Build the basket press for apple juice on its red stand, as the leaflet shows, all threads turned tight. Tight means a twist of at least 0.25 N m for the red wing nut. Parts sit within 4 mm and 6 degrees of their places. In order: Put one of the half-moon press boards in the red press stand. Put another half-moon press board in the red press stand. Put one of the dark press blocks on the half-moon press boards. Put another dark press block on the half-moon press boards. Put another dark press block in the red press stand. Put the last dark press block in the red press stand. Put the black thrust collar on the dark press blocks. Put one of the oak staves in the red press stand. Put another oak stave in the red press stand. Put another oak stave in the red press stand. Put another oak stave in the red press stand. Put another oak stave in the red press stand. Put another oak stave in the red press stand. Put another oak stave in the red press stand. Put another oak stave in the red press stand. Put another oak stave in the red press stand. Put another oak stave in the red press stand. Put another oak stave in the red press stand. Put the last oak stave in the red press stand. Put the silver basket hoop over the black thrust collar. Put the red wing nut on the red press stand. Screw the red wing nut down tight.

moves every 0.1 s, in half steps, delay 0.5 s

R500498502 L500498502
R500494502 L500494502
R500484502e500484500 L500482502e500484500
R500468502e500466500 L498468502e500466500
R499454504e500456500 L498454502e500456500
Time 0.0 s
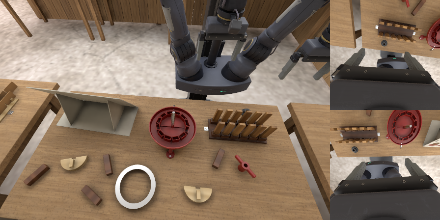C555 R544586364500600500400500503110e501545427 L617595349500600500400500503110e648546420

R499446504e502456498 L501446504e500456498
R500448502e502458498 L500448502e500458498
R500458502e500460498 L500458502e500460500
R500460502e500460500 L500460502e500460500
R498460502e500460500 L498460502e500460500
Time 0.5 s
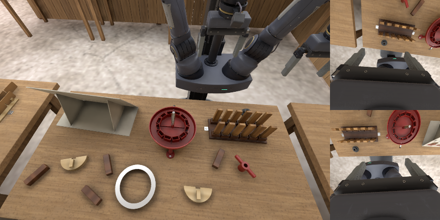C555 R544581364500600500400500503110e501542427 L616590349500600500400500503110e648542420

R500460502e500460500 L498460502e500460500
R500460502e500458500 L500460502e500458500
R500470502e498458502 L500470502e500458502
R498486502e498476502 L500486502e500474502
hold
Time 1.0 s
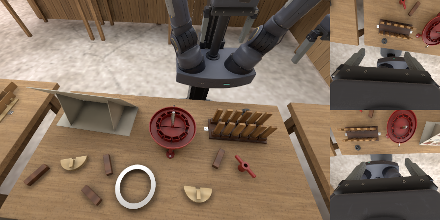C555 R544568364500600500400500503110e502530426 L617577349500600500400500503110e648531420

hold
hold
hold
hold
B504495493
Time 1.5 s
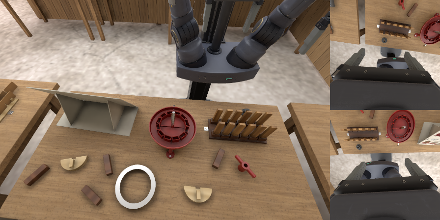C555 R544561364500600500400500503110e501520427 L617570349500600500400500503110e648520420

B511484478
B519472461
L487498499 B526461447
B530455440
B530454438
B529456440
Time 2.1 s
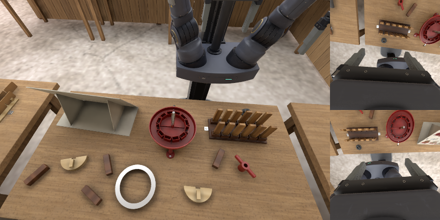C555 R542561364500600500400500505110e500520427 L614570348499600500400499505110e647521419

B524464450
B518474463
B510486479
hold
hold
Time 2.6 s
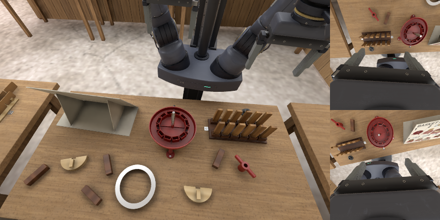C555 R498561359500600500403500526110e474520430 L565570328500600500403500526110e617521393

hold
hold
hold
hold
hold
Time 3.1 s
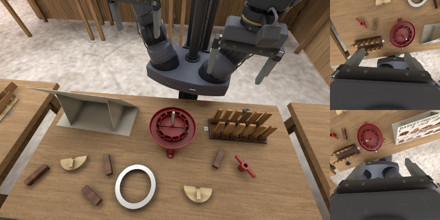C555 R481561361501600500406500535110e460520435 L544570324500600500406500535110e597521382

hold
R491506505 L500510496500500500460
R478516510 L497524486500498500460
R460530518 L494546472500496500460
R441544526 L491566459500494500460
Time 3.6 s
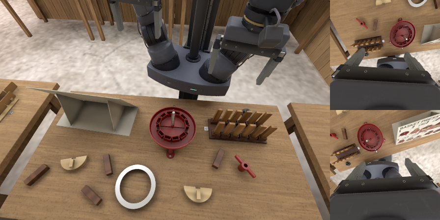C555 R481561361500600500406500535110e460520434 L544570324500600500406500535110e597521381

R430552530 L491578450502494499460
R423558531 L491586446502494499468
R423558531 L491586446500494500500
R424558532 L491590446500494500500
R435548527 L489586447500494500500
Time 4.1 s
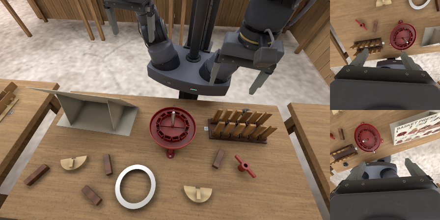C555 R474566363500600500406500535110e459520438 L543578319500600500406500533084e596521379

R446540523 L490588444500492500500
R465526515 L491588446500492500500
R481514511 L490588448500494500500
R492506507 L492590448500494500500
L491590446501492502500
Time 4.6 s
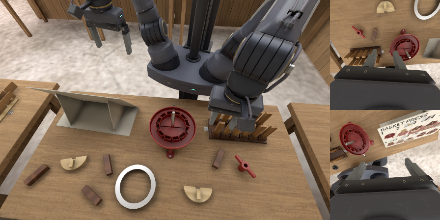C555 R453582371501600500406501535110e459521449 L541602304501600502404500527045e587525365

L491592446501492502500
L490590448498494501500
L491590450498494501500
L491592450500494500500
L490590453500494500500
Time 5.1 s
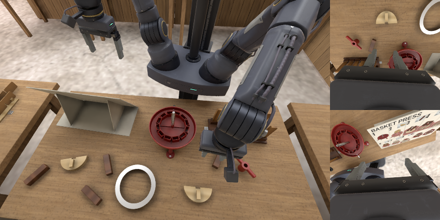C555 R446588374500600500406500535110e460521451 L538627288501600504402500521045e577536349

L492590456500494500500
L495580466500494500500
L497568479
L499546489498498501500
L501528497
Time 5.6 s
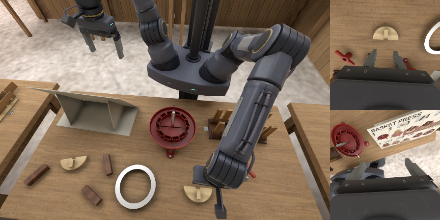C555 R446588374500600500406500535110e460521451 L535653274501600505401500515045e569556333

L501510502
hold
hold
hold
hold
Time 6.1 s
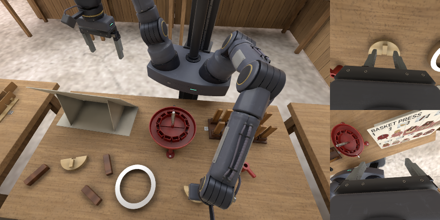C555 R446588374500600500406500535110e460521451 L533672267500600505401500511045e564574325

hold
R502498504 L502496504
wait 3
L501508502500498500500
L501516502
L501528502
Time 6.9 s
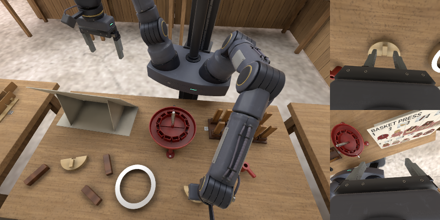C555 R446588374500600500406500535110e460521451 L533673267500600505401500511045e564575325

L499532503
L501526502
L501514502500500500460
L501506502500500500460
L501502502500500500460
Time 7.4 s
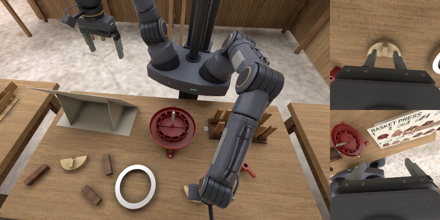C555 R446588374500600500406500535110e460521451 L533675267500600505400500510045e564576325

hold
L502500504500500500463
hold
hold
hold
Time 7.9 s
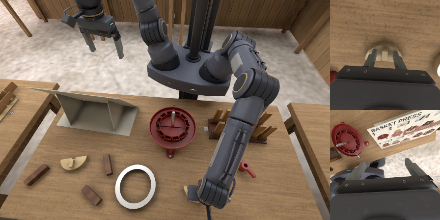C555 R446588374500600500406500535110e460521451 L533680267500600505400500510044e563580324

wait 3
L501486502
L499468503
L495442512
L490426528
L481428552
L471440575
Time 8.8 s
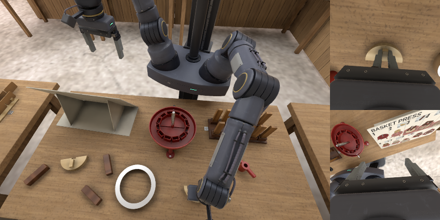C555 R446588374500600500406500535110e460521451 L533681267500600505400500510015e563580324

L465450590
L463456595
L463462598e496440543
L462466601
L462470601
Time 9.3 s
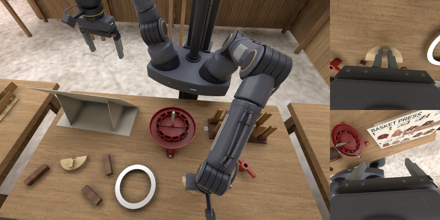C555 R446588374500600500406500535110e460521451 L530665276500600505400500510015e564566329

L462476601
L461484599
L461490599
L468500584
L476510568
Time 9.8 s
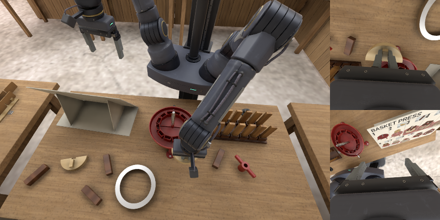C555 R446588374500600500406500535110e460521451 L519654302500600505400500510015e562547341

L485516543
L494518519
L499512507
hold
hold
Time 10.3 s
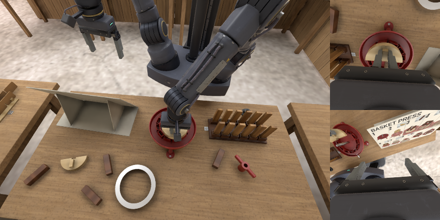C555 R446588374500600500406500535110e460521451 L509652327500600505400500510015e557538352

hold
L505502509
L504510516
L502520512
L503526505
L504528503
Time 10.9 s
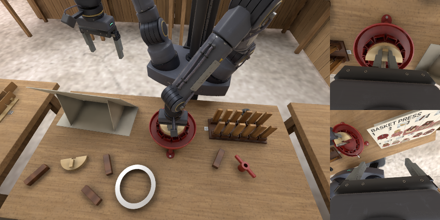C555 R446588374500600500406500535110e460521451 L507655331500600505400500510015e553538353

L503528501
L501526502
L501520502
hold
hold
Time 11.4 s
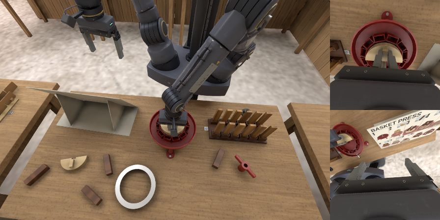C555 R446588374500600500406500535110e460521451 L508660333500600505400500510015e551540353

hold
L501500502500500500515
hold
hold
hold
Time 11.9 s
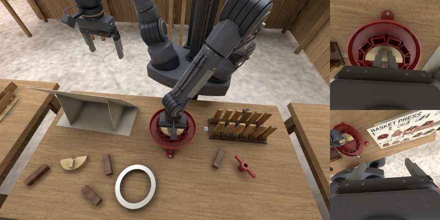C555 R446588374500600500406500535110e460521451 L508666333500600505400500510015e548543351

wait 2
L503492501
L503482501
L503462501
L503440501
L518426495
L545426487
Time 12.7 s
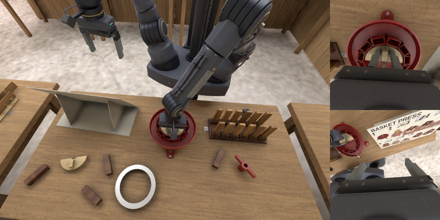C555 R446588374500600500406500535110e460521451 L508666333501600505400500510030e548543351

L568434479498500501500
L579438473
L581444474
L583446473499500498500
L585450472497500499500
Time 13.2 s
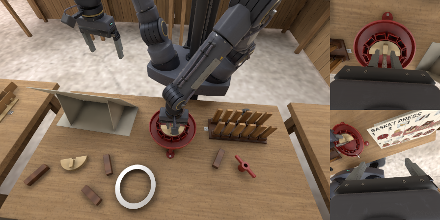C555 R446588374500600500406500535110e460521451 L509653333500600505400500510030e555536355

L587452471
L587454471
L584454470497500499500
L585454472
L587454471
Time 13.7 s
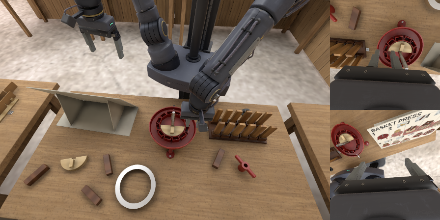C555 R446588374500600500406500535110e460521451 L530637326500600504400499510030e575527362

L587456471
L585458472497500499500
L587458471
L587458471
L579462473
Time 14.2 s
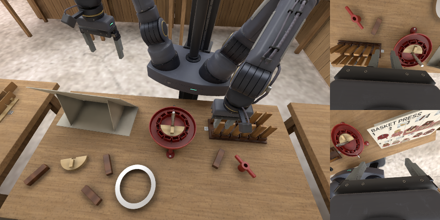C555 R446588374500600500406500535110e460521451 L553624317500600502400499510030e591523370

L565468478
L549476485497500499500
L530486493
L517492498
L506496499
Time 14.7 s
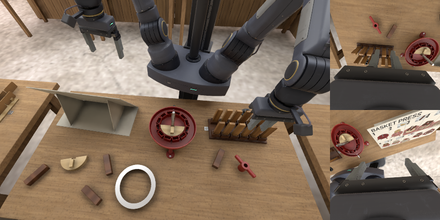C555 R446588374500600500406500535110e460521451 L577612309500600501400500510030e600523377

hold
hold
hold
hold
hold
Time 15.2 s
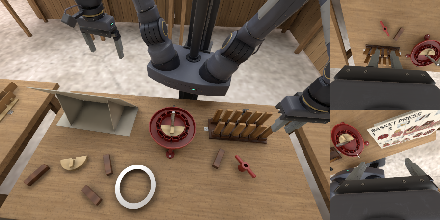C555 R446588374500600500406500535110e460521451 L589607305500600500400500510030e602523378

L499500503
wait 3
B500497503
B500489512
B500477524
B501465536
B502455547
B502447556
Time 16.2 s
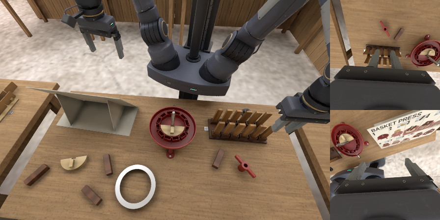C555 R446588374500600500406500535110e460521451 L589607304500600500400500510030e601523378

B503441563
B504439565
B504438567
B503438566
B503442561
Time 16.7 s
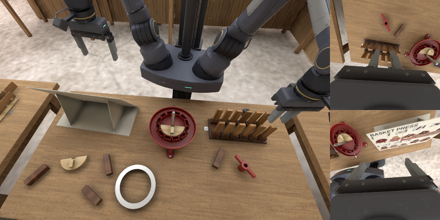C555 R439588369500600500403500525110e445521447 L589607315500600500400500499030e593523389

B503448555
B502457546
B501466537
B500478524
B500490511
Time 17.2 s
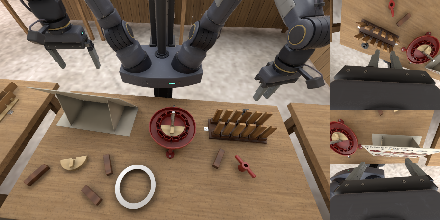C555 R426588354500600500400500500110e412521431 L584607339500600500403500474030e571523412

hold
hold
hold
hold
R494508496500500500460
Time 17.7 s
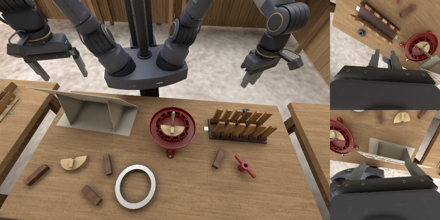C555 R419588343500600500401500484110e394521417 L578607353500600500409500459030e553523423

R490520488500500500460
R484542476500500500460
R479558466
R471572457502500500500
R469580453502500500460
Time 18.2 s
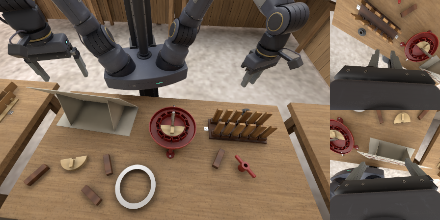C555 R420588343500600500401500484110e393521416 L578607354500600500409500459030e553523424

R469582451500500500463
R469582451
R469580453
R469582453500500502500
R471580453
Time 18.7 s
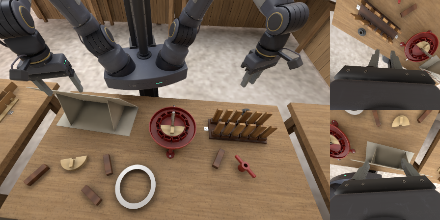C555 R415601335500600501401500484082e395521407 L578607354500600500409500459030e553523423

R471582451500498500500
R469584453
R469584455500500500500
R471584455
R473586455500500500500
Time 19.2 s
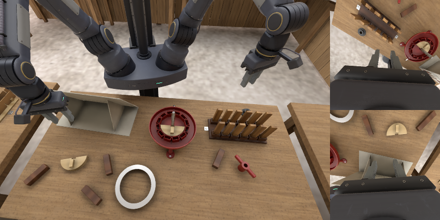C555 R406624321500600503401500484045e398526387 L578607354500600500409500459030e553523424

R475584459502500502500
R479582464
R485574474
R488560484
R494540492
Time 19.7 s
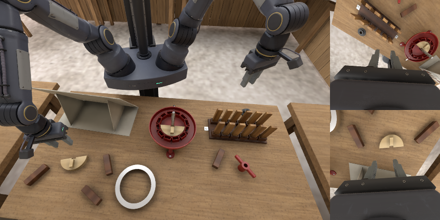C555 R398648308500600504401500483045e397539367 L578607354500600500409500459030e553523424

R498526498
R500510502500500500500
hold
hold
hold
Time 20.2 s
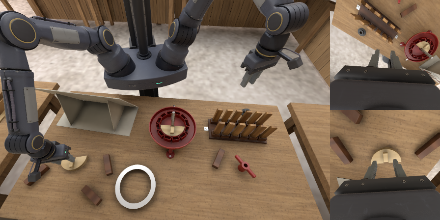C555 R393669299499600505401500483045e396556353 L578607354500600500409500459030e553523424

hold
R502506502
R500516504
R500526504
R500532504
R500526504
R498512502498502500460
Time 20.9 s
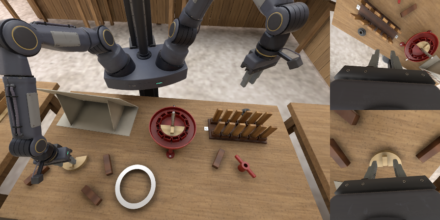C555 R392673299499600505401500483045e395559351 L578607354500600500409500459030e553523424

R500506504498502500460
R500504504500500500460
hold
hold
hold
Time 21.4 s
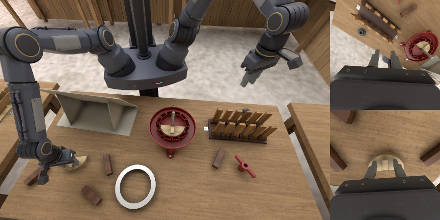C555 R393680299499600505401500483045e395563349 L578607354500600500409500459030e553523424

hold
R500498502500500500462
hold
hold
R500486502
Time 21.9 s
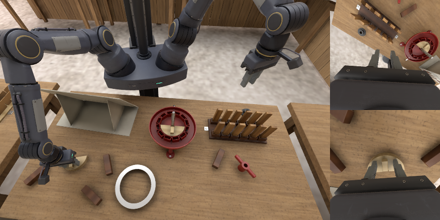C555 R392681299499600505401500484045e395563348 L578607354500600500409500459030e553523424

R500468502
R502446502500492500500
R502426502500484500500
R506414506500476500500
R510412508500468500500
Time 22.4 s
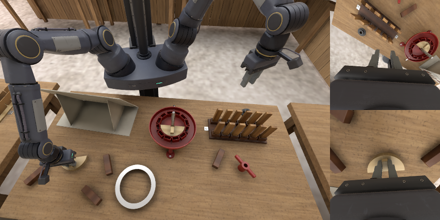C555 R392681299499600505401500484015e395563348 L578607354500600500409500459030e553523424

R514412512500464500500
R520412516502462500500
R528414519502462500500
R534418523500464500500
R537422527500464500500
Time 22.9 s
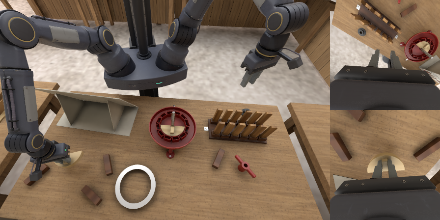C555 R393665300499600505404500473015e395553355 L578607354500600500409500459030e553523424

R543426531500464500500
R549430533500462500500
R553438535500464500500
R557442537502464500500
R559446539502464500500
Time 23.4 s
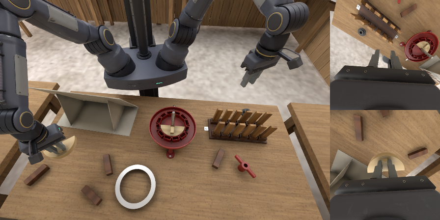C555 R399642304497600504419500441015e396540367 L578607354500600500409500459030e553523424

R563450541500464500500
R565456543500466500500
R569460543500464500500
R571464543500464498500
R571470545502462498500
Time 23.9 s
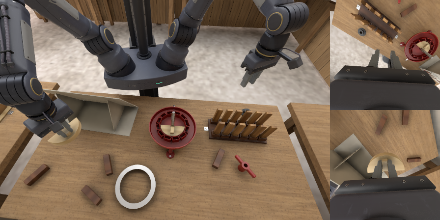C555 R413623313495600503445500417015e398530379 L578607354500600500409500459030e553523424

R573474545502462500500
R575478546500464500500
R575482546500464500500
R577486548500464500500
R575492546500464500500
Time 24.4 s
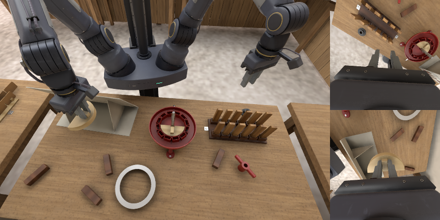C555 R432612324495600500477499403015e400525388 L578607354500600500409500459030e553523424

R577496546500464498500
R577500546500464498500
R579504544500462500500
R577510542500464500500
R579516542500464498500
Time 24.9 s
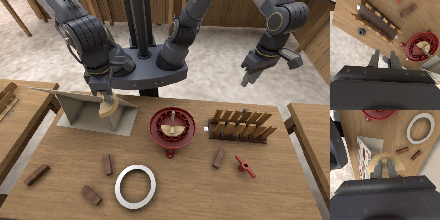C555 R453606336494600499512500401015e404524389 L578607354500600500409500459030e553523424

R577522542500464498500
R575528540500462500500
R573534535500462500500
R569542531500464500500
R565550527500464498500e559530459
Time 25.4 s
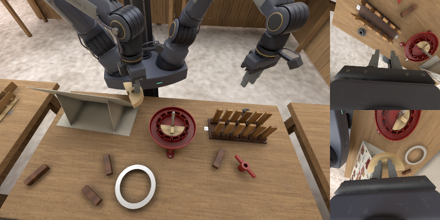C555 R475607348495600497546500411015e412524384 L578607354500600500409500459030e553523424

R560560521500464498500
R552568513500464500500
R542576505500464500500
R532580497500462498500
R516582488500462498500
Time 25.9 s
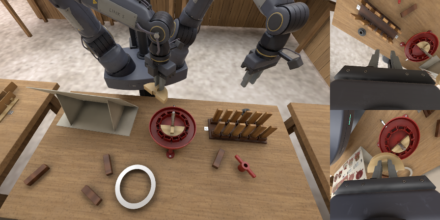C555 R496616358496600496574500433015e427528375 L578607354500600500409500459030e553523424

R506580482500466500500
R498570480498470500500
R492558480498474500500
R492534488500484498500
R494518494500490498500
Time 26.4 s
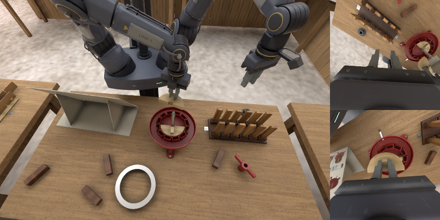C555 R510636360498600495593500463015e443539365 L579607354500600500409500459030e553523424

R496508498
R496502500
hold
hold
hold
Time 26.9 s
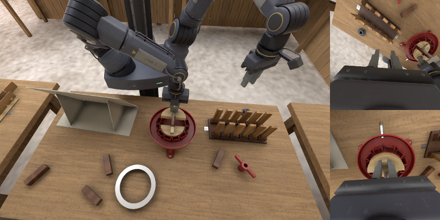C555 R510654355499600495599500488015e447549357 L578607354500600500409500459030e553523424

hold
hold
R498496500
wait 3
R496504494
R496512486
R496520488
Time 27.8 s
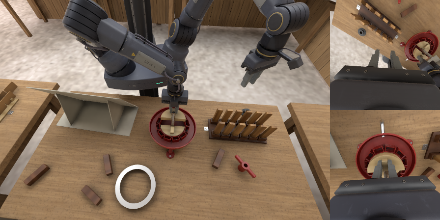C555 R510655354500600495600500490015e447550357 L578607354500600500409500459030e553523424

R498526496
R498528500
R498528500500500500500
R498526502 L498498502
R498520502
R498512502
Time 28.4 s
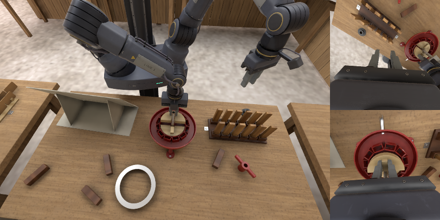C555 R510658352500600495600500490015e448551355 L578607354500600500409500459030e553523424

hold
hold
hold
R498504500502500500500
R498502500504500500500
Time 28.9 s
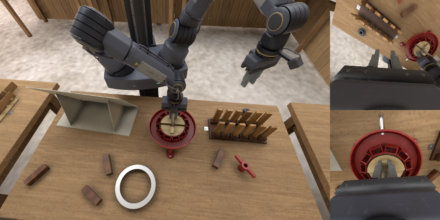C555 R510664352500600494600500490015e451555354 L578607354500600500409500459030e553523424

R498504502
R498506502
R498508502
R498510502
hold
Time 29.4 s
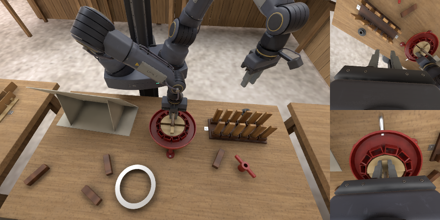C555 R510665352500600495600500490015e451555354 L578607354500600500409500459030e553523423

hold
hold
R498498500504500500500
R498492500506500500500
R498488502508500500500
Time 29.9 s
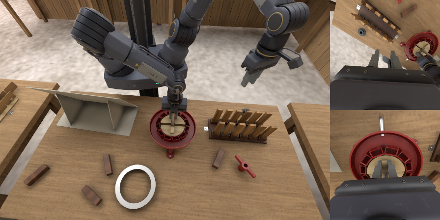C555 R510665353499600495600500490015e451555354 L578607354500600500409500459030e553523424

R498486504508500498500
R498490504506500498500
hold
hold
hold
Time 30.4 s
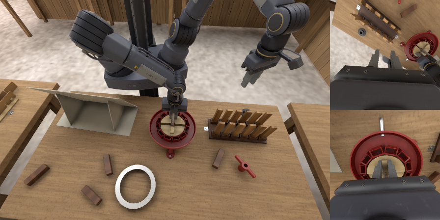C555 R510664352499600499600501490015e450556353 L579607354500600500409500459030e553523424

hold
R498500502
hold
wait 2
R498504500
R496508500
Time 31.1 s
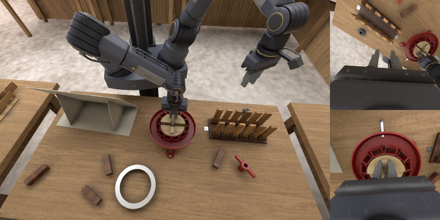C555 R510663353500600503600500490015e448557351 L579607354500600500409500459030e553523424

R496508502
R498508502
R498508502
R498506502
hold
hold
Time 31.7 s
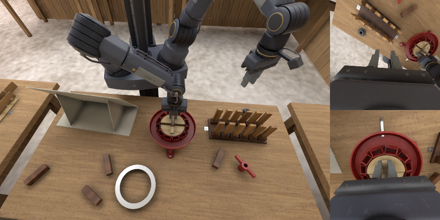C555 R510665353500600503600500490015e448557351 L579607354500600500409500459030e553523424

R498504502500500500515
hold
hold
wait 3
R498492502 L496502498500498500540
R498480502 L494510490500496500540
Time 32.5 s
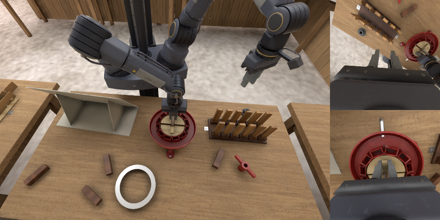C555 R510666353500600503600500490015e448558351 L578607354500600500409500459030e553523424

R498462502 L490522476502492500540
R498446502 L485538460504488502540
R494432506 L481554446506484502540
R488426516 L479562438506482502540
R474420517 L477566436504480504527
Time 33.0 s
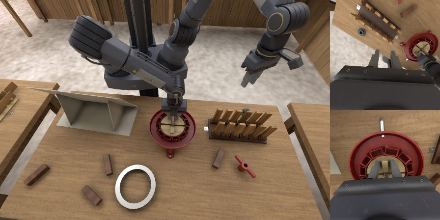C555 R510666353500600503600500490030e448558351 L578607353500600500409500458030e553523423

R456414515498500502500 L477568438504480504500
R440414507 L477570438504480504500
R428422501500500500500 L479570438504480504500
R418428494 L479574438504480504500
R414436490 L479574442504480504500
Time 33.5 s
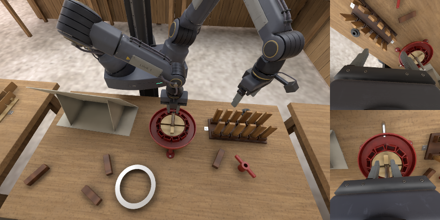C555 R509651354500600503600500490030e442550355 L575620341498600504415501447098e554528406

R410442486 L481576444504480504500
R406444484 L481580446504478506500
R406450482 L483580452504480506500
R404454480498500500500 L487584458502480504500
R404460480 L489578470502482504500
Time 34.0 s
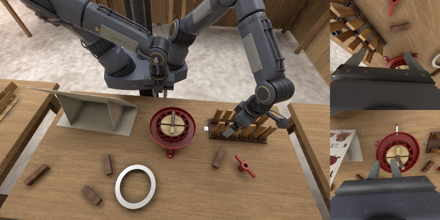C555 R492629355500600502600500490030e422536365 L569640323492599509427500432110e554542383

R400462480 L492568482502484504500
R400466478 L498550492500490502500
R400468474 L498534498
R400474474 L500516502
R398480474 L500506502
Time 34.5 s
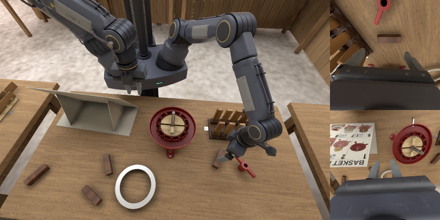C555 R467614350500600501600500490030e401528382 L565662308486598511441500419110e553564367

R406488476498500502500
R422500480
R442508485
R470514491
R488512498
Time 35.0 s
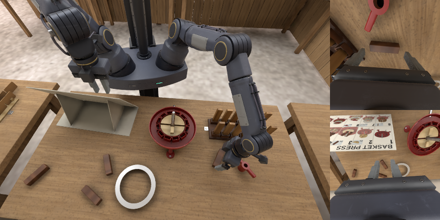C555 R440605343501600501600500490030e392523401 L564675306483598511448500415110e554575362

R496506502
hold
hold
hold
hold
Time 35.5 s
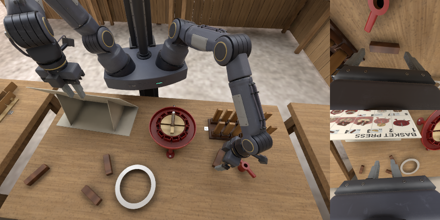C555 R421606338500600500600500490030e392523407 L564675306483598511448500415110e554575362

R502498502 L500498502
L502496502
hold
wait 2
L498508504
L498518506500500502500
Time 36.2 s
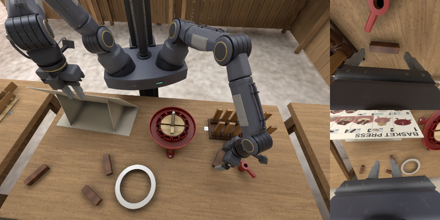C555 R421607338500600500600500490030e392523406 L564675306483598511448500415110e554575362

L496528508
L494532506
L494526506
L496514504500500500470
L498506502
L500504502
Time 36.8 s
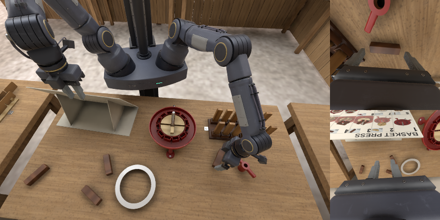C555 R421607338500600500600500490030e392523406 L564677306482598511448500415110e555576362

hold
hold
hold
hold
hold
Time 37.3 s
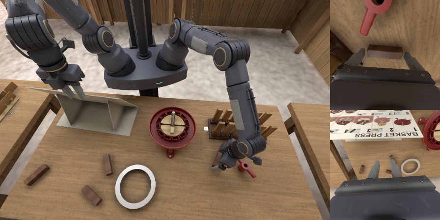C555 R421607338500600500600500490030e392523406 L563683307482598511448500415110e555579361

hold
L500486502
L498472502
L494450504500498500500
L488432510500494500500
L467428525500488500500
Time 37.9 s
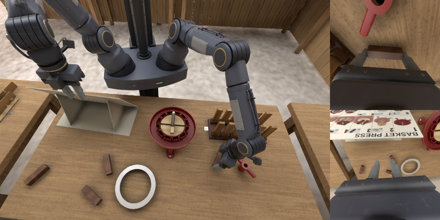C555 R421607338500600500600500490030e392523406 L563684307482598511448500415093e555580361

L447436543500484500500
L435442551500482500500
L431450555500480500500
L427458557502480500500
L427462557502482500500
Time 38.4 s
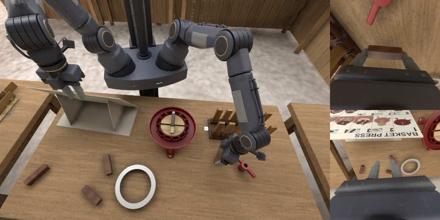C555 R421607338500600500600500490030e392523406 L561672308482598510451500413093e554571364

L425466559500482500500
L423470560500480500500
L427480559500480500500
L427486557500482502500
L439498549502486502500
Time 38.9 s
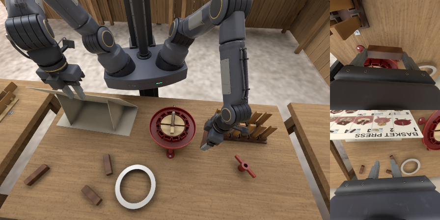C555 R421607338500600500600500490030e391523406 L542658322480598507467500406093e546548374

L451510539502488500500
L472516523500492500500
L488516510500496500500
L498510504
hold
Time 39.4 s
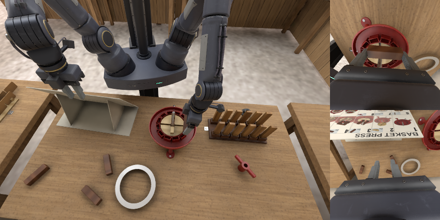C555 R421607338500600500600500490030e391523406 L522652338479598503485499401093e537535385

hold
hold
L494506504
L488514504
L490520502500498498500
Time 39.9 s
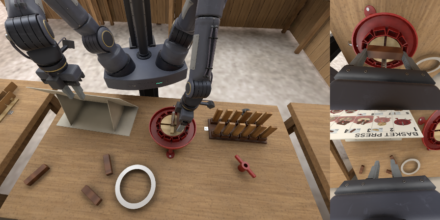C555 R421607338500600500600500490030e391523406 L516656342479598502490500400093e533534385

L494526502
L498524502498500500500
L502520502
L502510502
hold
hold
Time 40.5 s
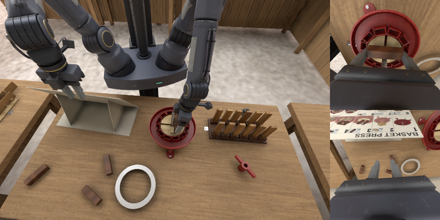C555 R421607338500600500600500490030e391523406 L514659342480598502491500400093e532535383

L500502502500500500517
hold
hold
hold
hold
hold
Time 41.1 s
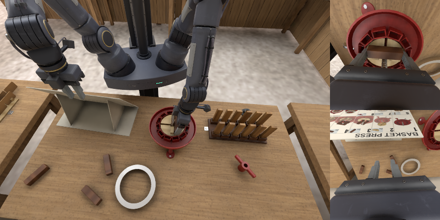C555 R421607338500600500600500490030e391523406 L514663342480598502491500400093e532538380

R498500500500502500540 L500490502
R494506496500506500540 L500478502
R484514490498514500540 L502466502
R472522481496524500540 L506458502500500498500
R464528475496530500540 L520454502
R461532469496534502540 L544450503500500496500
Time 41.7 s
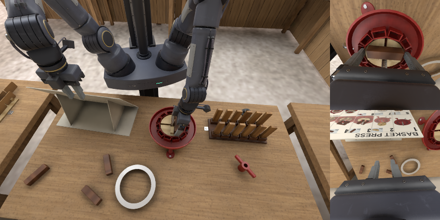C555 R421607338500600500600500490030e391523406 L514664342480598502491500400110e532538380

R461534469496536502540 L564444505500500494500
R459534469496538502536 L578438510498500492500
R459532469496536502500 L584434514498500492500
R457536469496536502500e483520466 L586432518500500492500
R459536469496536502500 L586434518500500492500
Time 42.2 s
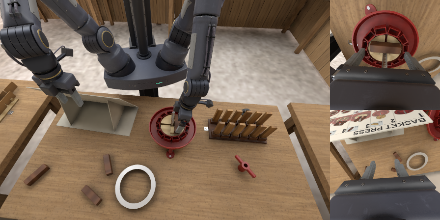C555 R415612333500600498596500473060e390524403 L516654342481598502491500400110e532533387

R459536469496538504500 L588434518500500492500
R459534469496538504500 L588436520500500492500
R459534469496536502500 L586438520500500492500
R457536469498536504500 L586436522500500492500
R457536469498536504500 L588436522498500492500
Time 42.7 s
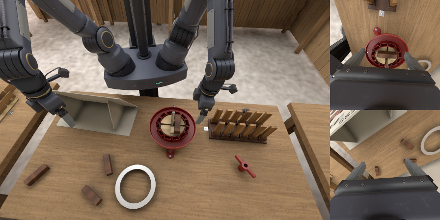C555 R404622324497600496581500442110e387528394 L537637345487599501491500400110e539525401

R459536469496536504500 L580442520498500492500
R459536471498536504500 L566450517500500494500
R459536471498536504500 L550462513500500496500
R459536471498536504500 L532476509500500496500
R459538471498538504500 L518488508
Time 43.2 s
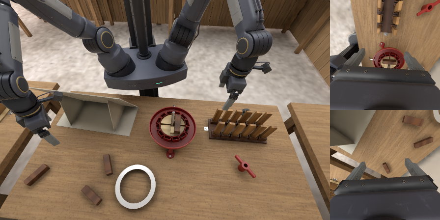C555 R392632315493600495555500417110e384534384 L561619350494600500491500400110e545522415

R461538471498536504500
R461538471498536504500 L502498502
R461538473500536504500
R461538473500536504500
R461540473500536504500
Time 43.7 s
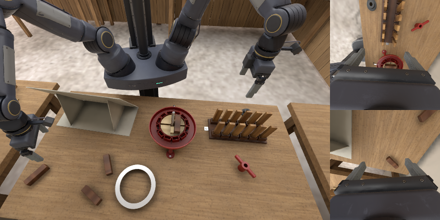C555 R380643306488599497523500403110e383542373 L577607354499600500491500400110e547521421

R462540475500536504500
R464540475500536504500
R464542475500536504500
R466546477500536504500
R472544481500534504500
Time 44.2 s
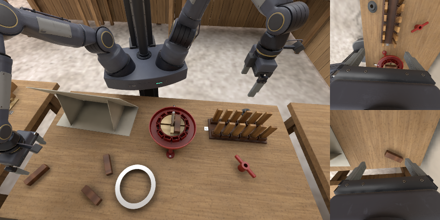C555 R369654298484599502488500401110e382553362 L578607354500600500491500400110e547521421

R480540488500530504500
R488532496502520502500
R496526500
R500516502
hold
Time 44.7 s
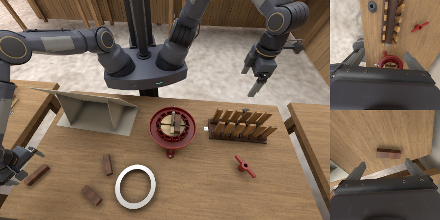C555 R359666290483598509454500411110e382569352 L578607354500600500491500400110e547521421

hold
hold
hold
hold
R500506504
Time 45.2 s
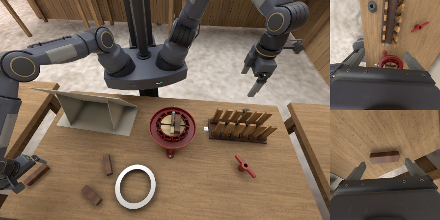C555 R356675288483598513441500419110e383579348 L578607354500600500491500400110e547521421

R498516506
R496528506
R494534506
R494526506
R496514504498500500470
R498506502
hold
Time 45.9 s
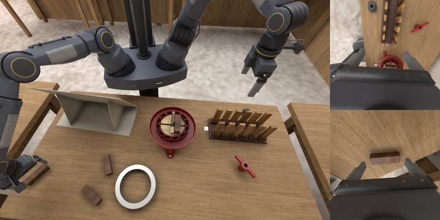C555 R355677289483598513441500419110e382580348 L578607354500600500491500400110e547521421

hold
R502498502
hold
hold
hold
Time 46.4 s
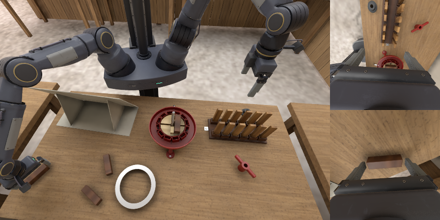C555 R354683289483598512441500419110e382584347 L578607354500600500491500400110e547521421

hold
R500486502
R502470502
R506454504500504500500
R514446506500510500500
R534450511500522500500
R558460517500532500500
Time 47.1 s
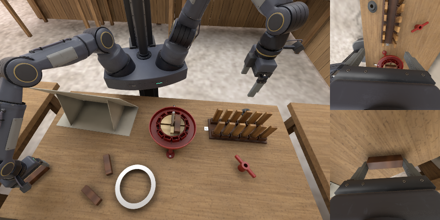C555 R354683290483598512441500419093e382584347 L578607354500600500491500400110e547521421

R570468521500536500500
R576472524500538500500
R578476524502538500500
R578478524502538500500
R578478524500536500500e522468506
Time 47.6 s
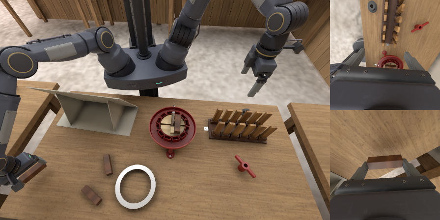C555 R358672291485598513434500425093e383575349 L578607354500600500491500400110e547521421

R578480524500536500500
R578482524500538498500
R576484523500538498500
R576484523500536500500
R580484526500538500500
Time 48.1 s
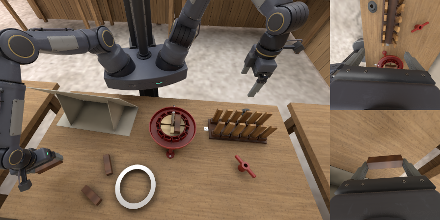C555 R378665296490598518412499453093e391563350 L578607354500600500491500400110e547521421

R578484526500538500500
R578486524500538500500
R578486524500538498500
R576486524500536498500
R578488526500536500500
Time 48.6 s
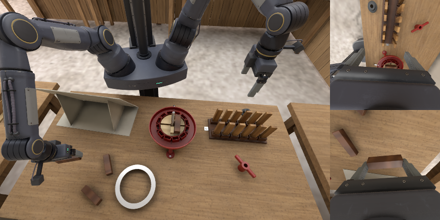C555 R400661302497598520401500486093e398555352 L578607354500600500491500400110e547521421

R578488526500538500500
R578488526500538500500
R578488526500536500500
R578490526498536500500
R575490528498538498500
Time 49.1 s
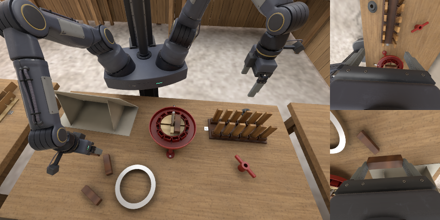C555 R421657309505598520402500522093e406548355 L578607354500600500491500400110e547521421

R575490528500538498500
R576492526500538500500
R575494528500538500500
R575492530500536498500
R573492529500536498500
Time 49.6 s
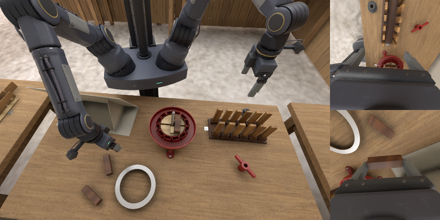C555 R443655315511598517416500555093e416543358 L578607354500600500491500400110e547521421

R573496529500538500500
R573496531500538500500
R571498531500536500500
R571500533498538500500
R569500535498538500500
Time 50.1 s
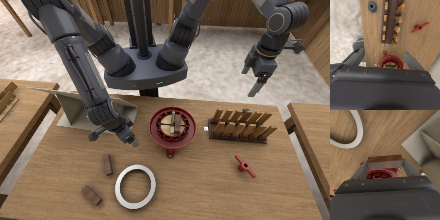C555 R464653322517598512441500581093e427538362 L578607354500600500491500400110e547521421

R567504539500536498500
R561508541500534498500
R549510541500532500500
R533510535500526500500
R519510528500518498500
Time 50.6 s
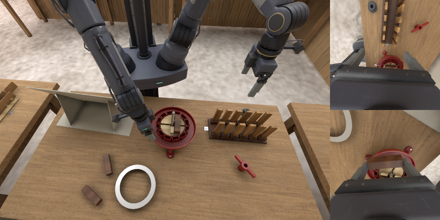C555 R485653330519598505474500597093e442536369 L578607354500600500491500400110e547521421

R508508518500510500500
R500504510500504500500
R500500504
hold
hold
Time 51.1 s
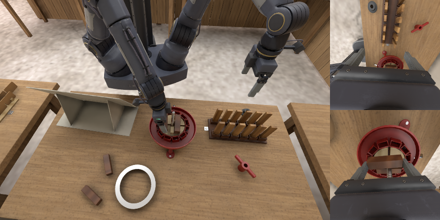C555 R500655341520598499505500600093e457535377 L578607354500600500491500400110e547521421

hold
hold
R496498502
hold
hold
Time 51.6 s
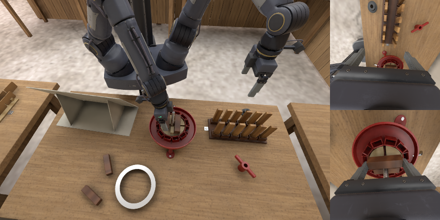C555 R502656343521598498510500600093e459536379 L578607354500600500491500400110e547521421

hold
R504506502500500502500
R510512500
R508518500
R502524502
R498524502
R498518500
R498510502
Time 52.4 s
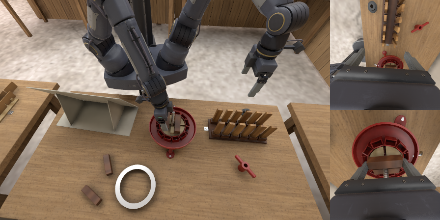C555 R502657343520598498510500600093e459536379 L578607354500600500491500400110e547521421

hold
R498504502
hold
R498504502500500502517
hold
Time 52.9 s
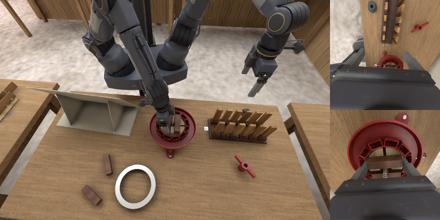C555 R503663343520598498510500600093e462540376 L578607354500600500491500400110e547521421

hold
hold
hold
hold
R498496502
R498486502e490494500
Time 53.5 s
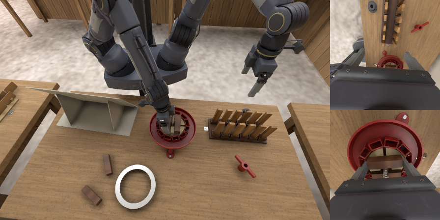C555 R503663343519598498510500600093e463540376 L578607354500600500491500400110e547521421

R496474500
R490456496500496500500
R480444488500492504500
R457456465500484506500
R435476445500476508500
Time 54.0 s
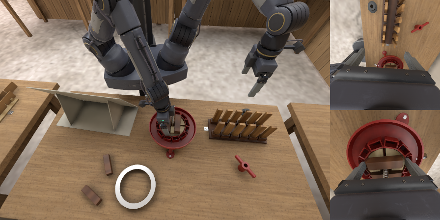C555 R503663343519598498510500600110e463540376 L578607354500600500491500400110e547521421

R423492434500474510500
R419498430500472512500
R419502432498472512500
R419506432498472512500
R421510434498474510500
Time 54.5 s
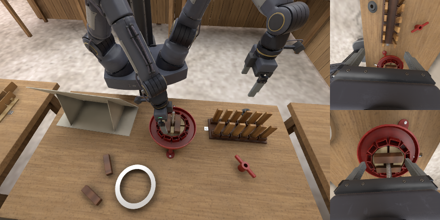C555 R499653339517599499503500600110e456535378 L578607354500600500491500400110e547521421

R421512432496474510500
R421512432496472510500
R421514430496472510500
R423516432494474510500
R423518432494474510500
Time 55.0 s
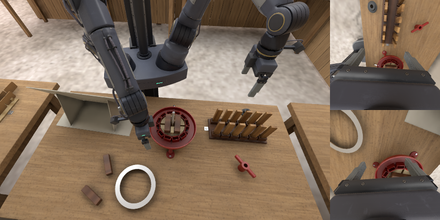C555 R477653320506600502476500597110e447538368 L578607354500600500491500400110e547521421

R423518430494472510500
R423520432494472508500
R423522432492472508500
R425526433492474508500
R429530433492474508500
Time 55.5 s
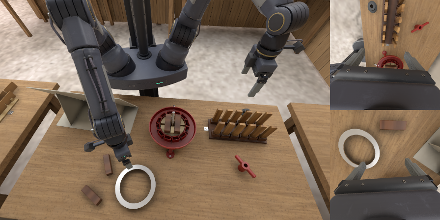C555 R456657301497600498452500588110e439545357 L578607354500600500491500400110e547521421

R433536437492474508500
R447540451492478506500
R465538469492482504500
R482532486
R494522496
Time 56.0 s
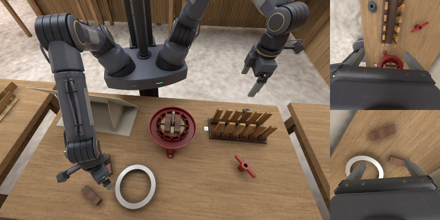C555 R435663282490599491431500572110e431556348 L578607354500600500491500400110e547521421

R500512500
R500502502500500500500
hold
hold
hold
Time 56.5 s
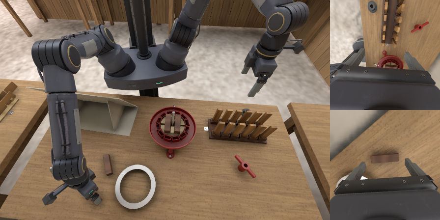C555 R423673270488598483419500558110e425567342 L578607354500600500491500400110e547521421

R498506502
R498516502
R496528498
R496534496
R496526496
R498516498498500500470
hold
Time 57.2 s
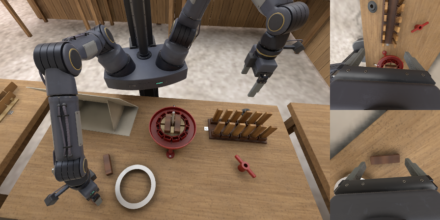C555 R423676270488598483419500558110e425569341 L578607354500600500491500400110e547521421

R498504502
hold
hold
hold
hold
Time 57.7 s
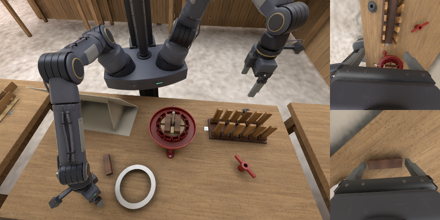C555 R422683268488598483419500558110e425575339 L578607354500600500491500400110e547521421

hold
R500488502
R500474504
R506452508500498500500
R516436514500496500500
R539434531500492500500
R561444549500488500500
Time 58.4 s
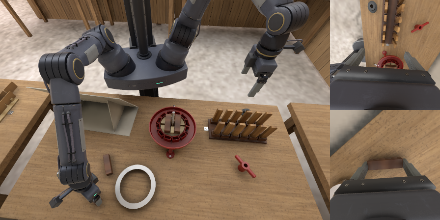C555 R422683268488598483419500558093e425575339 L578607354500600500491500400110e547521421

R571454557500486500500
R573460559502486500500e527450535
R575466560502488500500e529456533
R579468562500488500500e533458535
R579468562500486500500
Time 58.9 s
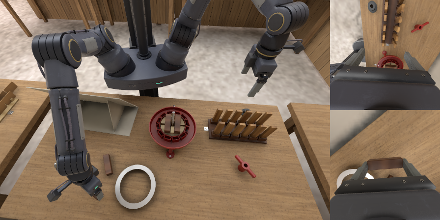C555 R428669273489598482416500555093e426564343 L578607354500600500491500400110e547521421

R577470562500486500500
R579472564500486500500
R579474564500486500500
R577478562502488500500
R577480562502488500500
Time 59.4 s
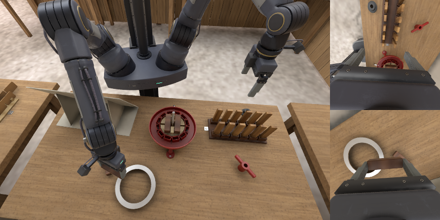C555 R449660289491598481410500543093e435549354 L578607354500600500491500400110e547521421

R577480562500486500500
R579480562500486500500
R581482564500486500500
R581486564500488500500
R579490564500488498500
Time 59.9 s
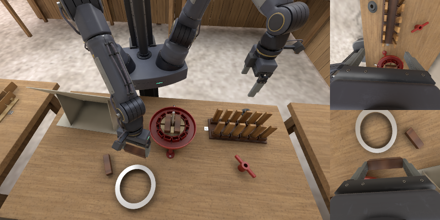C555 R471653306493598480405500532093e445540365 L578607354500600500491500400110e547521421

R575496561500486498500
R563504551500488500500
R551508541500492500500
R531514527500494500500
R512514512
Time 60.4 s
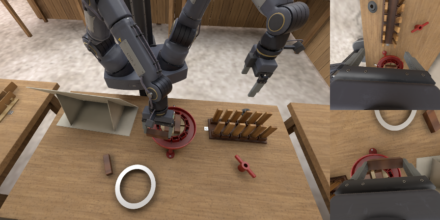C555 R494648323495598479402499519093e456537375 L578607354500600500491500400110e547521421

R502508506500498498500
hold
hold
hold
R498504506
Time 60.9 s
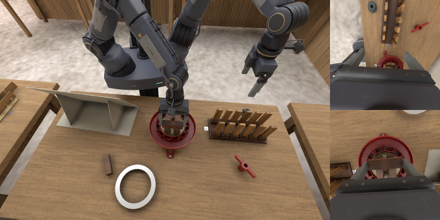C555 R508651334497598479401499511093e465538381 L578607354500600500491500400110e547521421

R498508510502500500500
R498514510
R498518506
R498518504
R498512502
R498506502
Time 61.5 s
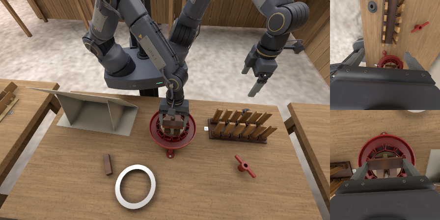C555 R508652335498598479401500510093e465539381 L578607354500600500491500400110e547521421

hold
hold
R498504502502500500517
hold
hold
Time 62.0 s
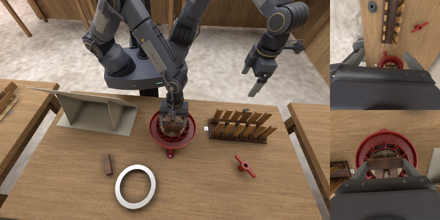C555 R508656336498598479401500510093e467540380 L578607354500600500491500400110e547521421

hold
R498502500500500500500
hold
R498492502
R498482502
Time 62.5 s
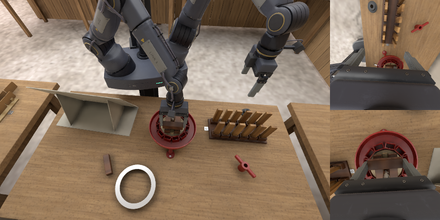C555 R508656336498598479401500510093e467540380 L578607354500600500491500400110e547521421

R498464502
R498440502
R498424502
R498414502
R498416502
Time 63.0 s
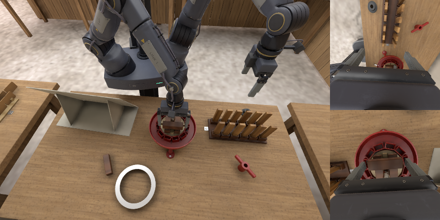C555 R508656336498598480401500510110e467541380 L578607354500600500491500400110e547521421

R498428502
R498448502
R498466502
R498482502
hold
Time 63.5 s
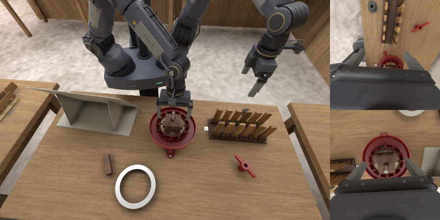C555 R508637336498598480401500510110e460533384 L578607354500600500491500400110e547521421

hold
hold
B499504500
B495515500
B490529500
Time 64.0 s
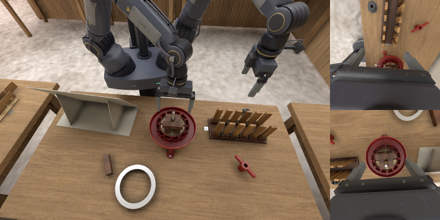C555 R508627336498598480401500510110e454529387 L578607354500600500491500400110e547521421

B486541500
B483549500
B482551500
B484546500
B488536500
B492522500
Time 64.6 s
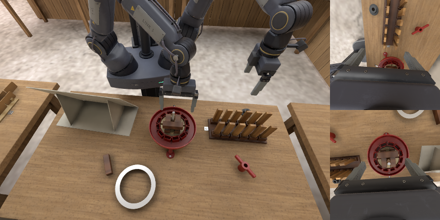C555 R513627339498598480401500510110e460529391 L583607357500600500490500400110e554521424

hold
hold
hold
hold
hold
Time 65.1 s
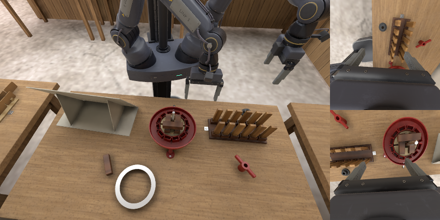C555 R538627352498598479401500510110e484529403 L608607370499600500491500400110e577521437

hold
hold
R486502496500504500500
R470508489502508500500 L498498502
R448514477502514498500
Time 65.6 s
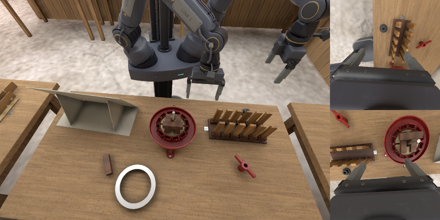C555 R539627353498598480401500510110e485529404 L609607370500600500490500400110e578521438

R427520465504520498500
R415526460504522498500
R407530458504526500500
R405530456504526500500
R405530456504526498500
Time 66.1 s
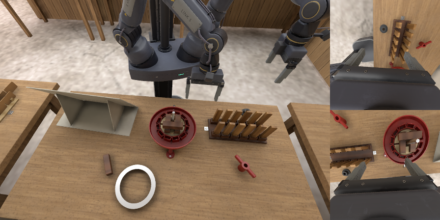C555 R537628352497598480401500513110e485529403 L609607371500600500491500400110e578521438

R405530456504528496500
R403532456504528498500
R405532456504526498500
R407532454504526498500
R409532456504526496500
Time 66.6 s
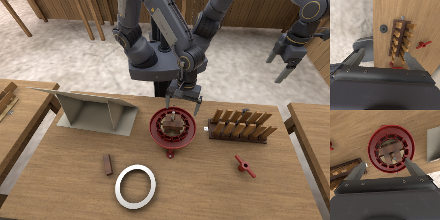C555 R514635341494599485406500534110e477529397 L609607371500600500491500400110e578521438

R407534456504526496500
R407536456502526498500
R409534456502526498500
R407536456502528496500
R411536456502526496500
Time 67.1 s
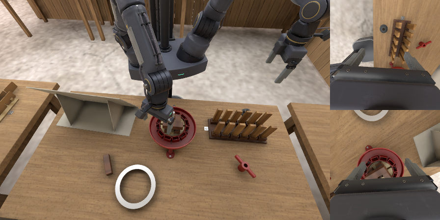C555 R488644328494599491418500557110e468533387 L609607371500600500491500400110e578521438

R411538456502526496500
R411540456502526496500
R415544458502526496500
R419548460502526496500
R435548469500522496500
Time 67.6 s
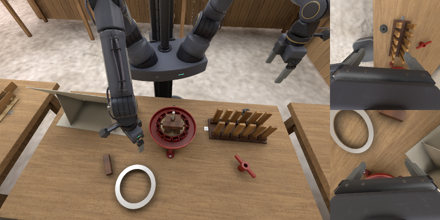C555 R463654315495600496436500576110e457542375 L609607371500600500491500400110e578521438

R452546479500518498500
R476536490500510498500
R494524498
R500512500
hold
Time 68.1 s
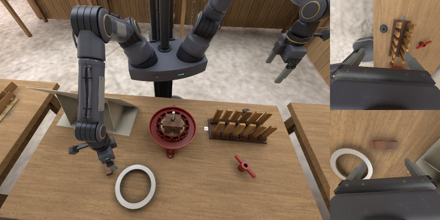C555 R439667303499600500457500590110e446558364 L609607371500600500491500400110e578521438

hold
hold
hold
R502498502
hold
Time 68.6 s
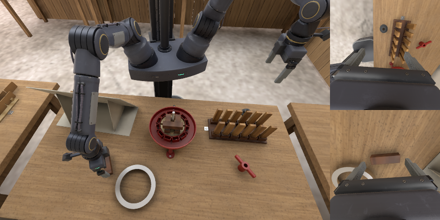C555 R432676300500600500464500593110e442567359 L609607371500600500491500400110e578521438

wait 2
R502506504
R502516504
R502528504
R500534502
R500528502
R500514502498502500470
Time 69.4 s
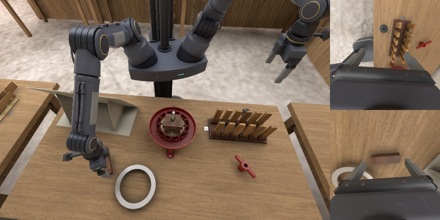C555 R432676300500600500464500593110e442567359 L609607371500600500491500400110e578521438

R500506502
R500502502
hold
hold
hold
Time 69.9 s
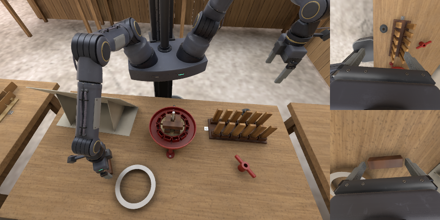C555 R433683300500600500465500594110e442571358 L609607371500600500491500400110e578521438

hold
hold
hold
R500486502
R500474502
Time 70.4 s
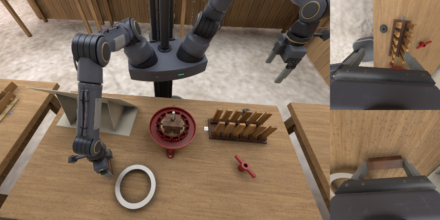C555 R433684300500600500465500594093e442572357 L609607371500600500491500400110e578521438

R500460500500498500500
R504450496500496500500
R516440492500490500500
R530432491500484500500
R546422499500480500500
R554418513502476502500
R561420529502474500500
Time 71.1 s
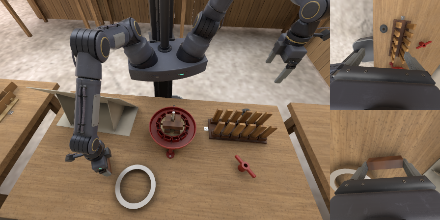C555 R433678300500600500464501593093e443569359 L609607371500600500491500400110e578521438

R563426541500476500500
R563434549500476500500
R563440553500476500500
R567444559500476500500
R567448563502476500500
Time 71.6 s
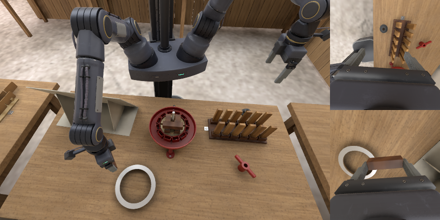C555 R444658300500600500448500585093e447557364 L609607371500600500491500400110e578521438

R565454565502476500500
R567458569500474500500
R567462571500474500500
R569466573502476500500
R569474571502476500500
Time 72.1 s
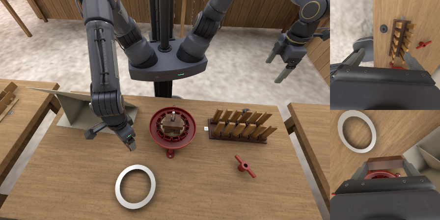C555 R462641314500600499430500571093e452539378 L609607371500600500491500400110e578521438

R569480571500476500500
R573488573500476498500
R573498571502476498500
R573514567500476500500
R571534557500476500500
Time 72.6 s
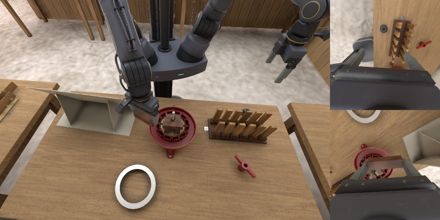C555 R481631333499600500415500552093e455528392 L609607371500600500491500400110e578521438

R557558533500476500500
R542578509500476500500
R522578490500480498500
R508564480500484498500
R500540484500488498500
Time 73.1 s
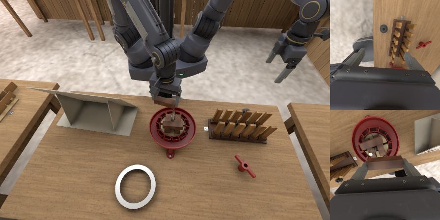C555 R502631352500600499405500531093e460525399 L609607371500600500491500400110e578521438

R496522490500492500500e500518476
R496508494
hold
hold
hold
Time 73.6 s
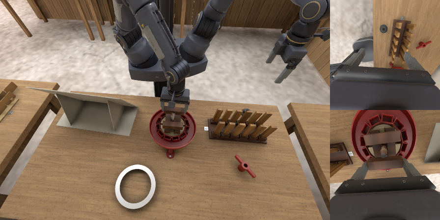C555 R510650352500600500401500512093e472532390 L609607371500600500491500400110e578521438

hold
hold
R496498502
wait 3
R498504496
R496510492
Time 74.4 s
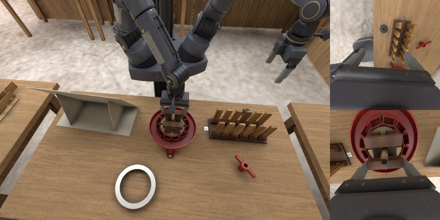C555 R510652350500600500400500510093e472535386 L609607371500600500491500400110e578521438

R496516494
R498518498
R498518500
R498514500
hold
R498504502
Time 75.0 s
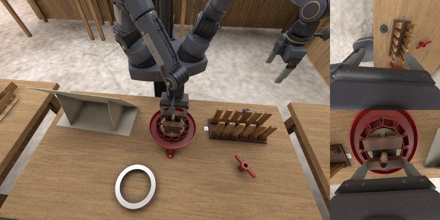C555 R509654349500600500401500510093e472535385 L609607371500600500491500400110e578521438

R498504502500502500500
hold
R498504502500500500517
hold
hold
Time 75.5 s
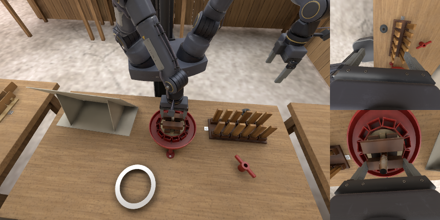C555 R509657349500600500400500510093e473537383 L609607371500600500491500400110e578521438

hold
hold
hold
R498496502 L498500502500500500460
R500484502 L498506502500504500460
R500472502 L500512502500510500460
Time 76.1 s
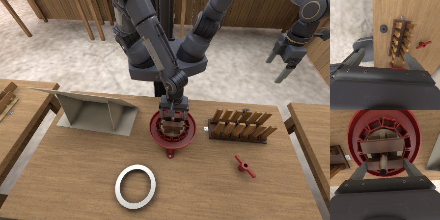C555 R509657349500600500401500510106e473538383 L609607371500600500491500400110e578521438

R498460506 L502526504500518500500
R494452510 L502540504500526500500
R482444518 L504548504500532500470
R464436523 L504552502498536500500
R442426519 L504554504498538500500
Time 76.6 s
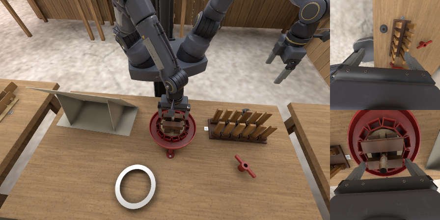C555 R509655349500600500401500510110e473537384 L609608371500600500488500401110e578521438

R426424509 L504552504500536498500
R418426500 L504552504500536498500
R416428496 L506554504500536500500
R414432492500502502500 L504554504500536500500
R410434488 L506554504500536500500
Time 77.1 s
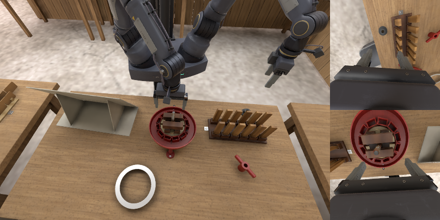C555 R504640352501600500401501510110e464529392 L611621371499600500460500408070e580523433

R410438486 L504552502498536500500
R408440484 L506554504498536500500
R406444484 L506554504500536500500
R406450484 L506552502500536500500
R400456480 L506554502500536498500
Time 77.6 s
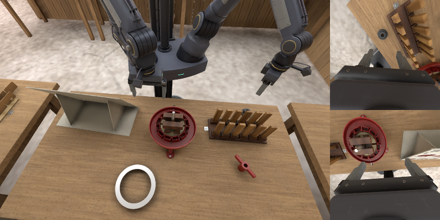C555 R481620351500600500401500511110e444522407 L613636372500600500431500427064e583527425

R404468480 L504554504498536498500
R416490482 L504554504498536500500
R436514487 L506554504500536500500
R464524491 L506552502500536500500
R484522498 L506550502500534500500
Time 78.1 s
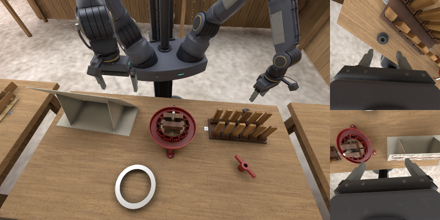C555 R455605347500600500401500511110e433521417 L615652372500600500410500456064e589533417

R496512502 L506544502500530500500
L502534502498522500500
L500528504498512500500
L500522502500504500500
L500512502
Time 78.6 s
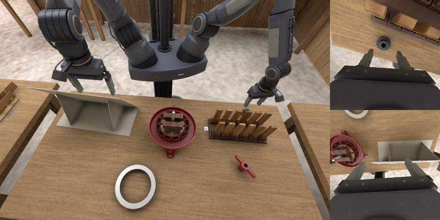C555 R438606342500600500401500511110e430521417 L616667373500600500401500489064e596541411

hold
hold
hold
hold
L500506502
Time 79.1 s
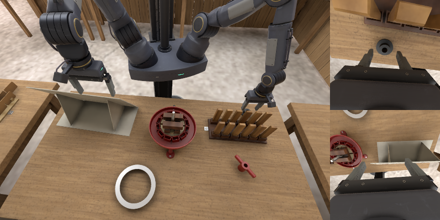C555 R438607342500600500401500511110e431521416 L617676373500600500400500503064e600548407

L500516502
L500526502
L502530500
L500524500
L500516502500500500460
L500508504500500500460
L500502502498500500460
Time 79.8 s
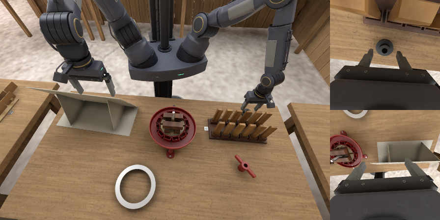C555 R438607342500600500401500511110e431521416 L617678373500600500400500503064e601550406

hold
hold
L498498502500500500469
hold
hold
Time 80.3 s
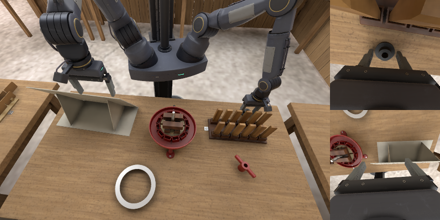C555 R438607342500600500401500511110e431521416 L617684373500600500400500503064e602554403

hold
hold
hold
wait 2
L498498500
hold
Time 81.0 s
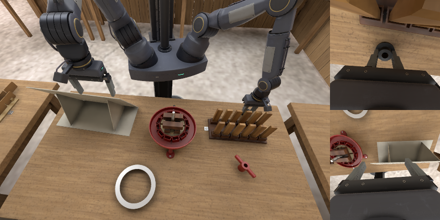C555 R438607342500600500401500511110e431521416 L617684373500600500400500503035e603554403

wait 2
L500486502
L498472504
L494462510
L488454518
L468444523500498500500
L447436525
R498500502 L428432517500498500500
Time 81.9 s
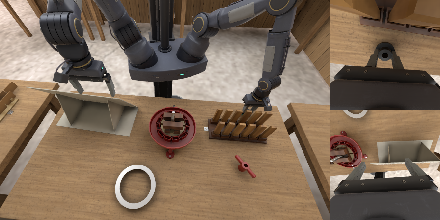C555 R438607342500600500401500511110e431521416 L617682373500600500400500503035e602553403

L418434502502498500500
L410438492502498500500
L408442484500496500500
L410448480
L408450476500498500500
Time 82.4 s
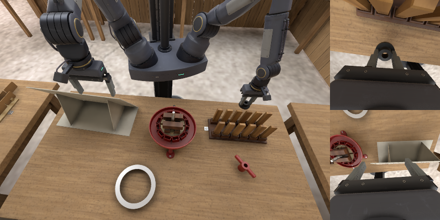C555 R438607342500600500401500511110e431521416 L608668378500600499400500502035e596541411

L409454472500498500500
L407456470
L407458468500498502500
L409460468500496502500
L407462466
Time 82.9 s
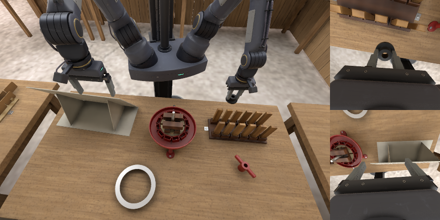C555 R438607342500600500401500511110e431521416 L583652374500600500400500499035e580529417

L405462462500498500500
L409464462
L407466462498498500500
L407470460
L407472460500498502500
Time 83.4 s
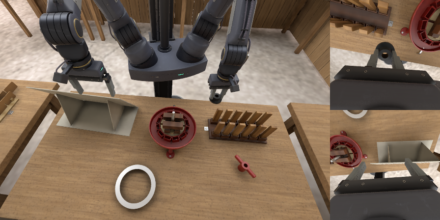C555 R438607342500600500401500511110e431521416 L557641365500600500400500497035e569525418

L409476458500496502500
L409480458
L421490464
L437498471498498500500
L460508481
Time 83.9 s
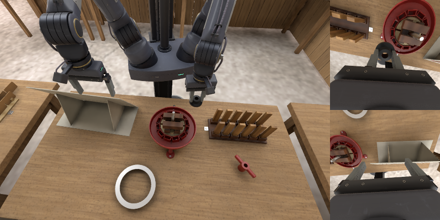C555 R437607342500600500401500511110e431521416 L531632354501600500400501495035e556526413

L482512492
L496506498
hold
hold
hold
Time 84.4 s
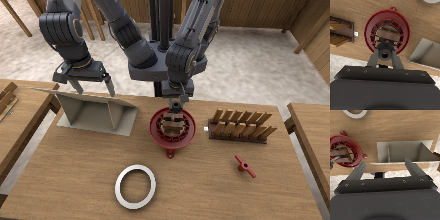C555 R437607342500600500401500511110e431521416 L510630343501600500400500492035e543532404

hold
L504498504
hold
L504496502
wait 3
L502506504
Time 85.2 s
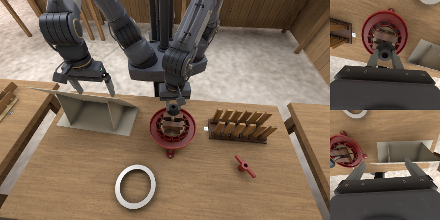C555 R437607342500600500401500511110e431521416 L508631343500600500400500492035e541533403

L504514504
L504520502
L502522502
L500524502
L502526502
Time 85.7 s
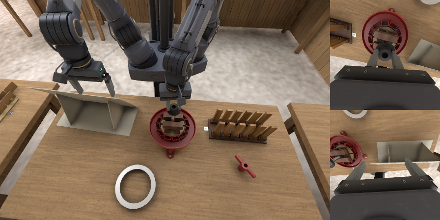C555 R437607342500600500401500511110e431521416 L509631342500600499400500492035e541533403

L502534502
L502540504
L502536502
L502530502
L502522502
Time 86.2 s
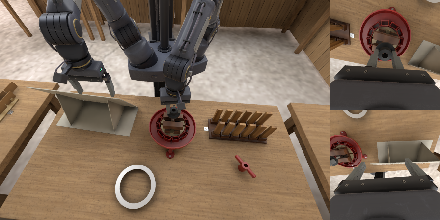C555 R437607342500600500401500511110e431521416 L509638343500600500400500493035e540535401

L502514502
L500506502
hold
hold
L502500504500500500517
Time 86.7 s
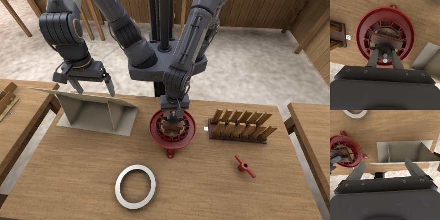C555 R437607342500600500401500511110e431521416 L509649343500600500400500492035e538539396

hold
hold
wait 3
L502492502
L502480502
L500462500
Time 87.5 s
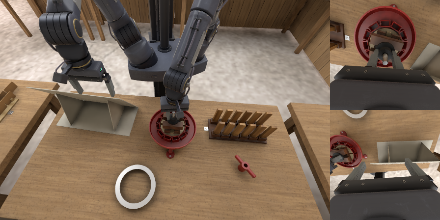C555 R437607342500600500401500511110e431521416 L509650343500600499400500492038e537540395

L500442502
L502438502500504500500
L504454502500510500500
L508462500500518500486
L516460500500526500500
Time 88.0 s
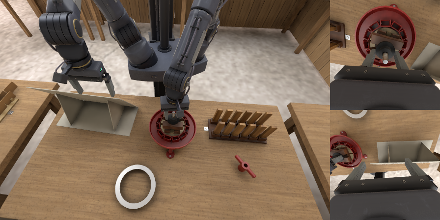C555 R437607342500600500401500511110e431521416 L509648343500600500400500492052e538539396

L528464501502532500500
L540470499500536500500
L546482499500536500500
L550490499500536500500
L552496499500536500500
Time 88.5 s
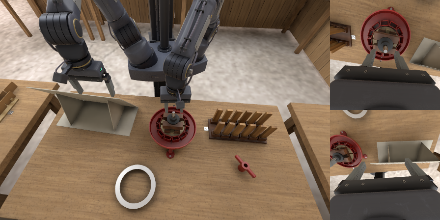C555 R437607342500600500401500511110e431521416 L509635343500600499400500500052e542534401

L552500497500536500500
L550504497500536500500
L550508499500536500500
L550510499500538500500
L550510497500536500500
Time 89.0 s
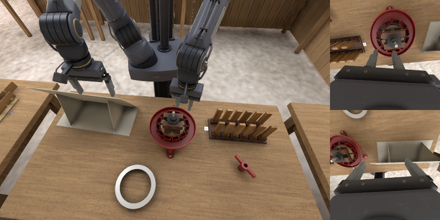C555 R437607342500600500401500511110e431521416 L520628342500600500406500533038e551532403

L548512497500536500500
L548516499500536500500
L546518499500536500500
L546518499500536500500
L546520499500536500500
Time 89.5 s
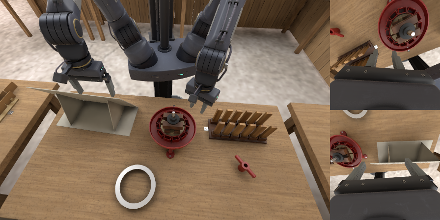C555 R437607342500600500401500511110e431521416 L534630341500600500423500564038e561532403

L546522497500538500500
L544524497498536500500
L544526499498536500500
L540526499500536500500
L538530499500536500500
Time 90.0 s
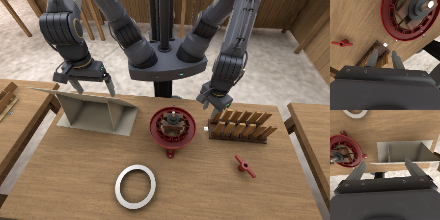C555 R438607342500600500401500511110e431521416 L547635339500600500450500586038e570535402

L534532499500534500500
L526532501500532500500
L516534500498526500500
L506536502498514500500
L502544502500506500500
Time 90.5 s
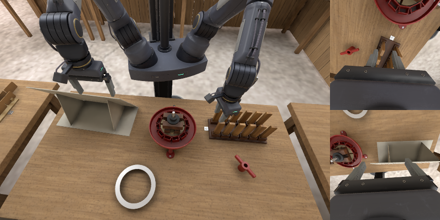C555 R438607342500600500401500511110e431521416 L559642338500600500483500599038e578539401

L502552502e493524472
L500548502
L500532502
L502520502
hold
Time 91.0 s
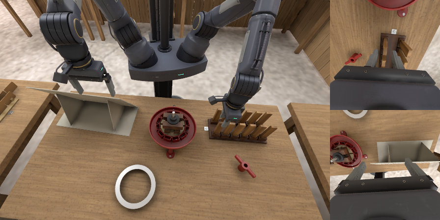C555 R438607342500600500401500511110e430521416 L565652338500600500509500600038e582544397

hold
hold
hold
L498498502
hold
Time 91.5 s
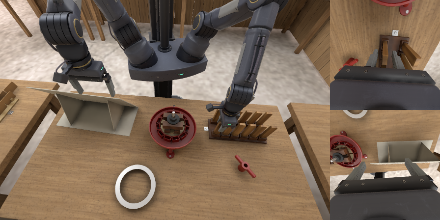C555 R438607342500600500401500511110e431521416 L565663338500600500509500600038e581549392

L498498502
hold
hold
hold
L500500502500500500462
hold
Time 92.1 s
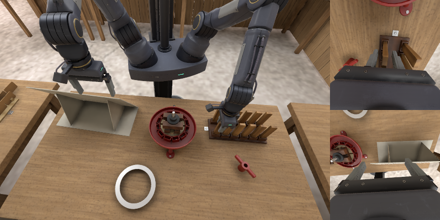C555 R438607342500600500401500511110e431521416 L565663338500600500509500600038e581549392

hold
hold
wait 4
L500490502
L500478502
L500458502
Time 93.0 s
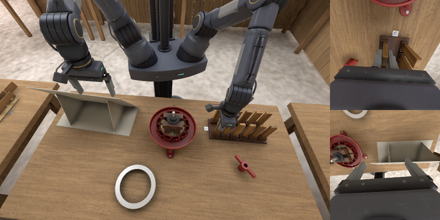C555 R438607342500600500401500511110e431521416 L565663338500600500509500600013e581549392

L498432504500496500500
L486414508500486500500
L464412517500472500500
L445422527500464500500
L431430533500462500500
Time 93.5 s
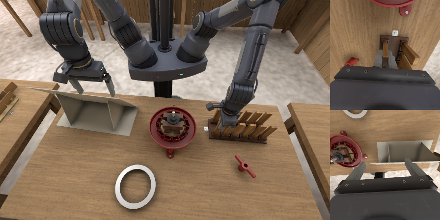C555 R438607342500600500401500511110e431521416 L565660338500600500509500600012e581548393

L423440534500462500500
L419448534502462500500
L415454536502462500500
L411458534500464500500
L413464534500464500500
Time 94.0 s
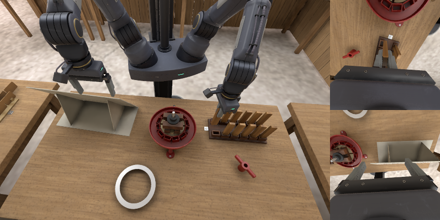C555 R438607342500600500401500511110e431521416 L556638342500600500487500599012e577537403

L411468532500462500500
L407474530500462500500
L405480528500464502500
L404490524500464502500
L404500516500462500500
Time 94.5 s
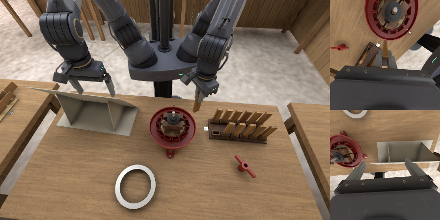C555 R437607342500600500401500511110e431521416 L532625351500600500453500588012e566528411

L410520502500462500500
L424544484500464502500
L451556471498466502500
L479556466498470502500
L497546468500478500500
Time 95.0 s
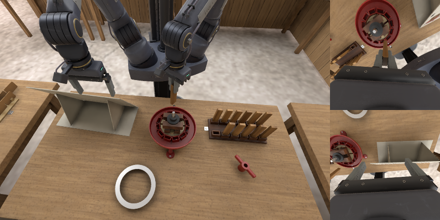C555 R437607342500600500401500511110e431521416 L506620358500600500425500566012e553526412

L504530478500486500500
L506514490
hold
L504500502
hold
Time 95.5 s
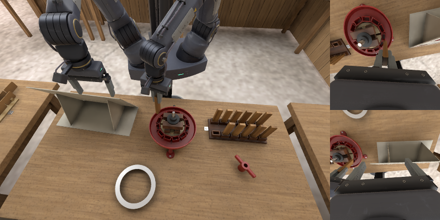C555 R437607342500600500401500511110e431521416 L491633352500600500408500540012e536533404

L502498502500498500500
hold
hold
hold
hold
hold
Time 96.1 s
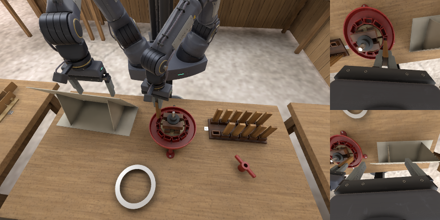C555 R437607342500600500401500511110e431521416 L492636349500600500407500536012e535536401

hold
L502510502498500502500
L502522502
L504528502498500500500
L502530502
L500528502
L502528502
L502528502
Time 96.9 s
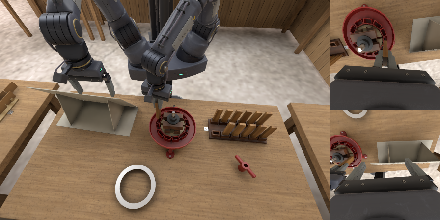C555 R437607342500600500401500511110e431521416 L492638349500600499406500535012e535536400

L502526502
L502522502
L502518502
hold
hold
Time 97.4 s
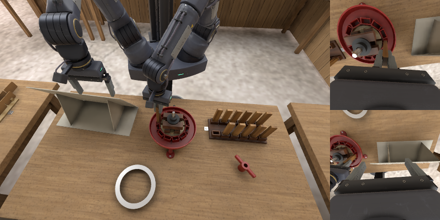C555 R437607342500600500401500511110e431521416 L492646349500600499406500535012e533539398

L502500502500500500516
hold
hold
hold
hold
hold
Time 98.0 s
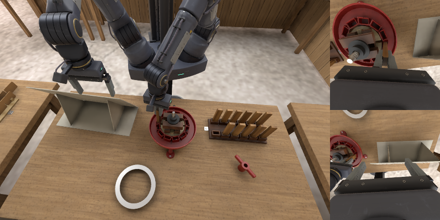C555 R437607342500600500401500511110e431521416 L492651349500600499406500535012e531542396

hold
L502486502
L502470502
L500448504
L504434504500502500510
L522438504500514500500
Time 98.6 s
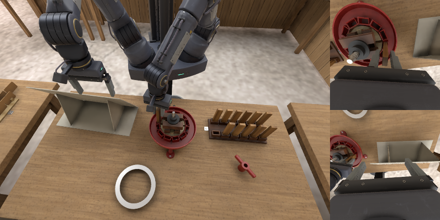C555 R437607342500600500401500511110e431521416 L492651349500600499406500535028e531542395

L544450507500526500500
L564466507500532500500
L578476510500536500500
L584484510500536500500
L584490510500536500500
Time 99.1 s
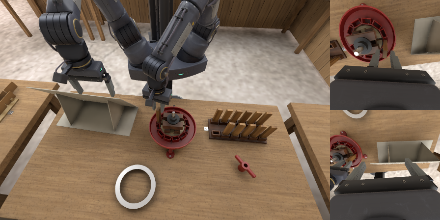C555 R437607342500600500401500511110e431521416 L492641349500600499407500536028e534537399

L582494510500536500500
L584498512500538498500
L584502512500538498500
L586504510502538500500
L582508510502536500500
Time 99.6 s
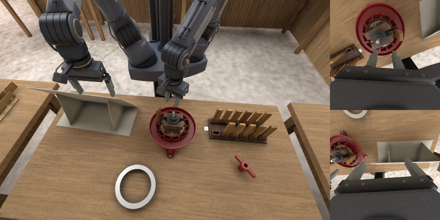C555 R437607342500600500401500511110e431521416 L510632351499600499421500562038e550531404

L584512510500536498500
L582516510498536498500
L580520510500536500500
L576526510500536500500
L574534509500538500500
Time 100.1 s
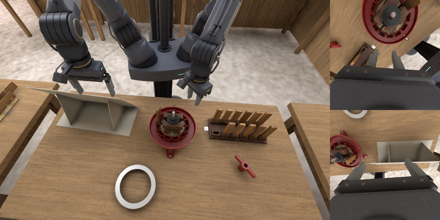C555 R437607342500600500401500511110e431521416 L532632353499600499448500586038e566529409

L566546509500538498500
L554554507500534498500
L532558505500526500500
L514560502500518500500
L504560502
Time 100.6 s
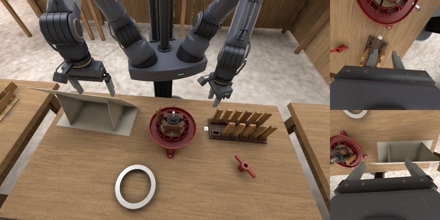C555 R438607342500600500401500511110e431521416 L555637355499600500481500598038e578530413

L500554502
L500540502
L500524502498500500462
L500512502
hold
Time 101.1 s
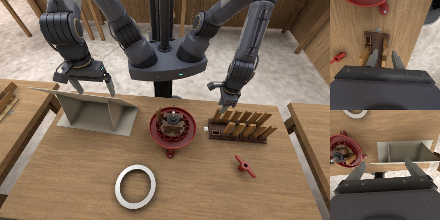C555 R438607342500600500401500511110e431521416 L567653356500600500509500600038e585537407

hold
hold
hold
hold
hold
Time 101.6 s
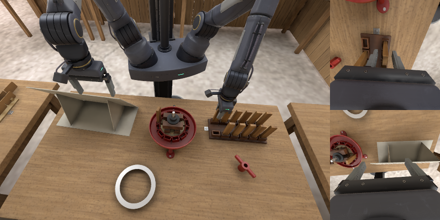C555 R438607342500600500401500511110e431521416 L567663356500600500510500600037e585542401

hold
hold
L498500500
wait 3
L500486502
L500470502
L498444502500504500500
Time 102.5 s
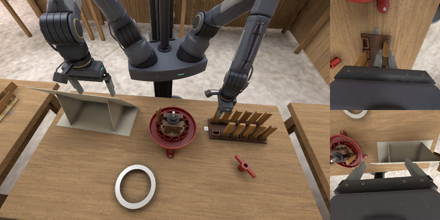C555 R438607342500600500401500511110e431521416 L567663356500600500510500600012e585542401

L492424498500508500500
L470416489500518500500
L448416479500528500500
L435420471500532500500
L429424469500534500500
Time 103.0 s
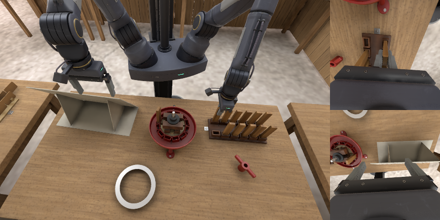C555 R438607342500600500401500511110e431521416 L567658356500600500510500599012e585540403

L425428469500534500500
L423432468500534500500
L423438468500534500500
L419440468500534500500
L415442468500534500500
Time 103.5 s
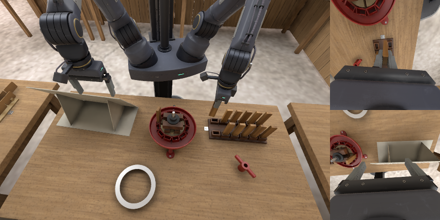C555 R438607342500600500401500511110e431521416 L555636351500600500532501595012e582533410

L415448468500532500500
L409452468498534500500
L405460472498534500500
L400474476500534502500
L400492480500534502500
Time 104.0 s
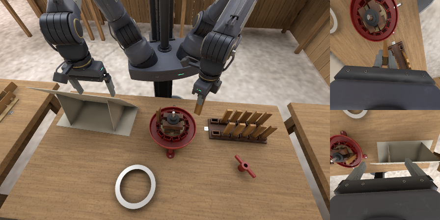C555 R438607342500600500401500511110e431521416 L533618341500600500561500579012e574534405

L410524492498532500500
L422554506498532500500
L450578519500534500500
L473590525500532502500
L493582528500528502500
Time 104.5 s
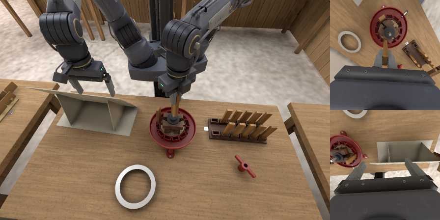C555 R437607342500600500401500511110e431521416 L506608333500600500583500555012e558540394

L501568526500522500500
L504546520498516500500
L504528512498510502500
L504510506500504502500
hold
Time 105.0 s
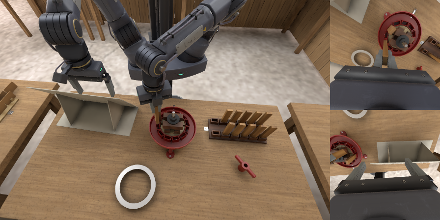C555 R437607342500600500401500511110e431521416 L491627336500600500596500527012e548548386

hold
L500510502
L500522504502500500500
L502528504
L502528502
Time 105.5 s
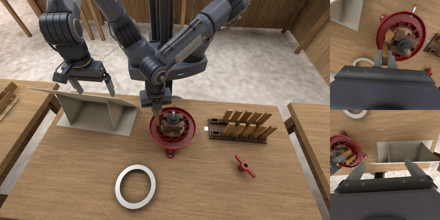C555 R437607342500600500401500511110e431521416 L491636339499600500599501516012e549550385

L502528502
L502528502
L502528502
L502526502
L502522502
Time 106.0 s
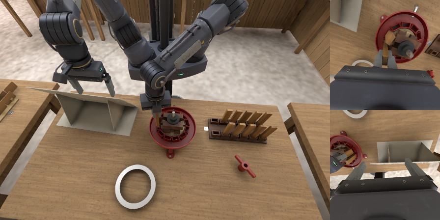C555 R437607342500600500401500511110e431521416 L491641340500600501599500516012e549552383

L502518502
L502508502
hold
hold
L502502502500500500516
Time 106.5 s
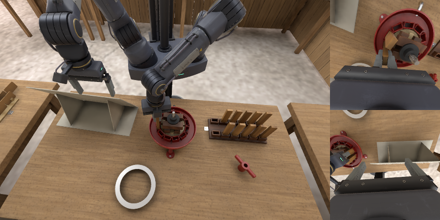C555 R437607342500600500401500511110e431521416 L491649340500600501599500516012e548556381

hold
hold
hold
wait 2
L500492502
L500480502
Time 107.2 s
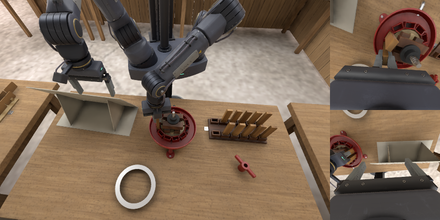C555 R437607342500600500401500511110e431521416 L491651340500600501599500516013e547556381

L502460502
L502436502500498500500
L512426502500490500510
L532426503500478500500
L558444501500468500500
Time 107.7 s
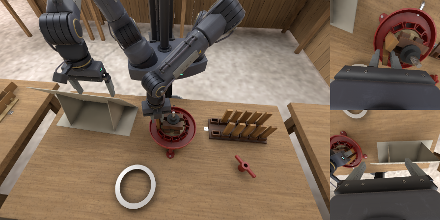C555 R437607342500600500401500511110e431521416 L491650340500600501599500516028e547557381

L578462500500464500500
L590480500500464500500
L592492500500464500500
L590498498500464500500
L590502498500464500500
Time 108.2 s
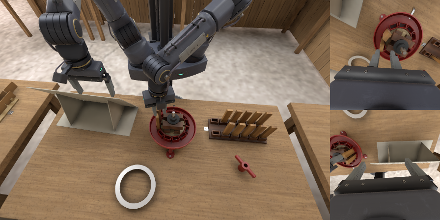C555 R437607342500600500401500511110e431521416 L495634339499600500596500527035e551549386

L594508500500464500500
L590512500500466500500
L590514500500464498500
L588516500500464498500
L590520498500464500500
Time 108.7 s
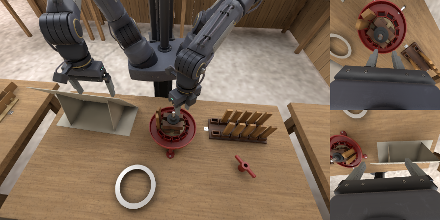C555 R437607342500600500401500511110e431521416 L520630339499600500581501559038e565541393

L588524500500466500500
L588526500500464500500
L586528500500464500500
L582534498500464498500
L582542498500464498500
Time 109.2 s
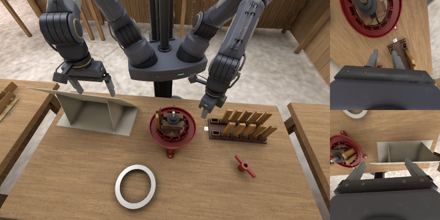C555 R437607342500600500401500511110e431521416 L545634338500600500556500583038e576539399

L566548499498470500500
L542558501498478500500
L518562502500486500500
L506560502
L500548502
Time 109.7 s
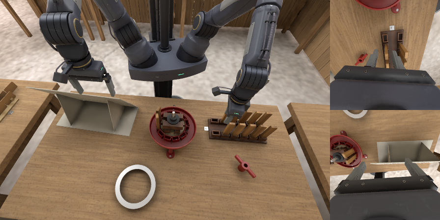C555 R438607342500600500401500511110e431521416 L568643337500600500525500597038e584541401

L498530502
L500516502500500498462
L500506502
L498502502
hold
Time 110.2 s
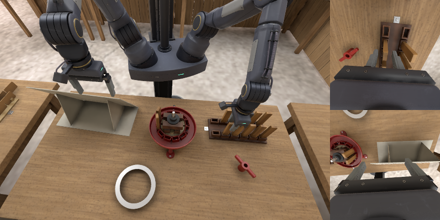C555 R438607342500600500401500511110e431521416 L576659337499600500510500600038e588548396

hold
hold
hold
hold
L500486502
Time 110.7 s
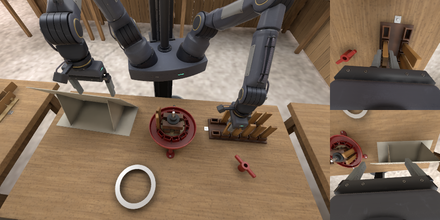C555 R438607342500600500401500511110e431521416 L576663337500600500510500600013e587551394

L500470502
L498446502500498500500
L492428506500494500500
L468428521500486500500
L439438537500480500500
L421450542500476500500
L415460544500474502500
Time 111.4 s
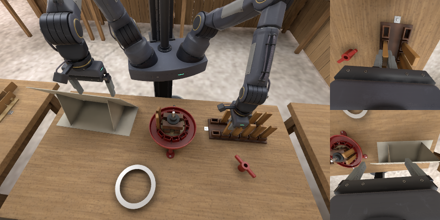C555 R438607342500600500401500511110e431521416 L576660337500600500510500600012e587549395

L413466544500474502500
L409470544500476500500
L407474544502476500500
L405476544502474500500
L403480540500474500500
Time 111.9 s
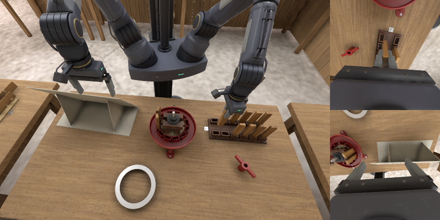C555 R438607342500600500401500511110e431521416 L564642343500600500495500600012e581537404

L401482538500474502500
L403486532500474502500
L401490528500474500500
L398496518500474500500
L402502506500476502500
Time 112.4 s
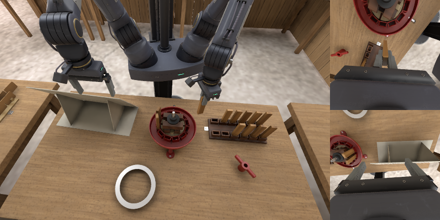C555 R437607342500600500401500511110e431521416 L539635355500600500471500596012e570530410

L424512488500480502500
L446518475500484500500
L471516473500488500500
L486512482498492502500
L496506492498496502500
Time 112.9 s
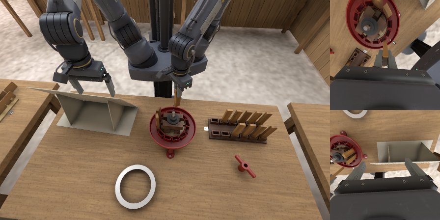C555 R437607342500600500401500511110e431521416 L511632363501600500448500586012e554528409

hold
hold
hold
hold
hold
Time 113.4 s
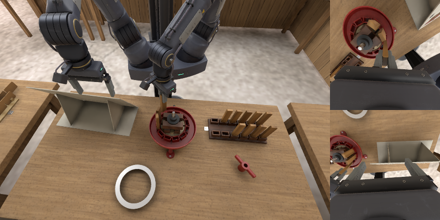C555 R437607342500600500401500511110e431521416 L497636357500600500437500577012e544533403

L504498502
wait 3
L502510502
L502520502
L502528502
L502530502
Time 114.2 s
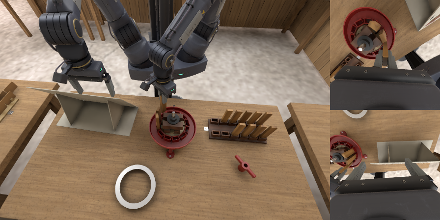C555 R437607342500600500401500511110e431521416 L497636357500600500436500577012e544533402

L502528502
L502528502
L502528502
L502528502
L502522502
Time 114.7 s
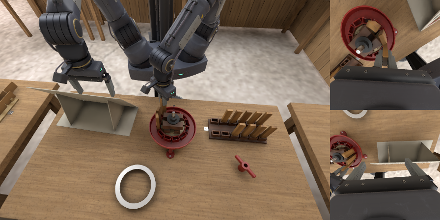C555 R437607342500600500401500511110e431521416 L497641357500600500436500577012e542534401

L502516502
L502508502
L502502502
hold
hold
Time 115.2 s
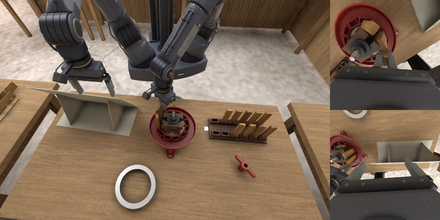C555 R437607342500600500401500511110e431521416 L497649357500600500436500577012e540538397

L502502502500500500516
hold
hold
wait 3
L502490504
L502480502
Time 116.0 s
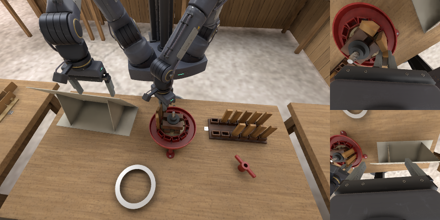C555 R437607342500600500401500511110e431521416 L497651357500600500436500577013e539539396

L500460502
L500436502
L522432502500506500510
L558446501500518500500
L588464500500526500500
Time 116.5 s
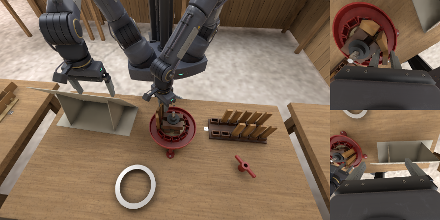C555 R437607342500600500401500511110e431521416 L498650357500600500436500577028e540539396

L600482500500526500500
L604494502500526500500
L604502502500528500500
L606506500500528500500
L602510500500526500500
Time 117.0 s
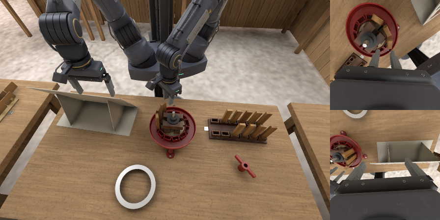C555 R437607342500600500401500511110e431521416 L506635357500600500444500583028e548532403

L604512500500526498500
L604516500500528498500
L602520500500528500500
L602522500500528500500
L600528500498528500500
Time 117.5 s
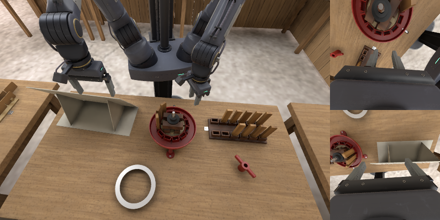C555 R437607342500600500401500511110e431521416 L534635356499600500467500594038e567529409

L596534500498526498500
L578546502500524498500
L552560501500518500500
L526564501500510500500
L508560502
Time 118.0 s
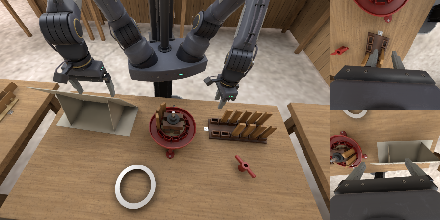C555 R438607342500600500401500511110e431521416 L563641356499600500493500600038e581532413

L500548502
L498530500
L500516502498500500462
L500506502
L500502502
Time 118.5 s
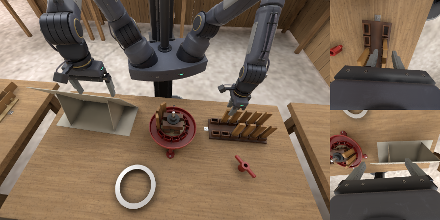C555 R438607342500600500401500511110e431521416 L578656355500600500510500600038e590539408

hold
hold
hold
hold
hold
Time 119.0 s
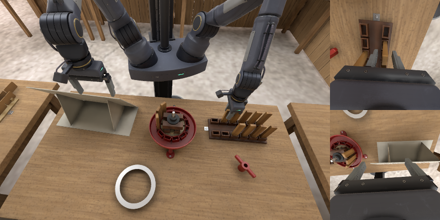C555 R438607342500600500401500511110e431521416 L578663355500600500510500600038e590543404

hold
hold
hold
L498498502
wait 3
L500486502
L500468502
L496444500500502500500
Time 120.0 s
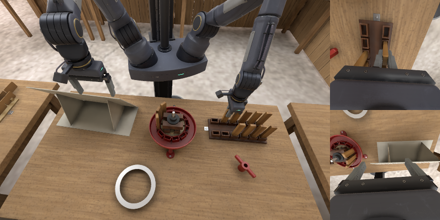C555 R438607342500600500401500511110e431521416 L578663355500600500510500600012e590543404

L490426496500506500500
L464424481500512500500
L439428465500518500500
L425438456502522498500
L417446454500522500500e461500473
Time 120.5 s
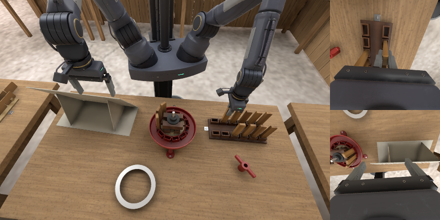C555 R438607342500600500401500511110e431521416 L578658355500600500510500600012e590541405

L411452454500522500500
L413456454500524500500
L411458454500524500500
L411462456500522500500
L407466456498522502500
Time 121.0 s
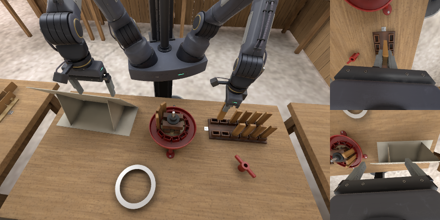C555 R438607342500600500401500511110e431521416 L564639347500600500525500597012e585536409

L403468458498522502500
L405472462500522500500
L403478464500522500500
L397486468498522500500
L398498478498522500500
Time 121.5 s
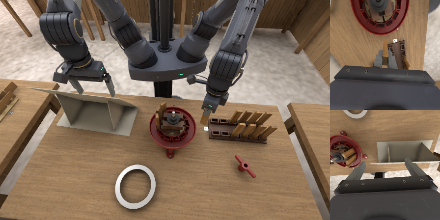C555 R438607342500600500401500511110e431521416 L539627334500600500545499589012e573538399

L404520496498522500500
L418540516500522500500
L445550533500518502500
L475550540498516502500
L493538534500512502500
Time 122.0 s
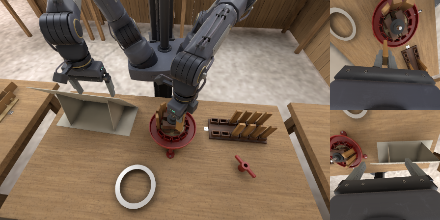C555 R437607342500600500401500511110e431521416 L511622323500600500563500577012e556546388

L502522522500506500500
L502510512500502500500
hold
L502498502
hold
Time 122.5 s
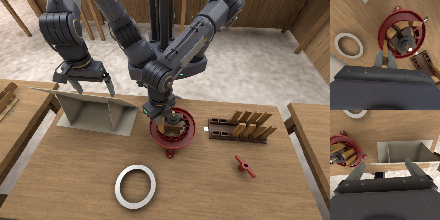C555 R437607342500600500401500511110e430521416 L495634329500600500576500565012e546551384

hold
hold
hold
L504498502
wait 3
L502510504
L502522504502500502500
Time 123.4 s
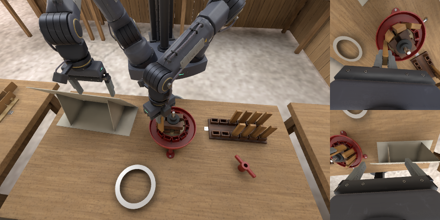C555 R437607342500600500401500511110e431521416 L495636331500600500577500564012e546551384

L502528502
L502530502
L502530502
L502528502
L502528502
L502528502
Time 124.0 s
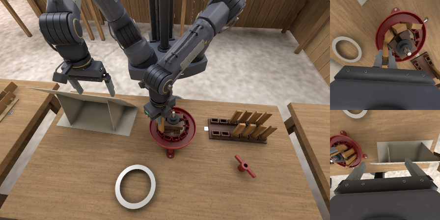C555 R437607342500600500401500511110e431521416 L495638331500600501577500564012e547552384

L502522502
L502516502
L502508502
hold
hold
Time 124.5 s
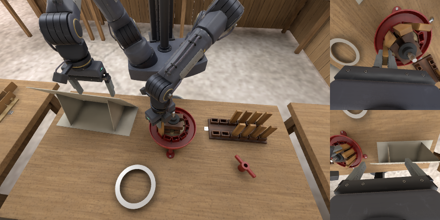C555 R437607342500600500401500511110e431521416 L495647331499600501577500564012e546556381

L502502502498500500516
hold
L502502502500500500500
hold
hold
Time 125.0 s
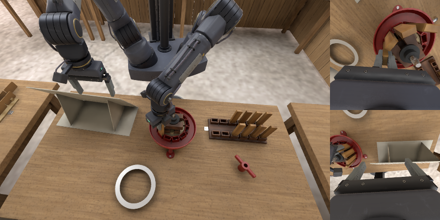C555 R437607342500600500401500511110e431521416 L495651331499600501577500564012e546557380

hold
L500490502
L500478502
L502464502
L502448504
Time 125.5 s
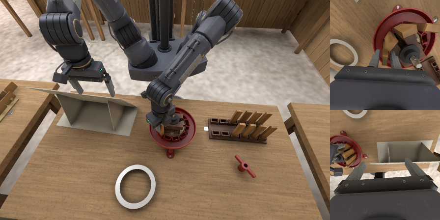C555 R437607342500600500401500511110e431521416 L495651331499600501577500564028e546558380

L502444500500498500500
L504448492500494500500
L526462489500490500510
L560472489500484500500
L590482496500478500500
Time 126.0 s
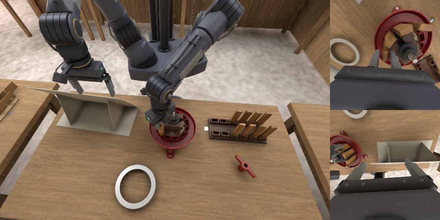C555 R437607342500600500401500511110e431521416 L495646331499600501577500564028e546556381

L602490502500476500500
L606498506500478500500
L604502508500478500500
L608504510500476498500
L606508510500476500500
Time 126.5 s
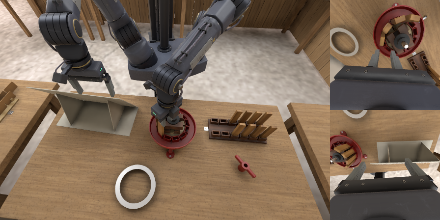C555 R437607342500600500401500511110e431521416 L504635328499600501570500571037e550550385

L604510512500476500500
L602510512500478498500
L602514512500478498500
L602516512500478500500
L604518512500476500500
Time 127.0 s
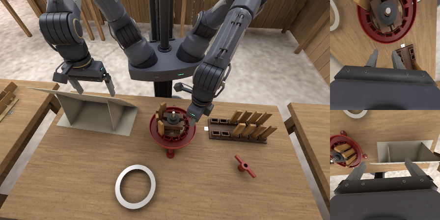C555 R437607342500600500401500511110e431521416 L533635330499600500553500585038e567544391

L604522514500476500500
L600526514500476500500
L596532512500478498500
L582544512500480498500
L550556507500486500500
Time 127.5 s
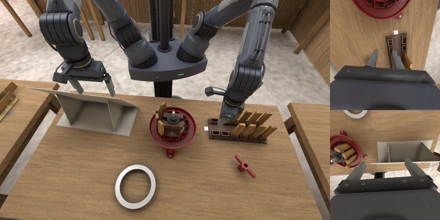C555 R438607342500600500401500511110e431521416 L561639332499600500533500594038e580542398

L528562505500490500500
L508560502
L500546502
L500530502
L500516502498500500462
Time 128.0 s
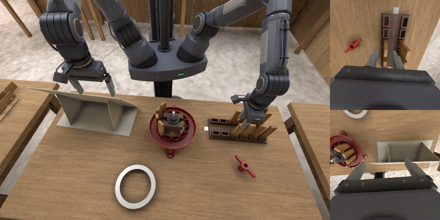C555 R438607342500600500401500511110e431521416 L586649335500600500512500599038e590545401

hold
L498502502
L498500502
hold
hold
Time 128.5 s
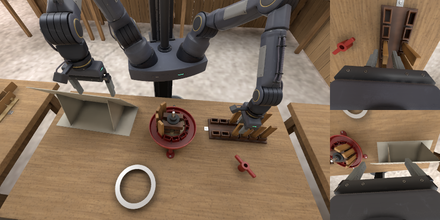C555 R438607342500600500401500511110e430521416 L588662336500600500510500600038e592552396

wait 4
L498498502
hold
hold
hold
L500486502
L500470502
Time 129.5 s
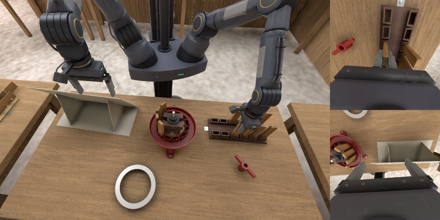C555 R438607342500600500401500511110e431521416 L588663336500600500510500600012e592553395

L498446502
L490428500500502500500
L460428493500504500500
L428438485500506500500
L410452480500508498500
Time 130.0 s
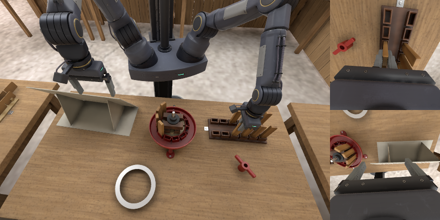C555 R438607342500600500401500511110e431521416 L588661336500600500510500600012e592552396

L404460480500510500500
L400466482500510500500
L398470482500508500500
L400476482500508500500
L400478482500508502500
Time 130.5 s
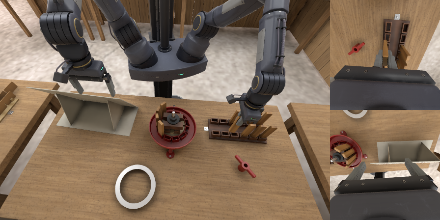C555 R438607342500600500401500511110e431521416 L577644333500600499513501599012e588544400

L396480482500508502500
L396480484500508500500
L398484488500508500500
L396488488498510500500
L398492492498510500500
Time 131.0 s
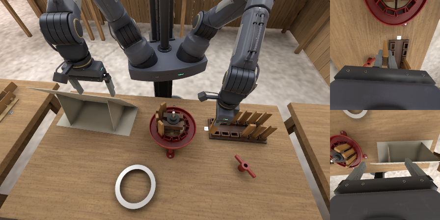C555 R438607342500600500401500511110e431521416 L549636327500600500522500598012e575543395

L400498496500508500500
L416508506500506502500
L436516515500506502500
L468518517
L490516518498502500500
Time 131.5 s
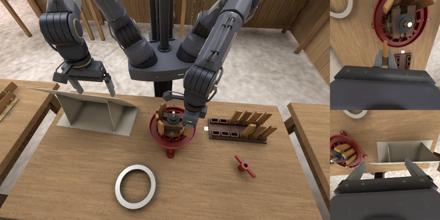C555 R437607342500600500401500511110e430521416 L520632323500600500530500595012e559547388

hold
L504500504
hold
hold
hold
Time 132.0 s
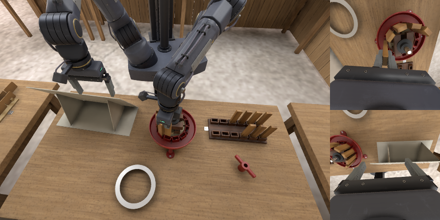C555 R437607342500600500401500511110e430521416 L502635325500600500535500594012e547551384

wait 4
L504510502502500502500
L502522504
L502528502
L502530502
L502530502
L502528502
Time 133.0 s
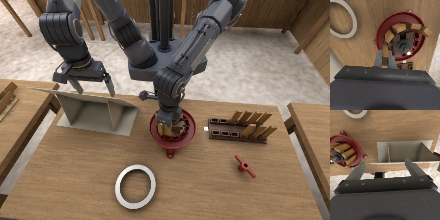C555 R437607342500600500401500511110e430521416 L503636326500600499535501594012e548550385

L502526504
L502526504
L502524502
L502518502
L502508502
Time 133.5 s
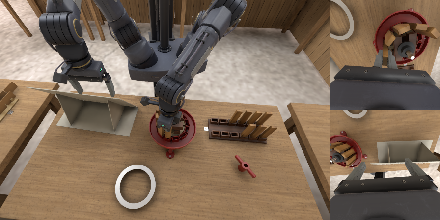C555 R437607342500600500401500511110e430521416 L503644326499600500535500594012e547554382

hold
hold
L502502502500500500516
hold
hold
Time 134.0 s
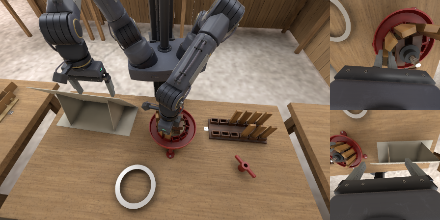C555 R437607342500600500401500511110e430521416 L503651326499600500535500594012e547557381

hold
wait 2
L500490504
L500480502
L502460502
L502436502
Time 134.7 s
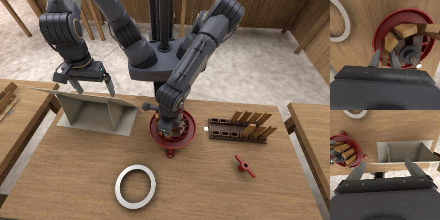C555 R437607342500600500401500511110e431521416 L503651326499600500535500594028e547557381

L520432508500498500510
L552444519500496500500
L579464528500494500500
L595478532500492500500
L599492534500492500500
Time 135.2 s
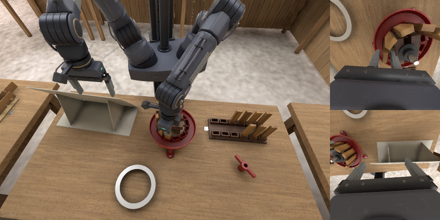C555 R437607342500600500401500511110e430521416 L503647326499600500535500594028e547555382

L599500534500492500500
L601502536500492500500
L601506536500492498500
L601508534500492498500
L597510534502492500500
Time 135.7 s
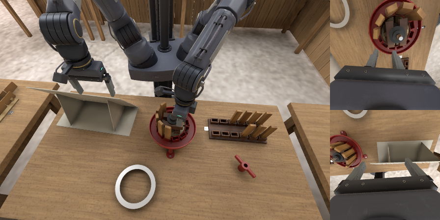C555 R437607342500600500401500511110e431521416 L518634331499600500531500595038e559544390

L595512534502492500500
L595516532500492500500
L597518534500492498500
L595520534500492498500
L595526534500492500500
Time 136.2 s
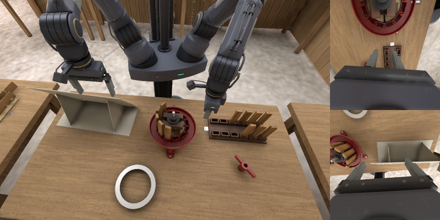C555 R437607342500600500401500511110e431521416 L546636340499600500523501597038e575537401

L595534532500492500500
L578546526500492500500
L548558517500494498500
L524564510500496498500
L508560504
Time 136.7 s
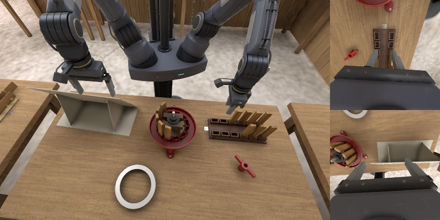C555 R438607342500600500401500511110e431521416 L572640349500600500516500599038e586535410

L502548504
L498532502
L498516502500500500462
L500506502
hold
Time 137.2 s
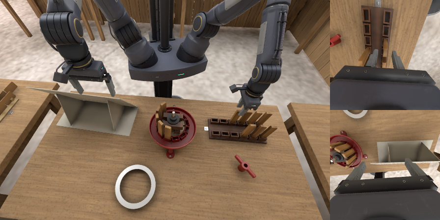C555 R438607342500600500401500511110e431521416 L590654354500600500510500600038e593540410

hold
hold
hold
hold
hold
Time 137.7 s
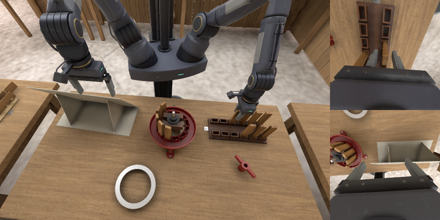C555 R438607342500600500401500511110e431521416 L590663354500600501510499600036e594544405

hold
hold
L498498502
L496498502
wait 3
L500488502
L500472502
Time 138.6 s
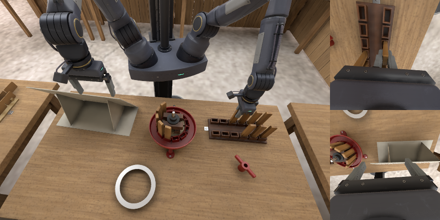C555 R438607342500600500401500511110e431521416 L590663354500600501510499600012e594544405

L498448502
L492430502
L464428505500496500500
L432438507500492500500
L412448506500492500500
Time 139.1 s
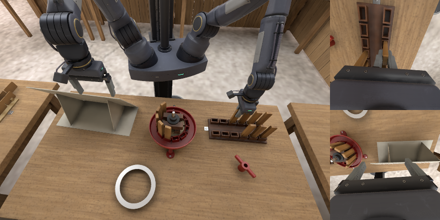C555 R438607342500600500401500511110e431521416 L590661354500600500510500600012e594544406

L406458508500492500500
L404466510500490500500
L402470510500490500500
L400474510500492500500
L400476510500492500500
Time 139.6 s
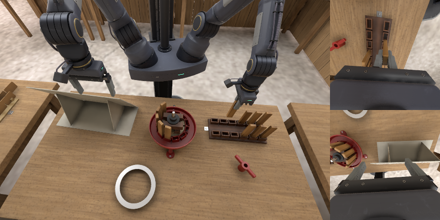C555 R438607342500600500401500511110e431521416 L579644355500600500506500600012e590535414

L400480508500492502500
L400482508500492502500
L398484510500492500500
L396488510500492500500
L400494510500492502500
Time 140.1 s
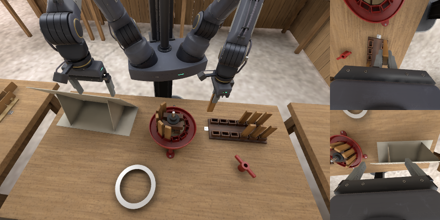C555 R438607342500600500401500511110e431521416 L552635357501600500497500600012e579530414

L402498508500492502500
L418508508500492500500
L438514509500494500500
L462518505
L484516504498498502500
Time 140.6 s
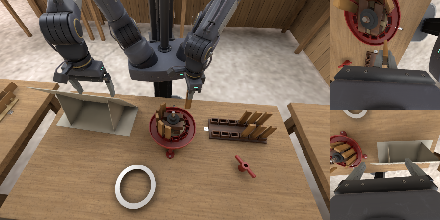C555 R437607342500600500401500511110e431521416 L524631359500600500489500599012e567529410

L496508502
L500502502
hold
hold
hold
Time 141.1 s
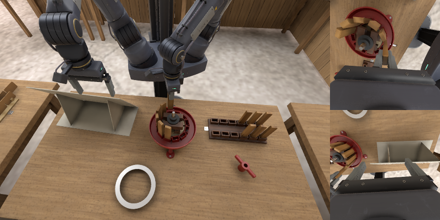C555 R437607342500600500401500511110e431521416 L506635361500600500484500599012e554531404

hold
L504498502
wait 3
L504510502
L506522504
L506530504
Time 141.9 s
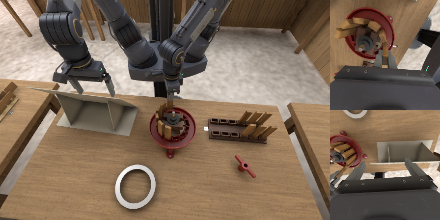C555 R437607342500600500401500511110e431521416 L506636361500600500484500599012e554532404

L502532502
L500530500
L502528502
L502528502
L502528502
L502524502
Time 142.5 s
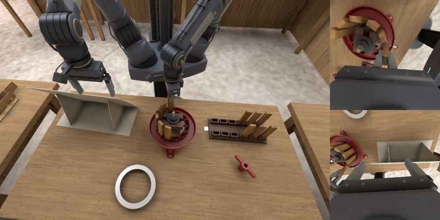C555 R437607342500600500401500511110e431521416 L507640361500600500484500599012e553533402

L502518502
L502508502
hold
hold
L502502504500500500516
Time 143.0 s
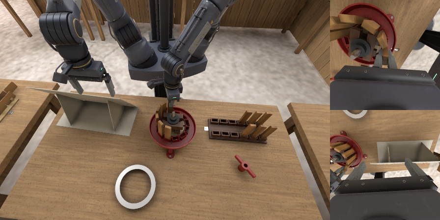C555 R437607342500600500401500511110e431521416 L506648361499600500484500599012e551536398

hold
hold
L502502502
hold
hold
L500490502
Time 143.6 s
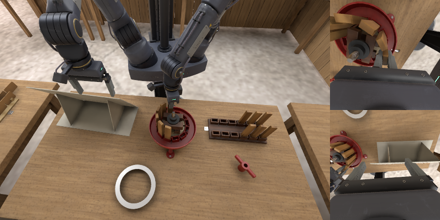C555 R437607342500600500401500511110e431521416 L506651361500600500484500599012e550537397

L500478502
L502458502
L502436502
L522432496500502500510
L558446487500506500500
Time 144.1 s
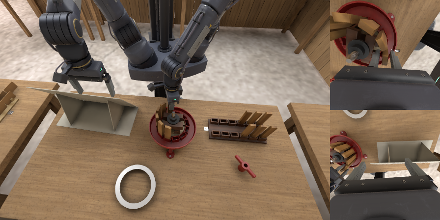C555 R437607342500600500401500511110e431521416 L507651361500600500484500599028e550537396

L588466478500506500500
L601484474500508500500
L605494472500508500500
L605498472500508500500
L605502474500508500500
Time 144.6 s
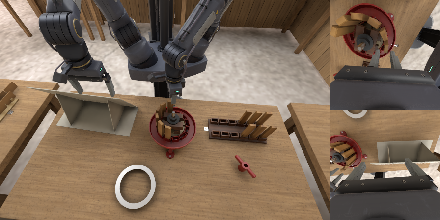C555 R437607342500600500401500511110e431521416 L510637360500600500485500599028e555532402

L603506474500508500500
L603508472500508498500
L605510472500508498500
L603514474500508500500
L601516474500508500500
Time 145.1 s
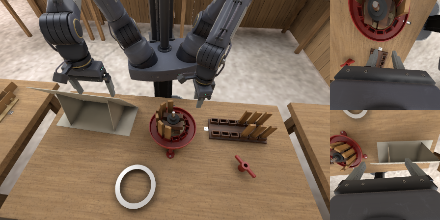C555 R437607342500600500401500511110e431521416 L538634352499600500493500600038e571531407

L601518474498508498500
L601520474498508498500
L599526474500508500500
L599532474500506500500
L582542478498506498500
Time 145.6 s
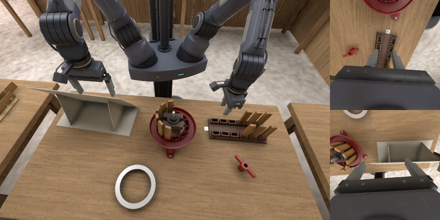C555 R438607342500600500401500511110e431521416 L566638344499600501500499600038e583535408

L554556487498506498500
L530564493
L510560498
L500550502500500500500
L498532502
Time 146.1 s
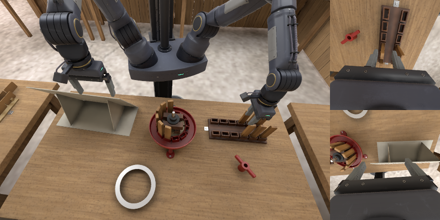C555 R438607342500600500401500511110e431521416 L594645336500600500507500600038e593545404

L500516502500500500462
L500508502
hold
hold
hold
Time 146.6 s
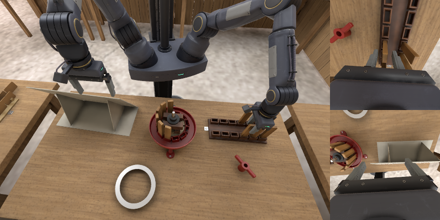C555 R438607342500600500401500511110e430521416 L599661335500600501510500600038e597554398

hold
hold
hold
hold
hold
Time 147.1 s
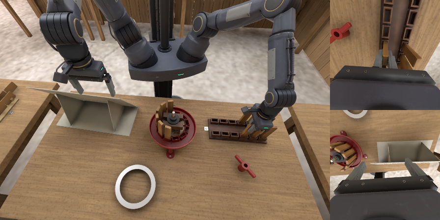C555 R438607342500600500401500511110e430521416 L599663335500600500510500600013e597556397

L498498502
hold
L498498502
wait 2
L500486502
L498468502
L496444502
L488428500500498500500
L458428491500496500500
L428436483500492500500
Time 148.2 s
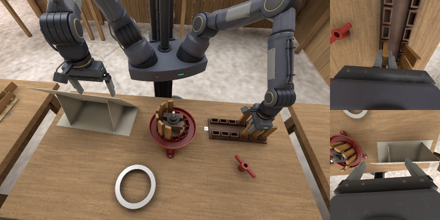C555 R438607342500600500401500511110e431521416 L599663335500600500510500600012e597556397

L410450480500492500500
L400460478500492500500
L400468480500492500500
L396470480500492500500
L398474482500492500500
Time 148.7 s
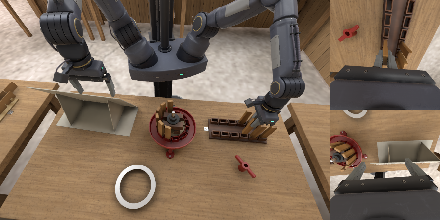C555 R438607342500600500401500511110e430521416 L595648334500600500508500600012e594548401

L398478482500490500500
L398480484500490500500
L396482484498492502500
L398486486498492502500
L396488490500492500500
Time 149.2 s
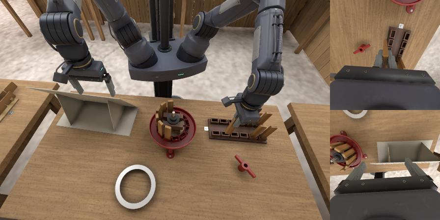C555 R438607342500600500401500511110e431521416 L568637328500600500500500600012e581544397

L396494496500492500500
L400502500500492500500
L414510508500494500500
L436516515500496502500
L462518519498496502500
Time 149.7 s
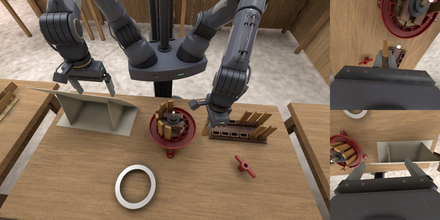C555 R438607342500600500401500511110e431521416 L539632322500600500491500600012e567545391

L486514518
hold
L502500504
hold
hold
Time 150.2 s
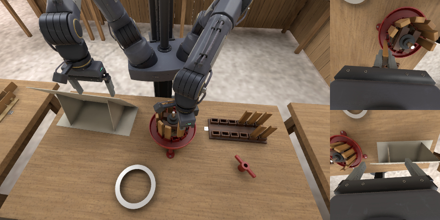C555 R437607342500600500401500511110e430521416 L514634323500600501485499599012e552548386

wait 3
L502498502
hold
hold
L502510502
L502522502500498502500
L502530502
L502530502
L500530502
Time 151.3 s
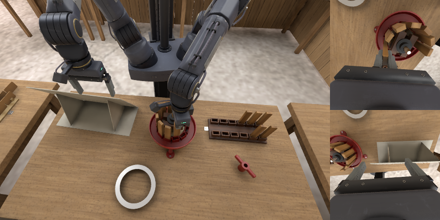C555 R437607342500600500401500511110e430521416 L512636325500600500484500599012e551548387

L502528502
L502526502
L502528502
L502524502
L502518502
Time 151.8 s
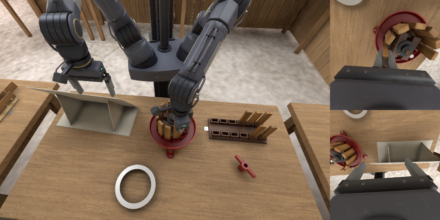C555 R437607342500600500401500511110e431521416 L512642325499600500483500599012e551550385

hold
hold
L502502502500500500516
hold
hold
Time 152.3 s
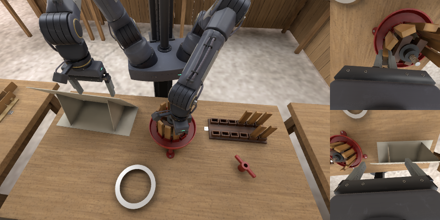C555 R437607342500600500401500511110e430521416 L512650325499600500483500599012e550553383

hold
hold
hold
L500494504
L500486504
L500472502
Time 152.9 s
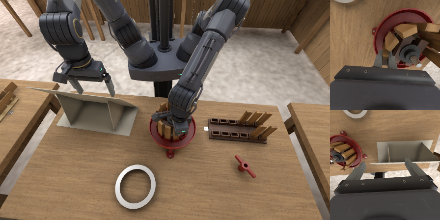C555 R437607342500600500401500511110e431521416 L512651325499600500483500599019e550554382

L502448502
L508430504500502500510
L538436513500504500500
L570454523500506500500
L591472530500508500500
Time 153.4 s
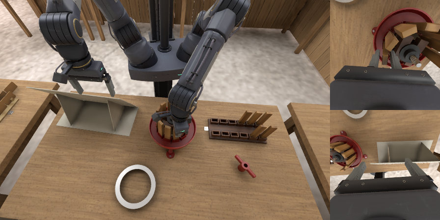C555 R437607342500600500401500511110e430521416 L512650325499600500483500599028e550553383

L599486534500508498500
L601496536500508498500
L603502536500508500500
L603504534500508500500
L601506534500508500500
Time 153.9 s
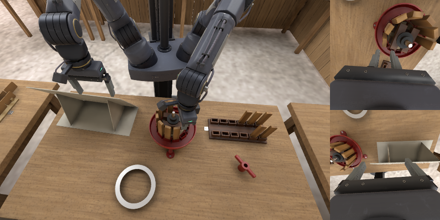C555 R437607342500600500401500511110e430521416 L520636327499600500486500599029e557545389

L601510534502508500500
L597512534502508498500
L599514534500508498500
L599516534500508500500
L599520534500508500500
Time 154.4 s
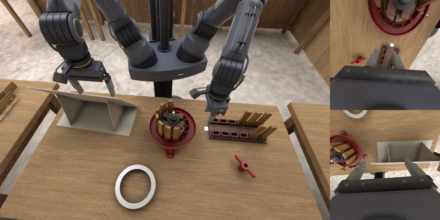C555 R438607342500600500401500511110e431521416 L547635336499600499494500600038e574538400

L597524532500508500500
L593528532500508498500
L587536530500506498500
L564550523500506500500
L538562513
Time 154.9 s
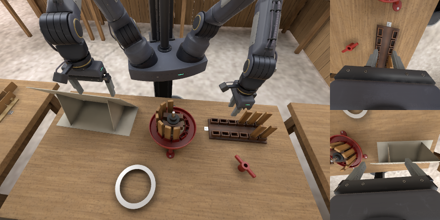C555 R438607342500600500401500511110e431521416 L575638345499600500502500600038e587536409

L516562506
L504556504
L498540502
L498524502500502498462
L500510502
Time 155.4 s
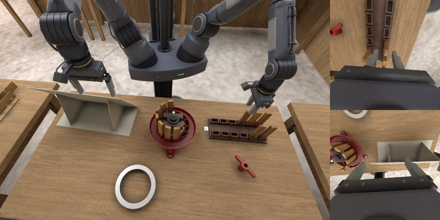C555 R438607342500600500401500511110e431521416 L599649353500600500509500600038e597540413

L500504502498500500500
hold
hold
hold
hold
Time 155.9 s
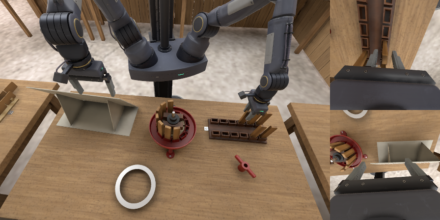C555 R438607342500600500401500511110e431521416 L601662353500600501510499600038e599546407

hold
hold
hold
hold
L498498500
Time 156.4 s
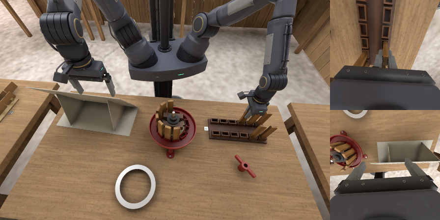C555 R438607342500600500401500511110e431521416 L601663354500600500510500600012e599547407

hold
L498498502
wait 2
L500486502
L498470502
L496446502
L490430502
L462430503500504500500
L430436507502508500500
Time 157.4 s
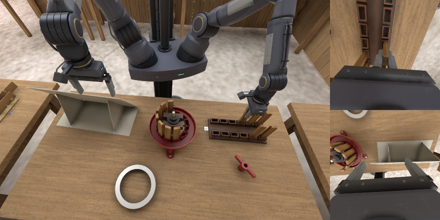C555 R438607342500600500401500511110e431521416 L601662353500600500510500600012e599547407

L412450508502508500500
L406460508500508500500
L400466510500510500500
L398470510500510502500
L398474508500508502500
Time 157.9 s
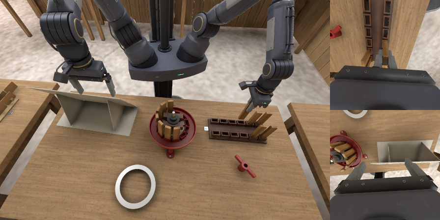C555 R438607342500600500401500511110e431521416 L595646354500600500512500599012e596539414

L400478508500508500500
L400480510500508500500
L398482510500508500500
L398486510500508502500
L396488510500508502500e454498477
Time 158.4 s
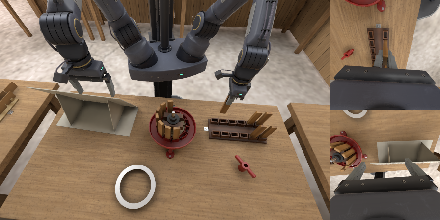C555 R438607342500600500401500511110e431521416 L568637356500600500520500598012e587532417

L398492510500510500500
L402498508500510500500
L416508508500506502500
L434516507500504502500
L460518505500504500500
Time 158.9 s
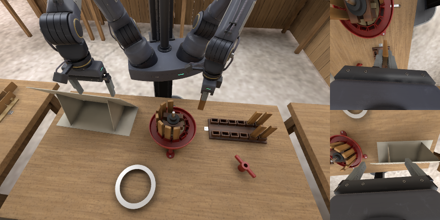C555 R438607342500600500401500511110e431521416 L540632358500600500528500596012e577530413

L482516504
L496508502
L500502502
hold
hold
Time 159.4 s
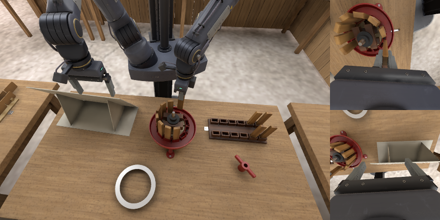C555 R437607342500600500401500511110e431521416 L517634359500600500534500594012e565532405

hold
hold
L504498502
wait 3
L502510504500502502500
L502522504
L500530502
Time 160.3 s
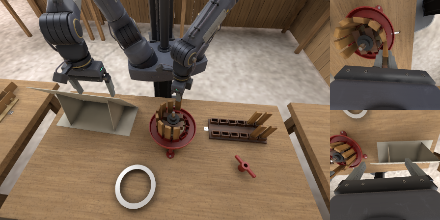C555 R437607342500600500401500511110e431521416 L516636359500600500535499594012e563533403

L500532502
L500530502
L502526502
L502526502
L502528504
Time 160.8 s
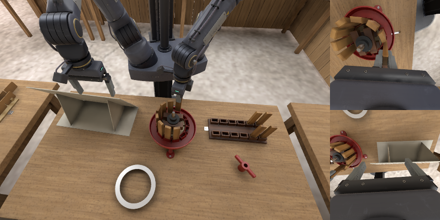C555 R437607342500600500401500511110e431521416 L516639360500600501535500594012e563533402

L502524502
L502518502
hold
hold
L502500502500500500516
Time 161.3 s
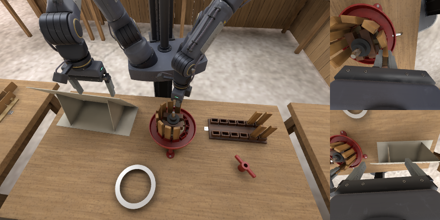C555 R437607342500600500401500511110e431521416 L516648360499600500535500594012e561536398

hold
hold
hold
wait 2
L500496502
L500486502
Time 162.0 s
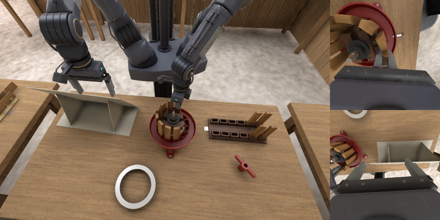C555 R437607342500600500401500511110e431521416 L516651360499600500535500594012e560538396

L502470502
L502446502
L508430502500500500510
L542438501500496500500
L578458498500494500500
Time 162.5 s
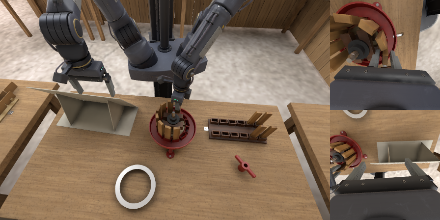C555 R437607342500600500401500511110e431521416 L516650360499600501535500594028e560538396

L598476494500492500500
L606490492500492500500
L610498494500492500500
L608502494500492498500
L608504492500492498500
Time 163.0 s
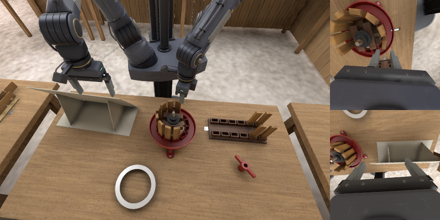C555 R437607342500600500401500511110e431521416 L522636359499600500534500594029e566532404

L606506494500492500500
L606510494498492500500
L606512494498492498500
L604514492500492498500
L606516492500492500500
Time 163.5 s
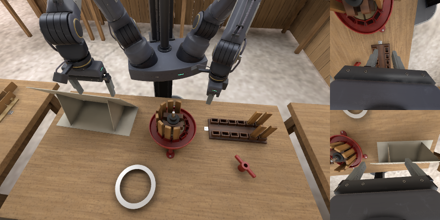C555 R438607342500600500401500511110e431521416 L551634357499600500526500596038e579530414

L604520494500492500500
L604524494500492498500
L602528494500492498500
L598536494500492500500
L570550495498494500500
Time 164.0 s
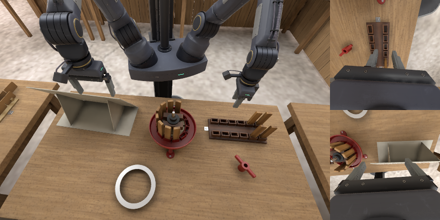C555 R438607342500600500401500511110e431521416 L581638354500600500519500598038e589533418

L546564499498496498500
L520562500500498498500
L506558500500498500500
L500542500
L498524502498500500462
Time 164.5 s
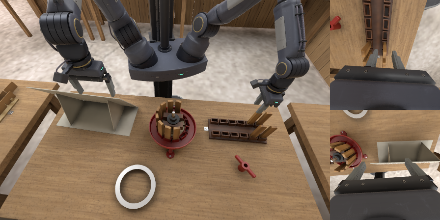C555 R438607342500600500401500511110e431521416 L609647352499600500511500599038e598540415

L498510502
L498504502
hold
hold
hold
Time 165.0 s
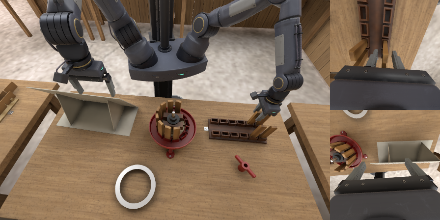C555 R438607342500600500401500511110e431521416 L613662352499600500510500600038e603549409

hold
hold
hold
hold
L496498502
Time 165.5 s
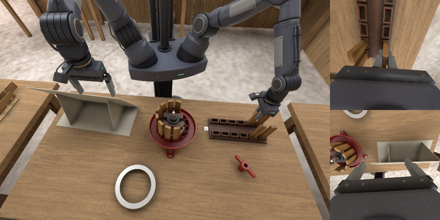C555 R438607342500600500401500511110e431521416 L613663352499600500510500600012e603550408

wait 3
L498486502500500500500
L498468502
L496444502500502500500
L488426502500506500500
L458426503500514500500
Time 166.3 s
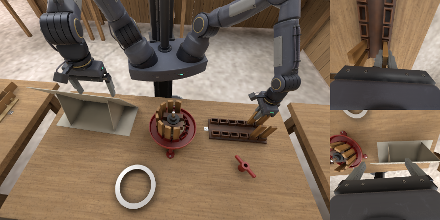C555 R438607342500600500401500511110e431521416 L612663352500600500510500600012e603549408

L424438504502520500500
L406452504502524500500
L400460504500526500500
L396466504500526500500
L396470504500526500500
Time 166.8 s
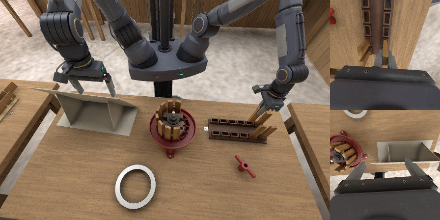C555 R438607342500600500401500511110e431521416 L610650352500600499513501599012e601544413

L396474504500526500500
L396478506500524502500
L394480506500524502500
L396482504500524500500
L396486504500526500500
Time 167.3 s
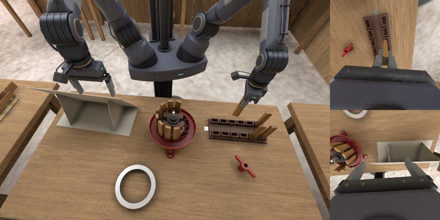C555 R438607342500600500401500511110e431521416 L583638353500600500536500593012e592535417

L394488504500526502500
L392492504500524502500
L398498504500524500500
L412508506500522500500
L432514505500516500500
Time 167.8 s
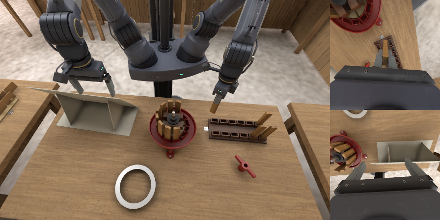C555 R438607342500600500401500511110e431521416 L554633353500600500557500582012e584532414

L458518503498512502500
L482516502498508502500
L494508502
hold
L502500502
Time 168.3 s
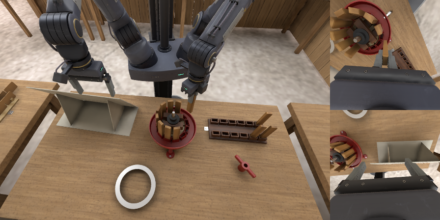C555 R437607342500600500401500511110e431521416 L527633354500600500574499567012e573534405

hold
hold
hold
hold
L504498502
hold
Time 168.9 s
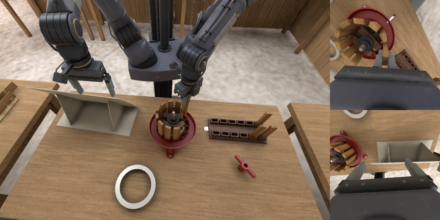C555 R437607342500600500401500511110e431521416 L523636354500600500577501563012e570536401

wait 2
L500510504500500498500
L500522504
L500528502
L500530502498500500500
L502530502
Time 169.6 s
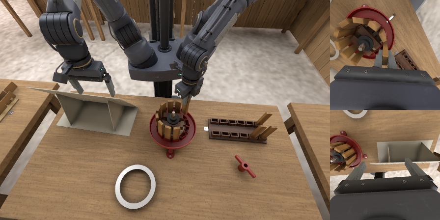C555 R437607342500600500401500511110e431521416 L523636354500600500577500563012e571536401

L502526502
L502526502
L500528502
L500524502
L502518502
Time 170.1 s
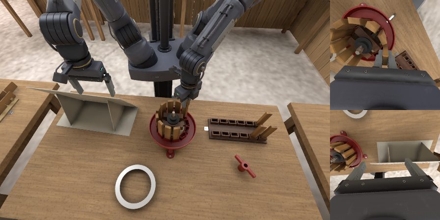C555 R437607342500600500401500511110e431521416 L523642354501600499577500563012e569538398

hold
hold
hold
L500500502500500500516
hold
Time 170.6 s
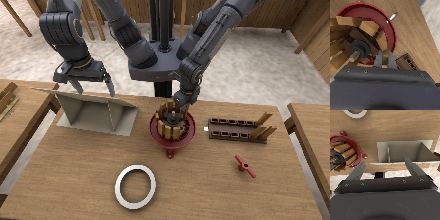C555 R437607342500600500401500511110e431521416 L523650354501600499577500563012e568541395

hold
hold
hold
hold
L502492502
L502480502
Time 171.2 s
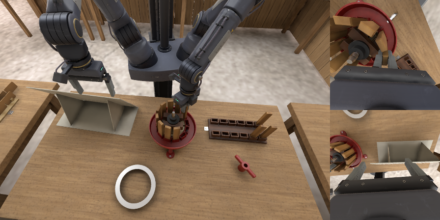C555 R437607342500600500401500511110e431521416 L523651354500600499577500563021e568541394

L502460502
L500438502
L518434498500494500510
L552446491500486500500
L580464484500480500500
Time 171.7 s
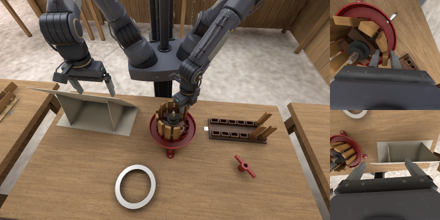C555 R437607342500600500401500511110e431521416 L523650354501600499577500563028e568541394

L594480480502476500500
L600492478502474500500
L600500478500476500500
L602504478500476500500
L600506478500476500500
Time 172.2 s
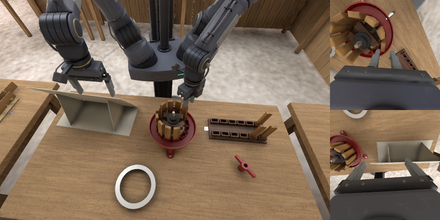C555 R437607342500600500401500511110e431521416 L528636353501600499574500567028e572535402

L600508478500474500500
L596510480500476500500
L598514480500476500500
L600516478500476500500
L596520478498476498500
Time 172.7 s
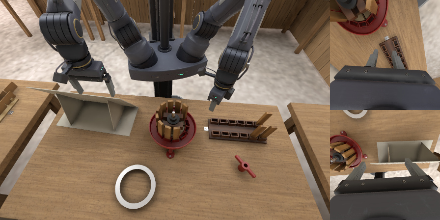C555 R438607342500600500401500511110e431521416 L555634347500600500557500582038e583535408

L596522478498476498500
L594528480500476500500
L592534480500476500500
L574544483500478500500
L550558491500484500500
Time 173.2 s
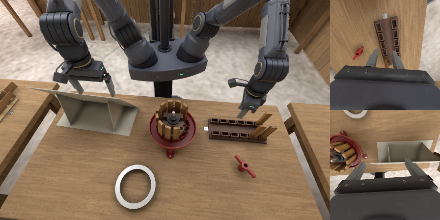C555 R438607342500600500401500511110e431521416 L582638340500600501536500593038e591540408

L524564496498490500500
L506560500
L500548502
L498530502
L500514502500500498462
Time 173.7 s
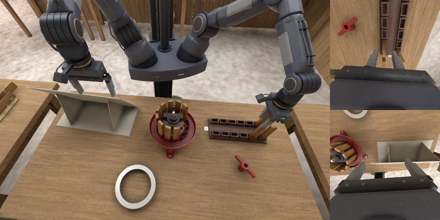C555 R438607342500600500401500511110e430521416 L607647334500600501514499599038e599551402

L498506502
hold
hold
L500498502
hold
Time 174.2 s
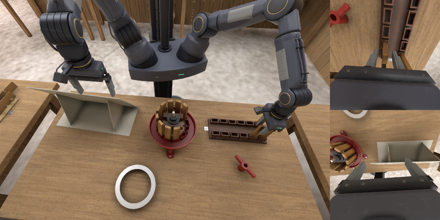C555 R438607342500600500401500511110e430521416 L611662333499600500509500600038e601559398

hold
hold
hold
hold
hold
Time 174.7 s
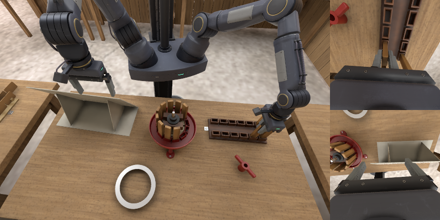C555 R438607342500600500401500511110e430521416 L611663333500600500509500600013e601559397

L498498502
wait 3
L500486502
L498468502
L496444502
L488428502500496500500
L456426499500486500500
L422440498500478500500
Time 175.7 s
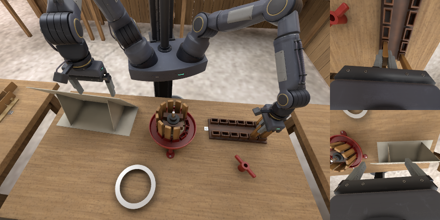C555 R438607342500600500401500511110e430521416 L610662334500600500509500600012e601559397

L406452496500476500500
L400460496500474500500
L398468498500474500500
L398472498500476502500
L396474496500476502500
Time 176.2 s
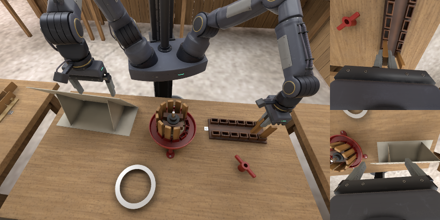C555 R438607342500600500401500511110e430521416 L604646333500600500502500600012e597551401

L392476496500474500500
L392480496500474500500
L396482496500476500500
L394486496500474500500
L392488498500474502500
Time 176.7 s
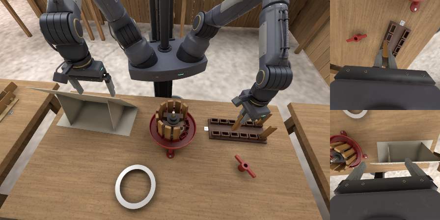C555 R438607342500600500401500511110e431521416 L576637332500600500478500598012e585542401

L394492498500476502500
L398498496500476500500
L410508496500478500500
L428514499500482500500
L458518499500488502500
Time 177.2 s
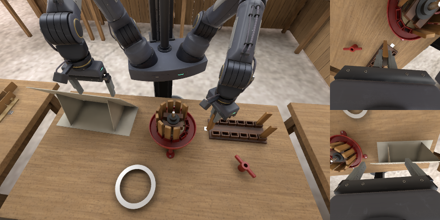C555 R438607342500600500401500511110e431521416 L546632330500600500455500589012e570539397

L482516502498494502500
L496510502
L500502502500498500500
hold
hold
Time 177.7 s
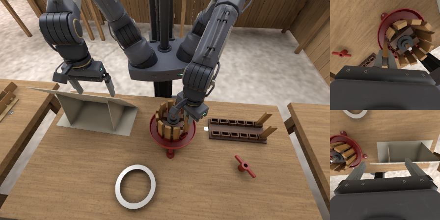C555 R437607342500600500401500511110e431521416 L522634329500600501438500579012e555541392

hold
hold
L504498502
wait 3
L502510502
L502522502498502500500
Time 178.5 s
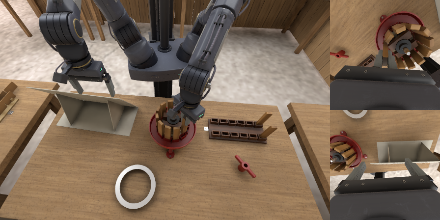C555 R437607342500600500401500511110e430521416 L520636329500600500436500577012e553543391

L502530504
L500530504
L500528502
L502526502
L502528502
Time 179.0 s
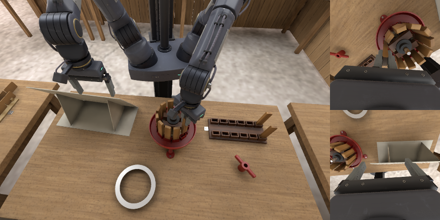C555 R437607342500600500401500511110e431521416 L520637329500600500436500577012e553543391

L502528502
L502522502
L502518502
hold
hold
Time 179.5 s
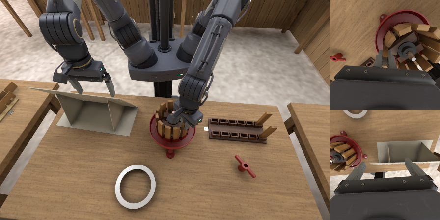C555 R437607342500600500401500511110e431521416 L520645329500600500437500578012e552546388

L502502502500500500516
hold
hold
hold
hold
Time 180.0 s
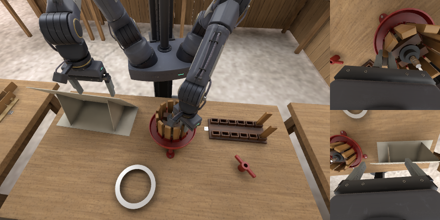C555 R437607342500600500401500511110e430521416 L520651329500600500437500578012e552548386

hold
L502496502
L502486502
L502472502
L500448502
L506432502500500500510
L534438505500508500500
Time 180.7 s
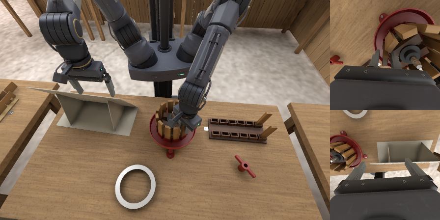C555 R437607342500600500401500511110e431521416 L520651329500600500437500578028e552548386

L566454505500516502500
L590472506500520502500
L602484506500522500500
L604494506500522498500
L606500506500522500500
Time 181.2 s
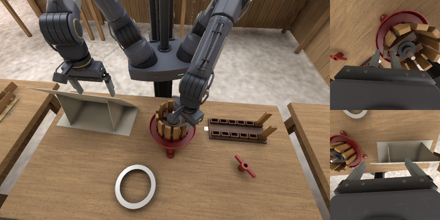C555 R437607342500600500401500511110e430521416 L521641329500600499437500577028e553544390

L602502506500522500500
L602504504500522498500
L604506504500522498500
L602508506500522500500
L600510506500520500500
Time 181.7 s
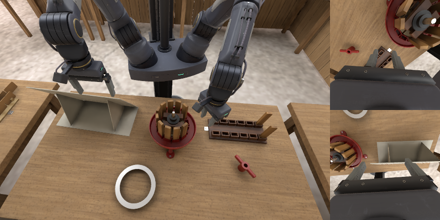C555 R437607342500600500401500511110e431521416 L545634330500600499452500588038e568540396

L602512506500522500500
L600514506500522500500
L600518504500522498500
L600520504500522498500
L598522506500522500500
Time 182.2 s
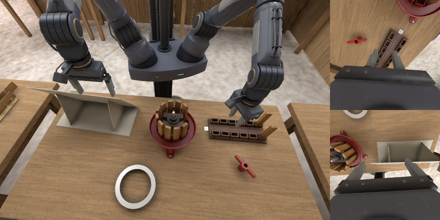C555 R438607342500600500401500511110e430521416 L573636331500600500472500596038e582541400

L596528506500520500500
L592538506500520500500
L566552503498516500500
L538560503498512498500
L514560502
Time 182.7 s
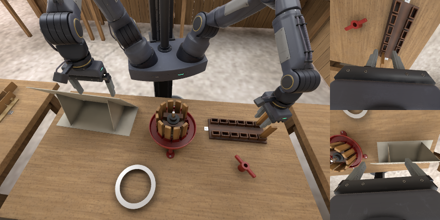C555 R438607342500600500401500511110e430521416 L602641331500600500493500600038e594548402

L502554500
L498538502
L498522502500500500462
L498510502
L500502502
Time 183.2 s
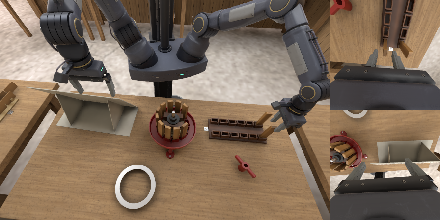C555 R438607342500600500401500511110e430521416 L622653332499600500509500600038e604559400

hold
hold
hold
hold
hold
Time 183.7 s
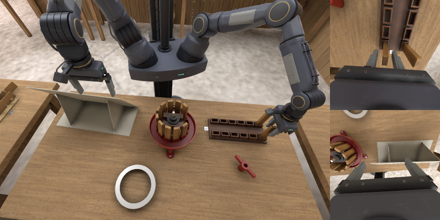C555 R438607342500600500401500511110e430521416 L622663332500600500510500599038e605564397

hold
L498498502
L496498502
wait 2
L498486502
L498468502
L496442500500496500500
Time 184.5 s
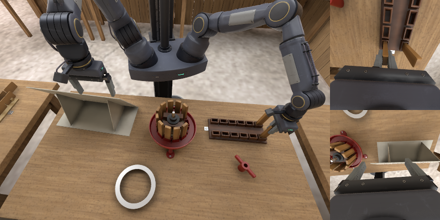C555 R438607342500600500401500511110e430521416 L622663332500600500510500600012e605564398

L488424500500490500500
L460426495500480500500
L430442489500468500500
L412458486500462500500
L404468488500462500500
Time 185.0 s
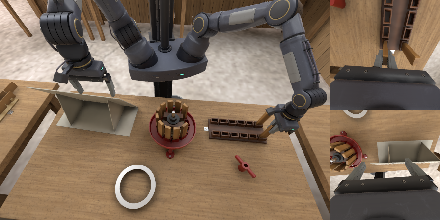C555 R438607342500600500401500511110e430521416 L622660332500600500510500600012e604562398

L400476492500464500500
L398482494500462500500
L402484496500462500500
L400486498500462502500
L402490502500464502500
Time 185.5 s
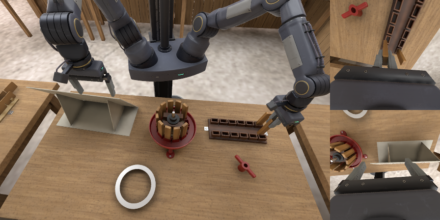C555 R438607342500600500401500511110e430521416 L609643330500600500487500599012e596551400

L400490506500462500500
L400492510500464500500
L400494512500464500500
L402494514500462502500
L404494516500462502500
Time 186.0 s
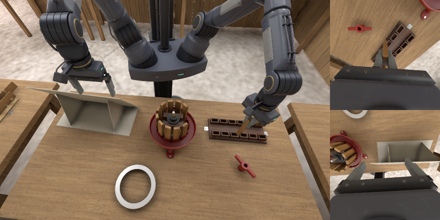C555 R438607342500600500401500511110e431521416 L581638328500600500453500588012e583544398

L404496522500462500500
L408496524500464500500e438488503
L419498524500470500500
L434498521500474500500
L456498517500482502500
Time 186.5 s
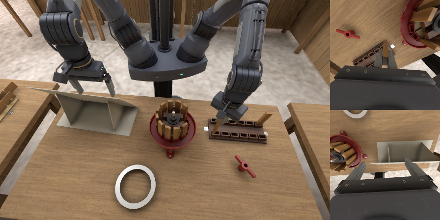C555 R437607342500600500401500511110e431521416 L553636330500600500425500566012e569539397

L474498511500490502500
L490498506500496500500
L498498504500498500500
hold
hold
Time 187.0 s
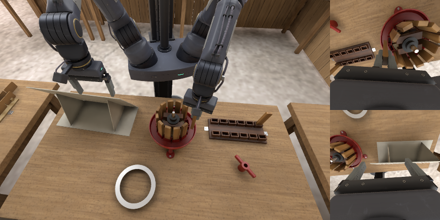C555 R437607342500600500401500511110e431521416 L529636335500600500408500540012e554536398

hold
hold
hold
L504500500
hold
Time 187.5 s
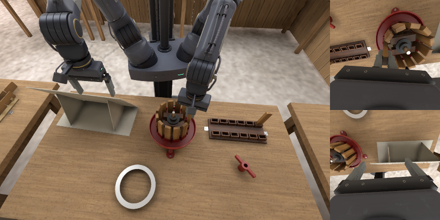C555 R437607342500600500401500511110e431521416 L526636337500600500406500535012e552536398

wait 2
L502510502
L502520502498500500500
L502528502
L500530502
L500532504
L502530502
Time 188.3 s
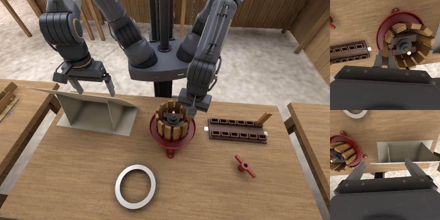C555 R437607342500600500401500511110e431521416 L526636336500600500406500535012e553536398

L502528502
L502526502
L502522502
L502518502
L502510502
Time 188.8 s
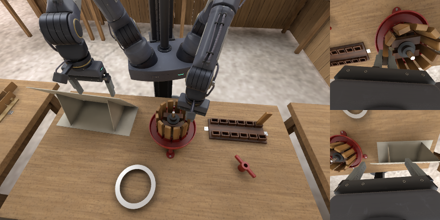C555 R437607342500600500401500511110e431521416 L526644336500600499406500535012e552539395

hold
hold
L502504502500500500516
hold
hold
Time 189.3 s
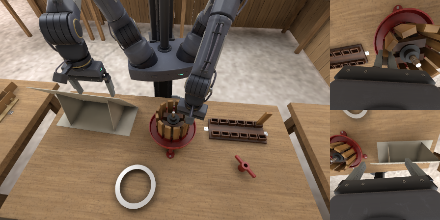C555 R437607342500600500401500511110e431521416 L526651336499600499406500535012e551542392

hold
hold
hold
L500490502
L500478502
L500460502
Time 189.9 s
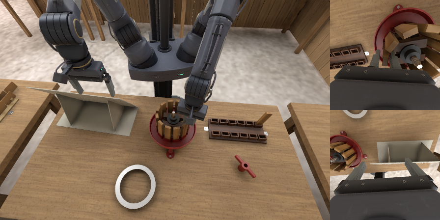C555 R437607342500600500401500511110e431521416 L526652336500600500406500535028e551542392

L502444502
L510446502500504500500
L524456498500510500500
L550468499500518500510
L578476504500528500500
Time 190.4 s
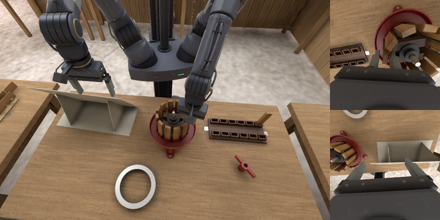C555 R437607342500600500401500511110e431521416 L526648336500600499406500535028e551541393

L596480508500536500500
L604486512500538500500
L606494516500538500500
L606498516500538500500
L604500518500538498500
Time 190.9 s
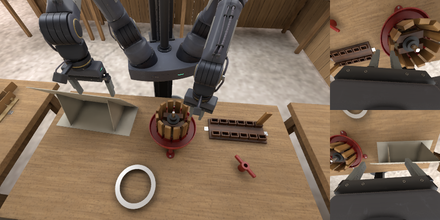C555 R437607342500600500401500511110e431521416 L534637336500600499411500545028e556536398

L602504520500538498500
L602508520500538500500
L604510520500538500500
L602512520500538500500
L602514520500538500500
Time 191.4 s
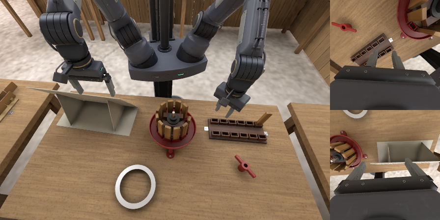C555 R438607342500600500401500511110e431521416 L562634339499600499432500573038e574534405

L600516522500538498500
L600520522500538498500
L598524522500538500500
L596530520500538500500
L584544520498536500500
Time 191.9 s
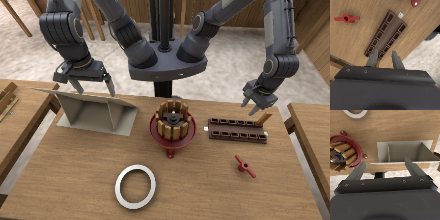C555 R438607342500600500401500511110e431521416 L591637344499600500463500593038e587536410

L558560515498528498500
L532566509500518498500
L512562502500508500500
L502548502
L500534502
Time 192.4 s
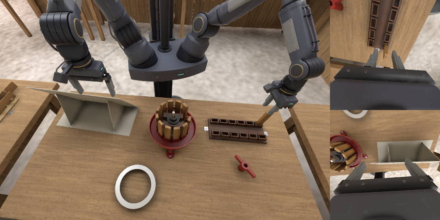C555 R438607342500600500401500511110e431521416 L618645350499600500498500600038e600542413

L498518502500500498462
L498506502
hold
L498500502
hold
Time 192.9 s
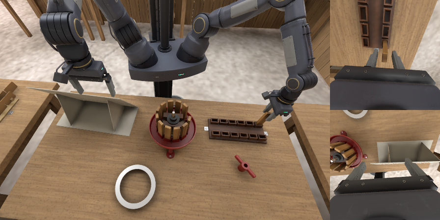C555 R438607342500600500401500511110e431521416 L624661351499600500510500600038e606552410

hold
hold
hold
L500486502
L498470502
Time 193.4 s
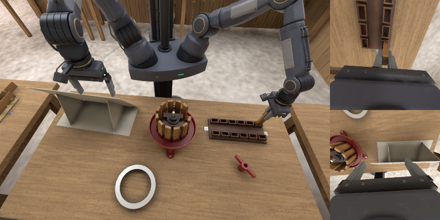C555 R438607342500600500401500511110e431521416 L624662351500600500510500600012e607553408

L496442502498504500500
L488422502498510500500
L460424503500520500500
L430440503502532500500
L410456502500538500500
L404468502500538500500
L402476502500536500500
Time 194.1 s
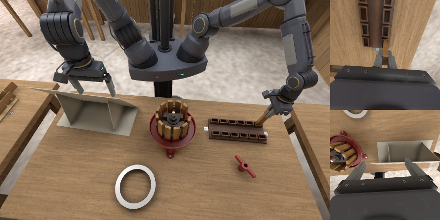C555 R438607342500600500401500511110e431521416 L624656351500600500511500599012e605549411

L398482500500538502500
L398484498500538502500
L402488498502536500500
L400490498500536500500
L400492498500536500500
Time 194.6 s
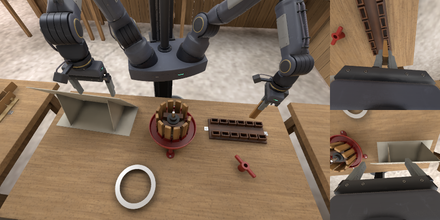C555 R438607342500600500401500511110e431521416 L605641351500600500538500592012e598539417

L398492496500538500500
L398492494500538502500
L400494494500536502500
L402496492500536500500
L402496490500536500500
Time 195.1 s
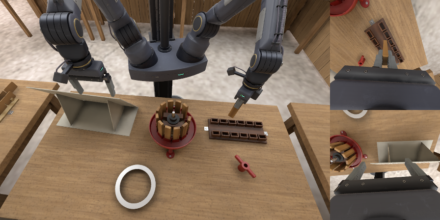C555 R438607342500600500401500511110e431521416 L577638351500600500568500573012e592536415

L404496490498536502500
L414498492498532502500
L430498493500526500500
L452498495500518500500
L472498497500510500500
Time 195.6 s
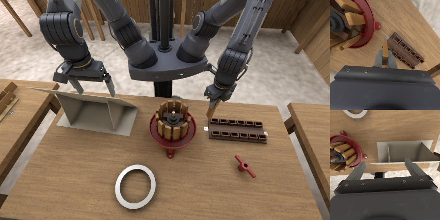C555 R438607342500600500401500511110e431521416 L550636348500600500590500544012e584537406

hold
L498498502500502502500
hold
hold
L500510502
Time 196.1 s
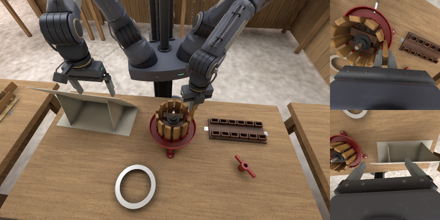C555 R437607342500600500401500511110e431521416 L528636346500600500598500519012e575541397

L500522502500502498500
L500528502
L500530502
L500530502
L500528502
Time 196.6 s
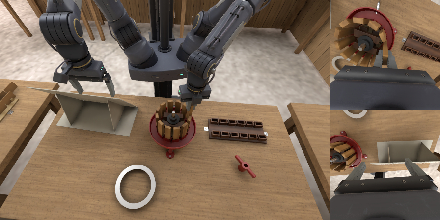C555 R437607342500600500401500511110e431521416 L527636346499600500599501516012e574541397

L502528504
L502526502
L500522502
L500518502
hold
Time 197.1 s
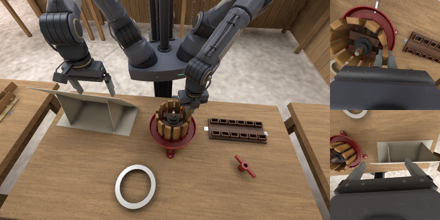C555 R437607342500600500401500511110e431521416 L527643345500600500599500515012e573544393

L502502502
hold
hold
L502500502500500500516
hold
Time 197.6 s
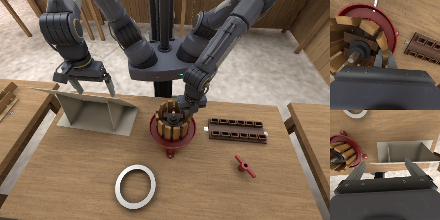C555 R437607342500600500401500511110e431521416 L527650346500600500599500515012e572547390

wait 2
L500500502
hold
R502502500500502500460 L500492502
R506510492500504500460 L500480502
R510526478500512500460 L502464502
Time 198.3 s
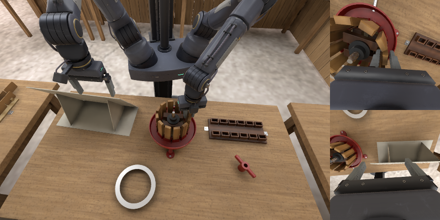C555 R437607342500600500401500511110e431521416 L527651346500600500599500515028e573547390

R517544464500520500500 L502450502
R523558450500526500460 L506448502500498500500
R527566443498530500463 L514460504500496500500
R529570441498532500500 L534470509500492500500
R529572441498534500500 L558466515500486500500
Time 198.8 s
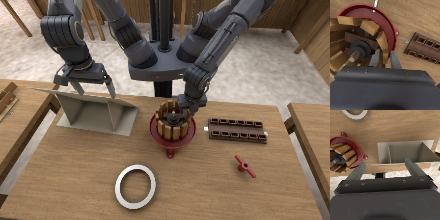C555 R438609341500600500401500513109e431522415 L527648346500600500599500515028e573546391

R527572443498534500500 L576460522500480500500
R527574441498534500500 L586454526500478500500
R525572442498532500500 L585452528500478500500
R527576443498532500500 L587450532500476500500
R525576442498532500500 L585450534500476500500
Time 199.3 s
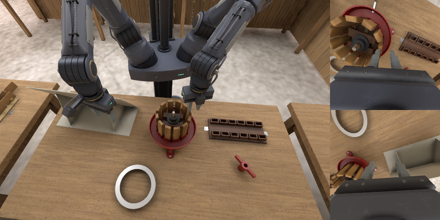C555 R445627325500600500408500540051e439528396 L532637347500600500598500520028e576541398

R525580444500534500500 L585448538500478500500
R523580446498534500500 L581448538500478500500
R523576450498532500500 L577450538502478500500
R519574460498528500500 L571452537502478498500
R511564474498524500500 L557460531500482498500
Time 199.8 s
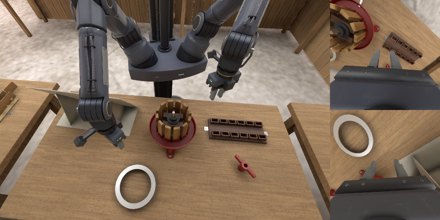C555 R452648309500600500425500567050e449542375 L555624354500600500591500541028e586532415

R506550484498516498500 L544468525500488500500
R502530494498506498500 L526480517500492500500
R500516500 L514490510
hold
R500498502500500500500
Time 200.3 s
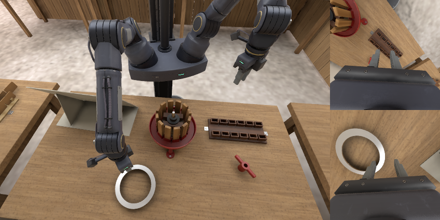C555 R458669296499600500448499586050e457563360 L576611363500600500581500559028e588526435

hold
hold
hold
hold
L498498502
R500498502
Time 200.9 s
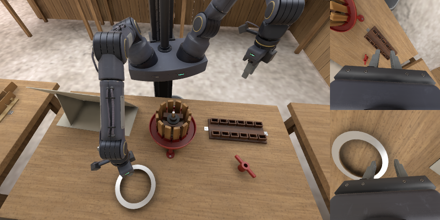C555 R458676294500600500453500588050e458570357 L582607366500600500578500563028e587524441

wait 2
R500506504
R500514504
R500524504
R500530502
R500524502
R498512500500500500460
R498506502500500500460
R500504502500500500460
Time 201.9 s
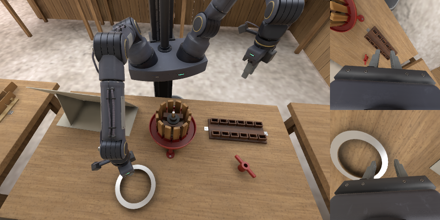C555 R459677294500600500453500588050e458571357 L582607366500600500578500563028e587524441

R500500502
R500498502500500500465
hold
hold
hold
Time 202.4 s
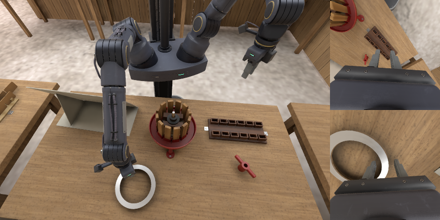C555 R459683294500600500453500588049e458575356 L582607366500600500578500563028e587524441

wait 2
R498484502
R500468502498498500500
R500444502498488500500
R502424504498478500500
R506408506498470500500
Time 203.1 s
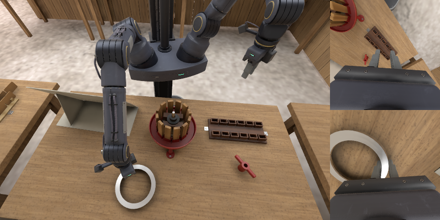C555 R459683294500600500453500588019e458575356 L582607366500600500578500563028e587524441

R508406512500466500500
R512408518500464500500
R516408522500462500500
R521412528500462500500
R527414537500464498500
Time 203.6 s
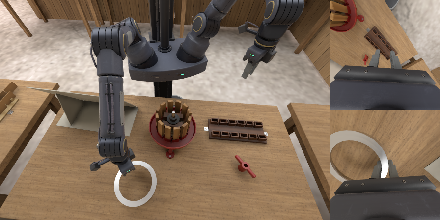C555 R459670295500600500443500582019e458567359 L582607366500600500578500563028e587524441

R533424545500464498500
R539430553500464500500
R543442561500464500500
R549452567500462498500
R551466571500462498500
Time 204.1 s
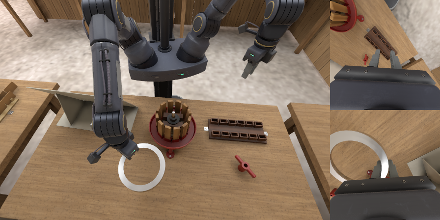C555 R464645301499600500417500556019e456550368 L582607366500600500578500563028e587524441

R552478577500462500500
R550496577500464500500
R547508575500466498500
R539516567502470498500
R531518555502474498500
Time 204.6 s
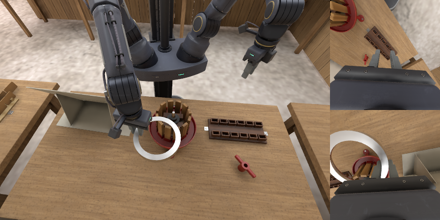C555 R475629316500600500403500523019e455536382 L582607366500600500578500563028e587524441

R519514538500482498500
R510510524500490500500
R504504510
R502500504500498498500
hold
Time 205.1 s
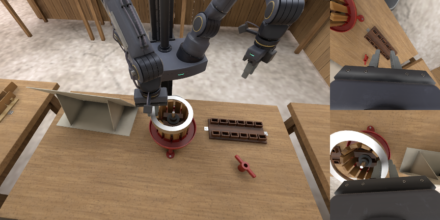C555 R488631336499600500400499491019e455528392 L582607366500600500578500563028e587524441

hold
R500506502
R500514502
R500520502502500498500
R500524502
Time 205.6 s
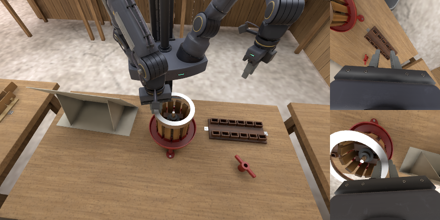C555 R490633340499600500401499483019e456528393 L582607366500600500578500563028e587524441

R500526502
R500524502
R498520502
R498516502
R498508502
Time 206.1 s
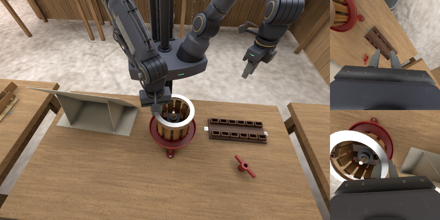C555 R491637340500600500401500484019e456529391 L582607366500600500578500563028e587524441

hold
hold
hold
R500504502500500500515
hold
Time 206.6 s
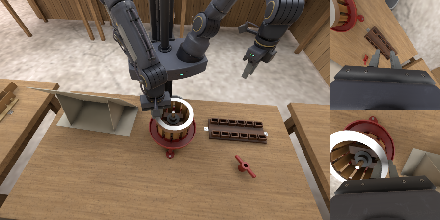C555 R491642340500600500401500484019e458531388 L582607366500600500578500563028e587524441

hold
hold
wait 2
R498490502
R498478502
R496466502
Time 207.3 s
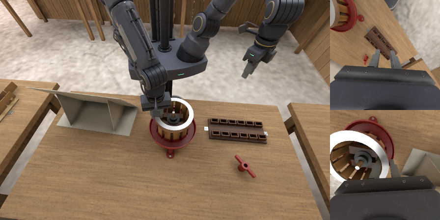C555 R491643340500600500401500484033e458531388 L582607366500600500578500563028e588524441

R490460500
R472454501
R448446501
R428438505
R418432508
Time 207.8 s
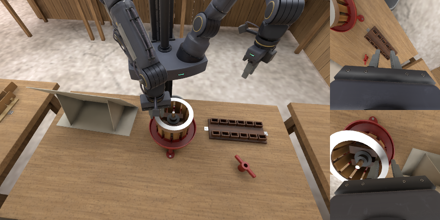C555 R490641340500600500401500484034e458531389 L582607366500600500578500563028e587524441

R416432514
R416434516
R420438518
R432446517
R448460513
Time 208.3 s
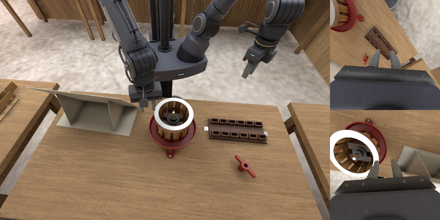C555 R480627340500600500401500484034e448525397 L582607366500600500578500563028e587524441

R466474509
R482486508
hold
hold
hold
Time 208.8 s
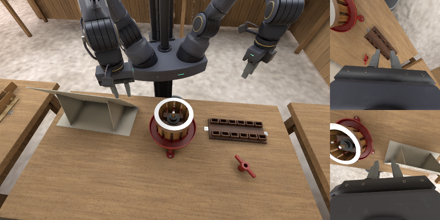C555 R458610344500600500401500483034e435521412 L582607366500600500578500563028e588524441

hold
B500499499
B503494490
B509485473
B514474456
B517467445
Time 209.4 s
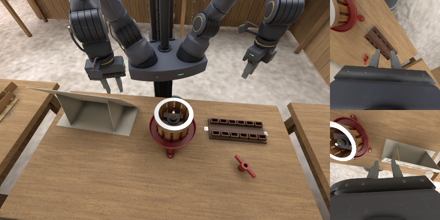C555 R454607345500600500401500484034e433521416 L582607366500600500578500563028e588524441

B517465441
B516467444
R505496505498500500500 B513473454
B508484471
hold
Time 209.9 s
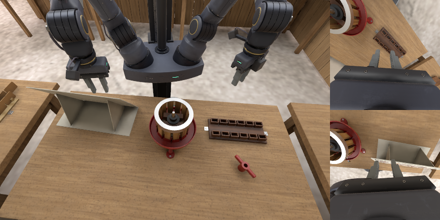C555 R436607345500600500400500493034e424521416 L565607353500600499584500555028e580524430

hold
hold
hold
hold
hold
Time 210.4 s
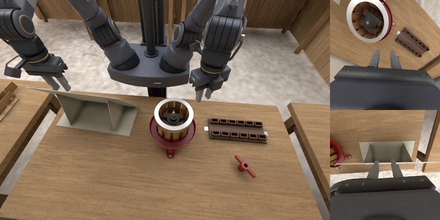C555 R403607348500600500401500510034e403521422 L532607335501600500592500540028e559524407

hold
L500500502500500500536
L504502499500496500500
L507504496500490500500
L513510495500480500500
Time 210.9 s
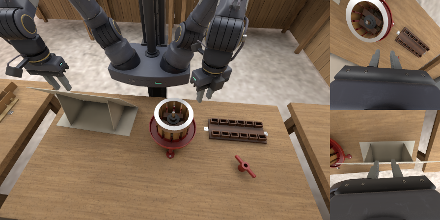C555 R405607348500600500400500510034e403521422 L534607335500600500591500540028e559524406

L518514491500472500500
L521518486500466500500
L523520484500464500500
L525520484500462500500
L525520486498462500500
L523522486498462500500
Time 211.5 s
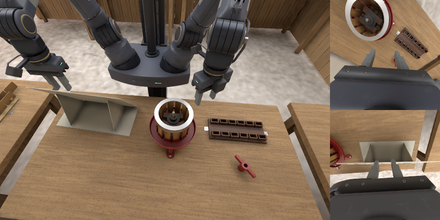C555 R405607348500600500400500510034e403521422 L535608334500600500588500548061e559525405

L523520486500464500500
L523520484500464500500
L523520484500464498500
L523520486500464498500
L521520486500462500500
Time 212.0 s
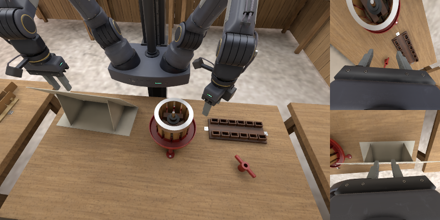C555 R405607348500600500400500510034e403521422 L542614330500600500566500575064e560526401

L523520486500462500500
L523522486500464500500
L523520486498464500500
L523522484498462500500
L523520486500464500500
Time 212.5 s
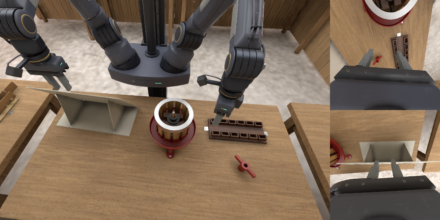C555 R405607348500600500400500510034e403521422 L548620325500600500536500593064e560529395

L523520486500464500500
L523522486500462500500
L521522485500464500500
L523522484500462500500
L523520486500462500500
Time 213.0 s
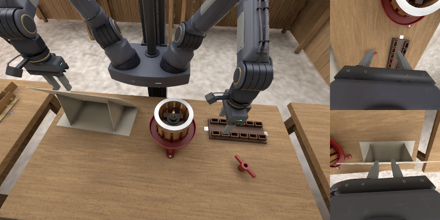C555 R405607348500600500400500510034e403521422 L555626320500600500500500600064e561532390

L521520486500464498500
L521522486500464498500
L521522486498464500500
L523522486498462500500
L523522486500462500500
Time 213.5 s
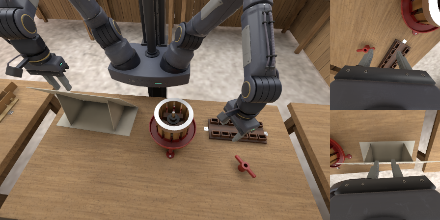C555 R405607348500600500400500510034e403521422 L561633316500600500465500594064e561535384

L523522484500462500500
L523522484500464500500
L521522486500464500500
L521522486500462500500
L519522487498464499500
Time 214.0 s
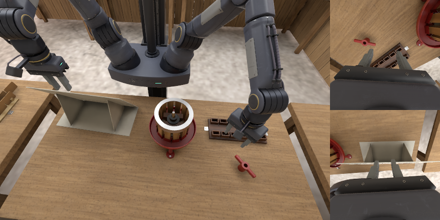C555 R405607348500600500400500510034e403521422 L568639311500600500434500575064e561540378

L521524486498462499500
L521522486500464500500
L521522486500464500500
L519524487500464500500
L519524487500462500500
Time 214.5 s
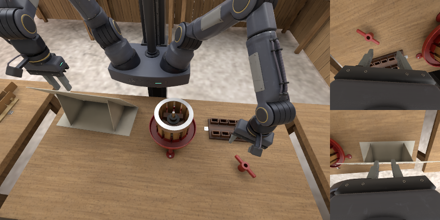C555 R405607348500600500400500510034e403521422 L574646307500600501412499547064e561545372

L519524487500462500500
L520524489500464500500
L520526489498464500500
L517526487498464500500
L517526487500462498500
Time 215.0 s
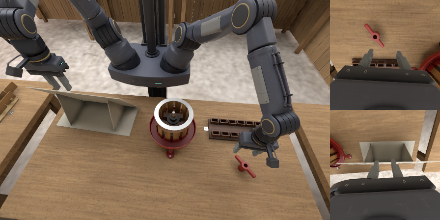C555 R405607348500600500400500510034e403521422 L580653302500600500401500513064e562552366

L516528490500462498500
L513526493500466500500
L509522496500472500500
L505520497498478500500
L502520500498488500500
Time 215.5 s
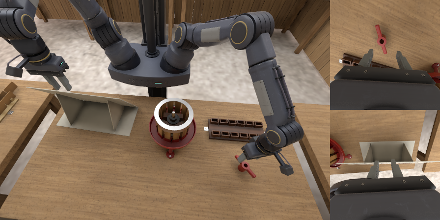C555 R405607348500600500400500510034e403521422 L585660298499600500402499478064e562560361

L500518502
L499510502
hold
hold
hold
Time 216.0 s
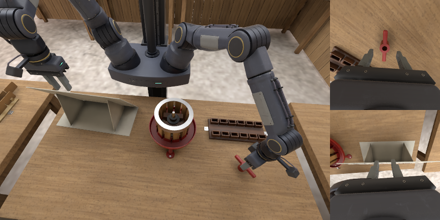C555 R405607348500600500400500510034e403521422 L589668296500600500414500450064e562567357

hold
L499508502
L499520502
L499532502
L499538502
L499530502
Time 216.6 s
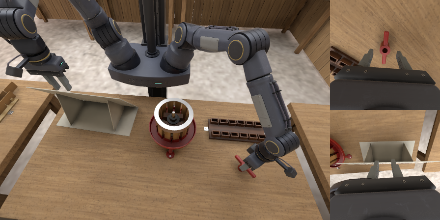C555 R405607348500600500400500510034e403521422 L589671296500600500414499449064e562569356

L500518502500500500460
L499508502500500500460
L499502502500500498460
hold
hold
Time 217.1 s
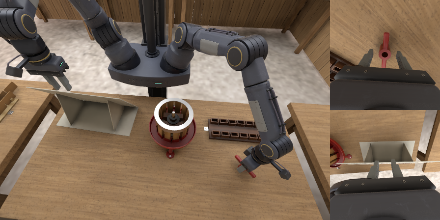C555 R405607348500600500400500510034e403521422 L589678296500600500414499449064e563573355

L500498502500500500469
hold
hold
hold
hold
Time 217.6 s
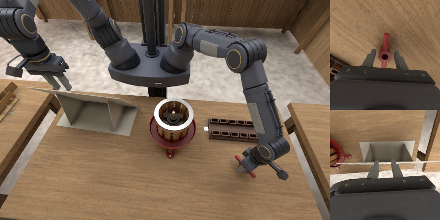C555 R405607348500600500400500510034e403521422 L589680296500600500414500449044e563575354

hold
L500486502
L497470503500498500500
L485444508500490500500
L469424518500482500500
L452416530500476500500
L437424538500474500500
L428428543500472500500
L425430545500470500500
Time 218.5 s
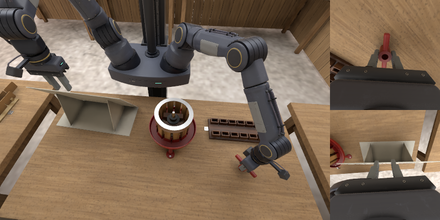C555 R405607348500600500400500510034e403521422 L589678296500600500415500448034e563573355

L425434545502470501500
L423434546502470501500
L423438546500470500500
L423440546500470500500
L421442548500470500500
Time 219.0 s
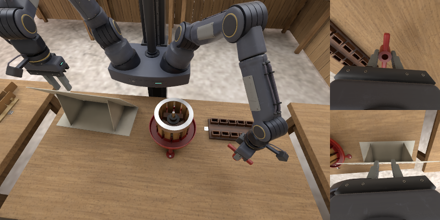C555 R405607348500600500400500510034e403521422 L575658304500600499428500430034e553551363

L421444548500470500500
L419446549500470500500
L419450549502472500500
L417452549502472500500
L415454550500470500500
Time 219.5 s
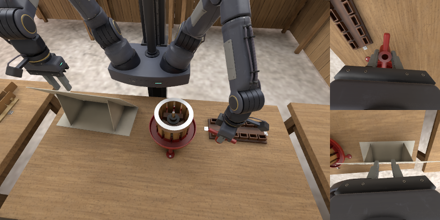C555 R405607348500600500400500510034e403521422 L554641316500600500451500413034e541533377

L412462553500470502500
L416474552500472502500
L431494544500474500500
L447510534500478500500
L468520520500486500500
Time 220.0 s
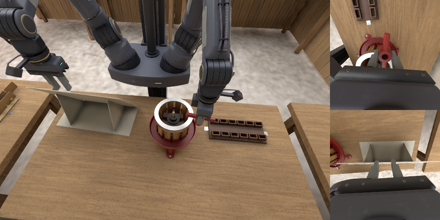C555 R405607348500600500400500510034e403521422 L531628330501600500477500403034e534523393

L488518509500492500500
L499510502
hold
hold
hold
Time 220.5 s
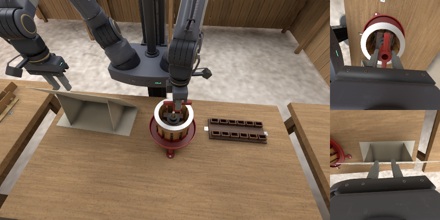C555 R405607348500600500400500510034e403521422 L511624342500600500503500400034e529519403

L501504504
L501512504
L500516502
L500518502
L500516502
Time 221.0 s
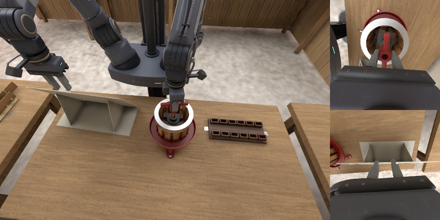C555 R405607348500600500400500510034e403521422 L509627343500600500507500400034e527520402

L500512502498506500500
L500506502498546500500
L500502502500588500500
L500502502500606500500
L500502502500610500500
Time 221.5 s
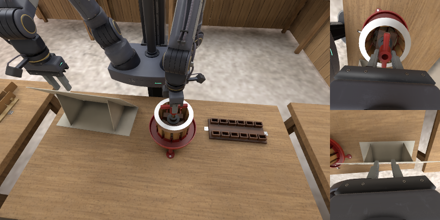C555 R405607348500600500400500510034e403521422 L509631343500600500506500400034e525520399

L500502502500612500500
L500502502500610500500
L500502502500610500500
L500500502500612500500
L500500502500612500500
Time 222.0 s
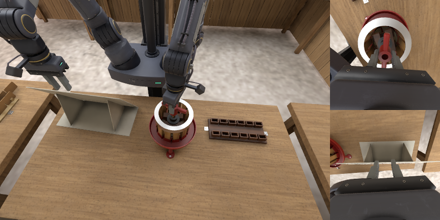C555 R405607348500600500400500510034e403521422 L509632343500600500445500416034e529521397

L500500502500610500500
L500500502500610500500
L500500502500608500500
L500500502500610500500
L502498501500602500500
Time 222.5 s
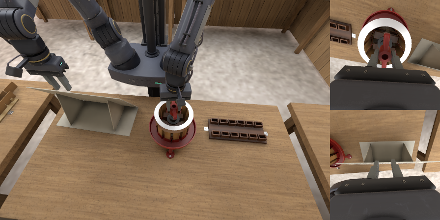C555 R405607348500600500400500510034e403521422 L509633343500600499400500505034e537522395

L502494501500560500500
L500490502500522500500
hold
hold
L500492502500498500540
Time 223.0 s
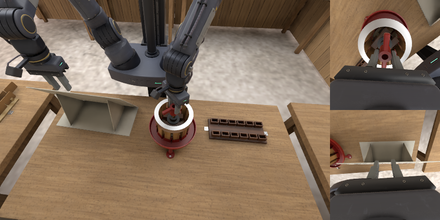C555 R405607348500600500400500510034e403521422 L509633343499600500454500589034e543524393

L500492502500498500540
L500492502500500500540
L500492502500500500540
L502492501500500500540
L501496504500500500540
L501500504500500500540
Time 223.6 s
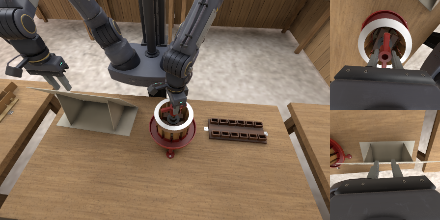C555 R405607348500600500400500510034e403521422 L509633343499600500471500596034e544525393

L500500502500500500530
hold
hold
L497500505500498500500
L472500513500486500500
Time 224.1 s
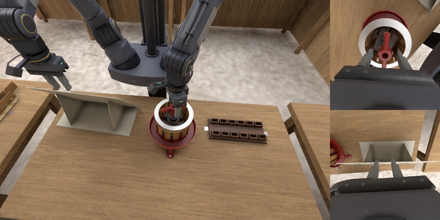C555 R405607348500600500400500510034e403521422 L509632343499600500471500596072e545524393

L444500522500476500500
L428500532500472500500
L425500545500470500500
L449500562500470500500
L480500571500472500500
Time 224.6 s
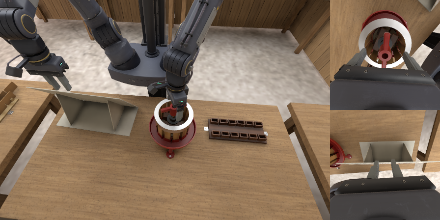C555 R405607348500600500400500510034e403521422 L509632343499600500471500596102e544524393

L518500566500470500500
L548500546500470500500
L567500512500470502500
L568500477502470501500
L550502442502470500500
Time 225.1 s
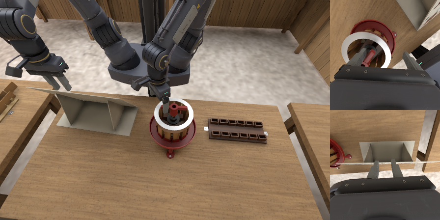C555 R405607348500600500400500510034e403521422 L492632353500600500447500585103e536523394

L527502419500470498500
L490500412500470498500
L458500422500470500500
L431500445498470500500
L416500477498472500500
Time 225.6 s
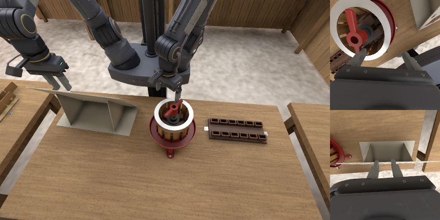C555 R405607348500600500400500510034e403521422 L504633360499600500425499567102e543521402

L421500513498472500500
L438500542498472500500
L472500563498470500500
L509500568500470500500
L545500551500470502500
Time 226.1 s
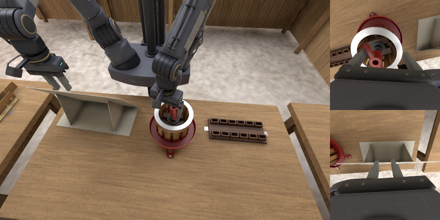C555 R405607348500600500400500510034e403521422 L499633340500600501409500542102e534525389

L570500524500470502500
L580500489500470500500
L574502457501472498500
L548502426502472500500
L519500409500470500500
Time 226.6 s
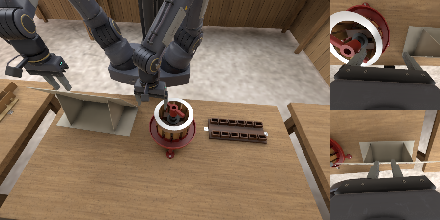C555 R404607348500600500400500510034e403521422 L487634350500600500401500515102e527523393

L483500414498470499500
L452500431500472498500
L431500462498472500500e439518470
L427500495498472500500e445508495
L442498533498472500500e461496516
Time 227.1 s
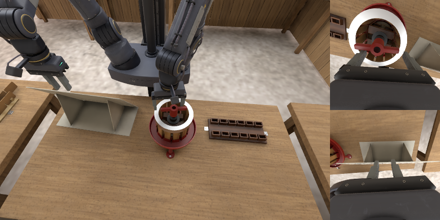C555 R405607348500600500400500510034e403521422 L504634344500600501401500487102e533523393

L467500558498470500500
L504500567500470502500
L540500562500470502500
L569500538500470500500
L587502511502470500500
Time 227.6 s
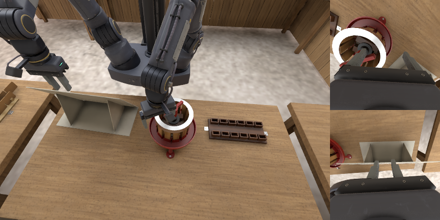C555 R405607348500600500400500510034e403521422 L492635329500600500408500460103e520528384

L586502474502470500500
L574500442500472500500
L542500422500472500500
L508500416500470500500
L474500430500470498500
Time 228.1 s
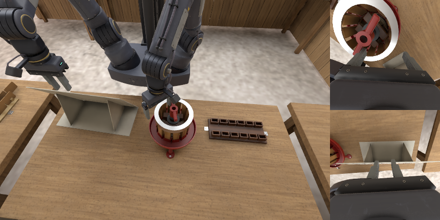C555 R405607348500600500400500510034e403521422 L495635343500600499424499436102e522523394

L448500449498472499500
L437500489498472500500
L440500523498470500500
L462500553498472500500
L489500573500472500500
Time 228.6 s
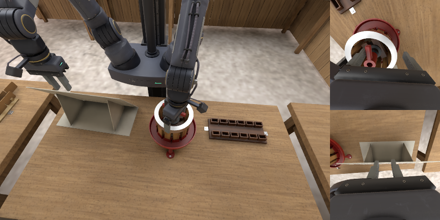C555 R405607348500600500400500510034e403521422 L510635327499600501445500417103e524527386

L529500575500470500500
L561500563500470500500
L585500535500470500500
L596500503502470500500
L586502466502470500500
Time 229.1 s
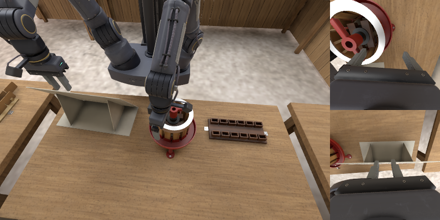C555 R405607348500600500400500510034e403521422 L496636326500600500470500405102e513528385

L563502439500472500500
L527500427500472500500
L490500428500472500500
L458500448500470500500
L439500480498470500500
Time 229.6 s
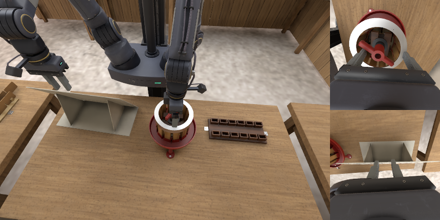C555 R405607348500600500400500510034e403521422 L512636338500600500499500400102e521523394

L436498518498472500500
L449498552500472500500
L479500575500470500500
L508502589500470500500
L544500580500470500500
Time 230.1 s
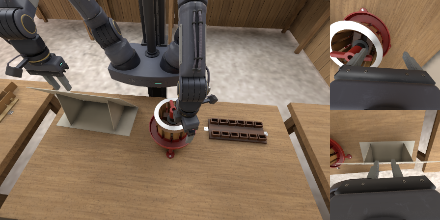C555 R405607348500600500400500510034e403521422 L516637321500600501527501404102e517530382

L569500563500470500500
L573502536500472500500
L559502514502474500500
L534500506502482500500
L511498503
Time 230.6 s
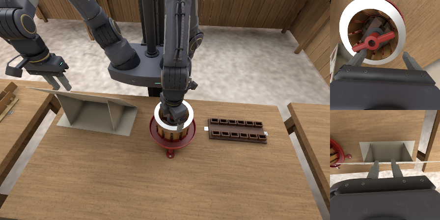C555 R405607348500600500400500510034e403521422 L507637334500600500552500415102e511525392

hold
hold
L475500508500496500500
L451502512500490500468
L439504503500486500500
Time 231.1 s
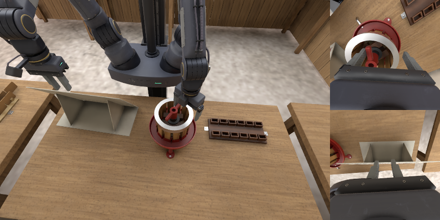C555 R405607348500600500400500510034e403521422 L522638343500600500572500431102e517522397

L440506492500488500500
L461504493500492500500
hold
hold
L502498501498500500460
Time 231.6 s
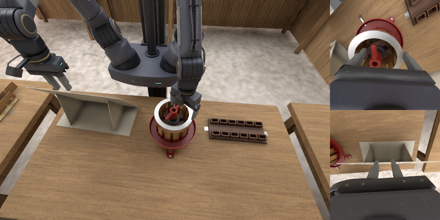C555 R405607348500600500400500510034e403521422 L517638344500600500575500433102e514522398

L500500502500500500460
L500500502500500500464
hold
hold
hold
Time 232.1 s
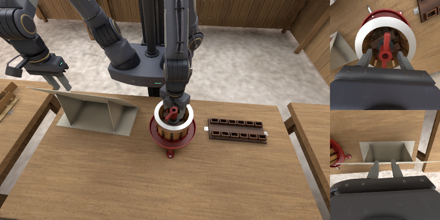C555 R405607348500600500400500510034e403521422 L509639343500600500579500438070e508524398

L500498502500508500500
L500498502500538500500
L500498502500570500500
L500498502500582502500
L500498502500586502500
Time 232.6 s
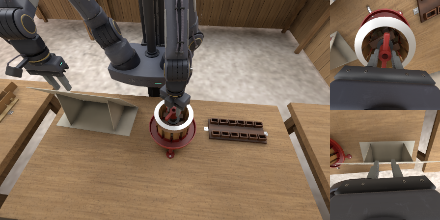C555 R405607348500600500400500510034e403521422 L509639343500600500579500438034e508524398

L500498502500586502500
L500498502500584502500
L500498502500584500500
L500498502500580500500
L500498502500550500500
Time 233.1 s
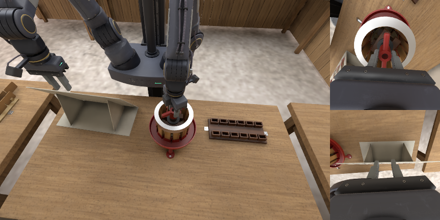C555 R405607348500600500400500510034e403521422 L509639343500600500537500407034e513523396

hold
hold
hold
hold
hold
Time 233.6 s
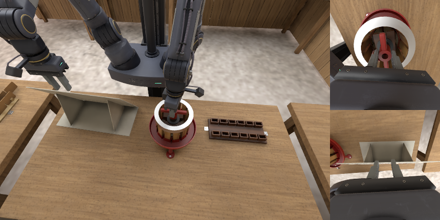C555 R405607348500600500400500510034e403521422 L509639343500600500462500408033e523523394

L503498503
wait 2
L502498501500524500500
L502498501500544500500
L501498504500552500500
L501498504500550500500
L501498504500536500500
L501498504500522500500
hold
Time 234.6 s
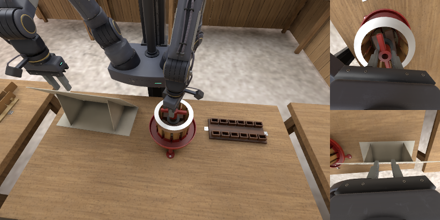C555 R405607348500600500400500510034e403521422 L509639343500600500451500413034e524523394

hold
L503498503500506500517
hold
hold
L500498502
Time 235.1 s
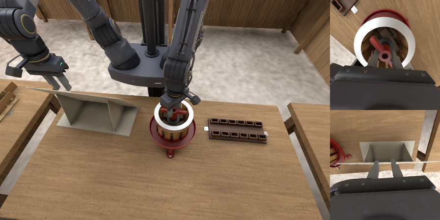C555 R405607348500600500400500510034e403521422 L509639343500600500427500432034e528523393

L500498500500502500519
L500486500
L501470504
L502446510
L507426521
L513418542
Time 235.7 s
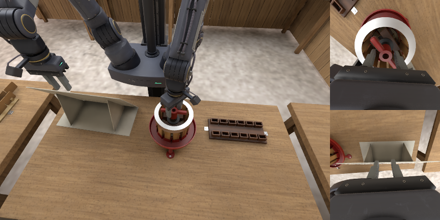C555 R405607348500600500400500510034e403521422 L509639343500600500425500433051e528523393

L520420563
L525426574
L525432576
L521444569
L518458557
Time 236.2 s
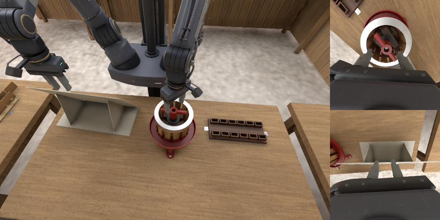C555 R405607348500600500400500510034e403521422 L510628345500600500425500434070e533520401

L513472542
L507482527
L503490514
hold
hold
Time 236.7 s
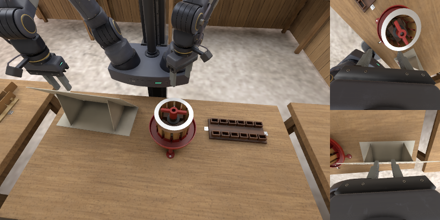C555 R405607348500600500400500510034e403521422 L515608363500600499425499434070e556521424

hold
hold
L499500504
hold
hold
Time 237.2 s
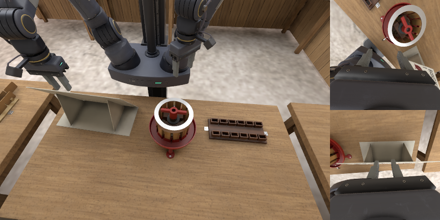C555 R405607348500600500400500510034e403521422 L517604369500600500425500434070e564524429

hold
hold
hold
hold
hold
hold
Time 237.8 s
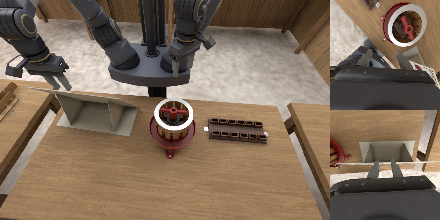C555 R405607348500600500400500510034e403521422 L517604369500600500425500434070e563524429

hold
hold
hold
hold
hold
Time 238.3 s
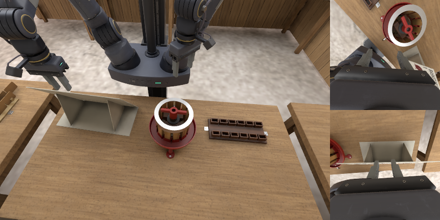C555 R405607348500600500400500510034e403521422 L517604369500600500425500434070e563524429

done
